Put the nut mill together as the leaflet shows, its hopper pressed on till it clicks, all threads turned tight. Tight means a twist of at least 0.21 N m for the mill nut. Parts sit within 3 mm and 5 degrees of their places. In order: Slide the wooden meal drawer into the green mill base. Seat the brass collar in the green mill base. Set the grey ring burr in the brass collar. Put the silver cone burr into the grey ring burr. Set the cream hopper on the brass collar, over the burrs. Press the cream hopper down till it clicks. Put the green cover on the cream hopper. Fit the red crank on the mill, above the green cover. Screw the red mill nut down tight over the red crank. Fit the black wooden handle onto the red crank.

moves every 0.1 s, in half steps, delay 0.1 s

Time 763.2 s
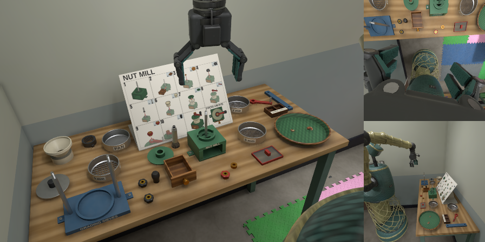C535 R513572394500600499600500506112e624495354

hold
B500500503
B501500512
B503500524
R496502501 B505500536
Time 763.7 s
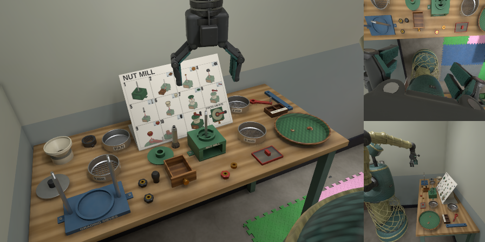C535 R510572393500600500600500508112e623495355

B506500547
R498500498 B507500556
B507500564
R498500498 B508501570
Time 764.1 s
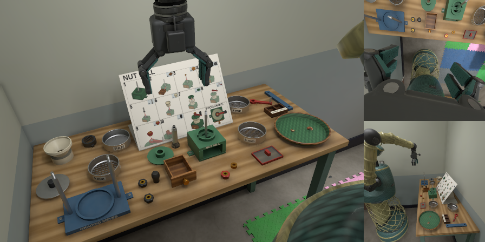C535 R488572385500600500597500525112e605494368

B509501575
B510501577
R498500500 B509501577
B509501576
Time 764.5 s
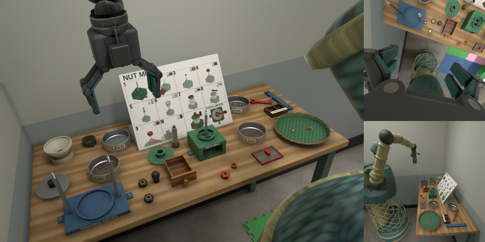C535 R462572370501600500588500547112e580494380

B509501572
B508501568
B507501560
B506500551
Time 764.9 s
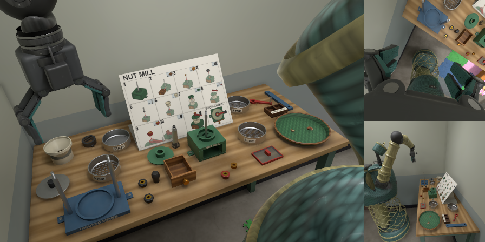C535 R445572353501600500578499562112e561494384

B505500541
R502500502 B504500531
B503500519
hold
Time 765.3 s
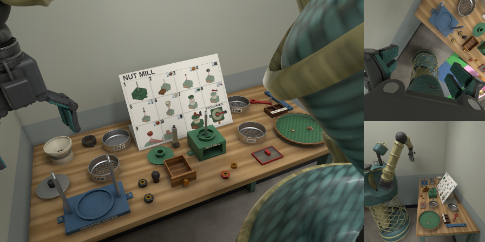C535 R435572341501600500570499571112e545494386

R502498502
hold
hold
hold
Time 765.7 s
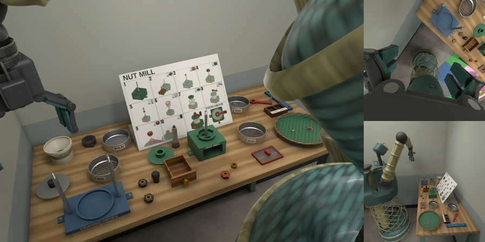C535 R435572341501600500570500571112e545494386

hold
hold
R504502501
R509506507
R524516520500504500500
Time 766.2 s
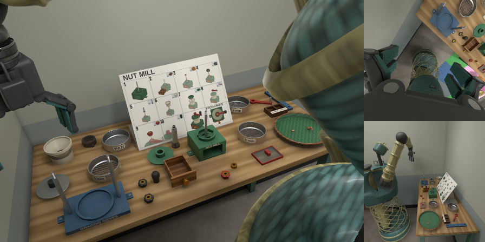C535 R436572341501600500570500571112e546494386

R540528536500506500500
R561542551500508500500e557506541
R577552562500508500500e571510551
R585560571500510500500e579512552
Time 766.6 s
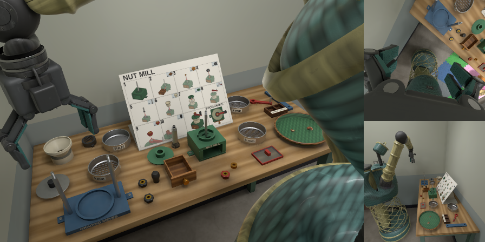C535 R446580350500600500574500568112e558495394

R587558571500510500500e581514548
R587560571500510500500e580516546
R587560571500510498500e582520543
R587558571502510498500e579524540
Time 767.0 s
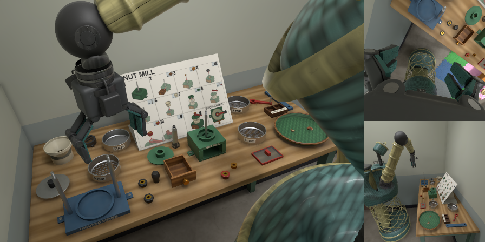C535 R465593366500600499578501562112e576499405

R587560571502510500500e584528541
R587560571502510500500e583530539
R587560571502510498500e583534535
R585560571500510498500e585540535
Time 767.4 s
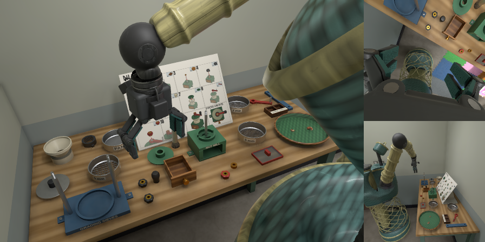C535 R482605379500600500582501557112e590504412

R585560571502510500500e588544532
R587558571502510500500e590548530
R587558571502510498500e590554528
R583558572502510498500e589558524
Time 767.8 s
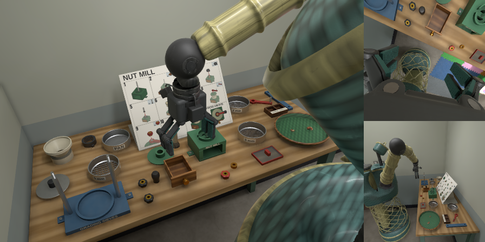C535 R504620397499600499587501549112e615518421

R578556568502510500500e589566522
R566544556504508499500e582584533
R550532543504506497500e570600545
R529520528502504498500e542578534
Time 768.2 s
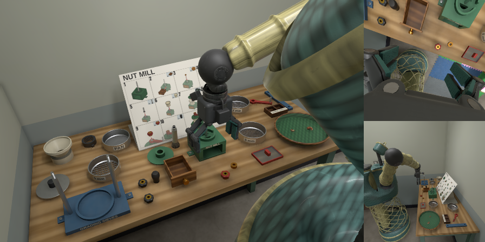C535 R518630409499600499590501544112e630532426

R512510514e521544519
R503500504e505516507
Re498502502
R498500500502502500500
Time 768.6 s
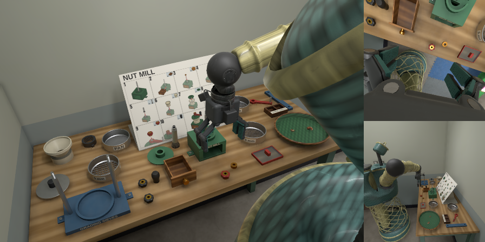C535 R523633412500600500590501543112e637544431

hold
hold
R500498500
hold
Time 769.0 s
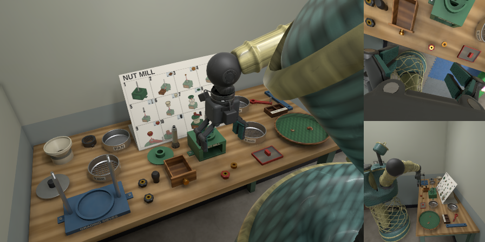C535 R522634412500600500591500542112e637543431

hold
hold
R498498498
hold
R500498500
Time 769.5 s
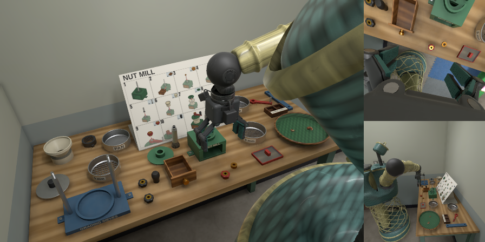C535 R522633413500600500591500542112e637543431

hold
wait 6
R500500498
hold
R498500498
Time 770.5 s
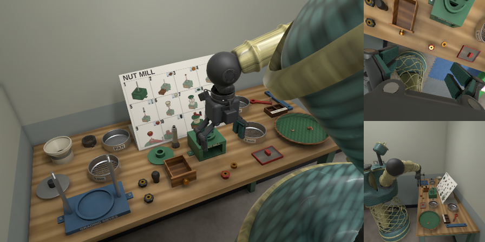C535 R523633413500600500591500542112e637543431

R498500498
hold
hold
R498502498e497510507
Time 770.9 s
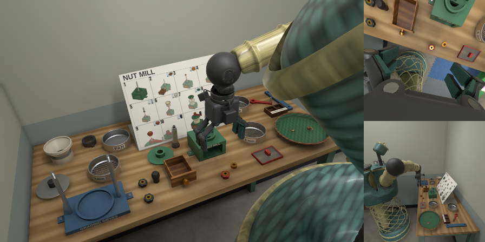C535 R522633412500600500591500542112e637543431

R491506497e490518516
R475518496e467514524
R456532493e439492524
R435550486500502500500e402470522
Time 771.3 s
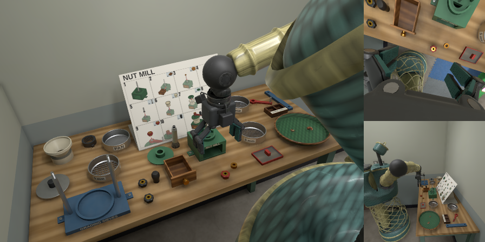C535 R519636412500600500591500542112e633545434

R420560483e374464523
R412566482498502500500e362470523
R416568483
R439568488500502502500e390484508
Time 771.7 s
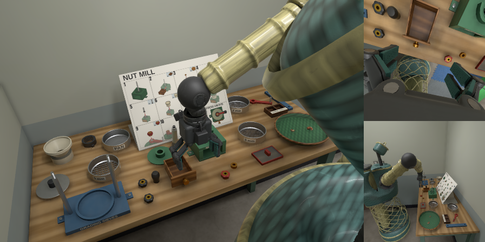C535 R500652408501600500591499540112e600537440

R466562493500502502500e424496506
R485550496
R496538501
R500524500
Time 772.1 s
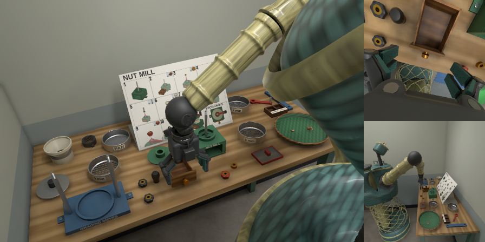C535 R495663408501600500592499539112e588537441

R500512498
hold
hold
hold
hold
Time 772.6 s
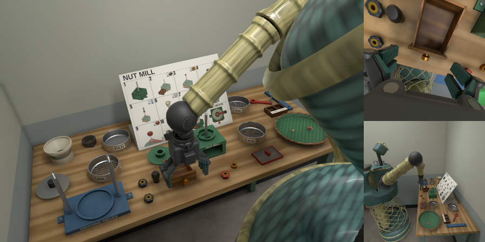C535 R495665408500600500592500540112e587538442

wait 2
R500504502
R500510502
R500520502
R498532502e485518510
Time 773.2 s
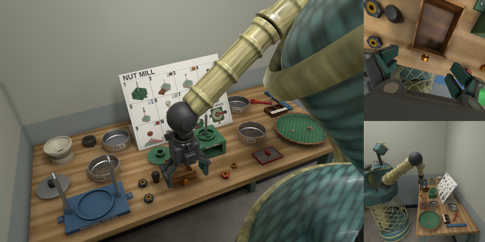C535 R495666408500600500592500540112e586538442

R498538502e482520513
R500536502e482516511
R500524500
R500514498500500502468
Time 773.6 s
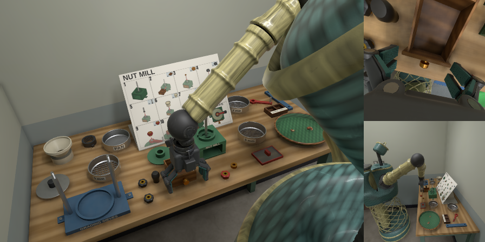C535 R495674409500600500592500540112e582542444

hold
hold
hold
hold
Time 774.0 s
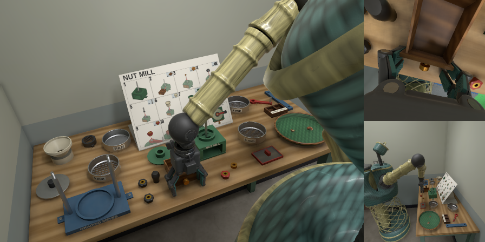C535 R495675409500600500592500539089e582542445

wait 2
R500496500
R500486500
R500464498
R502442498e534478486
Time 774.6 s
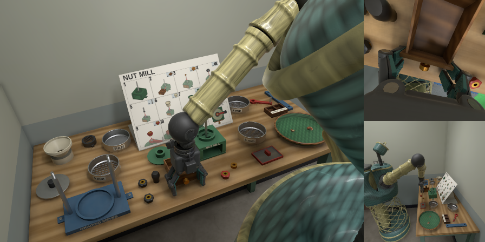C535 R495673409500600500592500540089e584541444

R510422500e556476481
R527416504e578478479
R564432508e610494480
R595456513e637518484
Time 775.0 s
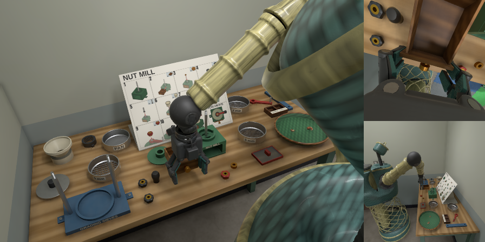C535 R499657409499600500592501540089e602537439

R614472514e653540481
R616480514502500498500e657558478
R601498510e635568482
R583516509e601570486
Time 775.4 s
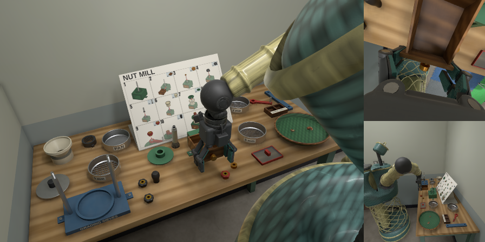C535 R523651412498600500592502540089e636549435

R550546506e549552500
R519568505e496526515
R504566501499500496500e475512520
R500548498
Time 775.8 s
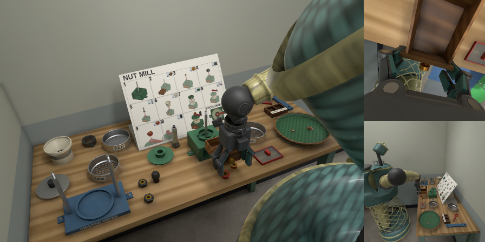C535 R532662413500600500592500540089e639557437

R502528498
R500514500
hold
hold
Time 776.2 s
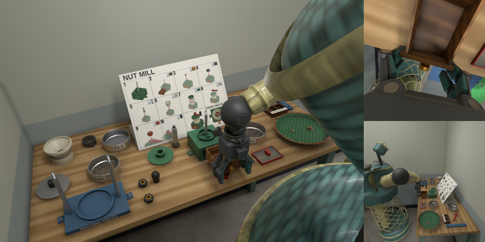C535 R533668413501600499592500540089e638558438

hold
hold
hold
R500500498
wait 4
R500498500493500497500
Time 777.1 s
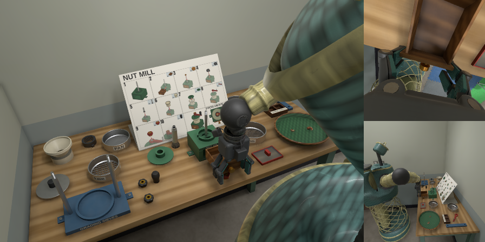C535 R532668413501600499592500540089e637558438

R500498500485500494500
R497498507478500491500
R496498511478500489500
R492498515485500492500e485506510
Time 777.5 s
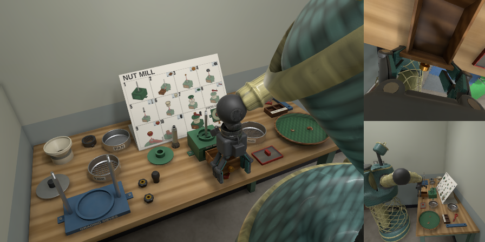C535 R532667414506599485592500540089e635558440

R490498516
R493500517
R492500515
R494498511
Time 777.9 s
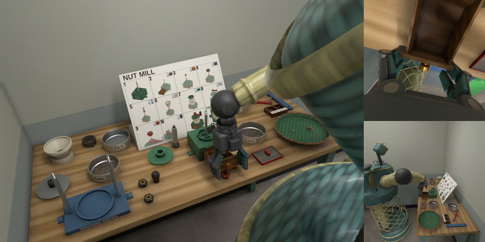C535 R530668418507598482592500540089e634559441

R497498507
hold
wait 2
R498500500
R497500505
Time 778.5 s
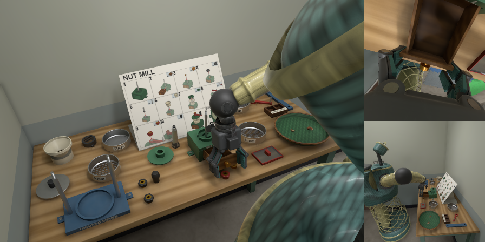C535 R530667419507598483592500540089e633559441

R493504509504500501500
R492508513509500505500
R492510515511500504500
R491512518511500506500
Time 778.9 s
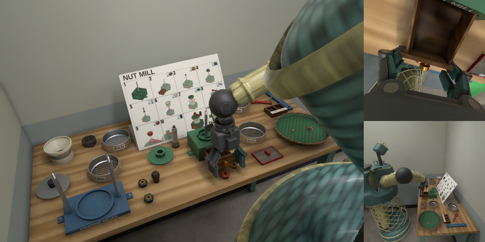C535 R529669421506599486592500540089e632558441

R489512520513500506500e498504502
R488512524513500506500
R487510531513500506500
R483508535511500504500
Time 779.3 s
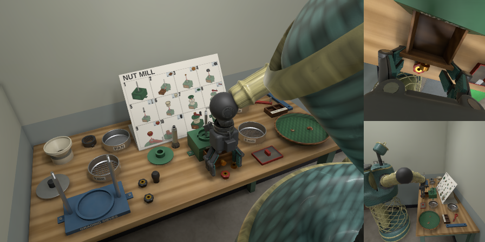C535 R527672426502600496592500540089e631558442

R482506537507500503500
R482504539504500501500
R485502533e491504506
R488500526
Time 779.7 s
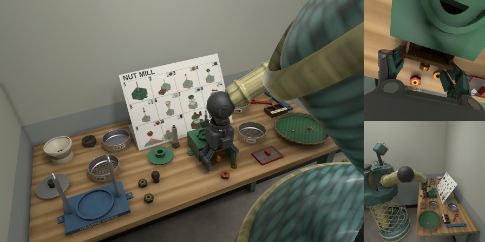C535 R523673435500600500592500540089e628557443

R492500515
R495500507
hold
hold
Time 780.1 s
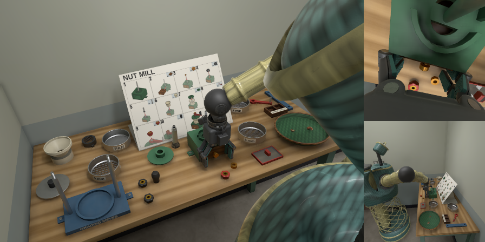C535 R522673437500600500592500539089e627558443

R498500502500498500515
hold
hold
hold
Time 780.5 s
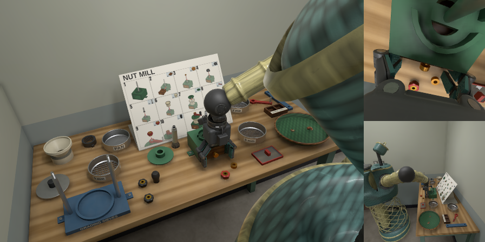C535 R522673437500600499592501539103e627558443

R499496504
R498490502
R500474502
R500450500
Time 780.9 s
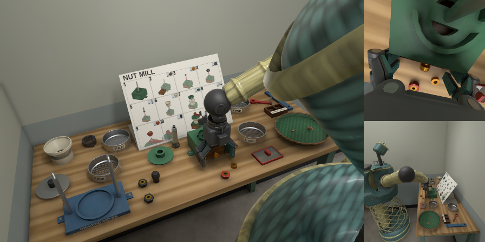C535 R522673437500600499592501539104e628557442

R503432495e525480480
R509424492e535488478
R518438489502514498460e541496479
R530464485500542498460
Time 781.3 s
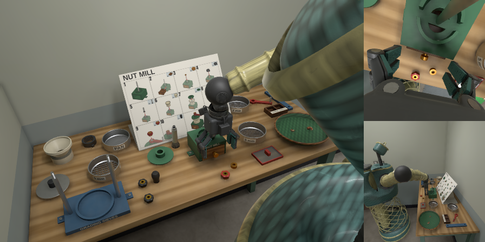C535 R523659436499600500592501539104e636555438

R540486481500562498460
R547498480500570500461e555520479
R547510480500566500500e556532483
R542520483498556500500e542528485
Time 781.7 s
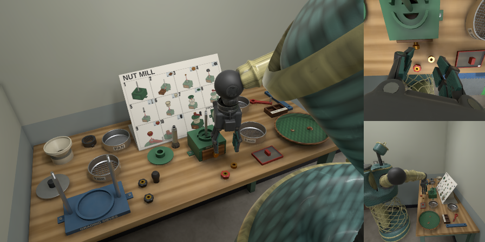C535 R532656433499600501600501494044e648560433

R526528488498538498500e523520494
R509532494500516498500e501514506
R502528498
R500518500
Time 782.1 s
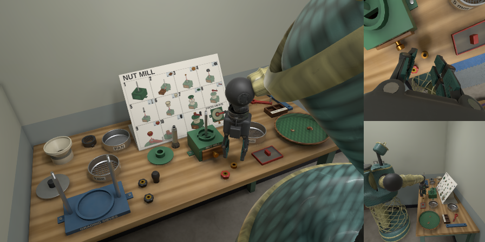C535 R537662431500600500596500471044e650563433

R500508498
hold
hold
hold
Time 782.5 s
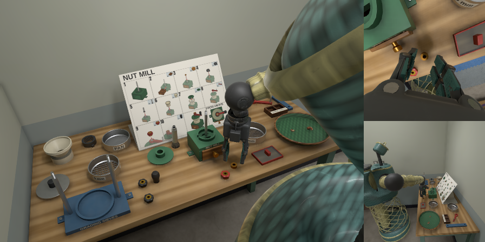C535 R537664431500600500596500471044e649563434

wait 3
R500504500
R500510500
R500520498
R500530498
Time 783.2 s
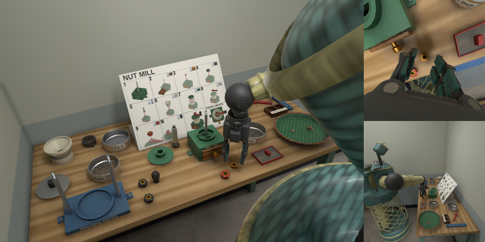C535 R537666431500600500596500471044e648563434

R500536498e492514511
R500534500
R500524500
R500512498500500500469
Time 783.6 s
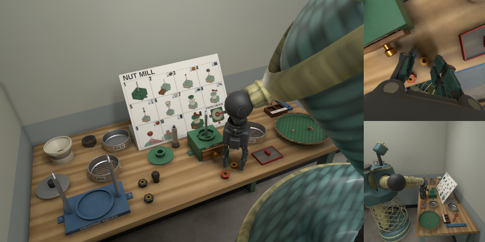C535 R537673431500600500596500471044e646565437

hold
hold
hold
hold
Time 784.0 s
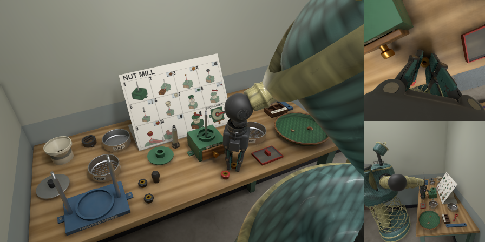C535 R537674431500600500596500471019e646565437

R500494500
R500486500500500500494
R500464500
R500442498e519488483
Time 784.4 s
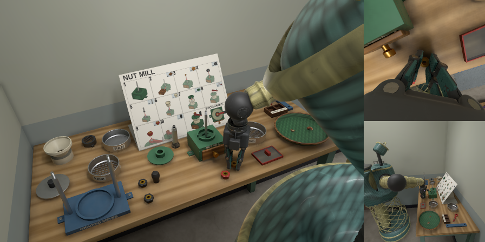C535 R538670431500600500596500472019e647564435

R498418500e525486478
R493402505500498500500e527500481
R483398517500488500500e518526497
R471400531502476498500e501538516
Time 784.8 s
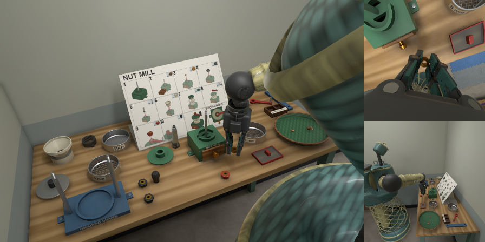C535 R536650432499600500597501475019e653566432

R459410545502464498500e473502519
R448418553500456500500e453456512
R439418559500450500500e441436510
R437418563502448500500e437438508
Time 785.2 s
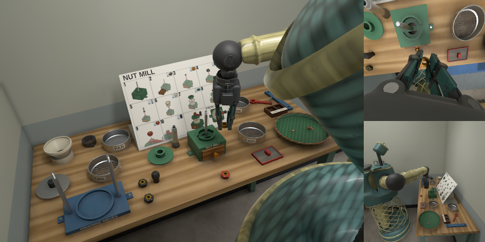C535 R526632443500600500600500507019e645559435

R441426562502450500500e440448508
R450438553500458500500e448460506
R465472534500470502500
R481508517502484502500
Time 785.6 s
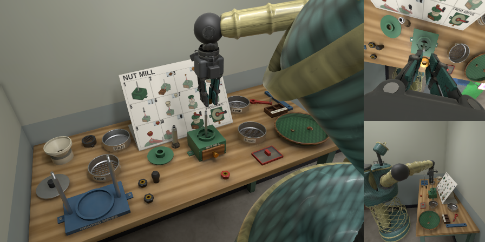C535 R515619455500600499593500537019e633551437

R493534507
R498540502
R500530500500500500500
R500516498
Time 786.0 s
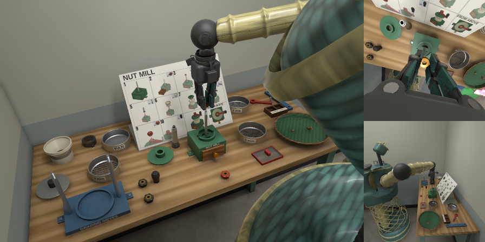C535 R514626456500600500592500539019e632552438

R500506498
R500502498
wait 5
R502500498
R501502496
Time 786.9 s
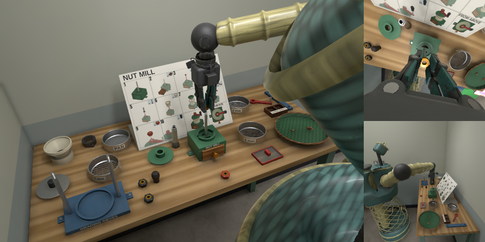C535 R514627456500600500592500539019e632552438

R502506498
R500508498
R500514498e501510506
R500524498e499514508
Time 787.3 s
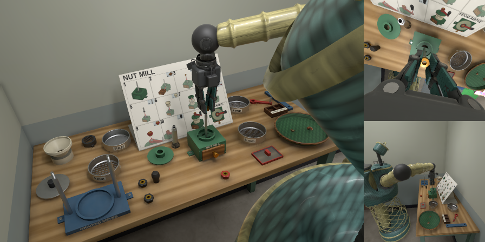C535 R514629455500600500592500539019e632553439

R500540500
R500556500
R500570498
R500580498e488524516
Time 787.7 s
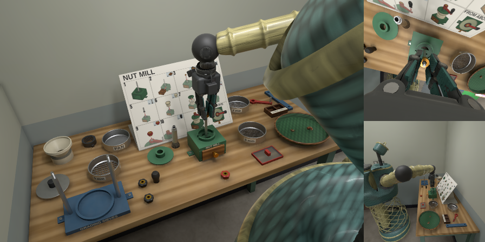C535 R514637456500600500592500539019e631555440

R500570498e490526516
R500558498
R500534498
R500514498
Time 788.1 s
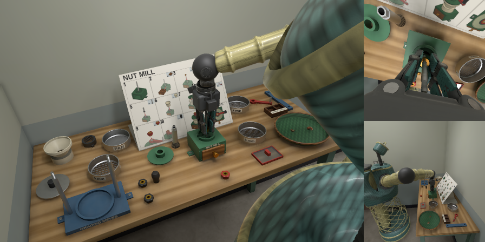C535 R514654456500600500592500539018e628560444

R500504498
hold
hold
hold
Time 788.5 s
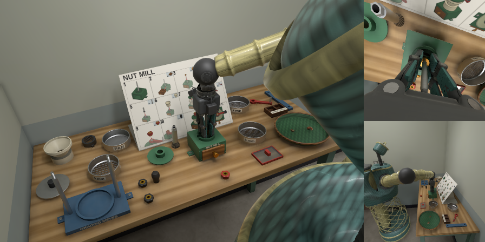C535 R514655456500600500592500539018e628560444

R500498498500500500516
hold
hold
hold
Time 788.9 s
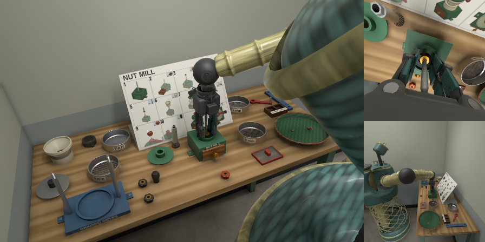C535 R514655455500600500592500539035e628560444

hold
R500494498
R500484498
R500462500
R500438500e513490490
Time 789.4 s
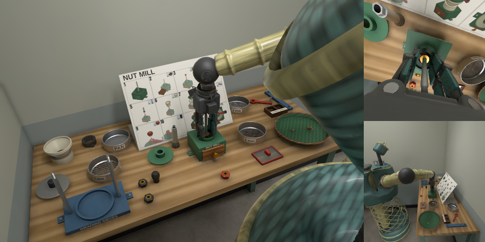C535 R515652455500600500592500539035e629559443

R500414500
R498404498
R491398497e503468483
R483404497500502498540e490464485
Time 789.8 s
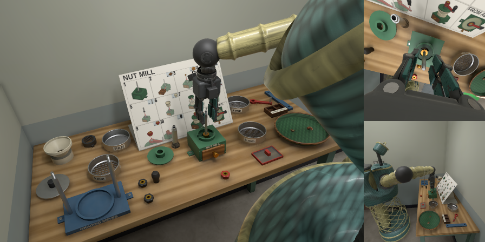C535 R514633455499600500592500539035e632554439

R455434495500514498540e456450493
R423470490500528500540
R394504487500538500523
R378524485500544500500e365448508
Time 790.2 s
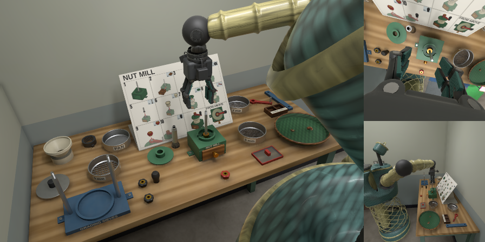C535 R505622454500600500596500529078e623545438

R372534486498546500500e357460507
R372538488498546502500e359470503
R371536491500546502500e358478497
R371534495500544502500e361490494
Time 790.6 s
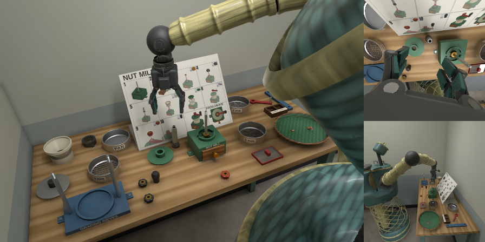C535 R475629452501600499600499492078e585534439

R371536503500546502500e361500490
R372538513500546502500e362510488
R371538519502546502500e366520485
R374536525502546502500e370528483
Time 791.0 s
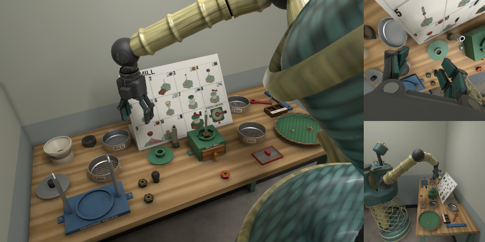C535 R447636453501600499591499459078e554536437

R375536531502546502500e373538480
R376536536502546502500e375550480
R377538540502546502500e379562477
R378538544503546504500
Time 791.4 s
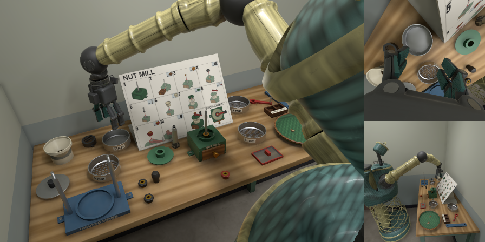C535 R424642459501600499575499434078e533543434

R385538541503544504500
R399538537502540502500
R431554525502526502500e426578482
R464570514502512502500
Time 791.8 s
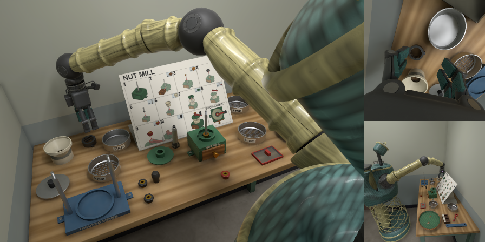C535 R399650468501600499550499413078e507559427

R489564510502504502500
R499550504
R500528500
R502516498
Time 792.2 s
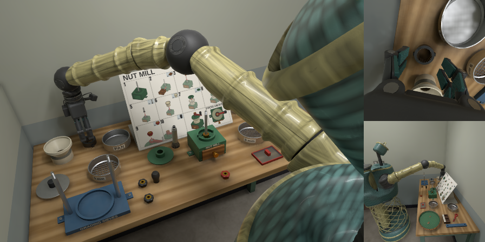C535 R394664470500600500545500411078e500570427

hold
R500502500
hold
hold
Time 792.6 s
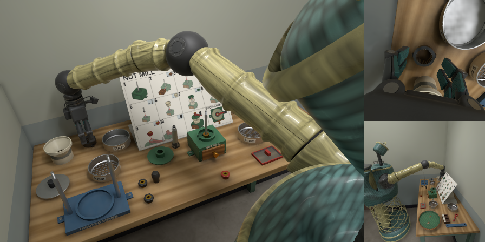C535 R394665470500600500545500411078e500571427

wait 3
R502502502
R505508503
R505518505
R503526506
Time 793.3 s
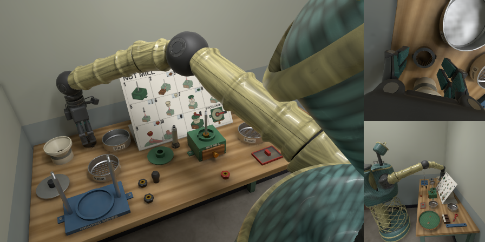C535 R395666470500600500545500411078e501571427

R502524502
R502514500500500500467
R500506500
hold
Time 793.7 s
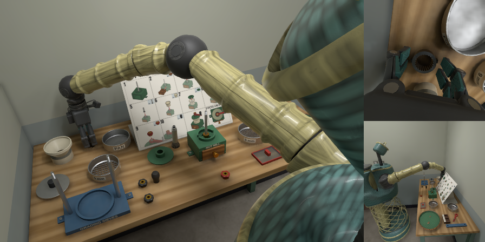C535 R395671471500600500545500411055e500573427

hold
R500500498
R500496498
R500488500e507496503
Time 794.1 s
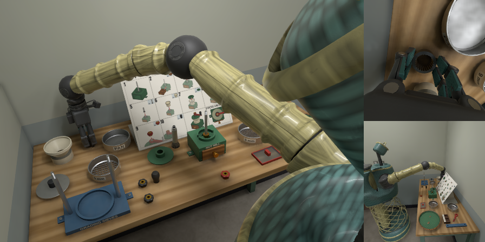C535 R395671471500600500545500411054e500573427

R500462500e509486503
R502438500e512470498
R511414494e522448496
R525402490500498500500e536430500
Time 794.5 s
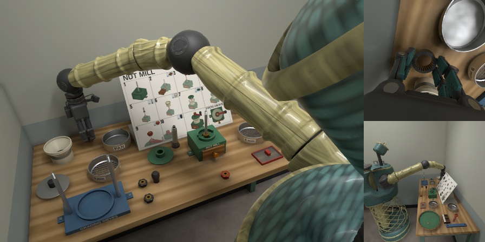C535 R396659470500600500545500411054e503567427

R556414481500486500500e565416512
R586432470500474500500e593408521
R607446462498468500500e612412526
R615454457498468498500e617424523
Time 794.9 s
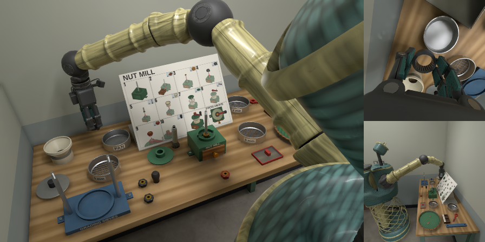C535 R410645466499600501556501417054e516552429

R619460458498468498500e619434521
R619460460498468498500e620442517
R620458466500466498500e622452515
R621458470500466498500e624462512
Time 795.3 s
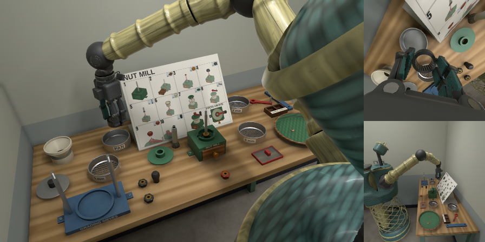C535 R439635456499600501577501436054e549534434

R622458478498468498500e626472512
R623458484497466496500e631480509
R624458492500466498500e631492507
R623460498500468498500e634500504
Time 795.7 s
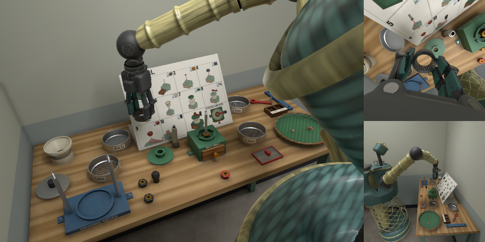C535 R461628452499600500589501454054e570529436

R626458502500468498500e636510502
R625460508499468496500e636520500
R624460512500468498500e633530496
R622462515500468498500e633540495
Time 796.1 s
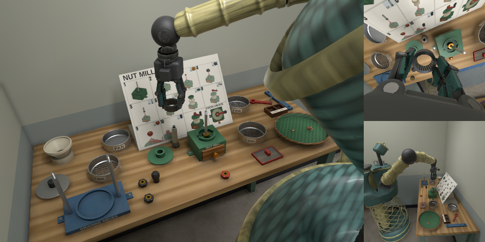C535 R492618453499600500598501480054e608533435

R613474512500468498500e619548495
R599496510499470496500e601552496
R566536507499482496500e561548504
R535572504e528540512
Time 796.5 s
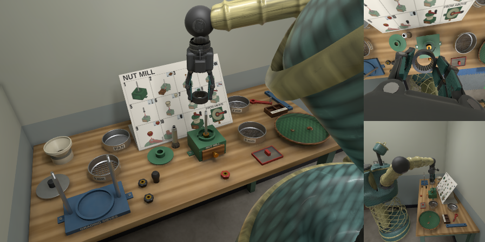C535 R511616455499600500600501499054e627541434

R512594502500498498500e505532517
R504600501e493530519
R502598498e487528520
R500586498e487524518
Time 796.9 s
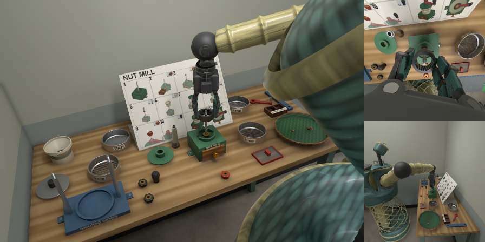C535 R514637456500600500600500500054e630549438

R500566498e488518514
R500546498e491514510
R500526498
R500512498
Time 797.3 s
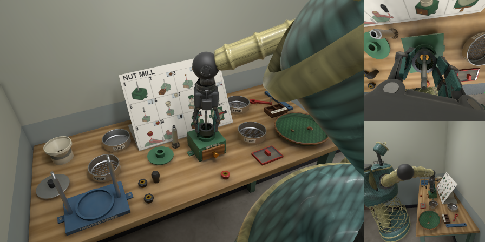C535 R514651455500600500600500500054e627554441

hold
hold
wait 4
R498498502
R498500502500502500500
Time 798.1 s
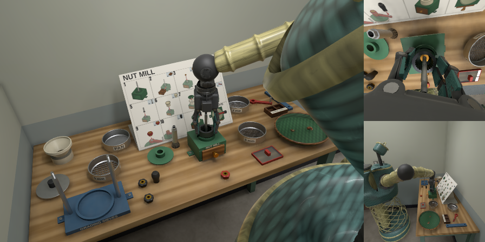C535 R514651455500600500600500500054e627554441

R500502500
R500504500
R500508498
R500512498
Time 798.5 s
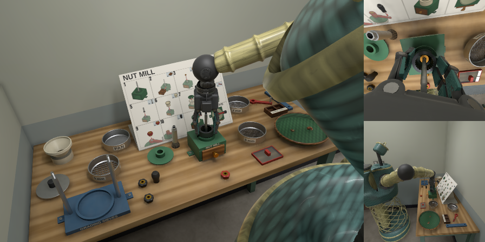C535 R514652456500600500600500499054e626554442

R500516498
hold
R500518500
hold
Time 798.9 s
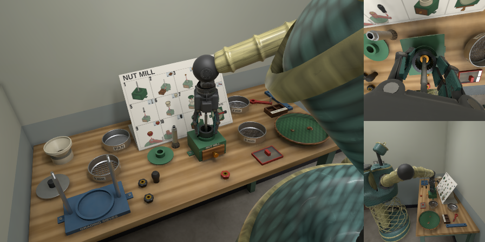C535 R514652456500600500600500499054e626554441

hold
R500516500
R500512500
R500506500
R500500500
R500496498
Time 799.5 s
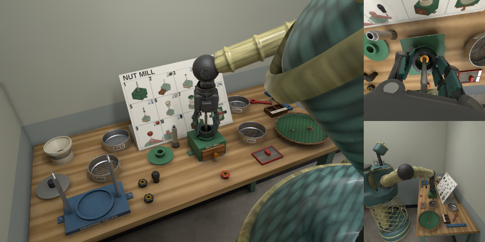C535 R514652456500600500600500499054e626554441

R500494498
hold
hold
hold
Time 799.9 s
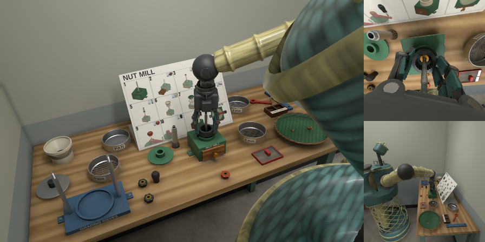C535 R514652456500600500600500499054e626553441

hold
hold
R500496498
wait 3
R500500498500508500500e505508503
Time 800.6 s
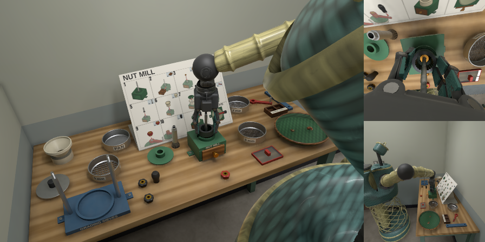C535 R514651456500600500600500499054e627553441

R500500498500516502500e504506501
R500502500
R500502500500504500500
R500508498
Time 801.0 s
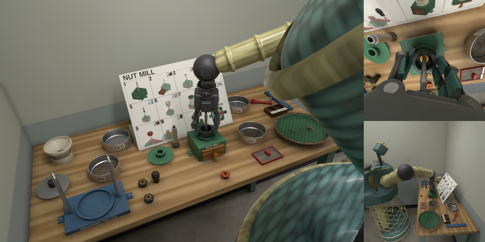C535 R514652456499600500600501492054e627554441

R500512498
R500516498
R500518498
hold
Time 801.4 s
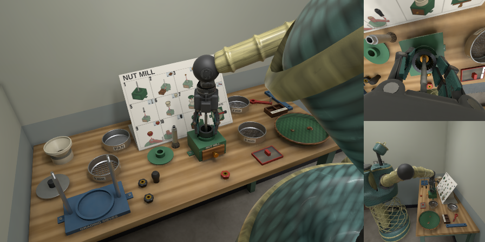C535 R514652456499600500600501491054e626553441

hold
R500516498
R500512498
R500506498
R500498498
R500496498
R500492500
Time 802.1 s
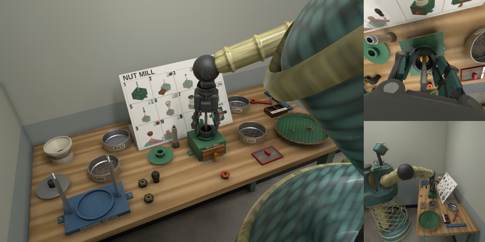C535 R514652456500600500600500492054e627553441

hold
hold
hold
R500498498500488500500
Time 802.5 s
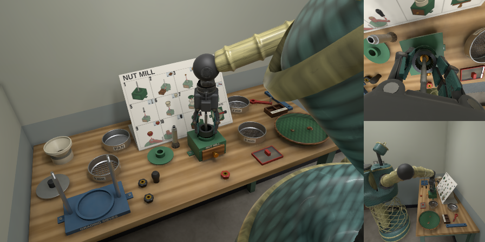C535 R514651456500600500600500492054e627553441

R500498498500478500500e505510503
R498498498500474500500
R498498498500476500500
R498496498500486500500
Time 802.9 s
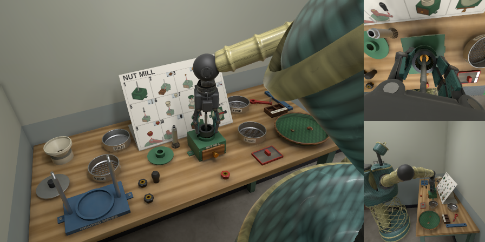C535 R514651456500600500600500507054e627555442

R500496498
hold
hold
hold
hold
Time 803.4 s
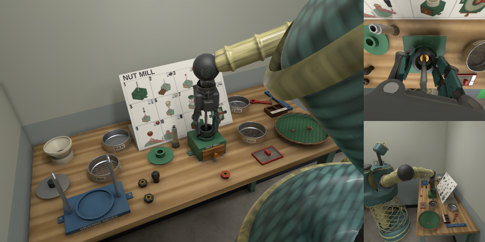C535 R514651456500600499599500511054e627555442

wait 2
R500500500
R500502498
R500504498
R500508498
R500512500
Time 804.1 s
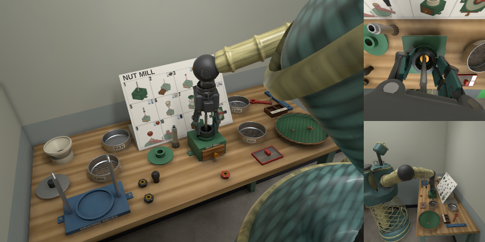C535 R514653456500600499599500511054e627555442

R498510500
R498504498
R500500498
hold
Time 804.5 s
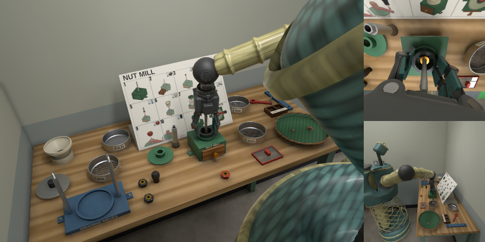C535 R514654456500600499599500511054e626555442

hold
hold
R500500498500500500514
hold
R500498498
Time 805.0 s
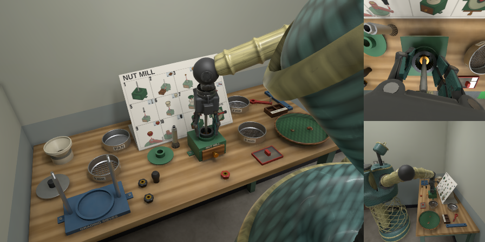C535 R514655456500600499599501511066e626555442

hold
R500496500
R500492500
R500476498e510502496
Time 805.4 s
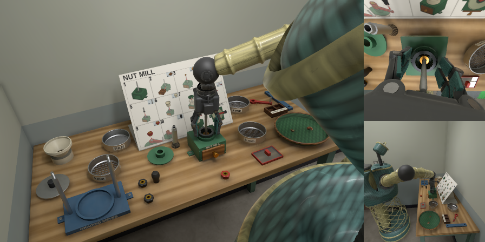C535 R514654456500600499599501511068e627555442

R500454498e513496492
R498428500e516484487
R498410500e516476483
R498400498e515472479
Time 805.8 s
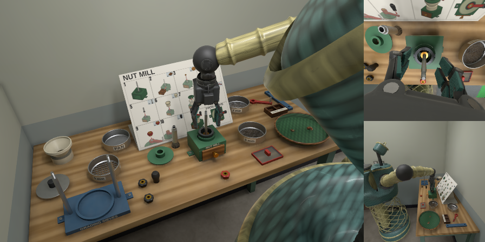C535 R514640456499600499599501511068e630552439

R498396498e511468478
R486410502500500500476e493466485
R468440505e468464493
R443486509500502498500e438464506
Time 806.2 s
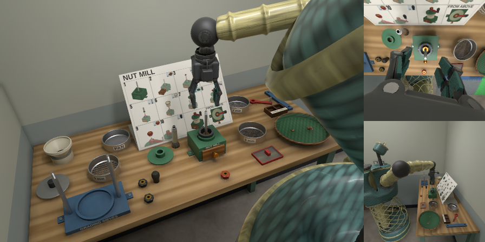C535 R512622456499600500599501511058e631547436

R419532515500504498500e408472519
R406558517502506500500e390482524
R402570518502506500500e385492525
R415572516e397504525
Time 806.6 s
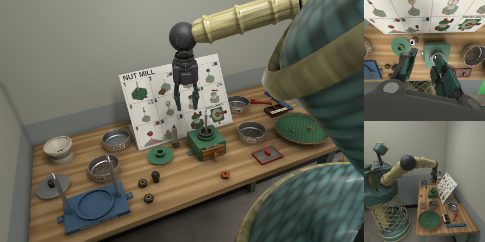C535 R493631460501600500600499508044e606541441

R441574512500504502500e426512520
R468568505e456518517
R490554502e480518513
R500538500e493514507
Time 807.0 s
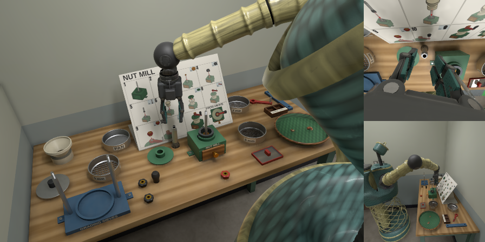C535 R484645462500600500600500506044e594543445

R500522498e499508504
R500508498
hold
hold
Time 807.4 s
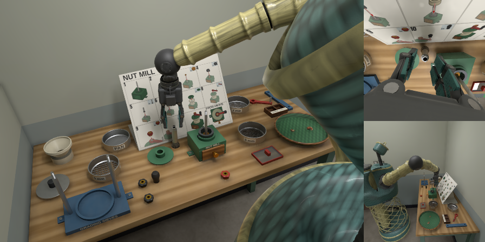C535 R484648462500600500600500506044e594545445

hold
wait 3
R500506500
R500512500
R502526500
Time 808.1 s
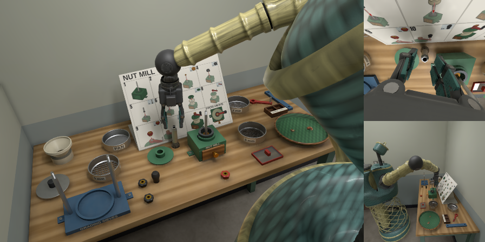C535 R484649462500600500600500506044e594545445

R502540500
R502548500e489520510
R500544500e489520510
R500532498e491514508
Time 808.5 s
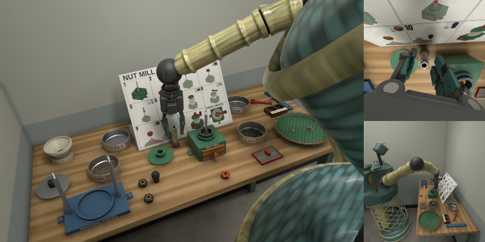C535 R485659462500600500600500506044e592548447

R500516498500500500469
R500506498
hold
hold
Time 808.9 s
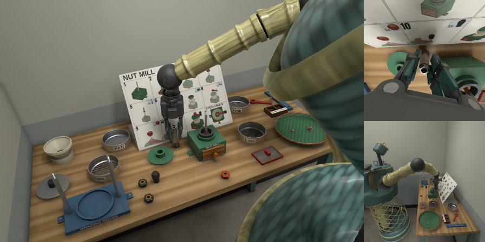C535 R484661462500600500600500506017e591549448

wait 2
R500498500500500500495
R500494500
R500486498
R498464498
R498442498e516482489
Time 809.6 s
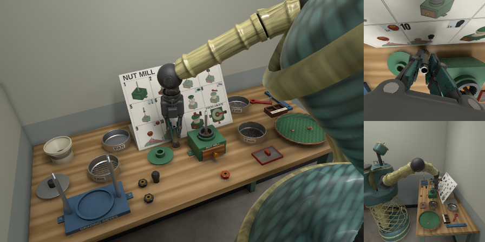C535 R485659462500600500600500506017e592548447

R502420498e524476486
R508406499e529470481
R519396495e543470477
R535398490502498500500e557476477
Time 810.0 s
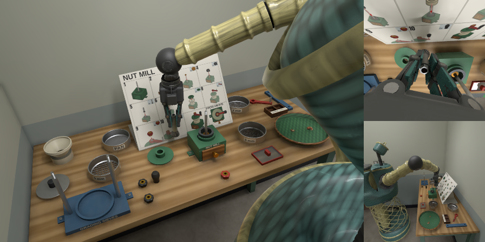C535 R486642462500600500600500506017e599542443

R557400487e577480473
R574404484500498498500e591488471
R582408483500496498500e595498472
R580414483e591504473
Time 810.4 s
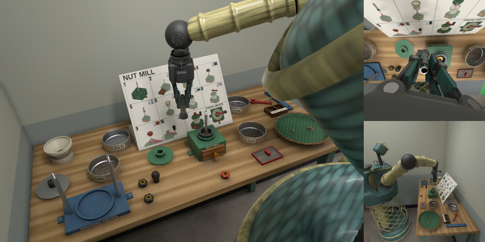C535 R499621459499600501600501507017e618540437

R570426484500498498500
R557446487498498498500
R535482490
R517518495500498498500
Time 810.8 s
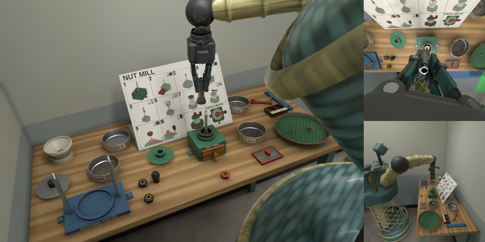C535 R513607456499600500600501509017e632542433

R506536499
R500534498
R500522498e501514508
R500510498
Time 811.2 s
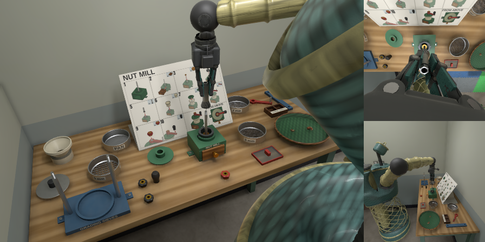C535 R514614456500600500599500510017e632544434

hold
hold
hold
R500498498
hold
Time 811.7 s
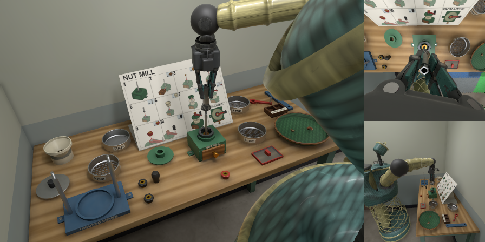C535 R514615456500600500599500510017e632545434

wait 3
R500500498500508500500
R501502496500514500500
R501504496
R500506498
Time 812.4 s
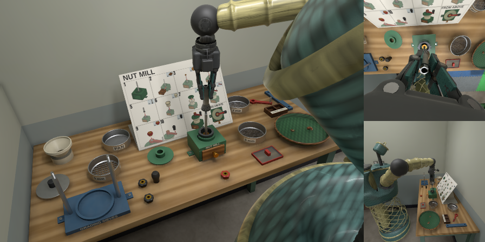C535 R515615455500600500600500504017e632544434

R500512498
R500516498
R500512498
R500506498
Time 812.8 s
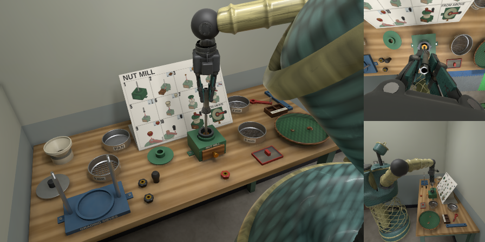C535 R515618455500600500600500504017e632545434

R500502498
hold
hold
R498502500
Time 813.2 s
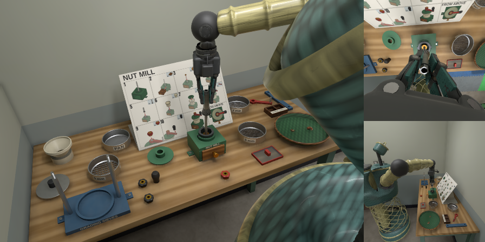C535 R515619455500600500600500504017e632545435

R498508500
R500522498
R500540498e500518510
R502556498
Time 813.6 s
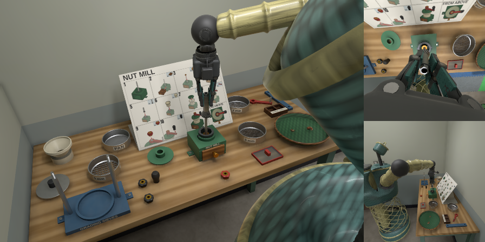C535 R515625455500600500600500504017e631547436

R500566498498500500500
R500564498
R501556496e492518513
R501542496e496516511
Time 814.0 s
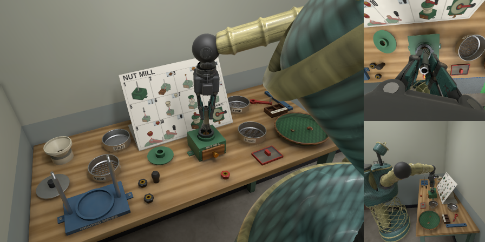C535 R514638455500600500600500504017e630551439

R501530496e495510507
R501516496
R501506496
R501502496
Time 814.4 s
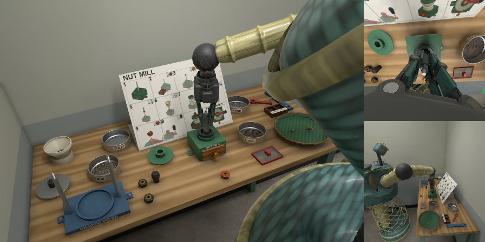C535 R514643455500600500600500504017e629552440

hold
hold
R501502496500500500521
hold
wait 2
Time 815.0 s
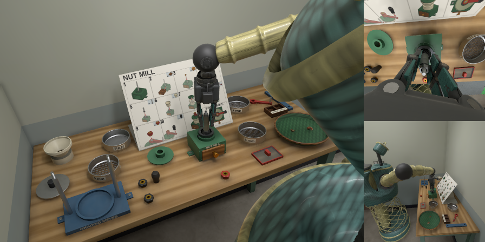C535 R515643455500600500600500504039e629552440

R500496500
R500492500
R500478500
R498456498
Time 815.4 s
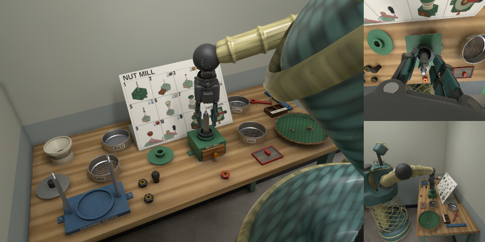C535 R515643455500600500600500504038e630552439

R496432499e506482489
R496414499e506480487
R479418497500500500540e486466486
R451438496500500498540e452454494
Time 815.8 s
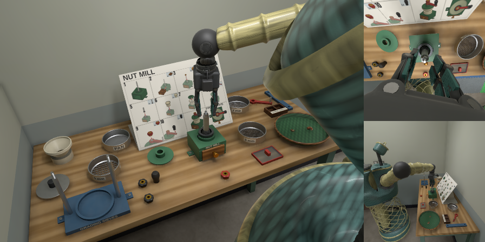C535 R514627455499600500600501504038e630546436

R420470495500500498540e417452503
R394500495500500500540e388456512
R381518493500500500538e373464515
R375522492e368474513
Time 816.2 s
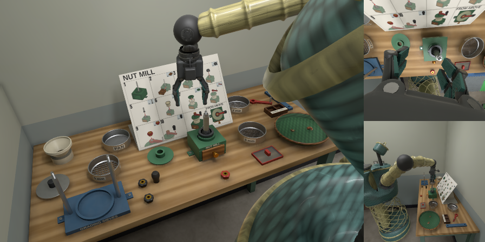C535 R499621454500600500600500504080e615539437

R373524492e370484509
R377524494500498502500e373492505
R375524494e375500502
R375524494e376508500
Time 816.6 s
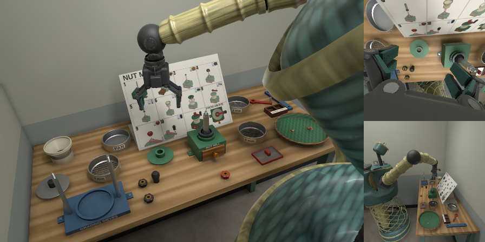C535 R469627453501600499600499504112e579534439

R375524494e378514496
R377524492e379518491
R377524494e381524489
R375524494e382530485
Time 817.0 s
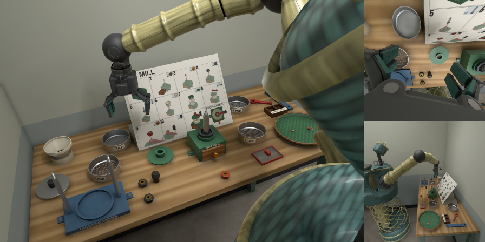C535 R442632452501600499600499505112e552538438

R375524494e383538481
R375524494502498502500e385544476
R378524496e386546470
R378524496e387552466
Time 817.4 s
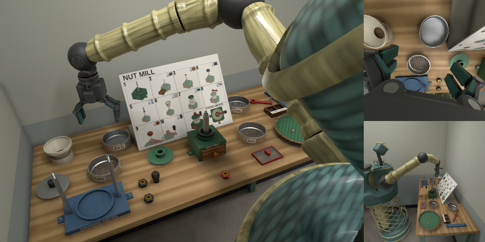C535 R415636451501600499600499506112e526547433

R375524494e386562460
R375524494e385570452
R384526495e390574447
R396530497e398578444
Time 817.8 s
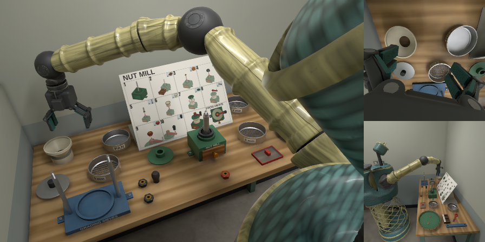C535 R388641449501600499600499506112e500563423

R423542498e422572454
R458558501e460554476
R486562502e483536497
R499552504e497524505
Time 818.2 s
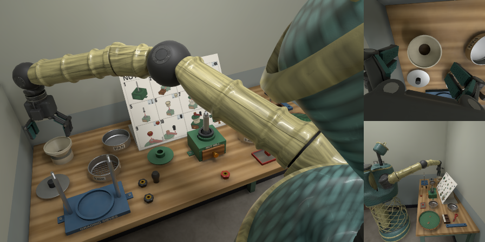C535 R374650449501600499600499506112e489574416

R500534502e503514506
R500518500
R500506502
R500502502
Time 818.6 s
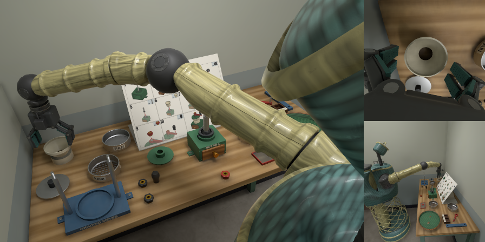C535 R374658449500600499600500506112e488578417

hold
hold
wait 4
R502502502
R503508504
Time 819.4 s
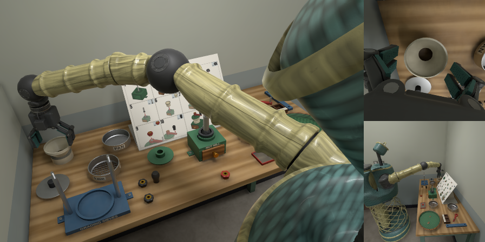C535 R374659449500600500600500506112e488578417

R503518504
R503526504
R502524502
R500516502500500500477
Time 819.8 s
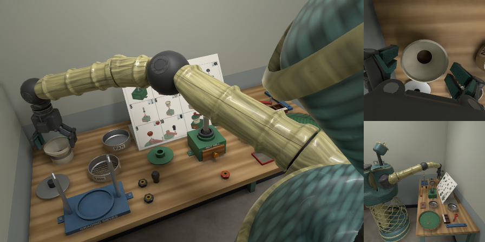C535 R375663450500600500600500506112e488580418

R500506500
hold
hold
R500500500
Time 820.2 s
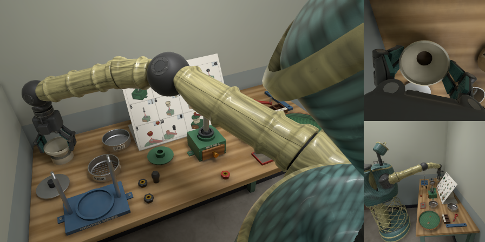C535 R375664450500600500600500506097e488581418

R500494500
R500484500
R500462500
R502438500
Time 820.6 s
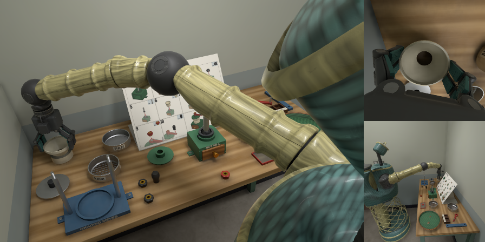C535 R375661450500600500600500506097e488579418

R512414500e519452503
R528404499500498500500e539438516
R563418502500496500500
R596438505500492500500
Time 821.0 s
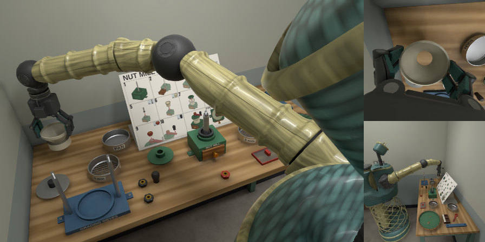C535 R379644450500600500600500507097e492570419

R619452507498490500500
R629460505498490498500e624428555
R628464503498492498500e625442548
R626464504498492498500e624446539
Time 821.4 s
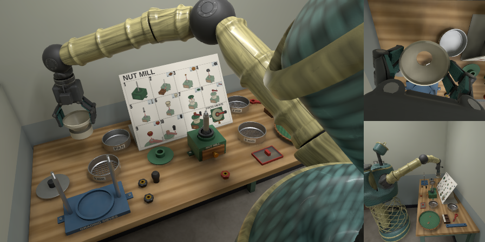C535 R405635451499600501599501513097e517551430

R629462505498490498500e623452533
R629464505499490496500e622460527
R629466505499490496500e623466522
R627466506498492498500e627472518
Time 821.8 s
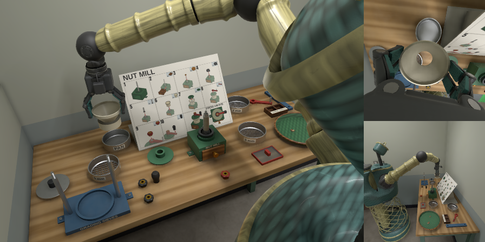C535 R435626452499600501598501521097e551538438

R629464505498492498500e630478513
R629464505500490498500e629486509
R627464506500490498500e629494507
R629464505500492498500e630500503
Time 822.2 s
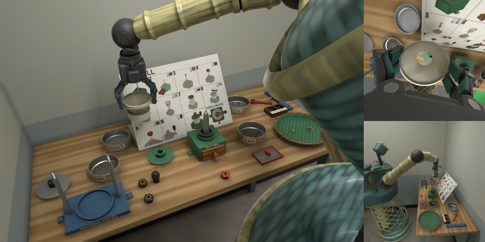C535 R460619453499600500596501527097e573535440

R629466505499492496500e629508497
R629466505499490496500e631516495
R627464506500490498500e630524491
R625466506500492498500e628532487
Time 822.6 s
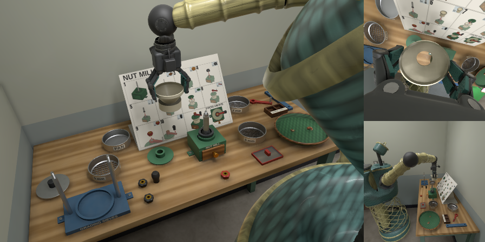C535 R490611455499600501594501534097e609538439

R618478505500492498500e618544489
R604494505500492498500
R574532504499494496500
R543568501
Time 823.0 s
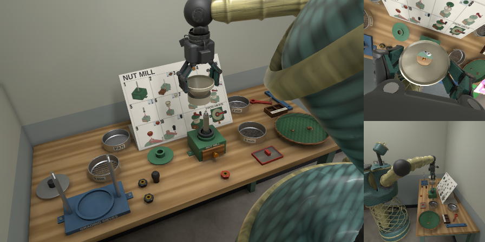C535 R511609455498600501592501539097e629546437

R516594499e513542516
R504602499
R500600500
R500590498
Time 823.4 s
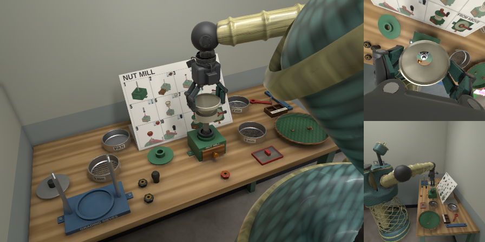C535 R515632456501600500592499539097e632555440

R500568498500500502500e498526512
R500548498e500524510
R500528498
R500512498
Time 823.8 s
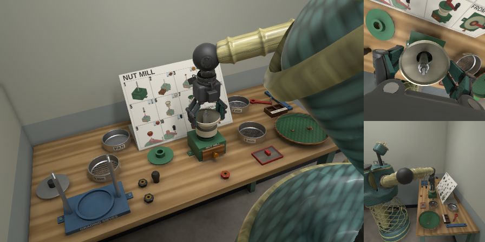C535 R515644456500600500592500539097e631559442

R500502498
hold
hold
hold
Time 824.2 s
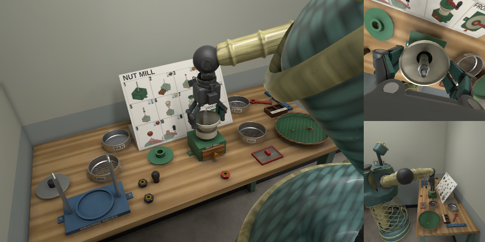C535 R515645456500600500592500539097e631559442

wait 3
R498500498
R498504498
R498506498
R500512500
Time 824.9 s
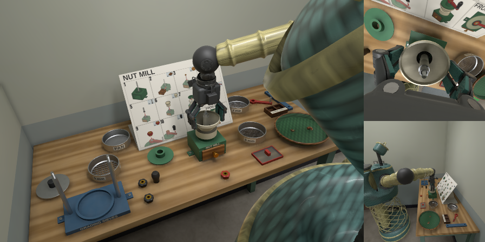C535 R514645456500600500592500539097e631559442

R500516500
R500514498
R500508498
hold
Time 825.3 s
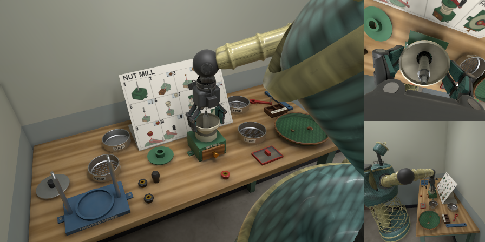C535 R514648456500600500592500539097e630560443

hold
R500502500498500500510
R500502500500500500509
R500502498500500500500
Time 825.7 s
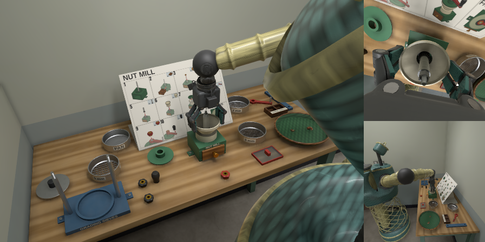C535 R515648456500600500592500539100e630560443

hold
R500496498
R500492500
R500480500
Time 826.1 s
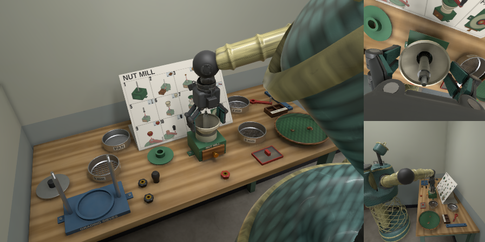C535 R515648455500600500592500539106e630560443

R500466498
R498464498e505492495
R498474498e504496497
R500488500e502500500
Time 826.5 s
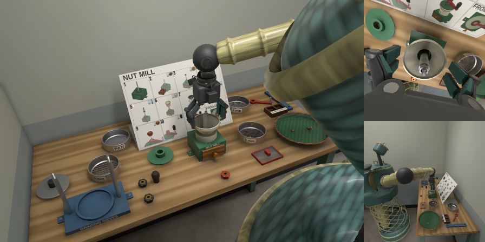C535 R514642455500600500592500539106e631558442

R500496500
R500498498
R500498498500500500478
hold
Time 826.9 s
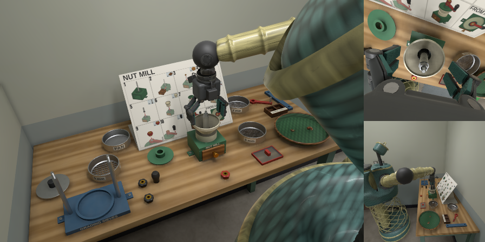C535 R515641456500600500592500539106e631558442

hold
hold
R498500498
R498502498
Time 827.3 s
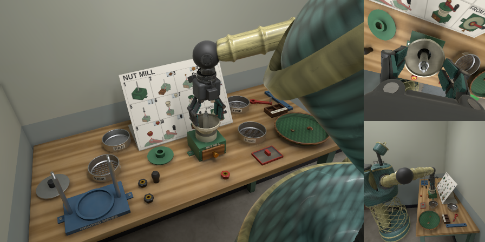C535 R515641456500600500592500539084e631558442

R500506498
R500514498
R500520498
R500524500
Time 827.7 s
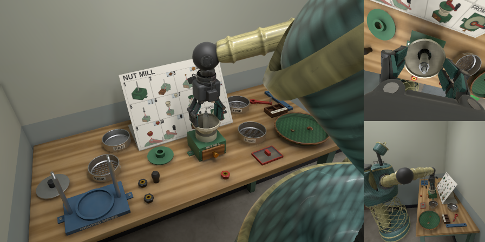C535 R515643455500600500592500539085e631558442

R500530500
R500532500
R500534500
hold
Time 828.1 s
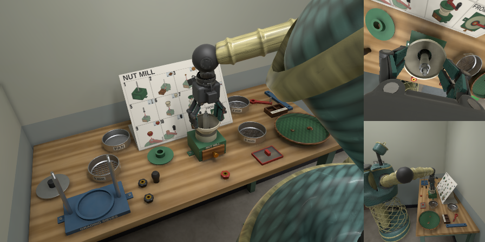C535 R514643455500600500592500539087e630558442

R502534500
hold
hold
R502528500498500502510
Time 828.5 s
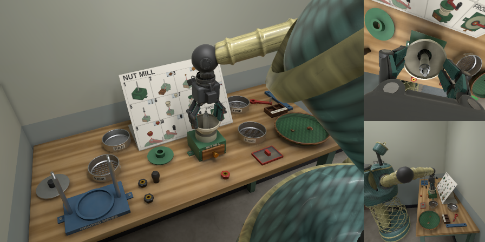C535 R514643455501600500592499539087e630558442

R502524500500500502505
R502512500
R502494500e508510501
R500490500e506508501
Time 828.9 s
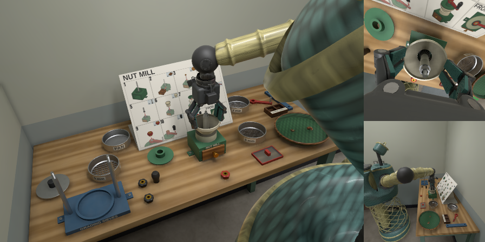C535 R514644455500600500592500540092e631559442

R500488500e504502499
R500486500500500500500e502496498
R500482498
R498462500
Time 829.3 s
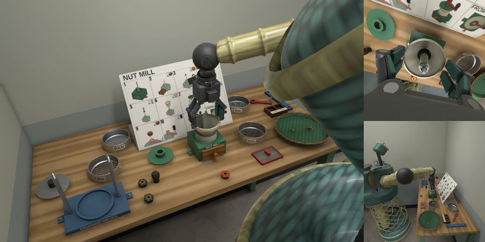C535 R515641455500600500592500539093e632558442

R498440498
R491418497e500474488
R481412495500500500465e488468490
R460438490500496500500
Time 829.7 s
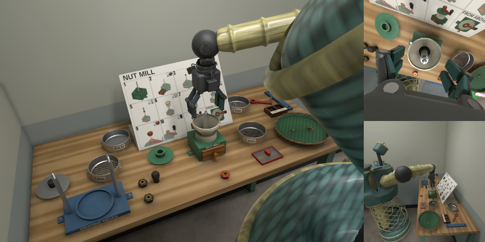C535 R514630455500600500592500540093e632555440

R439478486500492498500
R416526481500490498500
R401562478500488500500e392480524
R399582476500488502500e387496527
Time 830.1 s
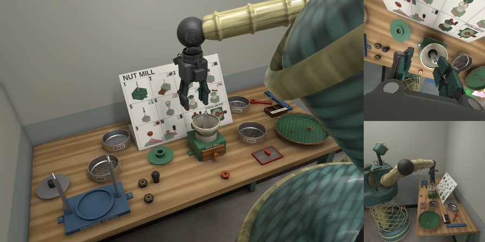C535 R499626452501600500589499545058e612545442

R403588477500488502500e386504525
R405588477500488502500e384510521
R409586478500490502500e389516518
R435588484500492502500e416524518
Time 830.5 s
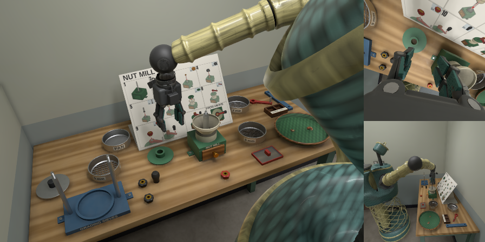C535 R480642448501600500585499552058e593545446

R466588491e446530517
R489574498e472528513
R498552500e487522510
R500530498e497514507
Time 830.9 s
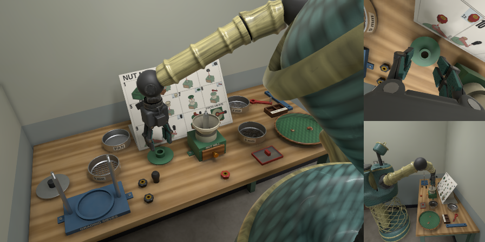C535 R471661446501600500584499555058e578552449

R502514498e503506504
R502506500e500500500
hold
hold
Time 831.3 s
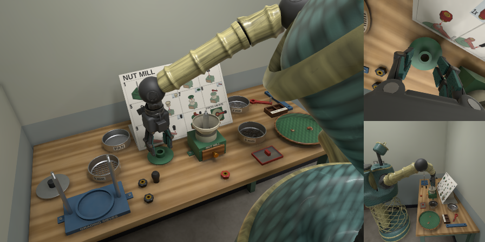C535 R471664446500600500584500555058e578552450

hold
hold
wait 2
R500506500
R498512500
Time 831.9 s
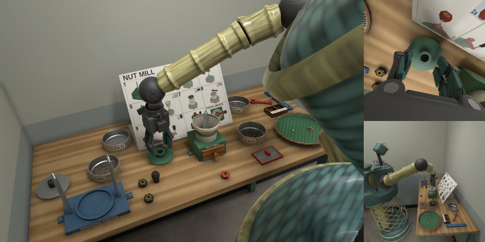C535 R471664446500600500584500555058e578552450

R498526500
R500534502
R500528502
R500516500500500500466e499514506
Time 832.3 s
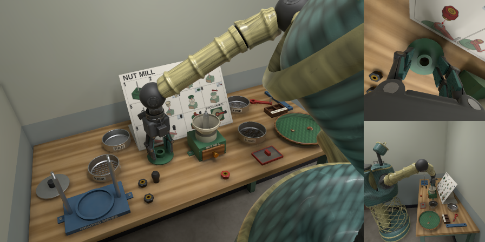C535 R471671447500600500584500555058e575554450

R500506498e503510506
Re502504502
hold
hold
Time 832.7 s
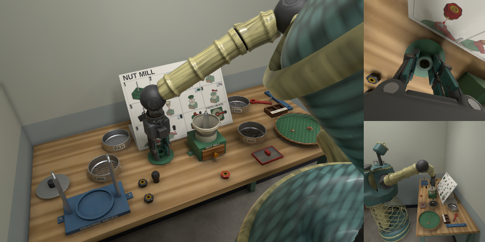C535 R471671447500600500584500555032e576556451

hold
R500500500500500500492
R500496500
R500486500
R498464498
R500440498
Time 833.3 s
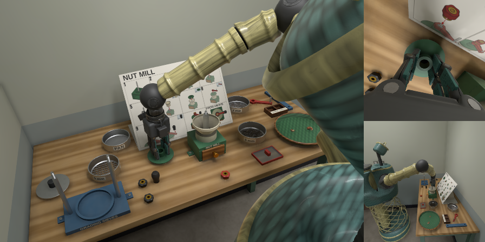C535 R471668447500600500584500555032e577554450

R502416500e530468487
R506402501e538468486
R521398505500502500500e550468484
R538400508500504500500e566470483
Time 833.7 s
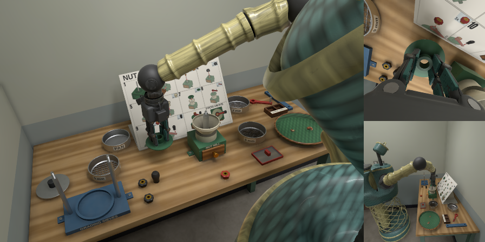C535 R473648447500600500584500554032e585547447

R563406512500506500500e584478482
R584412517500510498500e602486481
R599418520500512498500e614498479
R603424522500512498500e614506477
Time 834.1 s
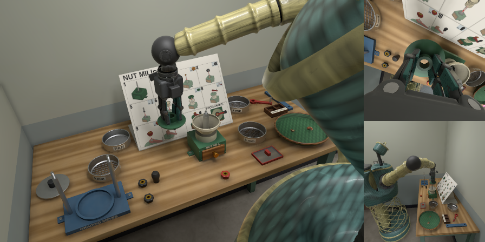C535 R490629451499600500587501549032e607544443

R601428522500512498500e610514476
R594434519500512498500e600520478
R578456516500510498500e578524483
R559486513500508498500e555526491
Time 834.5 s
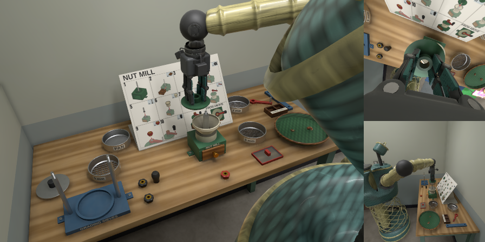C535 R510616454499600500591501541032e629549438

R534528507e529526501
R514558502e510526509
R504562499
R500546500
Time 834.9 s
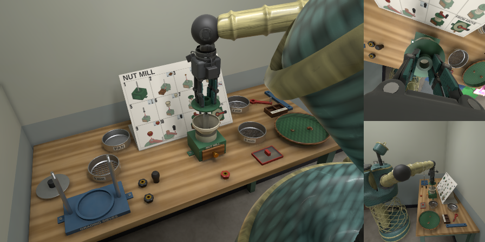C535 R514625456500600500592500540032e633554439

R500526498
R500512498
R500504498
hold
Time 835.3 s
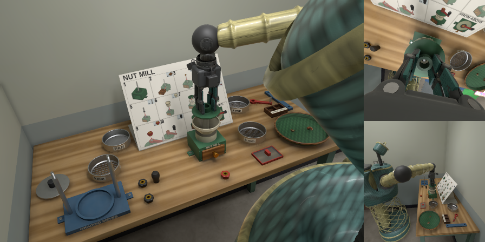C535 R515629456500600500592500540032e633555439

hold
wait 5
R498500498
R498502498
R500504498
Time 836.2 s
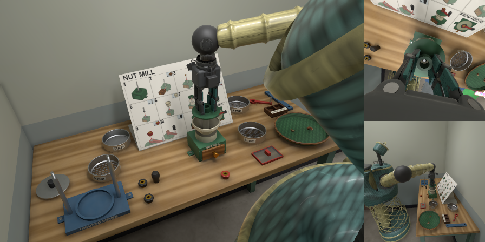C535 R514629455500600500592500540032e632555439

R500510498
R500514498
R500516498
R500516498
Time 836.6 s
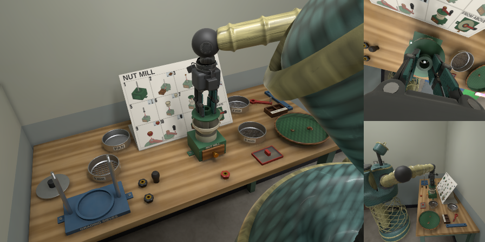C535 R514632455500600500592500540032e632555440

R500510500
R500504500
R498502498
hold
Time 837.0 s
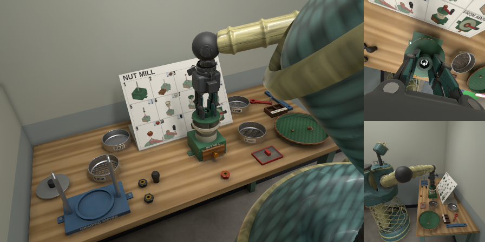C535 R514634455500600500592500540032e632556440

R500498498
hold
hold
hold
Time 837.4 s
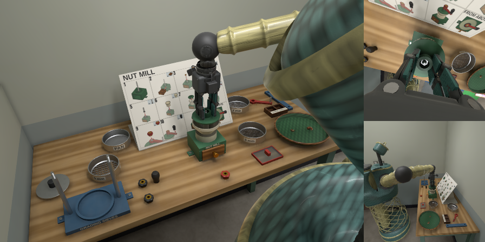C535 R514634455500600500592500540032e632556440

R498502498
R500506498
R500512500e499508504
R500518500e499508504
R500520498e497508505
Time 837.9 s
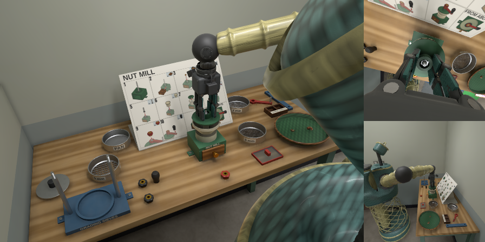C535 R514636455500600500592500540032e632557441

R500516498e497508505
R500510498
R500506498
hold
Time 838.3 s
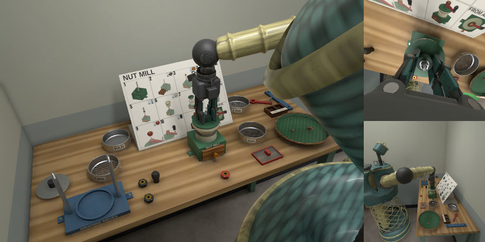C535 R514640455500600500592500540032e632558441

hold
R498500498502500500518
hold
R500500500500500500500
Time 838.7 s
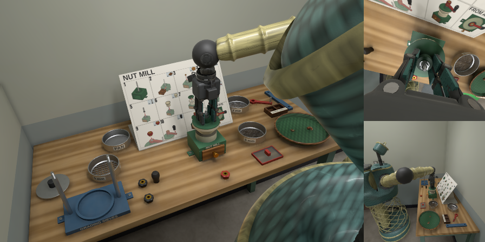C535 R514640455500600501592500540038e631558441

hold
hold
hold
R498498498
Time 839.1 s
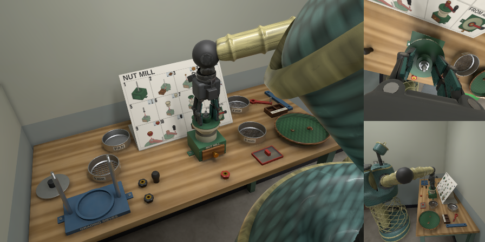C535 R514640456500600500592500540050e631558442

R500494498
R500490498
R500484498
R500476498
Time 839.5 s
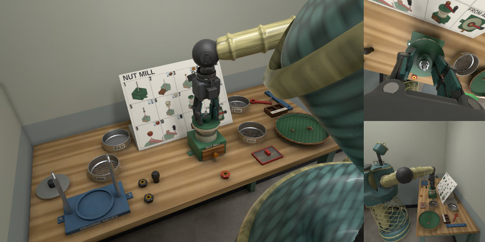C535 R514639455500600500592500540050e632557441

R500468498
R500460500
R500452500e505492493
R500448502500500500486e505492493
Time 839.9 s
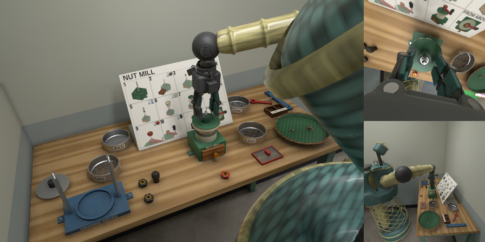C535 R514631455500600500592500540050e633555440

R506452511e509494492
R513460518500498500500
R521476527500492500500
R528488538500486498500
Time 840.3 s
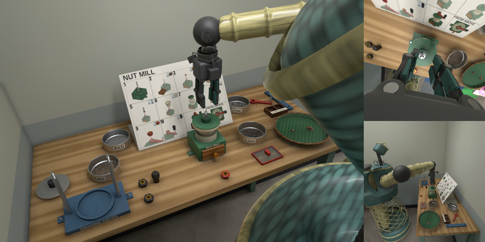C535 R517622458499600500591501541036e636555438

R536504549500482498500
R544516558500480500500e535542500
R546520561502480500500e533548503
R549522565502480498500e531544501
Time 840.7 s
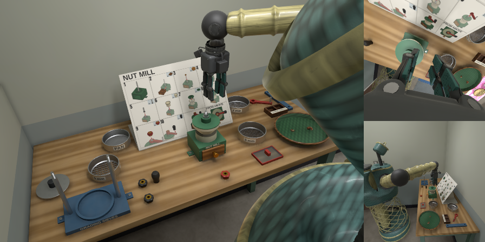C535 R525623469499600500585501553036e642563438

R549522565502480498500e528540499
R549522565502480500500e528538497
R551522567502480500500e524536498
R551524567502478498500e520534499
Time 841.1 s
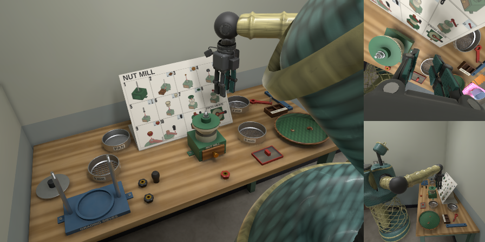C535 R536628484499600500576501565036e648572438

R549524567502478498500e516532499
R549522567502480500500
R549520567502480500500
R549520567502480498500
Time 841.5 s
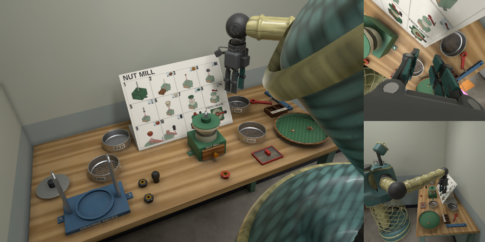C535 R548633499499600500564501577036e652578437

R549522567502478498500
R549522565502478500500
R551520565502480500500
R549520567502480498500e497510505
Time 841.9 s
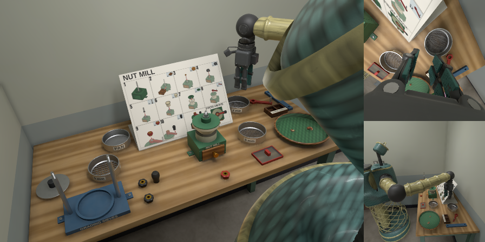C535 R559638513499600500551501586036e653581437

R547522565502480498500e493510507
R546520561502480500500
R544518558502482500500
R541518552502484500500
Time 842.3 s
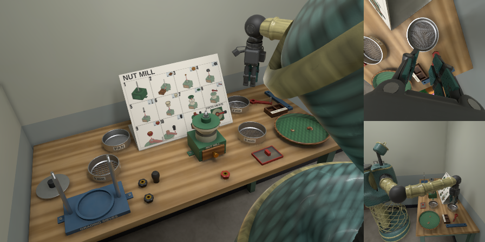C535 R570643527499600499537501593036e651582439

R531520544502484498500
R524524533502486498500
R511530516
R501536504
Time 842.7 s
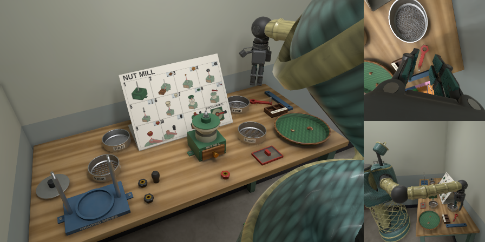C535 R578650537500600499527501596036e649582440

R497534496
R495532493
R494526491
R495520493
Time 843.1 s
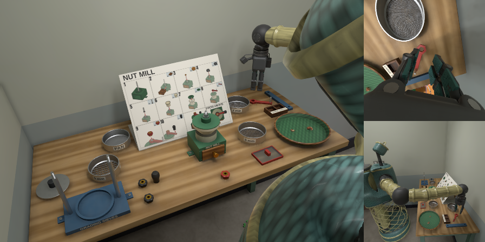C535 R578658538500600500527500596036e649583441

R495512495
R495508495
R497504496
R499502496e497514505
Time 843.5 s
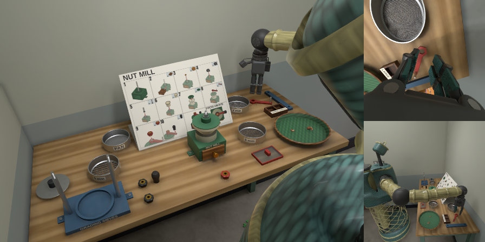C535 R578661538500600500527500596036e648583441

Re499518504
hold
hold
hold
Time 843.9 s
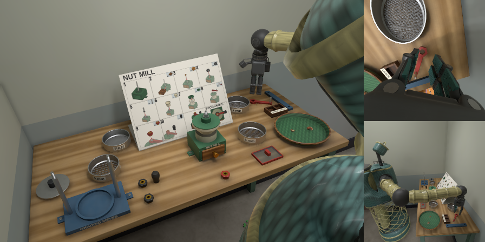C535 R578660537500600500527500596036e649585441

hold
hold
R500504498
hold
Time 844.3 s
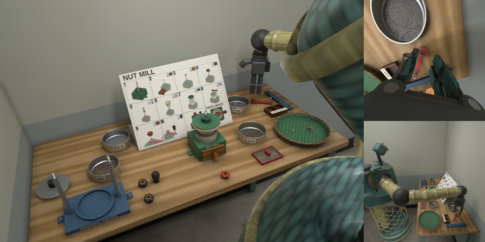C535 R578661537500600500527500596036e649585441

hold
hold
hold
hold
hold
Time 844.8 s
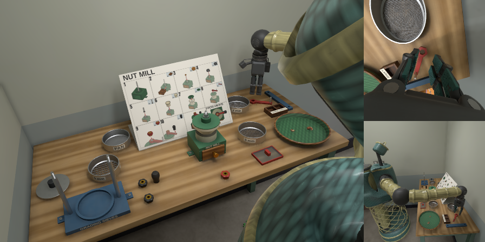C535 R578661537500600500527500596036e649585441

hold
hold
hold
R497498496
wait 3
R499504494
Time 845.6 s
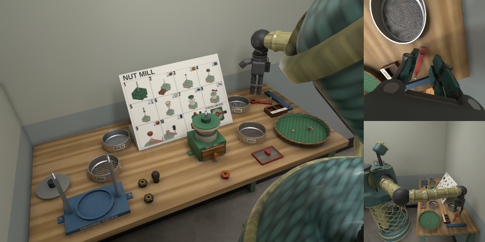C535 R578661537500600500527500596036e649585441

R501510492
R500520490
R498528488
R494536491500498500500
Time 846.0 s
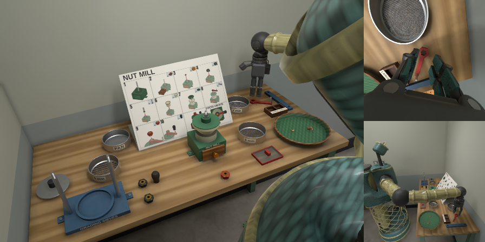C535 R578665536500600500527500596036e649586441

R491536495
R489534496
R489532496
R493522497
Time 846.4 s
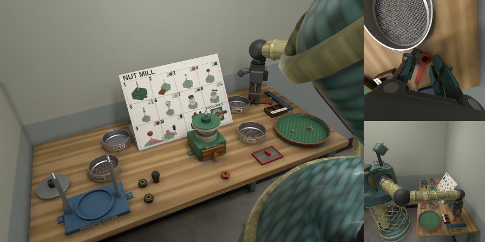C535 R576672535500600500527500596036e647586442

R495510497
R497504496
hold
R498500498500500500482
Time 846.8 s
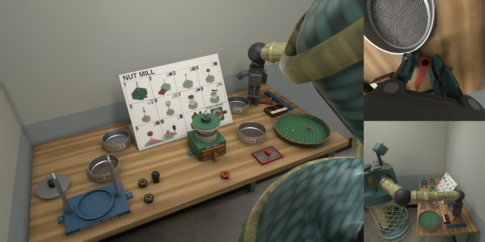C535 R575674535500600500527500596036e647586442

hold
hold
hold
hold
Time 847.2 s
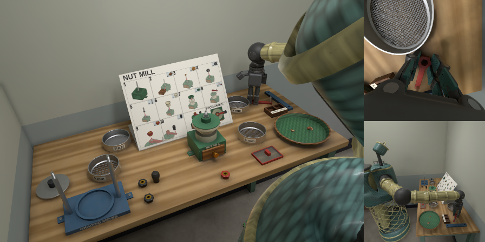C535 R575674536500600500527500596027e647586442

hold
R502498498
R502496498
R502492498
R502484498
R504476497
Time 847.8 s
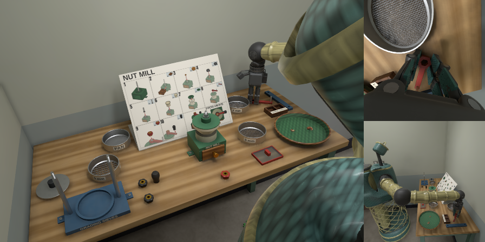C535 R576673536500600500527500596027e647586442

R508466497
R510458498
R510450496
R507444493
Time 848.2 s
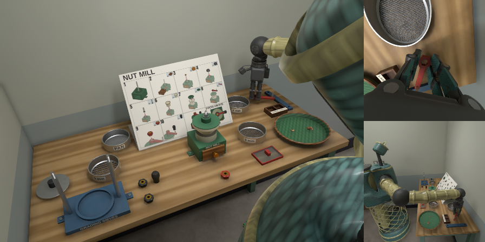C535 R578665536500600500527500596027e650585440

R499442484500498500500
R490444473500496500500e513510494
R475452459500492498500
R463458447498486498500
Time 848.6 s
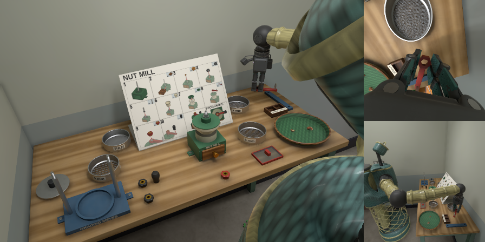C535 R577653532500600501524499597027e654586438

R454464439498484500500
R449466435498484500500
R446468432500484500500
R444468432500484500500
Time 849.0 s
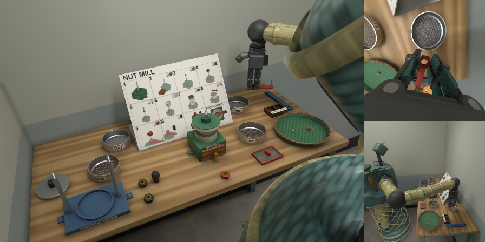C535 R569646521500600500514500599027e655585437

R444468432498484500500
R444468432498484500500
R447470434498484500500e494498503
R447470436498484500500
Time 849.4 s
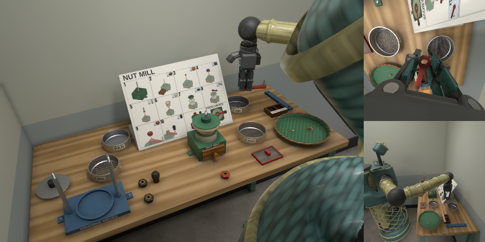C535 R557638507500600501502499600027e654582437

R449472437498484500500
R451472437498484500500
R452470439498484502500
R452470439498484502500
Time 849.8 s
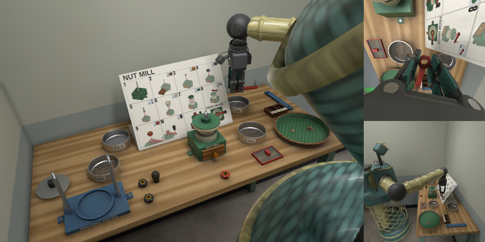C535 R543630490501600501489499599027e650576437

R454472441498484500500e481474505
R451470437498484500500
R447468436498486500500
R447466434500486500500
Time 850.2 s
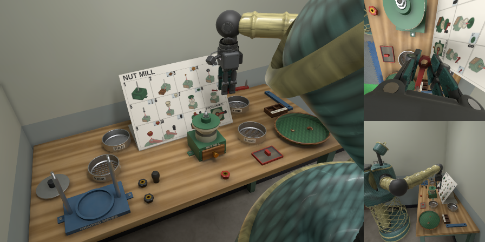C535 R533624477500600500477500597027e645568438

R449468437500486500500
R454470443500486500500
R459474450498486500500e472472503
R462480454498488502500
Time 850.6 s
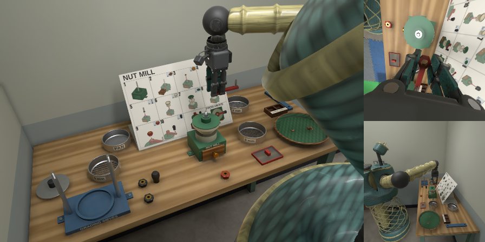C535 R523618465501600501468500595027e640561439

R469492460498490502500
R477502471500492500500
R487520484
R492532491
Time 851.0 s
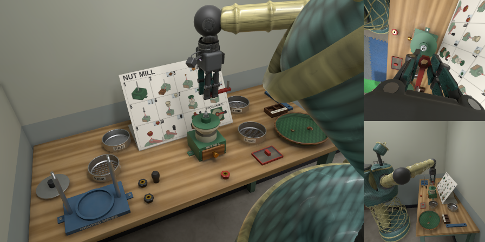C535 R516617457500600500460500592027e634557439

R497536496
R500534498
R500530498
R500524498
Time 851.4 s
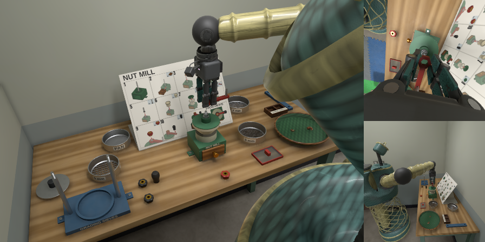C535 R515625456500600500460500592027e634559440

R500514500
R500508500
R500504498
R500502498
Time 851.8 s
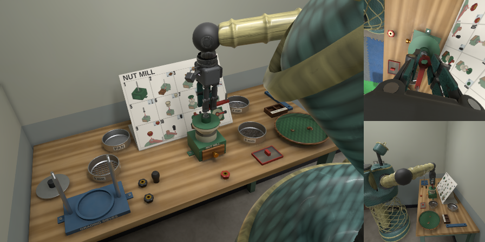C535 R515628456500600500460500592027e634559441

hold
hold
hold
hold
R500498500
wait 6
R499506494497502507500e515524504
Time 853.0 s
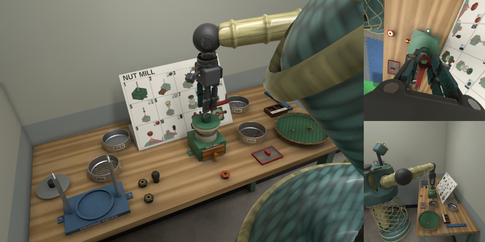C535 R515628456500600500460500592027e634559441

R498514490494502513500
R501518494492502515500
R500518498494502513500
R500514498497500507500
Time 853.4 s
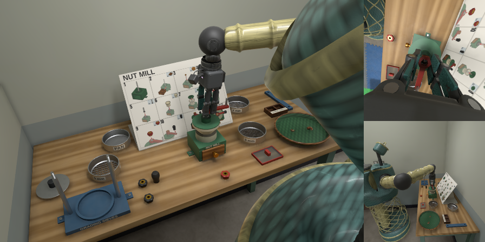C535 R515632455490599496462500592027e640567441

R500510498
R498506498
R495506497
R493506497498500500500
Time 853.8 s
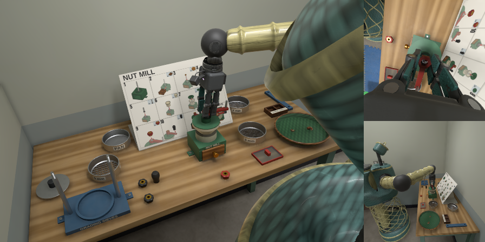C535 R515632455489599496462500592027e640567441

R493506495
R493506495501500496500
R493506493503500493500
R491508493503500491500
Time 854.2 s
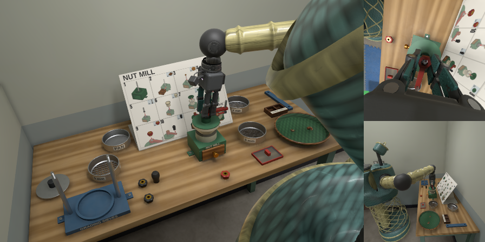C535 R515632455492600497462499593027e638565441

R493508493503500491500
R493508493502498489500
R493508495501498492500
R495510495499500496500
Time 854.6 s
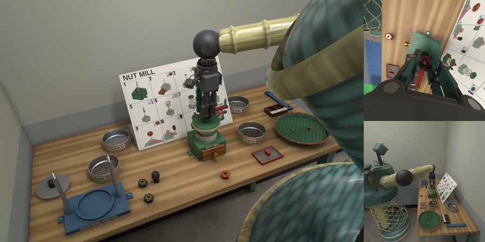C535 R514632455500600500462500592027e633560442

R500512498
R504512501
R504512501
R502512502500500498500
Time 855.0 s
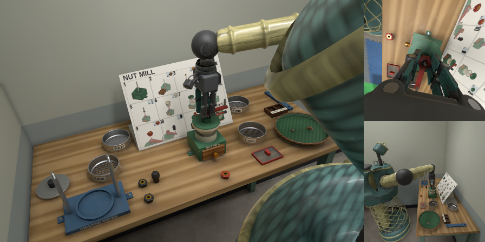C535 R514632455499600500462500592027e633560442

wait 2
R502510500
R502508500
R502502502
R502498502
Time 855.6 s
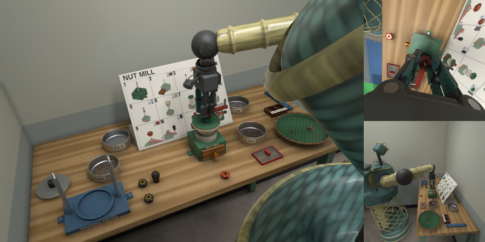C535 R514632455500600500462500592027e633560442

R502494500
hold
R500494498
hold
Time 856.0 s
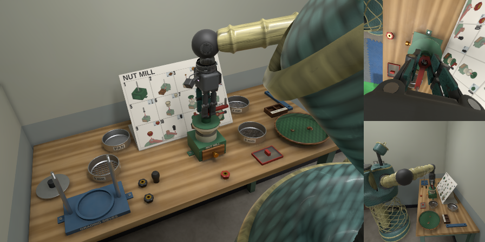C535 R515632455500600500462500592027e633560441

hold
hold
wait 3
R500500500497500507500
R502502502494500513500
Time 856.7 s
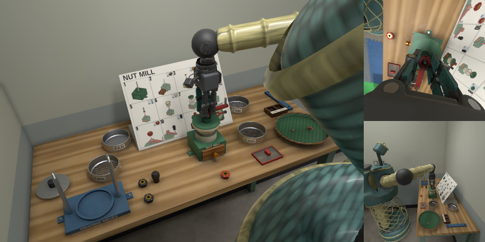C535 R514632455500600500462500592027e634561441

R505502503492500515500
R504502501494500513500
R500504500497500509500
R500506498
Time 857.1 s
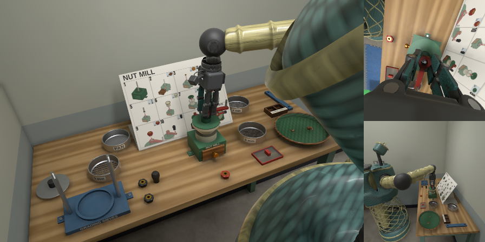C535 R515632456489599495462501592027e640567441

R498506498
R495506497
R493506497
R493506495
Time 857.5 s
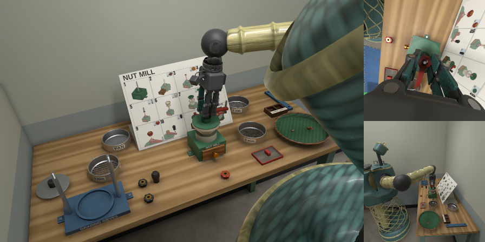C535 R515633456489599495462500592027e640567441

R493506495499498496500
R491500495503498491500
R491498493505500491500e475484506
R491498493505500491500e479486506
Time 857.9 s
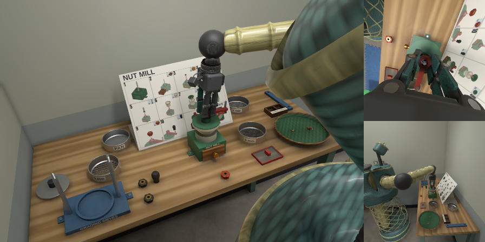C535 R514634456494600496461501592027e636564442

R493500493503500491500e476482504
R493500495503500491500
R495502495
R497502496
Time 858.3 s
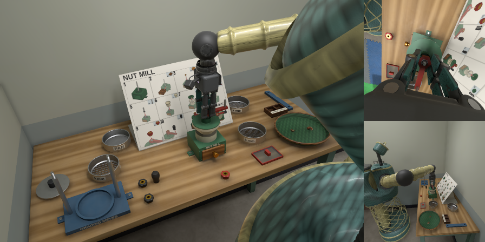C535 R514634455501600500462501592027e632560442

R500502498
R500502498
hold
R500500498
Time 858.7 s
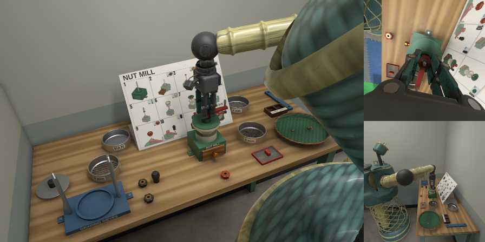C535 R514634455500600499461501592027e632561442

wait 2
R500502498
R500504498
R500504498
R500504498500500500515
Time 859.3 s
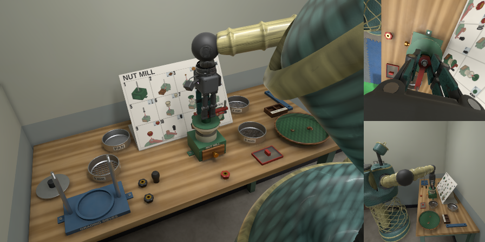C535 R514635455500600499461501592027e633561442

hold
hold
hold
hold
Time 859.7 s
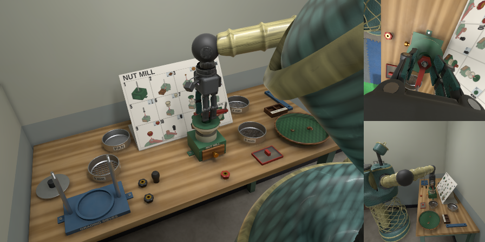C535 R514635455500600499461501592042e633561442

R498494498
R498486498
R500466498
R501446496500498500508
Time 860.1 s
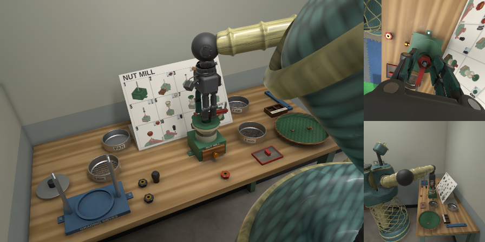C535 R514633455500600499461501592042e633560442

R506444485500490500500
R510454472502478500500
R515480457502456500500e519512495
R520502446500436498500e522526500
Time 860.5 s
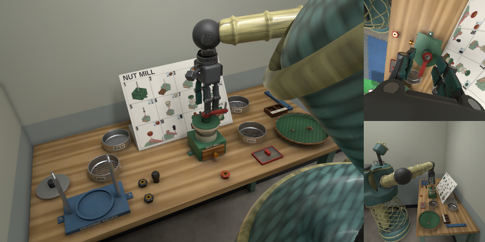C535 R515623452500600500454500589050e635558440

R523518440500428498500e525532502
R526524433500428500500
R525526431500428500500
R525526431500428500500
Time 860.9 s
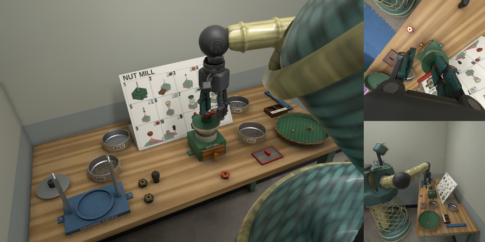C535 R521627438500600500413500549050e642566439

R524528435500428500500
R525532439500430500500
R522540446498434498500e513532504
R517550455498444498500
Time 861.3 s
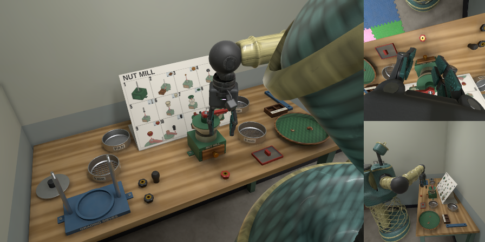C535 R526633424500600501400500497050e646572439

R511568468500468500500
R507584479500490500500
R504590489
R499584496
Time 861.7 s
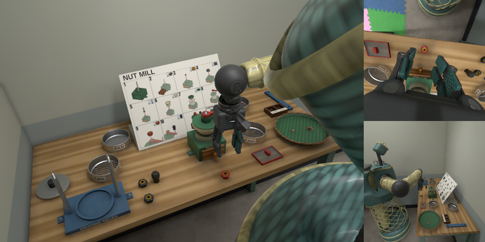C535 R529650418500600500403500477050e645577441

R500566498
R500546498e499520508
R500526498e499514504
R500512500
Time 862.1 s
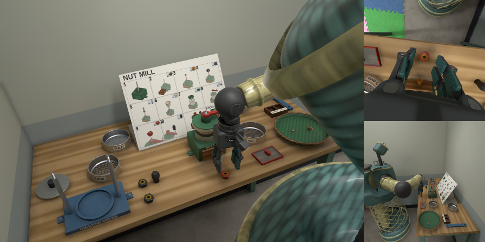C535 R529663417500600500403500477050e643580443

hold
R500500498
hold
hold
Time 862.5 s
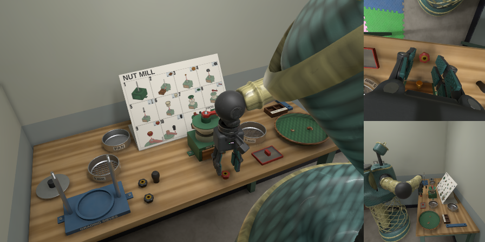C535 R529664417500600500403500477050e643580443

hold
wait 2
R498504500
R498508500
R498520502
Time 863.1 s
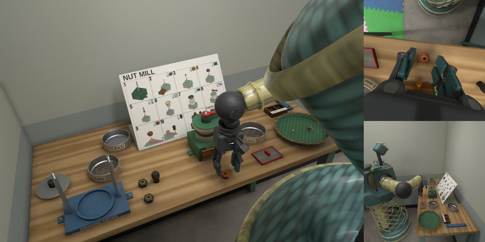C535 R528665418500600500403500477050e643580443

R498530502
R498534500
R500532498
R500522498
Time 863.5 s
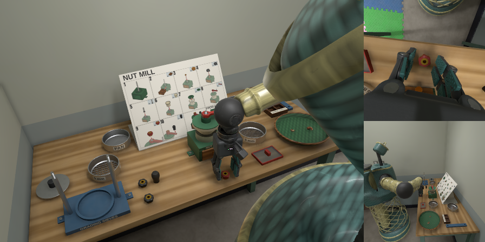C535 R528671418500600500403500478050e641580444

R500512500500500500469
R500504500
hold
hold
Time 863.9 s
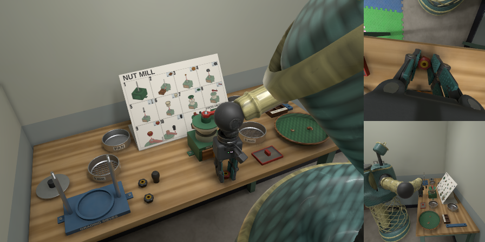C535 R528674418500600500403500478028e640581445

hold
R500494500
R500488500
R500468498
R498448498
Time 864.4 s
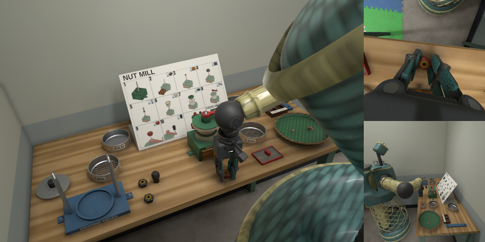C535 R529672418500600500403500478028e641580444

R496426503e516490489
R496412511500496500500e522492488
R491406530500480500500
R484404551500460498500
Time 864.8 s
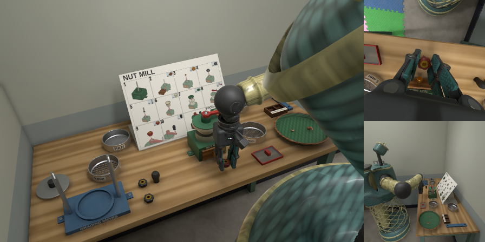C535 R528655420499600500403500474028e645578441

R476406567500450498500
R474408575502446500500
R474410577502444500500
R474410577502444500500e478472502
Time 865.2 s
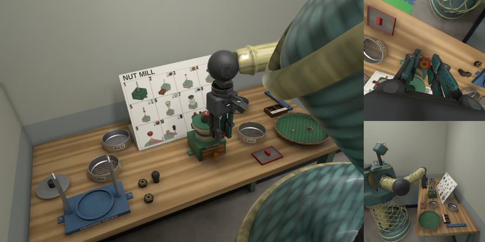C535 R523634435500600500420500440028e643571441

R475414573502446500500
R477420571502448500500
R481438556502458500500
R484462541502466500500
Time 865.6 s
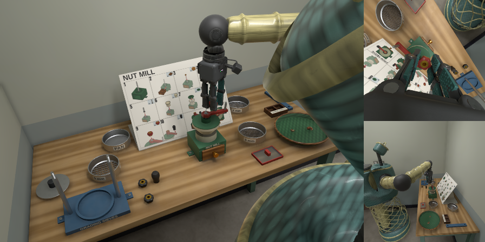C535 R519618449500600499446499416028e639566441

R492502526502480500500
R496534511
R498542502
R500536500
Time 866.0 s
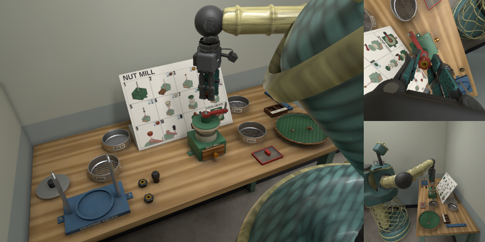C535 R517618455500600500460500408028e636565442

R500522498
R500512498
hold
hold
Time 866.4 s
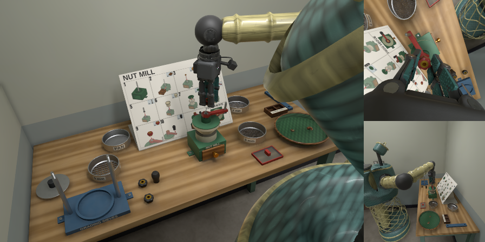C535 R517623455500600500460500409028e637567442

hold
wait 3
R496504499500500498500
R490510500497500494500
R484520501494500491500e465488512
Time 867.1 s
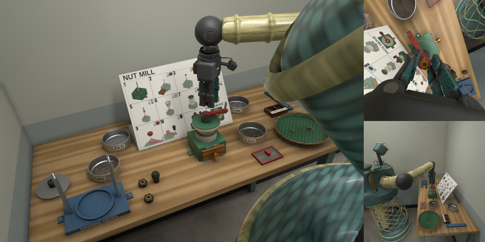C535 R517623455501600500460500409028e635566443

R484524501494500487500e460488515
R490524502496500487500
R496518501496500490500
R498510498
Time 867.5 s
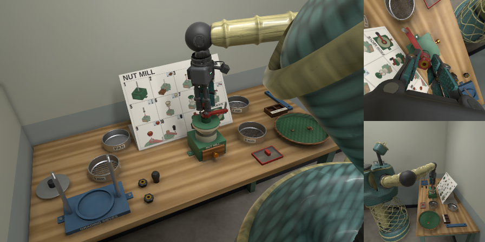C535 R514628456510599495460500409028e627563445

R500508498
hold
R504502497
hold
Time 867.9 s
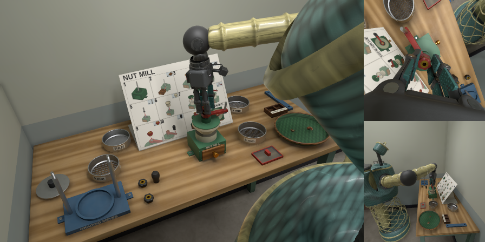C535 R514630456510599495459499409028e627564445

R505500495
R505500495503500504500
R507500495503500508500
R507500495504500510500
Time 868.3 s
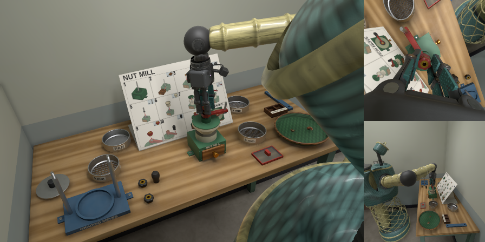C535 R514630456507600497460500409028e630565445

R505502495504500510500
R503504495503500508500
R502506498501500506500
hold
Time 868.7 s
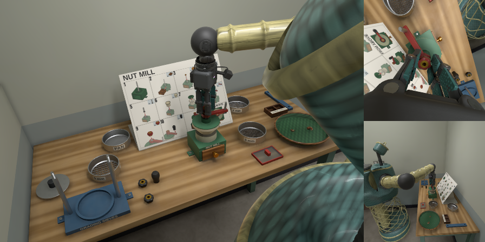C535 R514631456500600500459500409028e634568444

hold
R502502498500526500500
R500500498500554500500
R500500498500578500500e498494498
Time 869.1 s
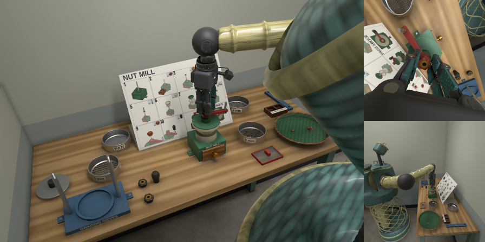C535 R514631455499600500448500415028e634567444

R500500498500594500500
R500500498498602500500
R500500498498602500500e499488496
R500500498498602500500
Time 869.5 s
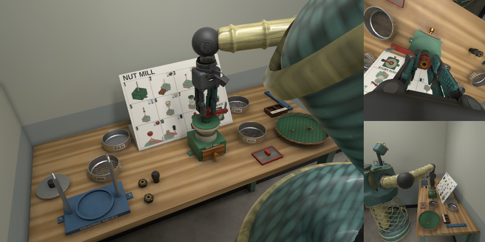C535 R514631455500600500405500468028e634565443

R500500498498604502500
R500500498498604502500e501490496
R500500498498602502500
R500500498498600502500
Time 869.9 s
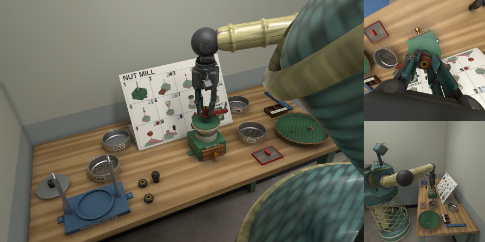C535 R514631455501600501410500543028e633561442

R500500498500602502500e501492496
R500500498500602502500
R500502498500602502500
R500502498500604502500
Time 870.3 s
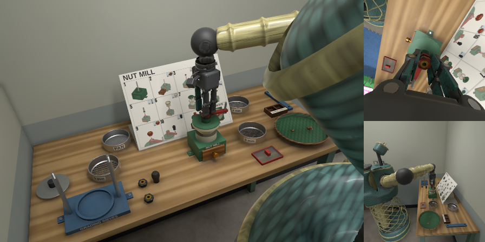C535 R514631455501600500465500594028e632557441

R500502498500602502500e499482492
R500502498500602502500
R502502498500604502500e498480490
R500502498500606500500e497482492
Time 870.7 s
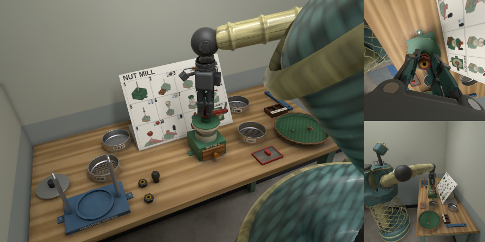C535 R514631456500600500540500592028e631552439

R500502498500608500500
R500502498498606500500
R500502498498606500500e491468485
R502502498498608500500e492472487
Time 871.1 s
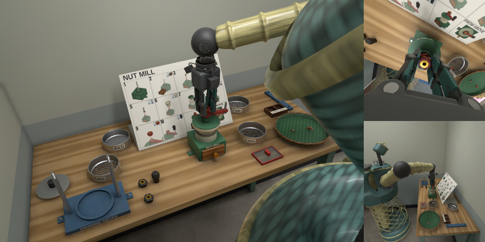C535 R514631456500600500594500535028e629546436

R502502498498606500500
R500502498498606500500e489464484
R500502498498608500500
R500502498498606502500e484460478
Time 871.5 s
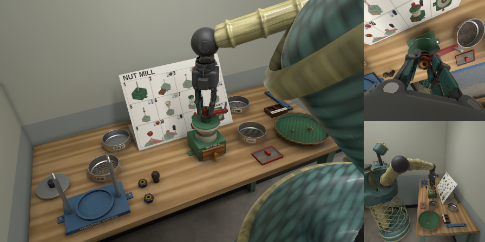C535 R514631456501600500590499457028e626537432

R502502498500602500500e484460476
R502502498500586500500
R502502498500566500510e487470482
R500502498500534500500
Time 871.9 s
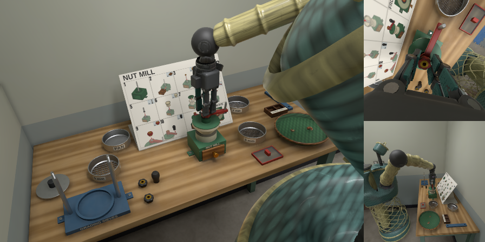C535 R514631456500600499541499409029e622529427

R500500500500510500500
hold
R498498498500494500500
R498498498500470500500
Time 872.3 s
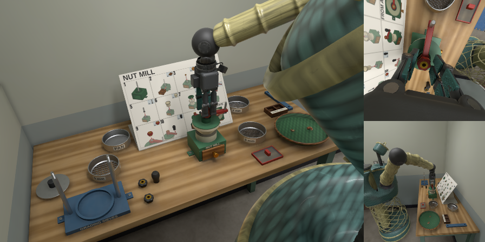C535 R515631456500600499532499405038e622529427

R500500498500444500500e517528516
R500500500500418500500e522542525
R500500500500400500500e523548527
R498500500502394500500
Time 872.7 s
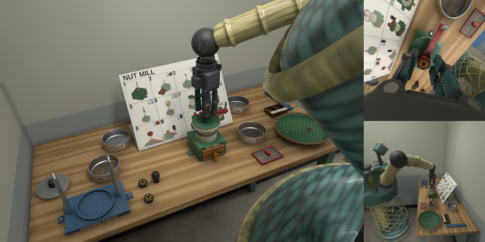C535 R515631455500600499566499425038e625534430

R498500498502392500500e518544521
R497498496500390500500
R500500500500392500500e513540518
R500500500500394500500
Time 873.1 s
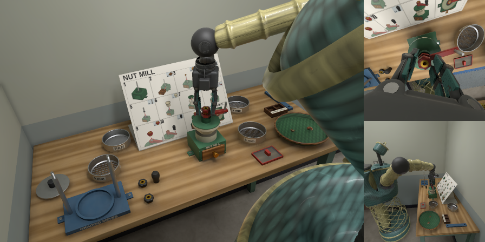C535 R514631455500600500600500506038e629545436

R500500498500396500500e510534515
R500500498502396500500
R500500498502394500500e508530513
R500500498502396500500
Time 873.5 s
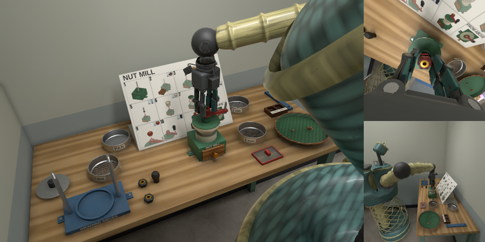C535 R514631455500600500566500575038e631552439

R498500498500398500500e506528511
R498498498500396498500
R500498500502396500500e505524507
R500500500502398500500
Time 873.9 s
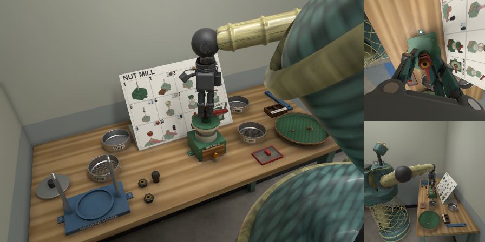C535 R514631455500600500494500600038e633557440

R502500498500396500500e505524507
R500498498500396500500
R498500500500398500500e503520508
R498498500502398500500
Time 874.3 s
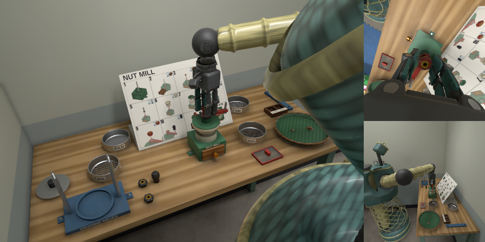C535 R515631455500600500426500567038e634562442

R500500498502396500500
R500500498502396500500e503518506
R500500498500396500500
R500500500500396500500
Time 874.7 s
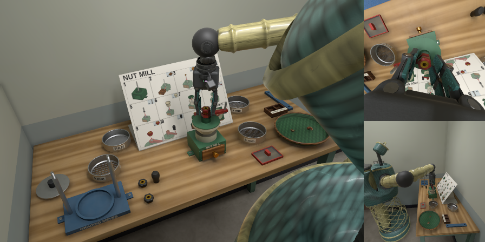C535 R514631455499600500400499495038e634565443

R500498500502396500500e501516504
R500498498502396500500
R498500498500400498500
R498500500500414500500e499510504
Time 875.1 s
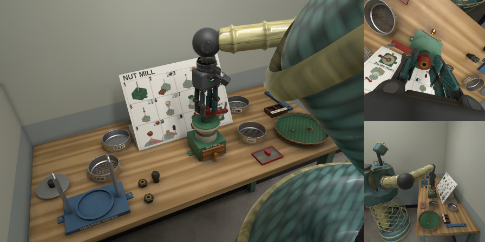C535 R515631455499600500432499427038e634567444

R498500498502432500480
R502500498502462500500
R500498498500488500500
hold
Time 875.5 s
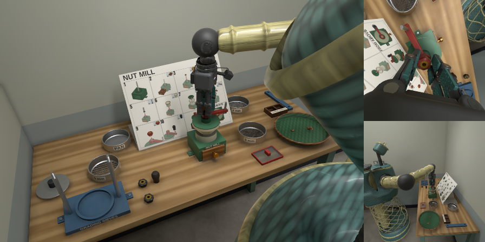C535 R514631455500600500467500406029e634568444

hold
hold
R500498498500526500500
R500498498500556500500
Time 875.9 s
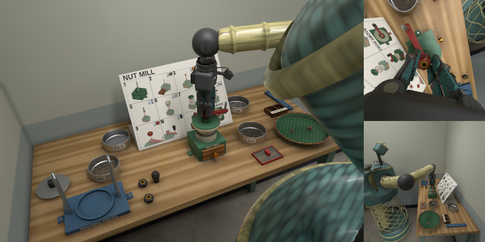C535 R514631455499600500460500408028e634568444

R500498498500580500500e500496498
R500498498498594500500
R500498498498602500500
R500498498500604500500e499486496
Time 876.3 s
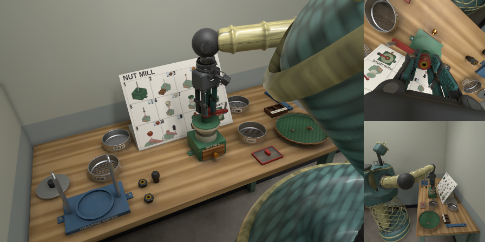C535 R514631455500600500412500453028e634566443

R500498498498604500500
R500498500498604502500
R500498498500602502500e501488496
R500498498500604502500
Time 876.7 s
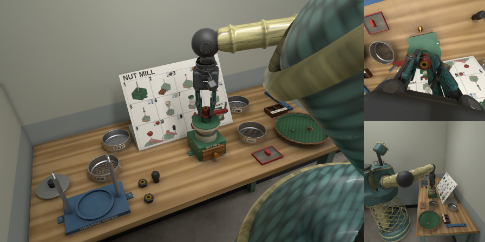C535 R514631455500600500404500529028e633563443

R500498498500604502500
R500498498500604502500e501488494
R502498498500604502500
R502498498500604502500
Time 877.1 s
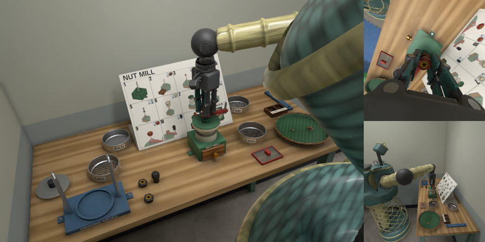C535 R514631455500600500452500587028e633559441

R502498498500606502500e499482492
R502498498500604500500
R502498498500602500500e499482492
R502498498500604502500
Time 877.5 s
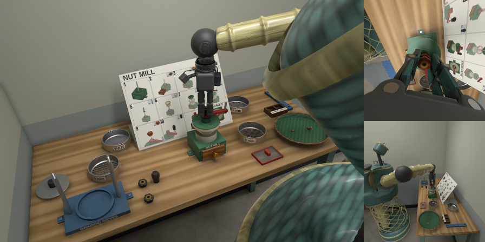C535 R514631456501600500518499598028e632555440

R502498498498604502500e498478490
R502498498498604500500e496476490
R502498498498604500500
R502498498498604502500e496474487
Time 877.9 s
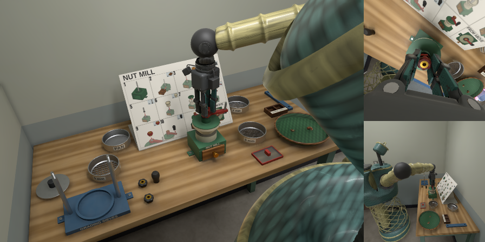C535 R514631456501600500587499549028e630548437

R502498498498606502500e496474487
R502498498498608502500e493470485
R502498498498608502500e491466483
R502498498500610502500e491464481
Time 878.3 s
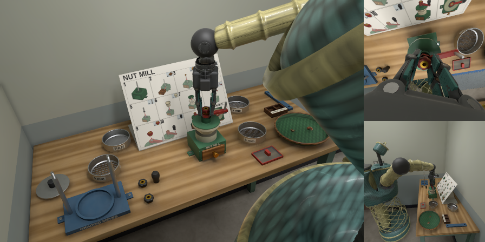C535 R514631456501600500598499481028e628543435

R502498498500608502500
R502498498500608502500e484456474
R500498498500590500500
R500498498500570500510e487470482
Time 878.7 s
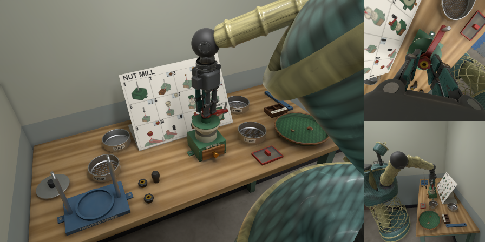C535 R514631456500600499555499416028e625534430

R500498498500540500500
R502498498500516500500
hold
R500500498500496500500
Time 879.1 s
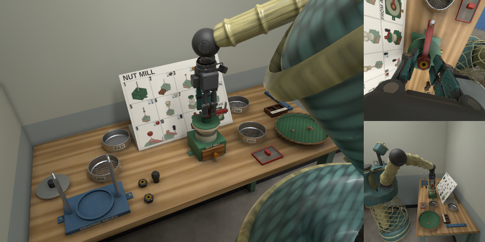C535 R515631455500600499531499405038e623530428

R498500500500474500500
R498500500500450500500e512524514
R500500498500422500500e518538521
R500500498502402500500e520546525
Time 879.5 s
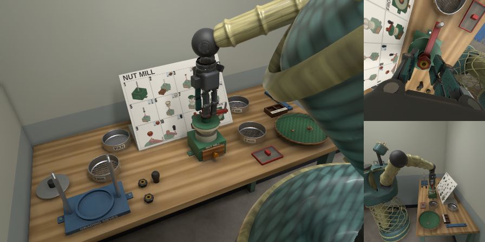C535 R514631455500600499563499422038e625535431

R500500500502394500500
R500500500500392500500e516544522
R498498498500392500500e516544522
R498500498502390500500
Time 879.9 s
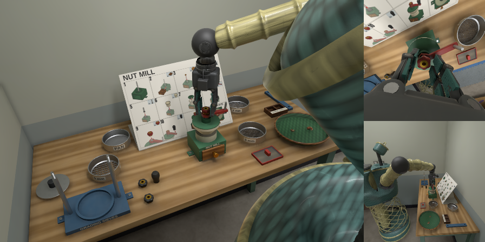C535 R514631455500600500600500491038e629544435

R500500498502392500500e509534515
R500498498500396500500
R500498500500398498500e508532513
R500500500502398500500
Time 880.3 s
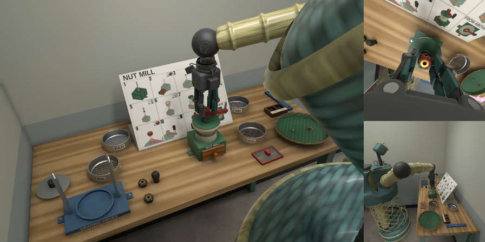C535 R515631455500600500576500565038e631551438

R500502498502396500500e506528511
R500498498500396500500
R500498498500396498500e504524510
R498500500502396500500
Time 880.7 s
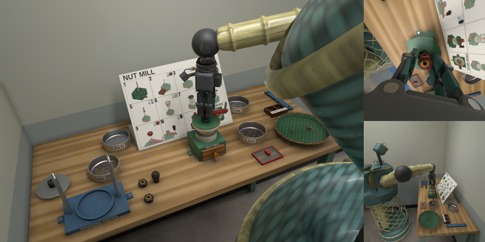C535 R515631455500600500508500600038e632556440

R498502500502398500500
R500498498500398500500e503520508
R500498498500396500500
R500500500500394500500e505522507
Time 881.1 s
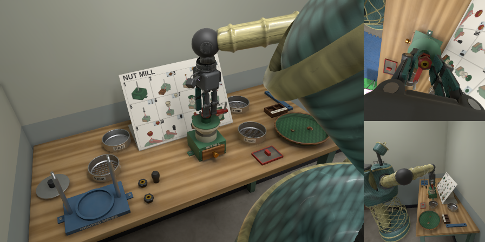C535 R515631455500600500436500577038e633561442

R500500498502396500500
R500500498502396500500
R498498498502396500500e503518506
R500498498500398500500
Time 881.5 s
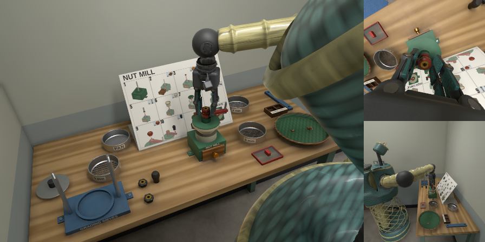C535 R514631455500600501400499509038e634564443

R500500500500398500500
R500500500502398500500e501514504
R500500498502396500500
R500500498500398498500
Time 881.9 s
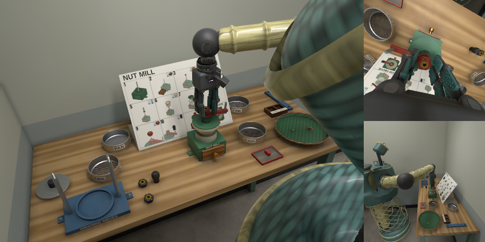C535 R515632455499600500423499436038e635567444

R498498500500412500500e499510504
R498498500502428500481
R500500498502456500500
R500498498500484500500
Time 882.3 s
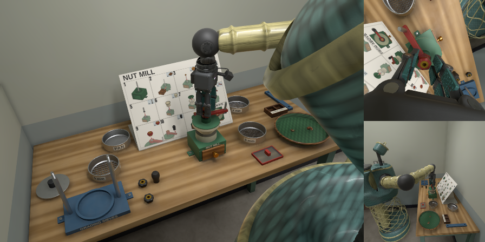C535 R515631455500600500466500406029e634569444

hold
hold
hold
R500498498500526500500
R500498498500554500500
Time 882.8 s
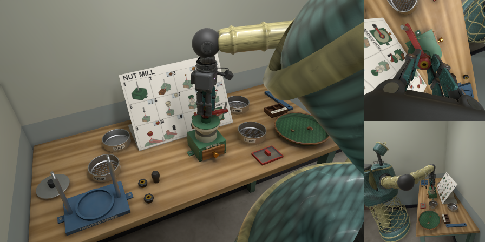C535 R515631455500600500465500406028e634568444

R500498498498580500500e500496498
R500498498498594500500
R500498498498602500500
R500498498498604502500e501490496
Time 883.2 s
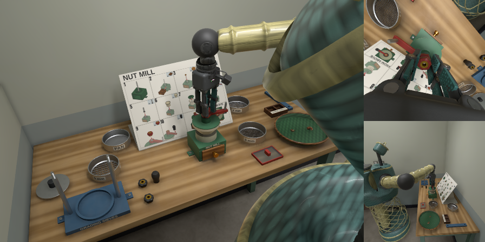C535 R514631455500600500423500437028e634567444

R500498500498604502500
R500498500498604502500
R500498500498604502500e503492495
R502498500498604502500
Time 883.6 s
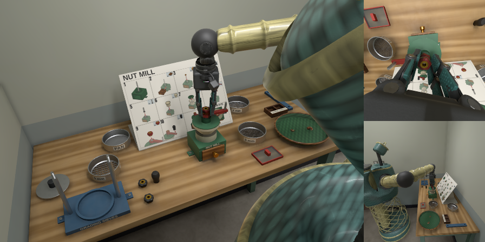C535 R514631455501600501402500519028e633563443

R502498500498604502500
R502498500500604502500e503490495
R502498500500602502500
R502498500500604502500
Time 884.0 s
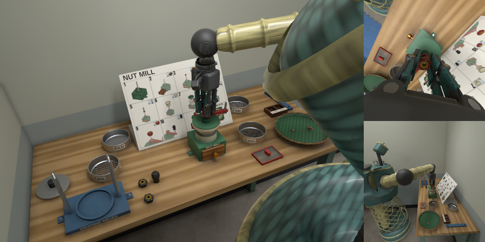C535 R514632455501600500444500583028e633560442

R502498498500604502500e501484492
R502500498500604502500
R504500497500602502500e501482492
R504500497500602500500
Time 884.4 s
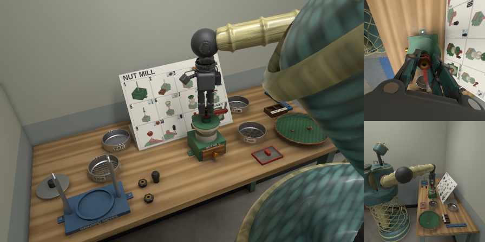C535 R514632456500600500509500600028e632556440

R504500497500604500500e496480490
R504500497500604500500
R504500497500604500500e496476488
R502500498500604500500
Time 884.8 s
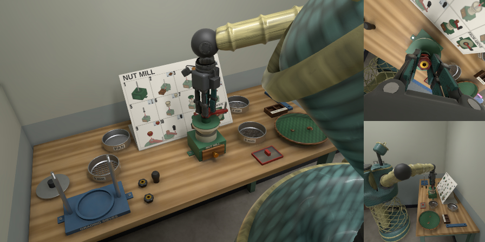C535 R514632456500600500576500565028e631551438

R501500496498606500500e494470487
R501500496498608500500e494470487
R503500495498608500500
R501500496498608500500e491464481
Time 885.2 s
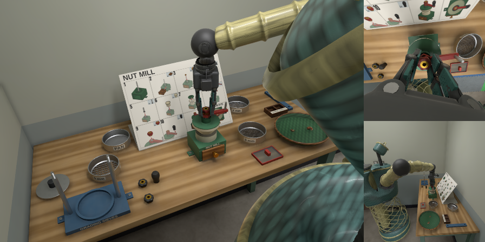C535 R514632456501600500598499481028e628542434

R501500496498610502500e491466481
R501500496498608502500e486460478
R501500496500592500500e487462480
R501500496500572500511
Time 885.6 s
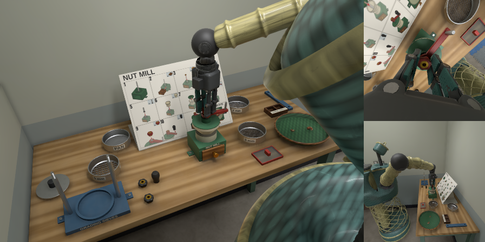C535 R514632456500600499555499417028e625534430

R502500498500540500500
R500498498500514500500
hold
R500500500500496500500
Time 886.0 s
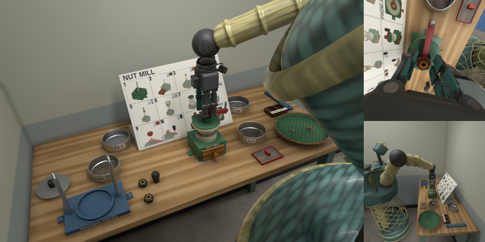C535 R515632455500600499532499405039e623531429

R500500498500476500500
R500498498500450500500e512526514
R498500498502422500500e520540521
R498500500502402500500
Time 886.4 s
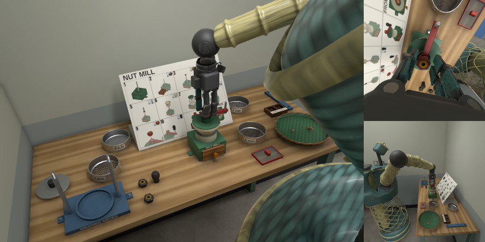C535 R515632455500600499549499413039e625533430

R500500500500394500500e518546523
R500498498500390500500
R500500500500392500500e513540518
R500500498500392500500e511540518
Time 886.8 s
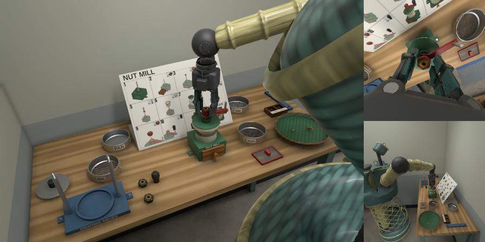C535 R515632455500600500598500482039e629545436

R498500498502394500500
R500500498502394500500e508530513
R500498498502396500500
R500500500500398500500e506530511
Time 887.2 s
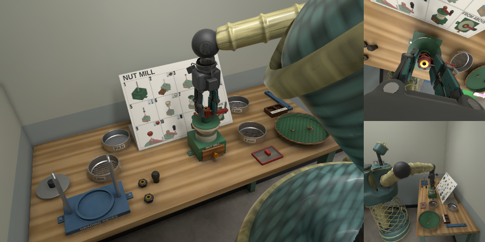C535 R515632455500600500582500558039e631552438

R500498500500396498500
R498500498502396500500e504526510
R498498498502396500500
R500500498500398500500e506524509
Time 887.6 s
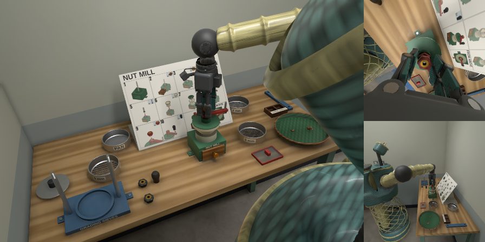C535 R514632455500600501517499598039e633557440

R500500498500396500500
R500500500502396500500e505522507
R500498500502396500500
R500500498500398500500
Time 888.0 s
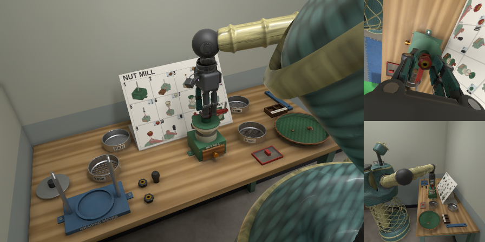C535 R515632455500600501443499582039e634561442

R500500498500396500500e503518506
R500500498502396500500
R500498500502396500500e501518506
R500500498502398500500
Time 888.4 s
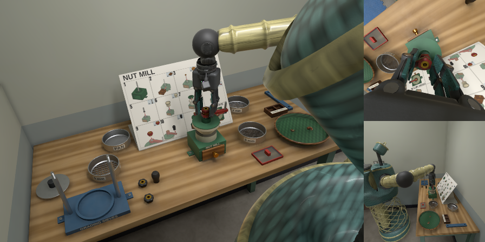C535 R515632455499600500402499518039e634565443

R498500500500398500500
R500498500500398498500e499512504
R500498498502396500500
R500500498502398500500
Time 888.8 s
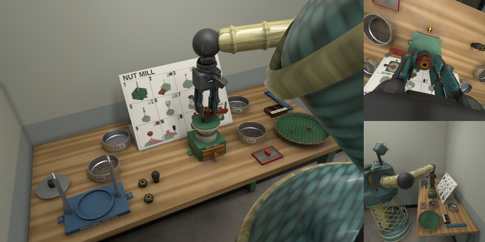C535 R515632455500600500417500444039e635568444

R498498498500410500500e499510504
R498500498500426500480
R500502500500456500500
R500498500500484500500
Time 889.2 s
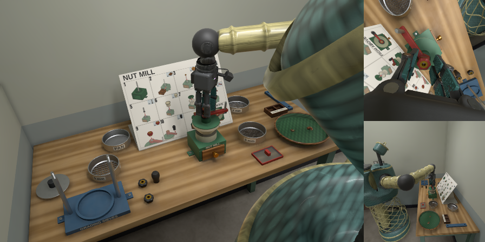C535 R515632455499600500464499407029e635569444

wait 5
R500496498
hold
hold
R500496498500526500500
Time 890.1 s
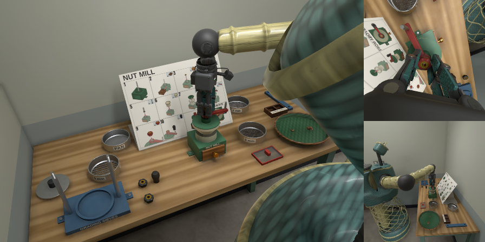C535 R515632455500600499467499405028e634569444

R500496498500556500500
R500496498500580500500e500494498
R500496498500596500500
R500496498500602500500
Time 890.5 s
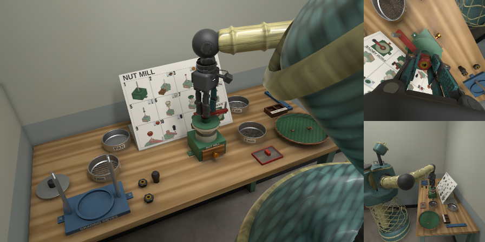C535 R515632455500600500429500430028e634567444

R500496498498602500500e501488496
R502496498498604500500
R502496498498604502500e501490496
R502496498500604502500
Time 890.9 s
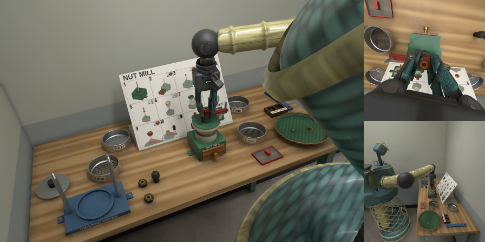C535 R514632455500600500400500499028e634564443

R502496498500604502500e501490496
R502496498498606502500
R502496498500604502500
R502496498500604502500e501488494
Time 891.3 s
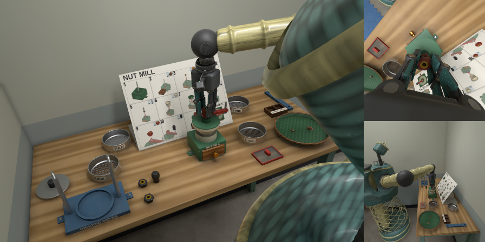C535 R514632455500600500422500563028e633562442

R504496497500602500500
R504496497500604500500
R504496497500606500500e501482492
R504496497500604500500
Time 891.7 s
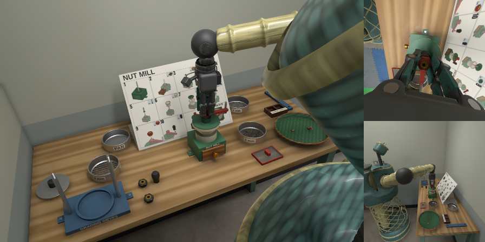C535 R514632456500600500489500599028e632558441

R504496497500602500500
R503496495498604502500e498478490
R503496495498606502500
R503496495498604500500e498478490
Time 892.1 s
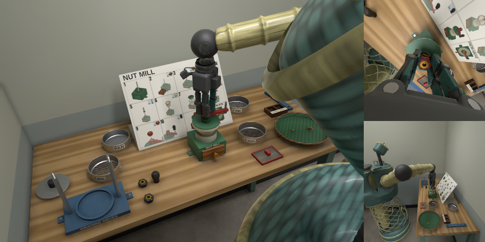C535 R514632456500600501570499572028e631551438

R503496495498602500500
R503496495498604502500e498476486
R503496495498604502500
R503498495498606502500e495470485
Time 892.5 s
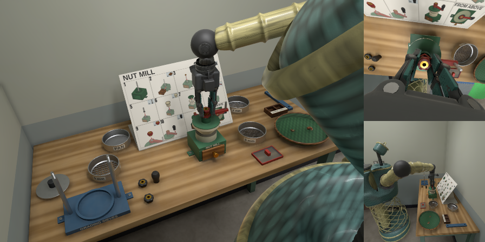C535 R514632456501600500600499502028e629545436

R503498495498606502500e493470485
R501498496498608502500e493466481
R501498496498608502500e488460478
R501498496500594502500e491464479
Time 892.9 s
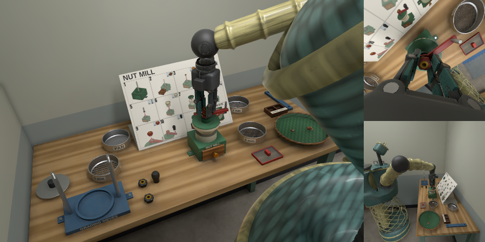C535 R514632456500600499571499429028e626537432

R501498496500572500511
R501496496500544500500
hold
hold
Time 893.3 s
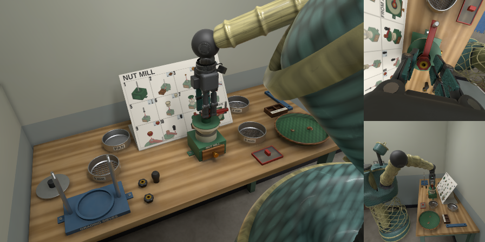C535 R515632455500600499533499406039e624532429

hold
R500502500500480500500e510516509
R500500498500452500500
R500500500500424500500e517538519
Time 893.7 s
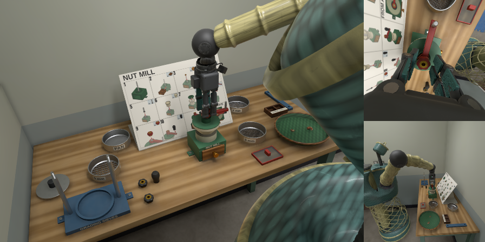C535 R515632455500600499542499409039e625534430

R500500500500402500500
R498500498500394500500e518544521
R498498498502396500500
R500498498502396500500e513538518
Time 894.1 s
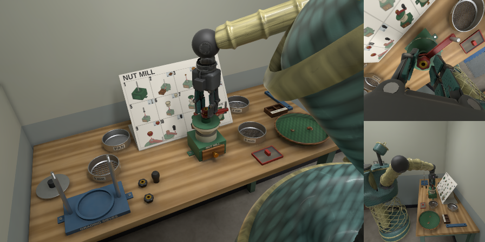C535 R515632455500600499592500460039e629543435

R500500498500396500500
R500500500500396500500e510534515
R500500500500396500500e508532513
R498498498502394500500e506532513
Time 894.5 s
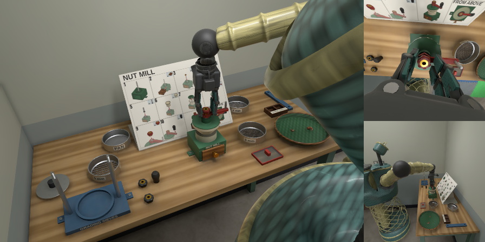C535 R515632455500600500593500537039e631550438

R500500498502396500500
R500500498500394500500e506526509
R500500498500396500500
R500500500502396500500e504524510
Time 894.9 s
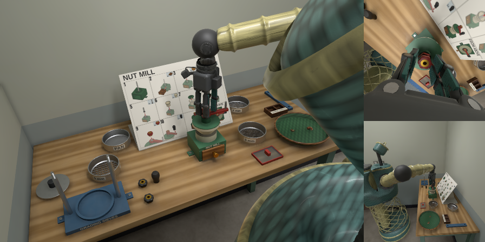C535 R515632455500600500540500592039e633556440

R500498500502396500500
R500500498502396500500e503522508
R500500498502396500500
R500500498500394498500e501520508
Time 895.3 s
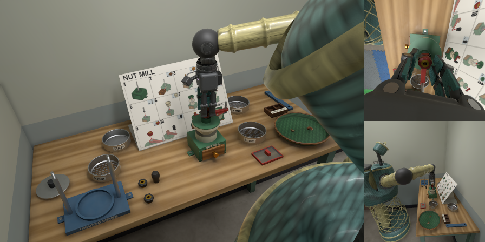C535 R515632455500600501463499593039e634561441

R498498498500396498500
R498500500502396500500
R500498500502400502500e505518503
R500498498500414500500
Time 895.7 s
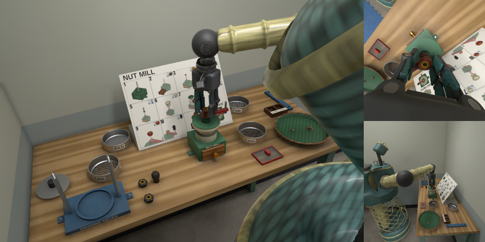C535 R515632455500600501408500540039e634564443

R500500498500434500480
R498500498500466500500
R500498498500490500500
hold
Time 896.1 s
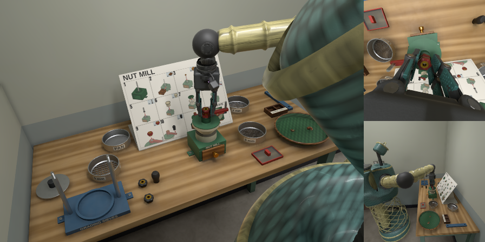C535 R514632455499600500400499502028e634565443

R502498498500506500500
R502498498500528500500e500502500
R502498498500552500500
R502498498500580500500
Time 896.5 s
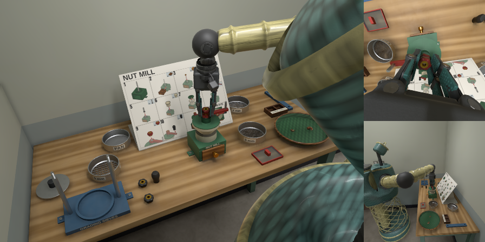C535 R514632455499600500401499514028e634565443

R502498498498598500500e499486496
R502498498498606500500
R504498497498608500500e499486494
R504498497498608500500
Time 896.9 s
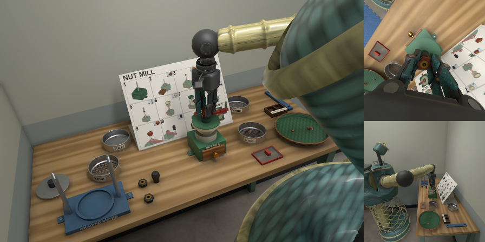C535 R514632455500600501427499568028e633562442

R504498497498608500500e499484494
R504498497498608500500
R504498497498608500500e497482492
R504498497498608500500
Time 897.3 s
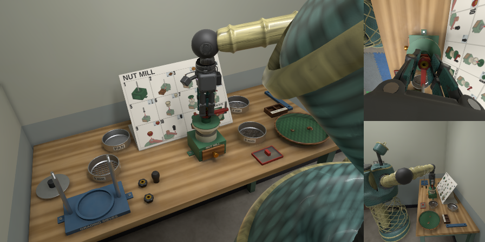C535 R514632456500600501508499600028e632557440

R503498495498606500500e497480492
R503500495498608500500
R503500495496608501500e498478490
R503500495496606503500
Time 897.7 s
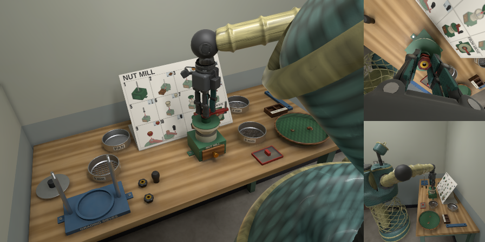C535 R514632456501600501569499572028e631553439

R503500495496606503500e498478488
R503500495498608502500e498476488
R503500495498604500500
R503498495498586500500e498478488
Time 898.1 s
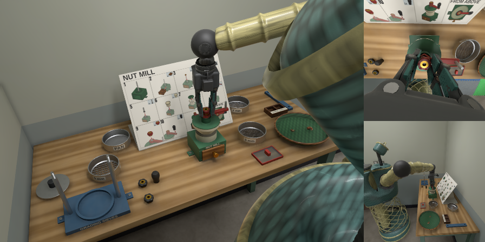C535 R514632456501600501600499494028e629545436

R503498495498566500500
R503498495498540500500
hold
hold
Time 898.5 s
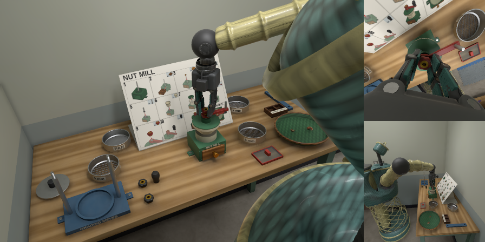C535 R514632456500600500591500459028e629543435

R503498495498508498510
hold
hold
hold
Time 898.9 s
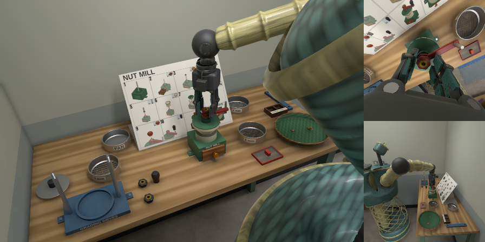C535 R515632455500600500590500457038e629543434

hold
R498498500500502500500
R500492498
R500476498
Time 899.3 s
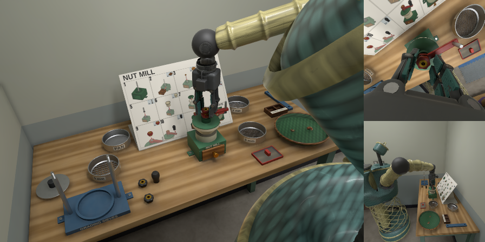C535 R515632455500600499590499456038e629542434

R498456498500500500510
R491448493500496500500e501486492
R483454484500488500500e493488495
R476472478500468500500e484490501
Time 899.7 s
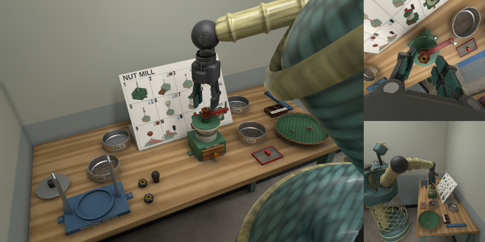C535 R514624455500600499590500457048e629540433

R469492473502446500500e477498508
R464508465502434500500e470504515
R459522460500430500500e463508520
R455528459500428500500e457508521
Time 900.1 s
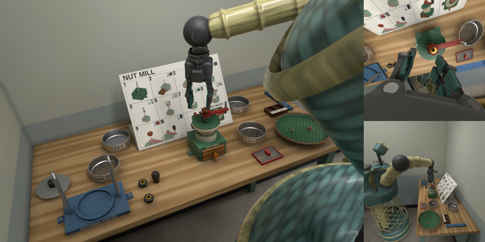C535 R507622448500600500600500497048e622539435

R455530461500430500500e455508520
R455528459500430500500e455508520
R455530459498430500500e453508520
R455530459498430500500e450508518
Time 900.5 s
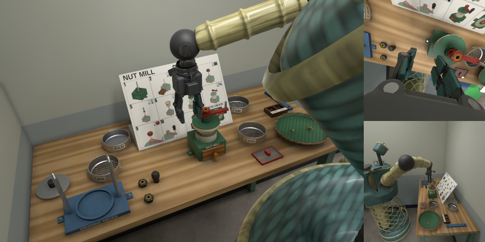C535 R497628439501600500587499549048e611541440

R455530459500430502500e452510518
R455528459500430502500e450510516
R457528458500432502500e448510515
R457530458500432500500e446512515
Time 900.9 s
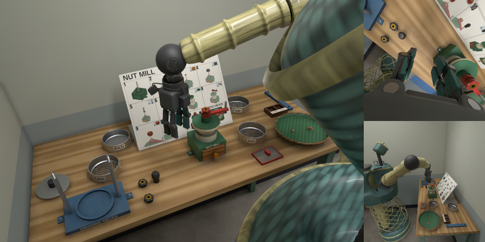C535 R487635431501600500550500586048e599543443

R457530458500430500500e444514515
R455530459500430500500e444516515
R455528461500432502500
R459532462498432502500
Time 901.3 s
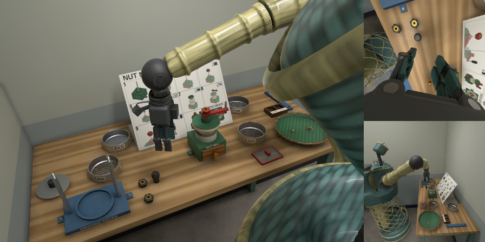C535 R477642422501600501500499600048e586545446

R464538465498434500500e449524512
R473548474500454500500e456528513
R486560486500480502500e465526512
R495558493e477522510
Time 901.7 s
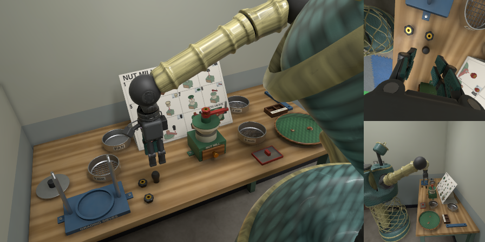C535 R470651416501600500461500592048e576550449

R500546498e487520508
R500530500
R500516500
R500508498
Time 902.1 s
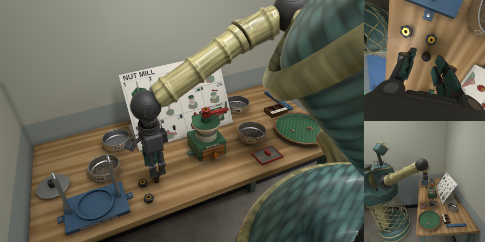C535 R470660415500600500461500592048e574553450

hold
R500500500
hold
hold
hold
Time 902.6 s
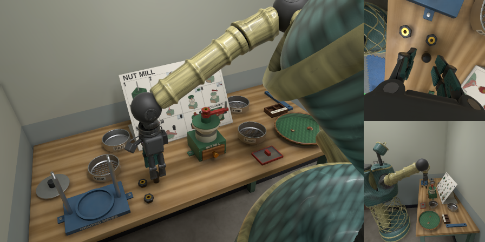C535 R470661415500600500461500592048e574553450

hold
R500502500
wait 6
R498502500
R498508502
R497520505
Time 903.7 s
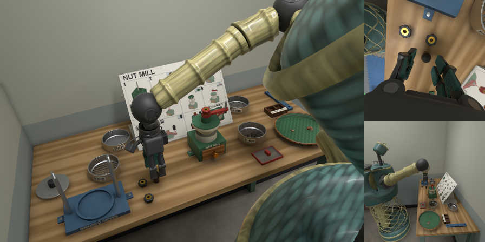C535 R470662416500600500461500592048e573554450

R497530505
R498536502e487518506
R498534500e487520506
R500524498
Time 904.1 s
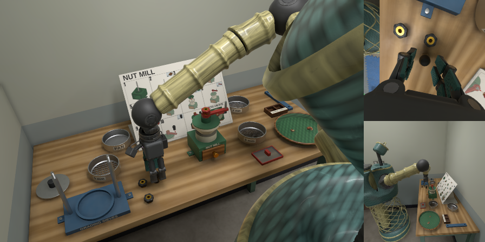C535 R469668416500600500461500592048e571557451

R500512498500500500467
hold
hold
R500500500
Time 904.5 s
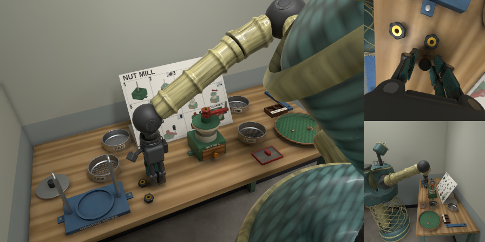C535 R469671416500600500461500592024e570558451

hold
R500496500
R500488500
R500466500
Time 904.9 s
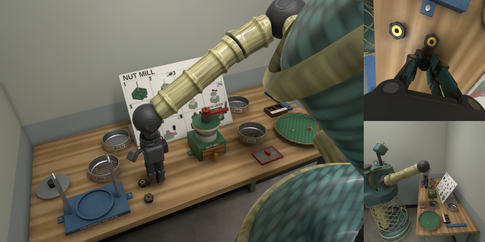C535 R469670416500600500461500592024e570557451

R500442500e521478493
R505418503e535472490
R516408510500504500500e547468488
R537408526500526500500e571468486
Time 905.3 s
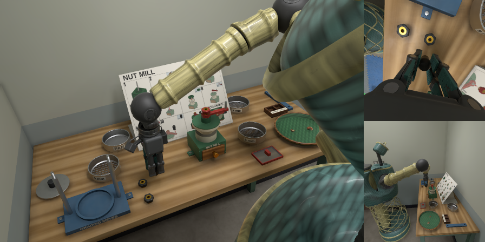C535 R470656417499600500461500592024e578551449

R558416543500548498500e591474485
R576424556500558498500e609484484
R585432561500562498500e615492483
R588434565500564498500e616500481
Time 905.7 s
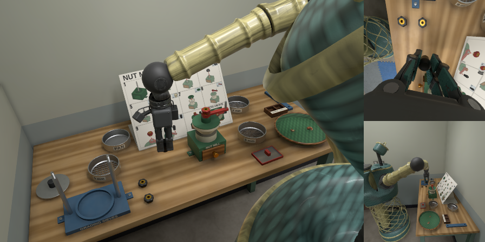C535 R484639427499600500495500600024e601548446

R588436565500564498500e610506478
R588436567500564498500e606512477
R588434567500564498500e599516476
R588434565502564498500e591520475
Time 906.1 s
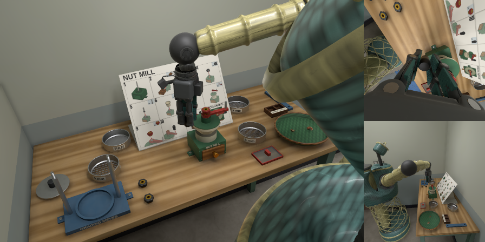C535 R503624441499600499542501591024e626551441

R586434565502562498500e583524474
R586434565500562498500e577528475
R583440561500562498500e565532479
R572452553500556498500e551546492
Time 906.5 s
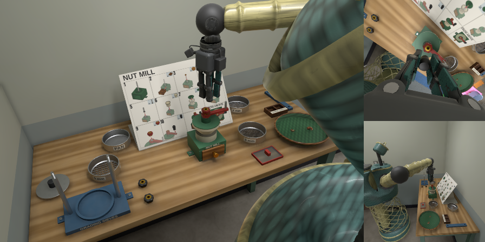C535 R522610454499600499578501563024e643558435

R558472543501546496500e536548500
R535510529501526496500
R516540514500510498500
R505548503
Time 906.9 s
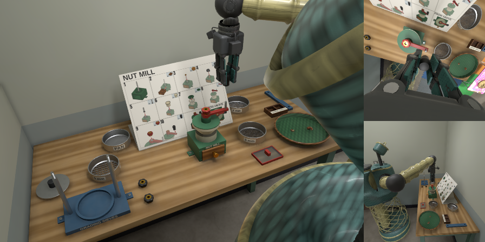C535 R533608462500600500592500540024e649567435

R500542500
R498528498
R498514498
hold
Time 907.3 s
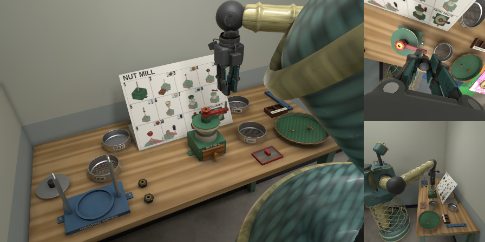C535 R533616462500600500592500539024e650569436

hold
hold
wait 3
R498502498500500502500
R498506498
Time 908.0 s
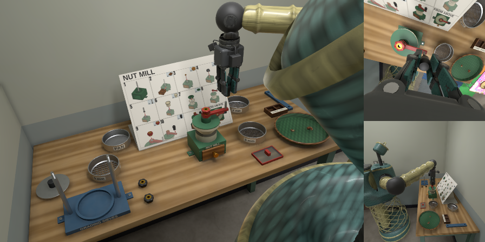C535 R533616462499600500592501539024e650569436

R498508498498500502500
R498510498
R500518498
R500526498
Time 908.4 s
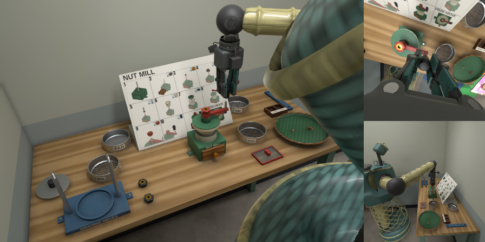C535 R533618462498600499592502539024e650570436

R500530500
R500530500
R500530498
R500532498e503518504
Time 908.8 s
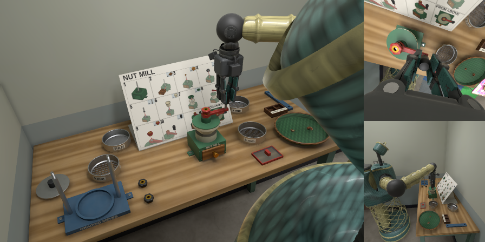C535 R533625462498600499592502539024e651572436

R500524498
R500514498
hold
hold
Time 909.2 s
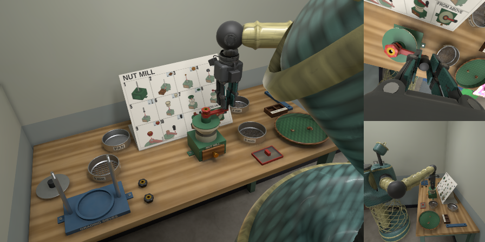C535 R533629462498600499592502539024e651575437

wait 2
R500498500
hold
R498498500500500500516
hold
R500500500
hold
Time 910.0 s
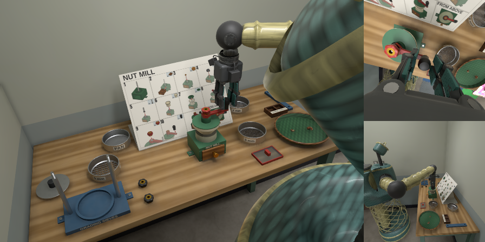C535 R533629463498600499592502539040e651575437

R500498498
R498494498
R498490498
R500474500
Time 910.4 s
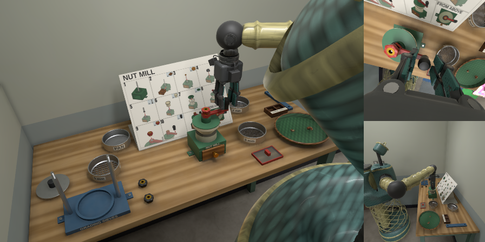C535 R533629463498600499592502539040e651574437

R502456498500500500540
R504442487
R508438472
R517446457e517510493
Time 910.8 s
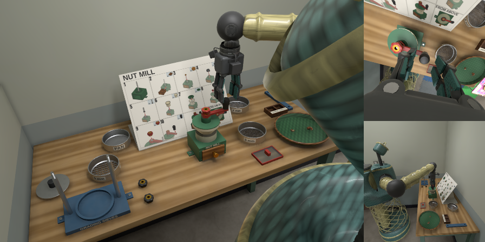C535 R533621462498600499592502539058e651572436

R523458444e522534496
R524468447e520532497
R518476459
R510484472
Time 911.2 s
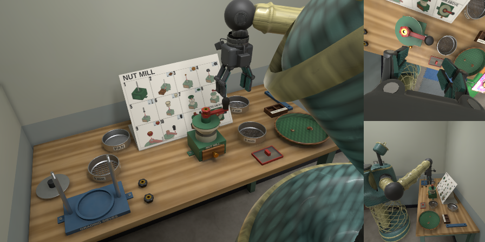C535 R538611451498600499592502539080e655577435

R504494485
R501498496
hold
hold
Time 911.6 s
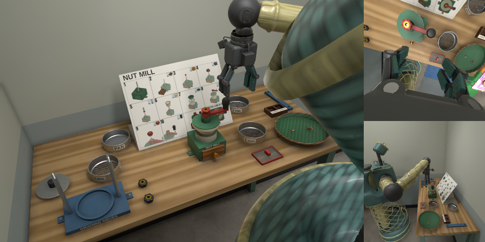C535 R539609448498600499592502539080e657578434

hold
hold
hold
R500500498
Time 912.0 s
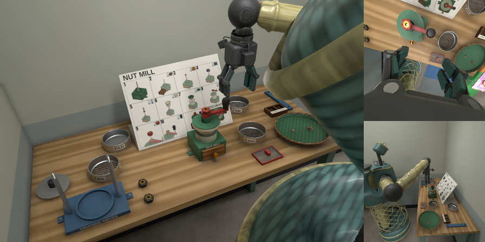C535 R539609448498600499592502539080e656577434

hold
hold
hold
hold
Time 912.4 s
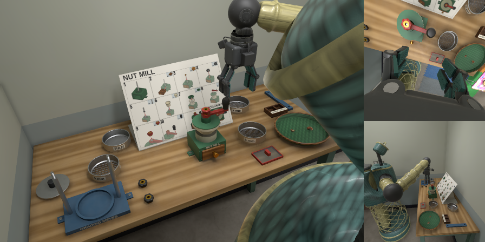C535 R539609448498600499592502539080e657578434

done
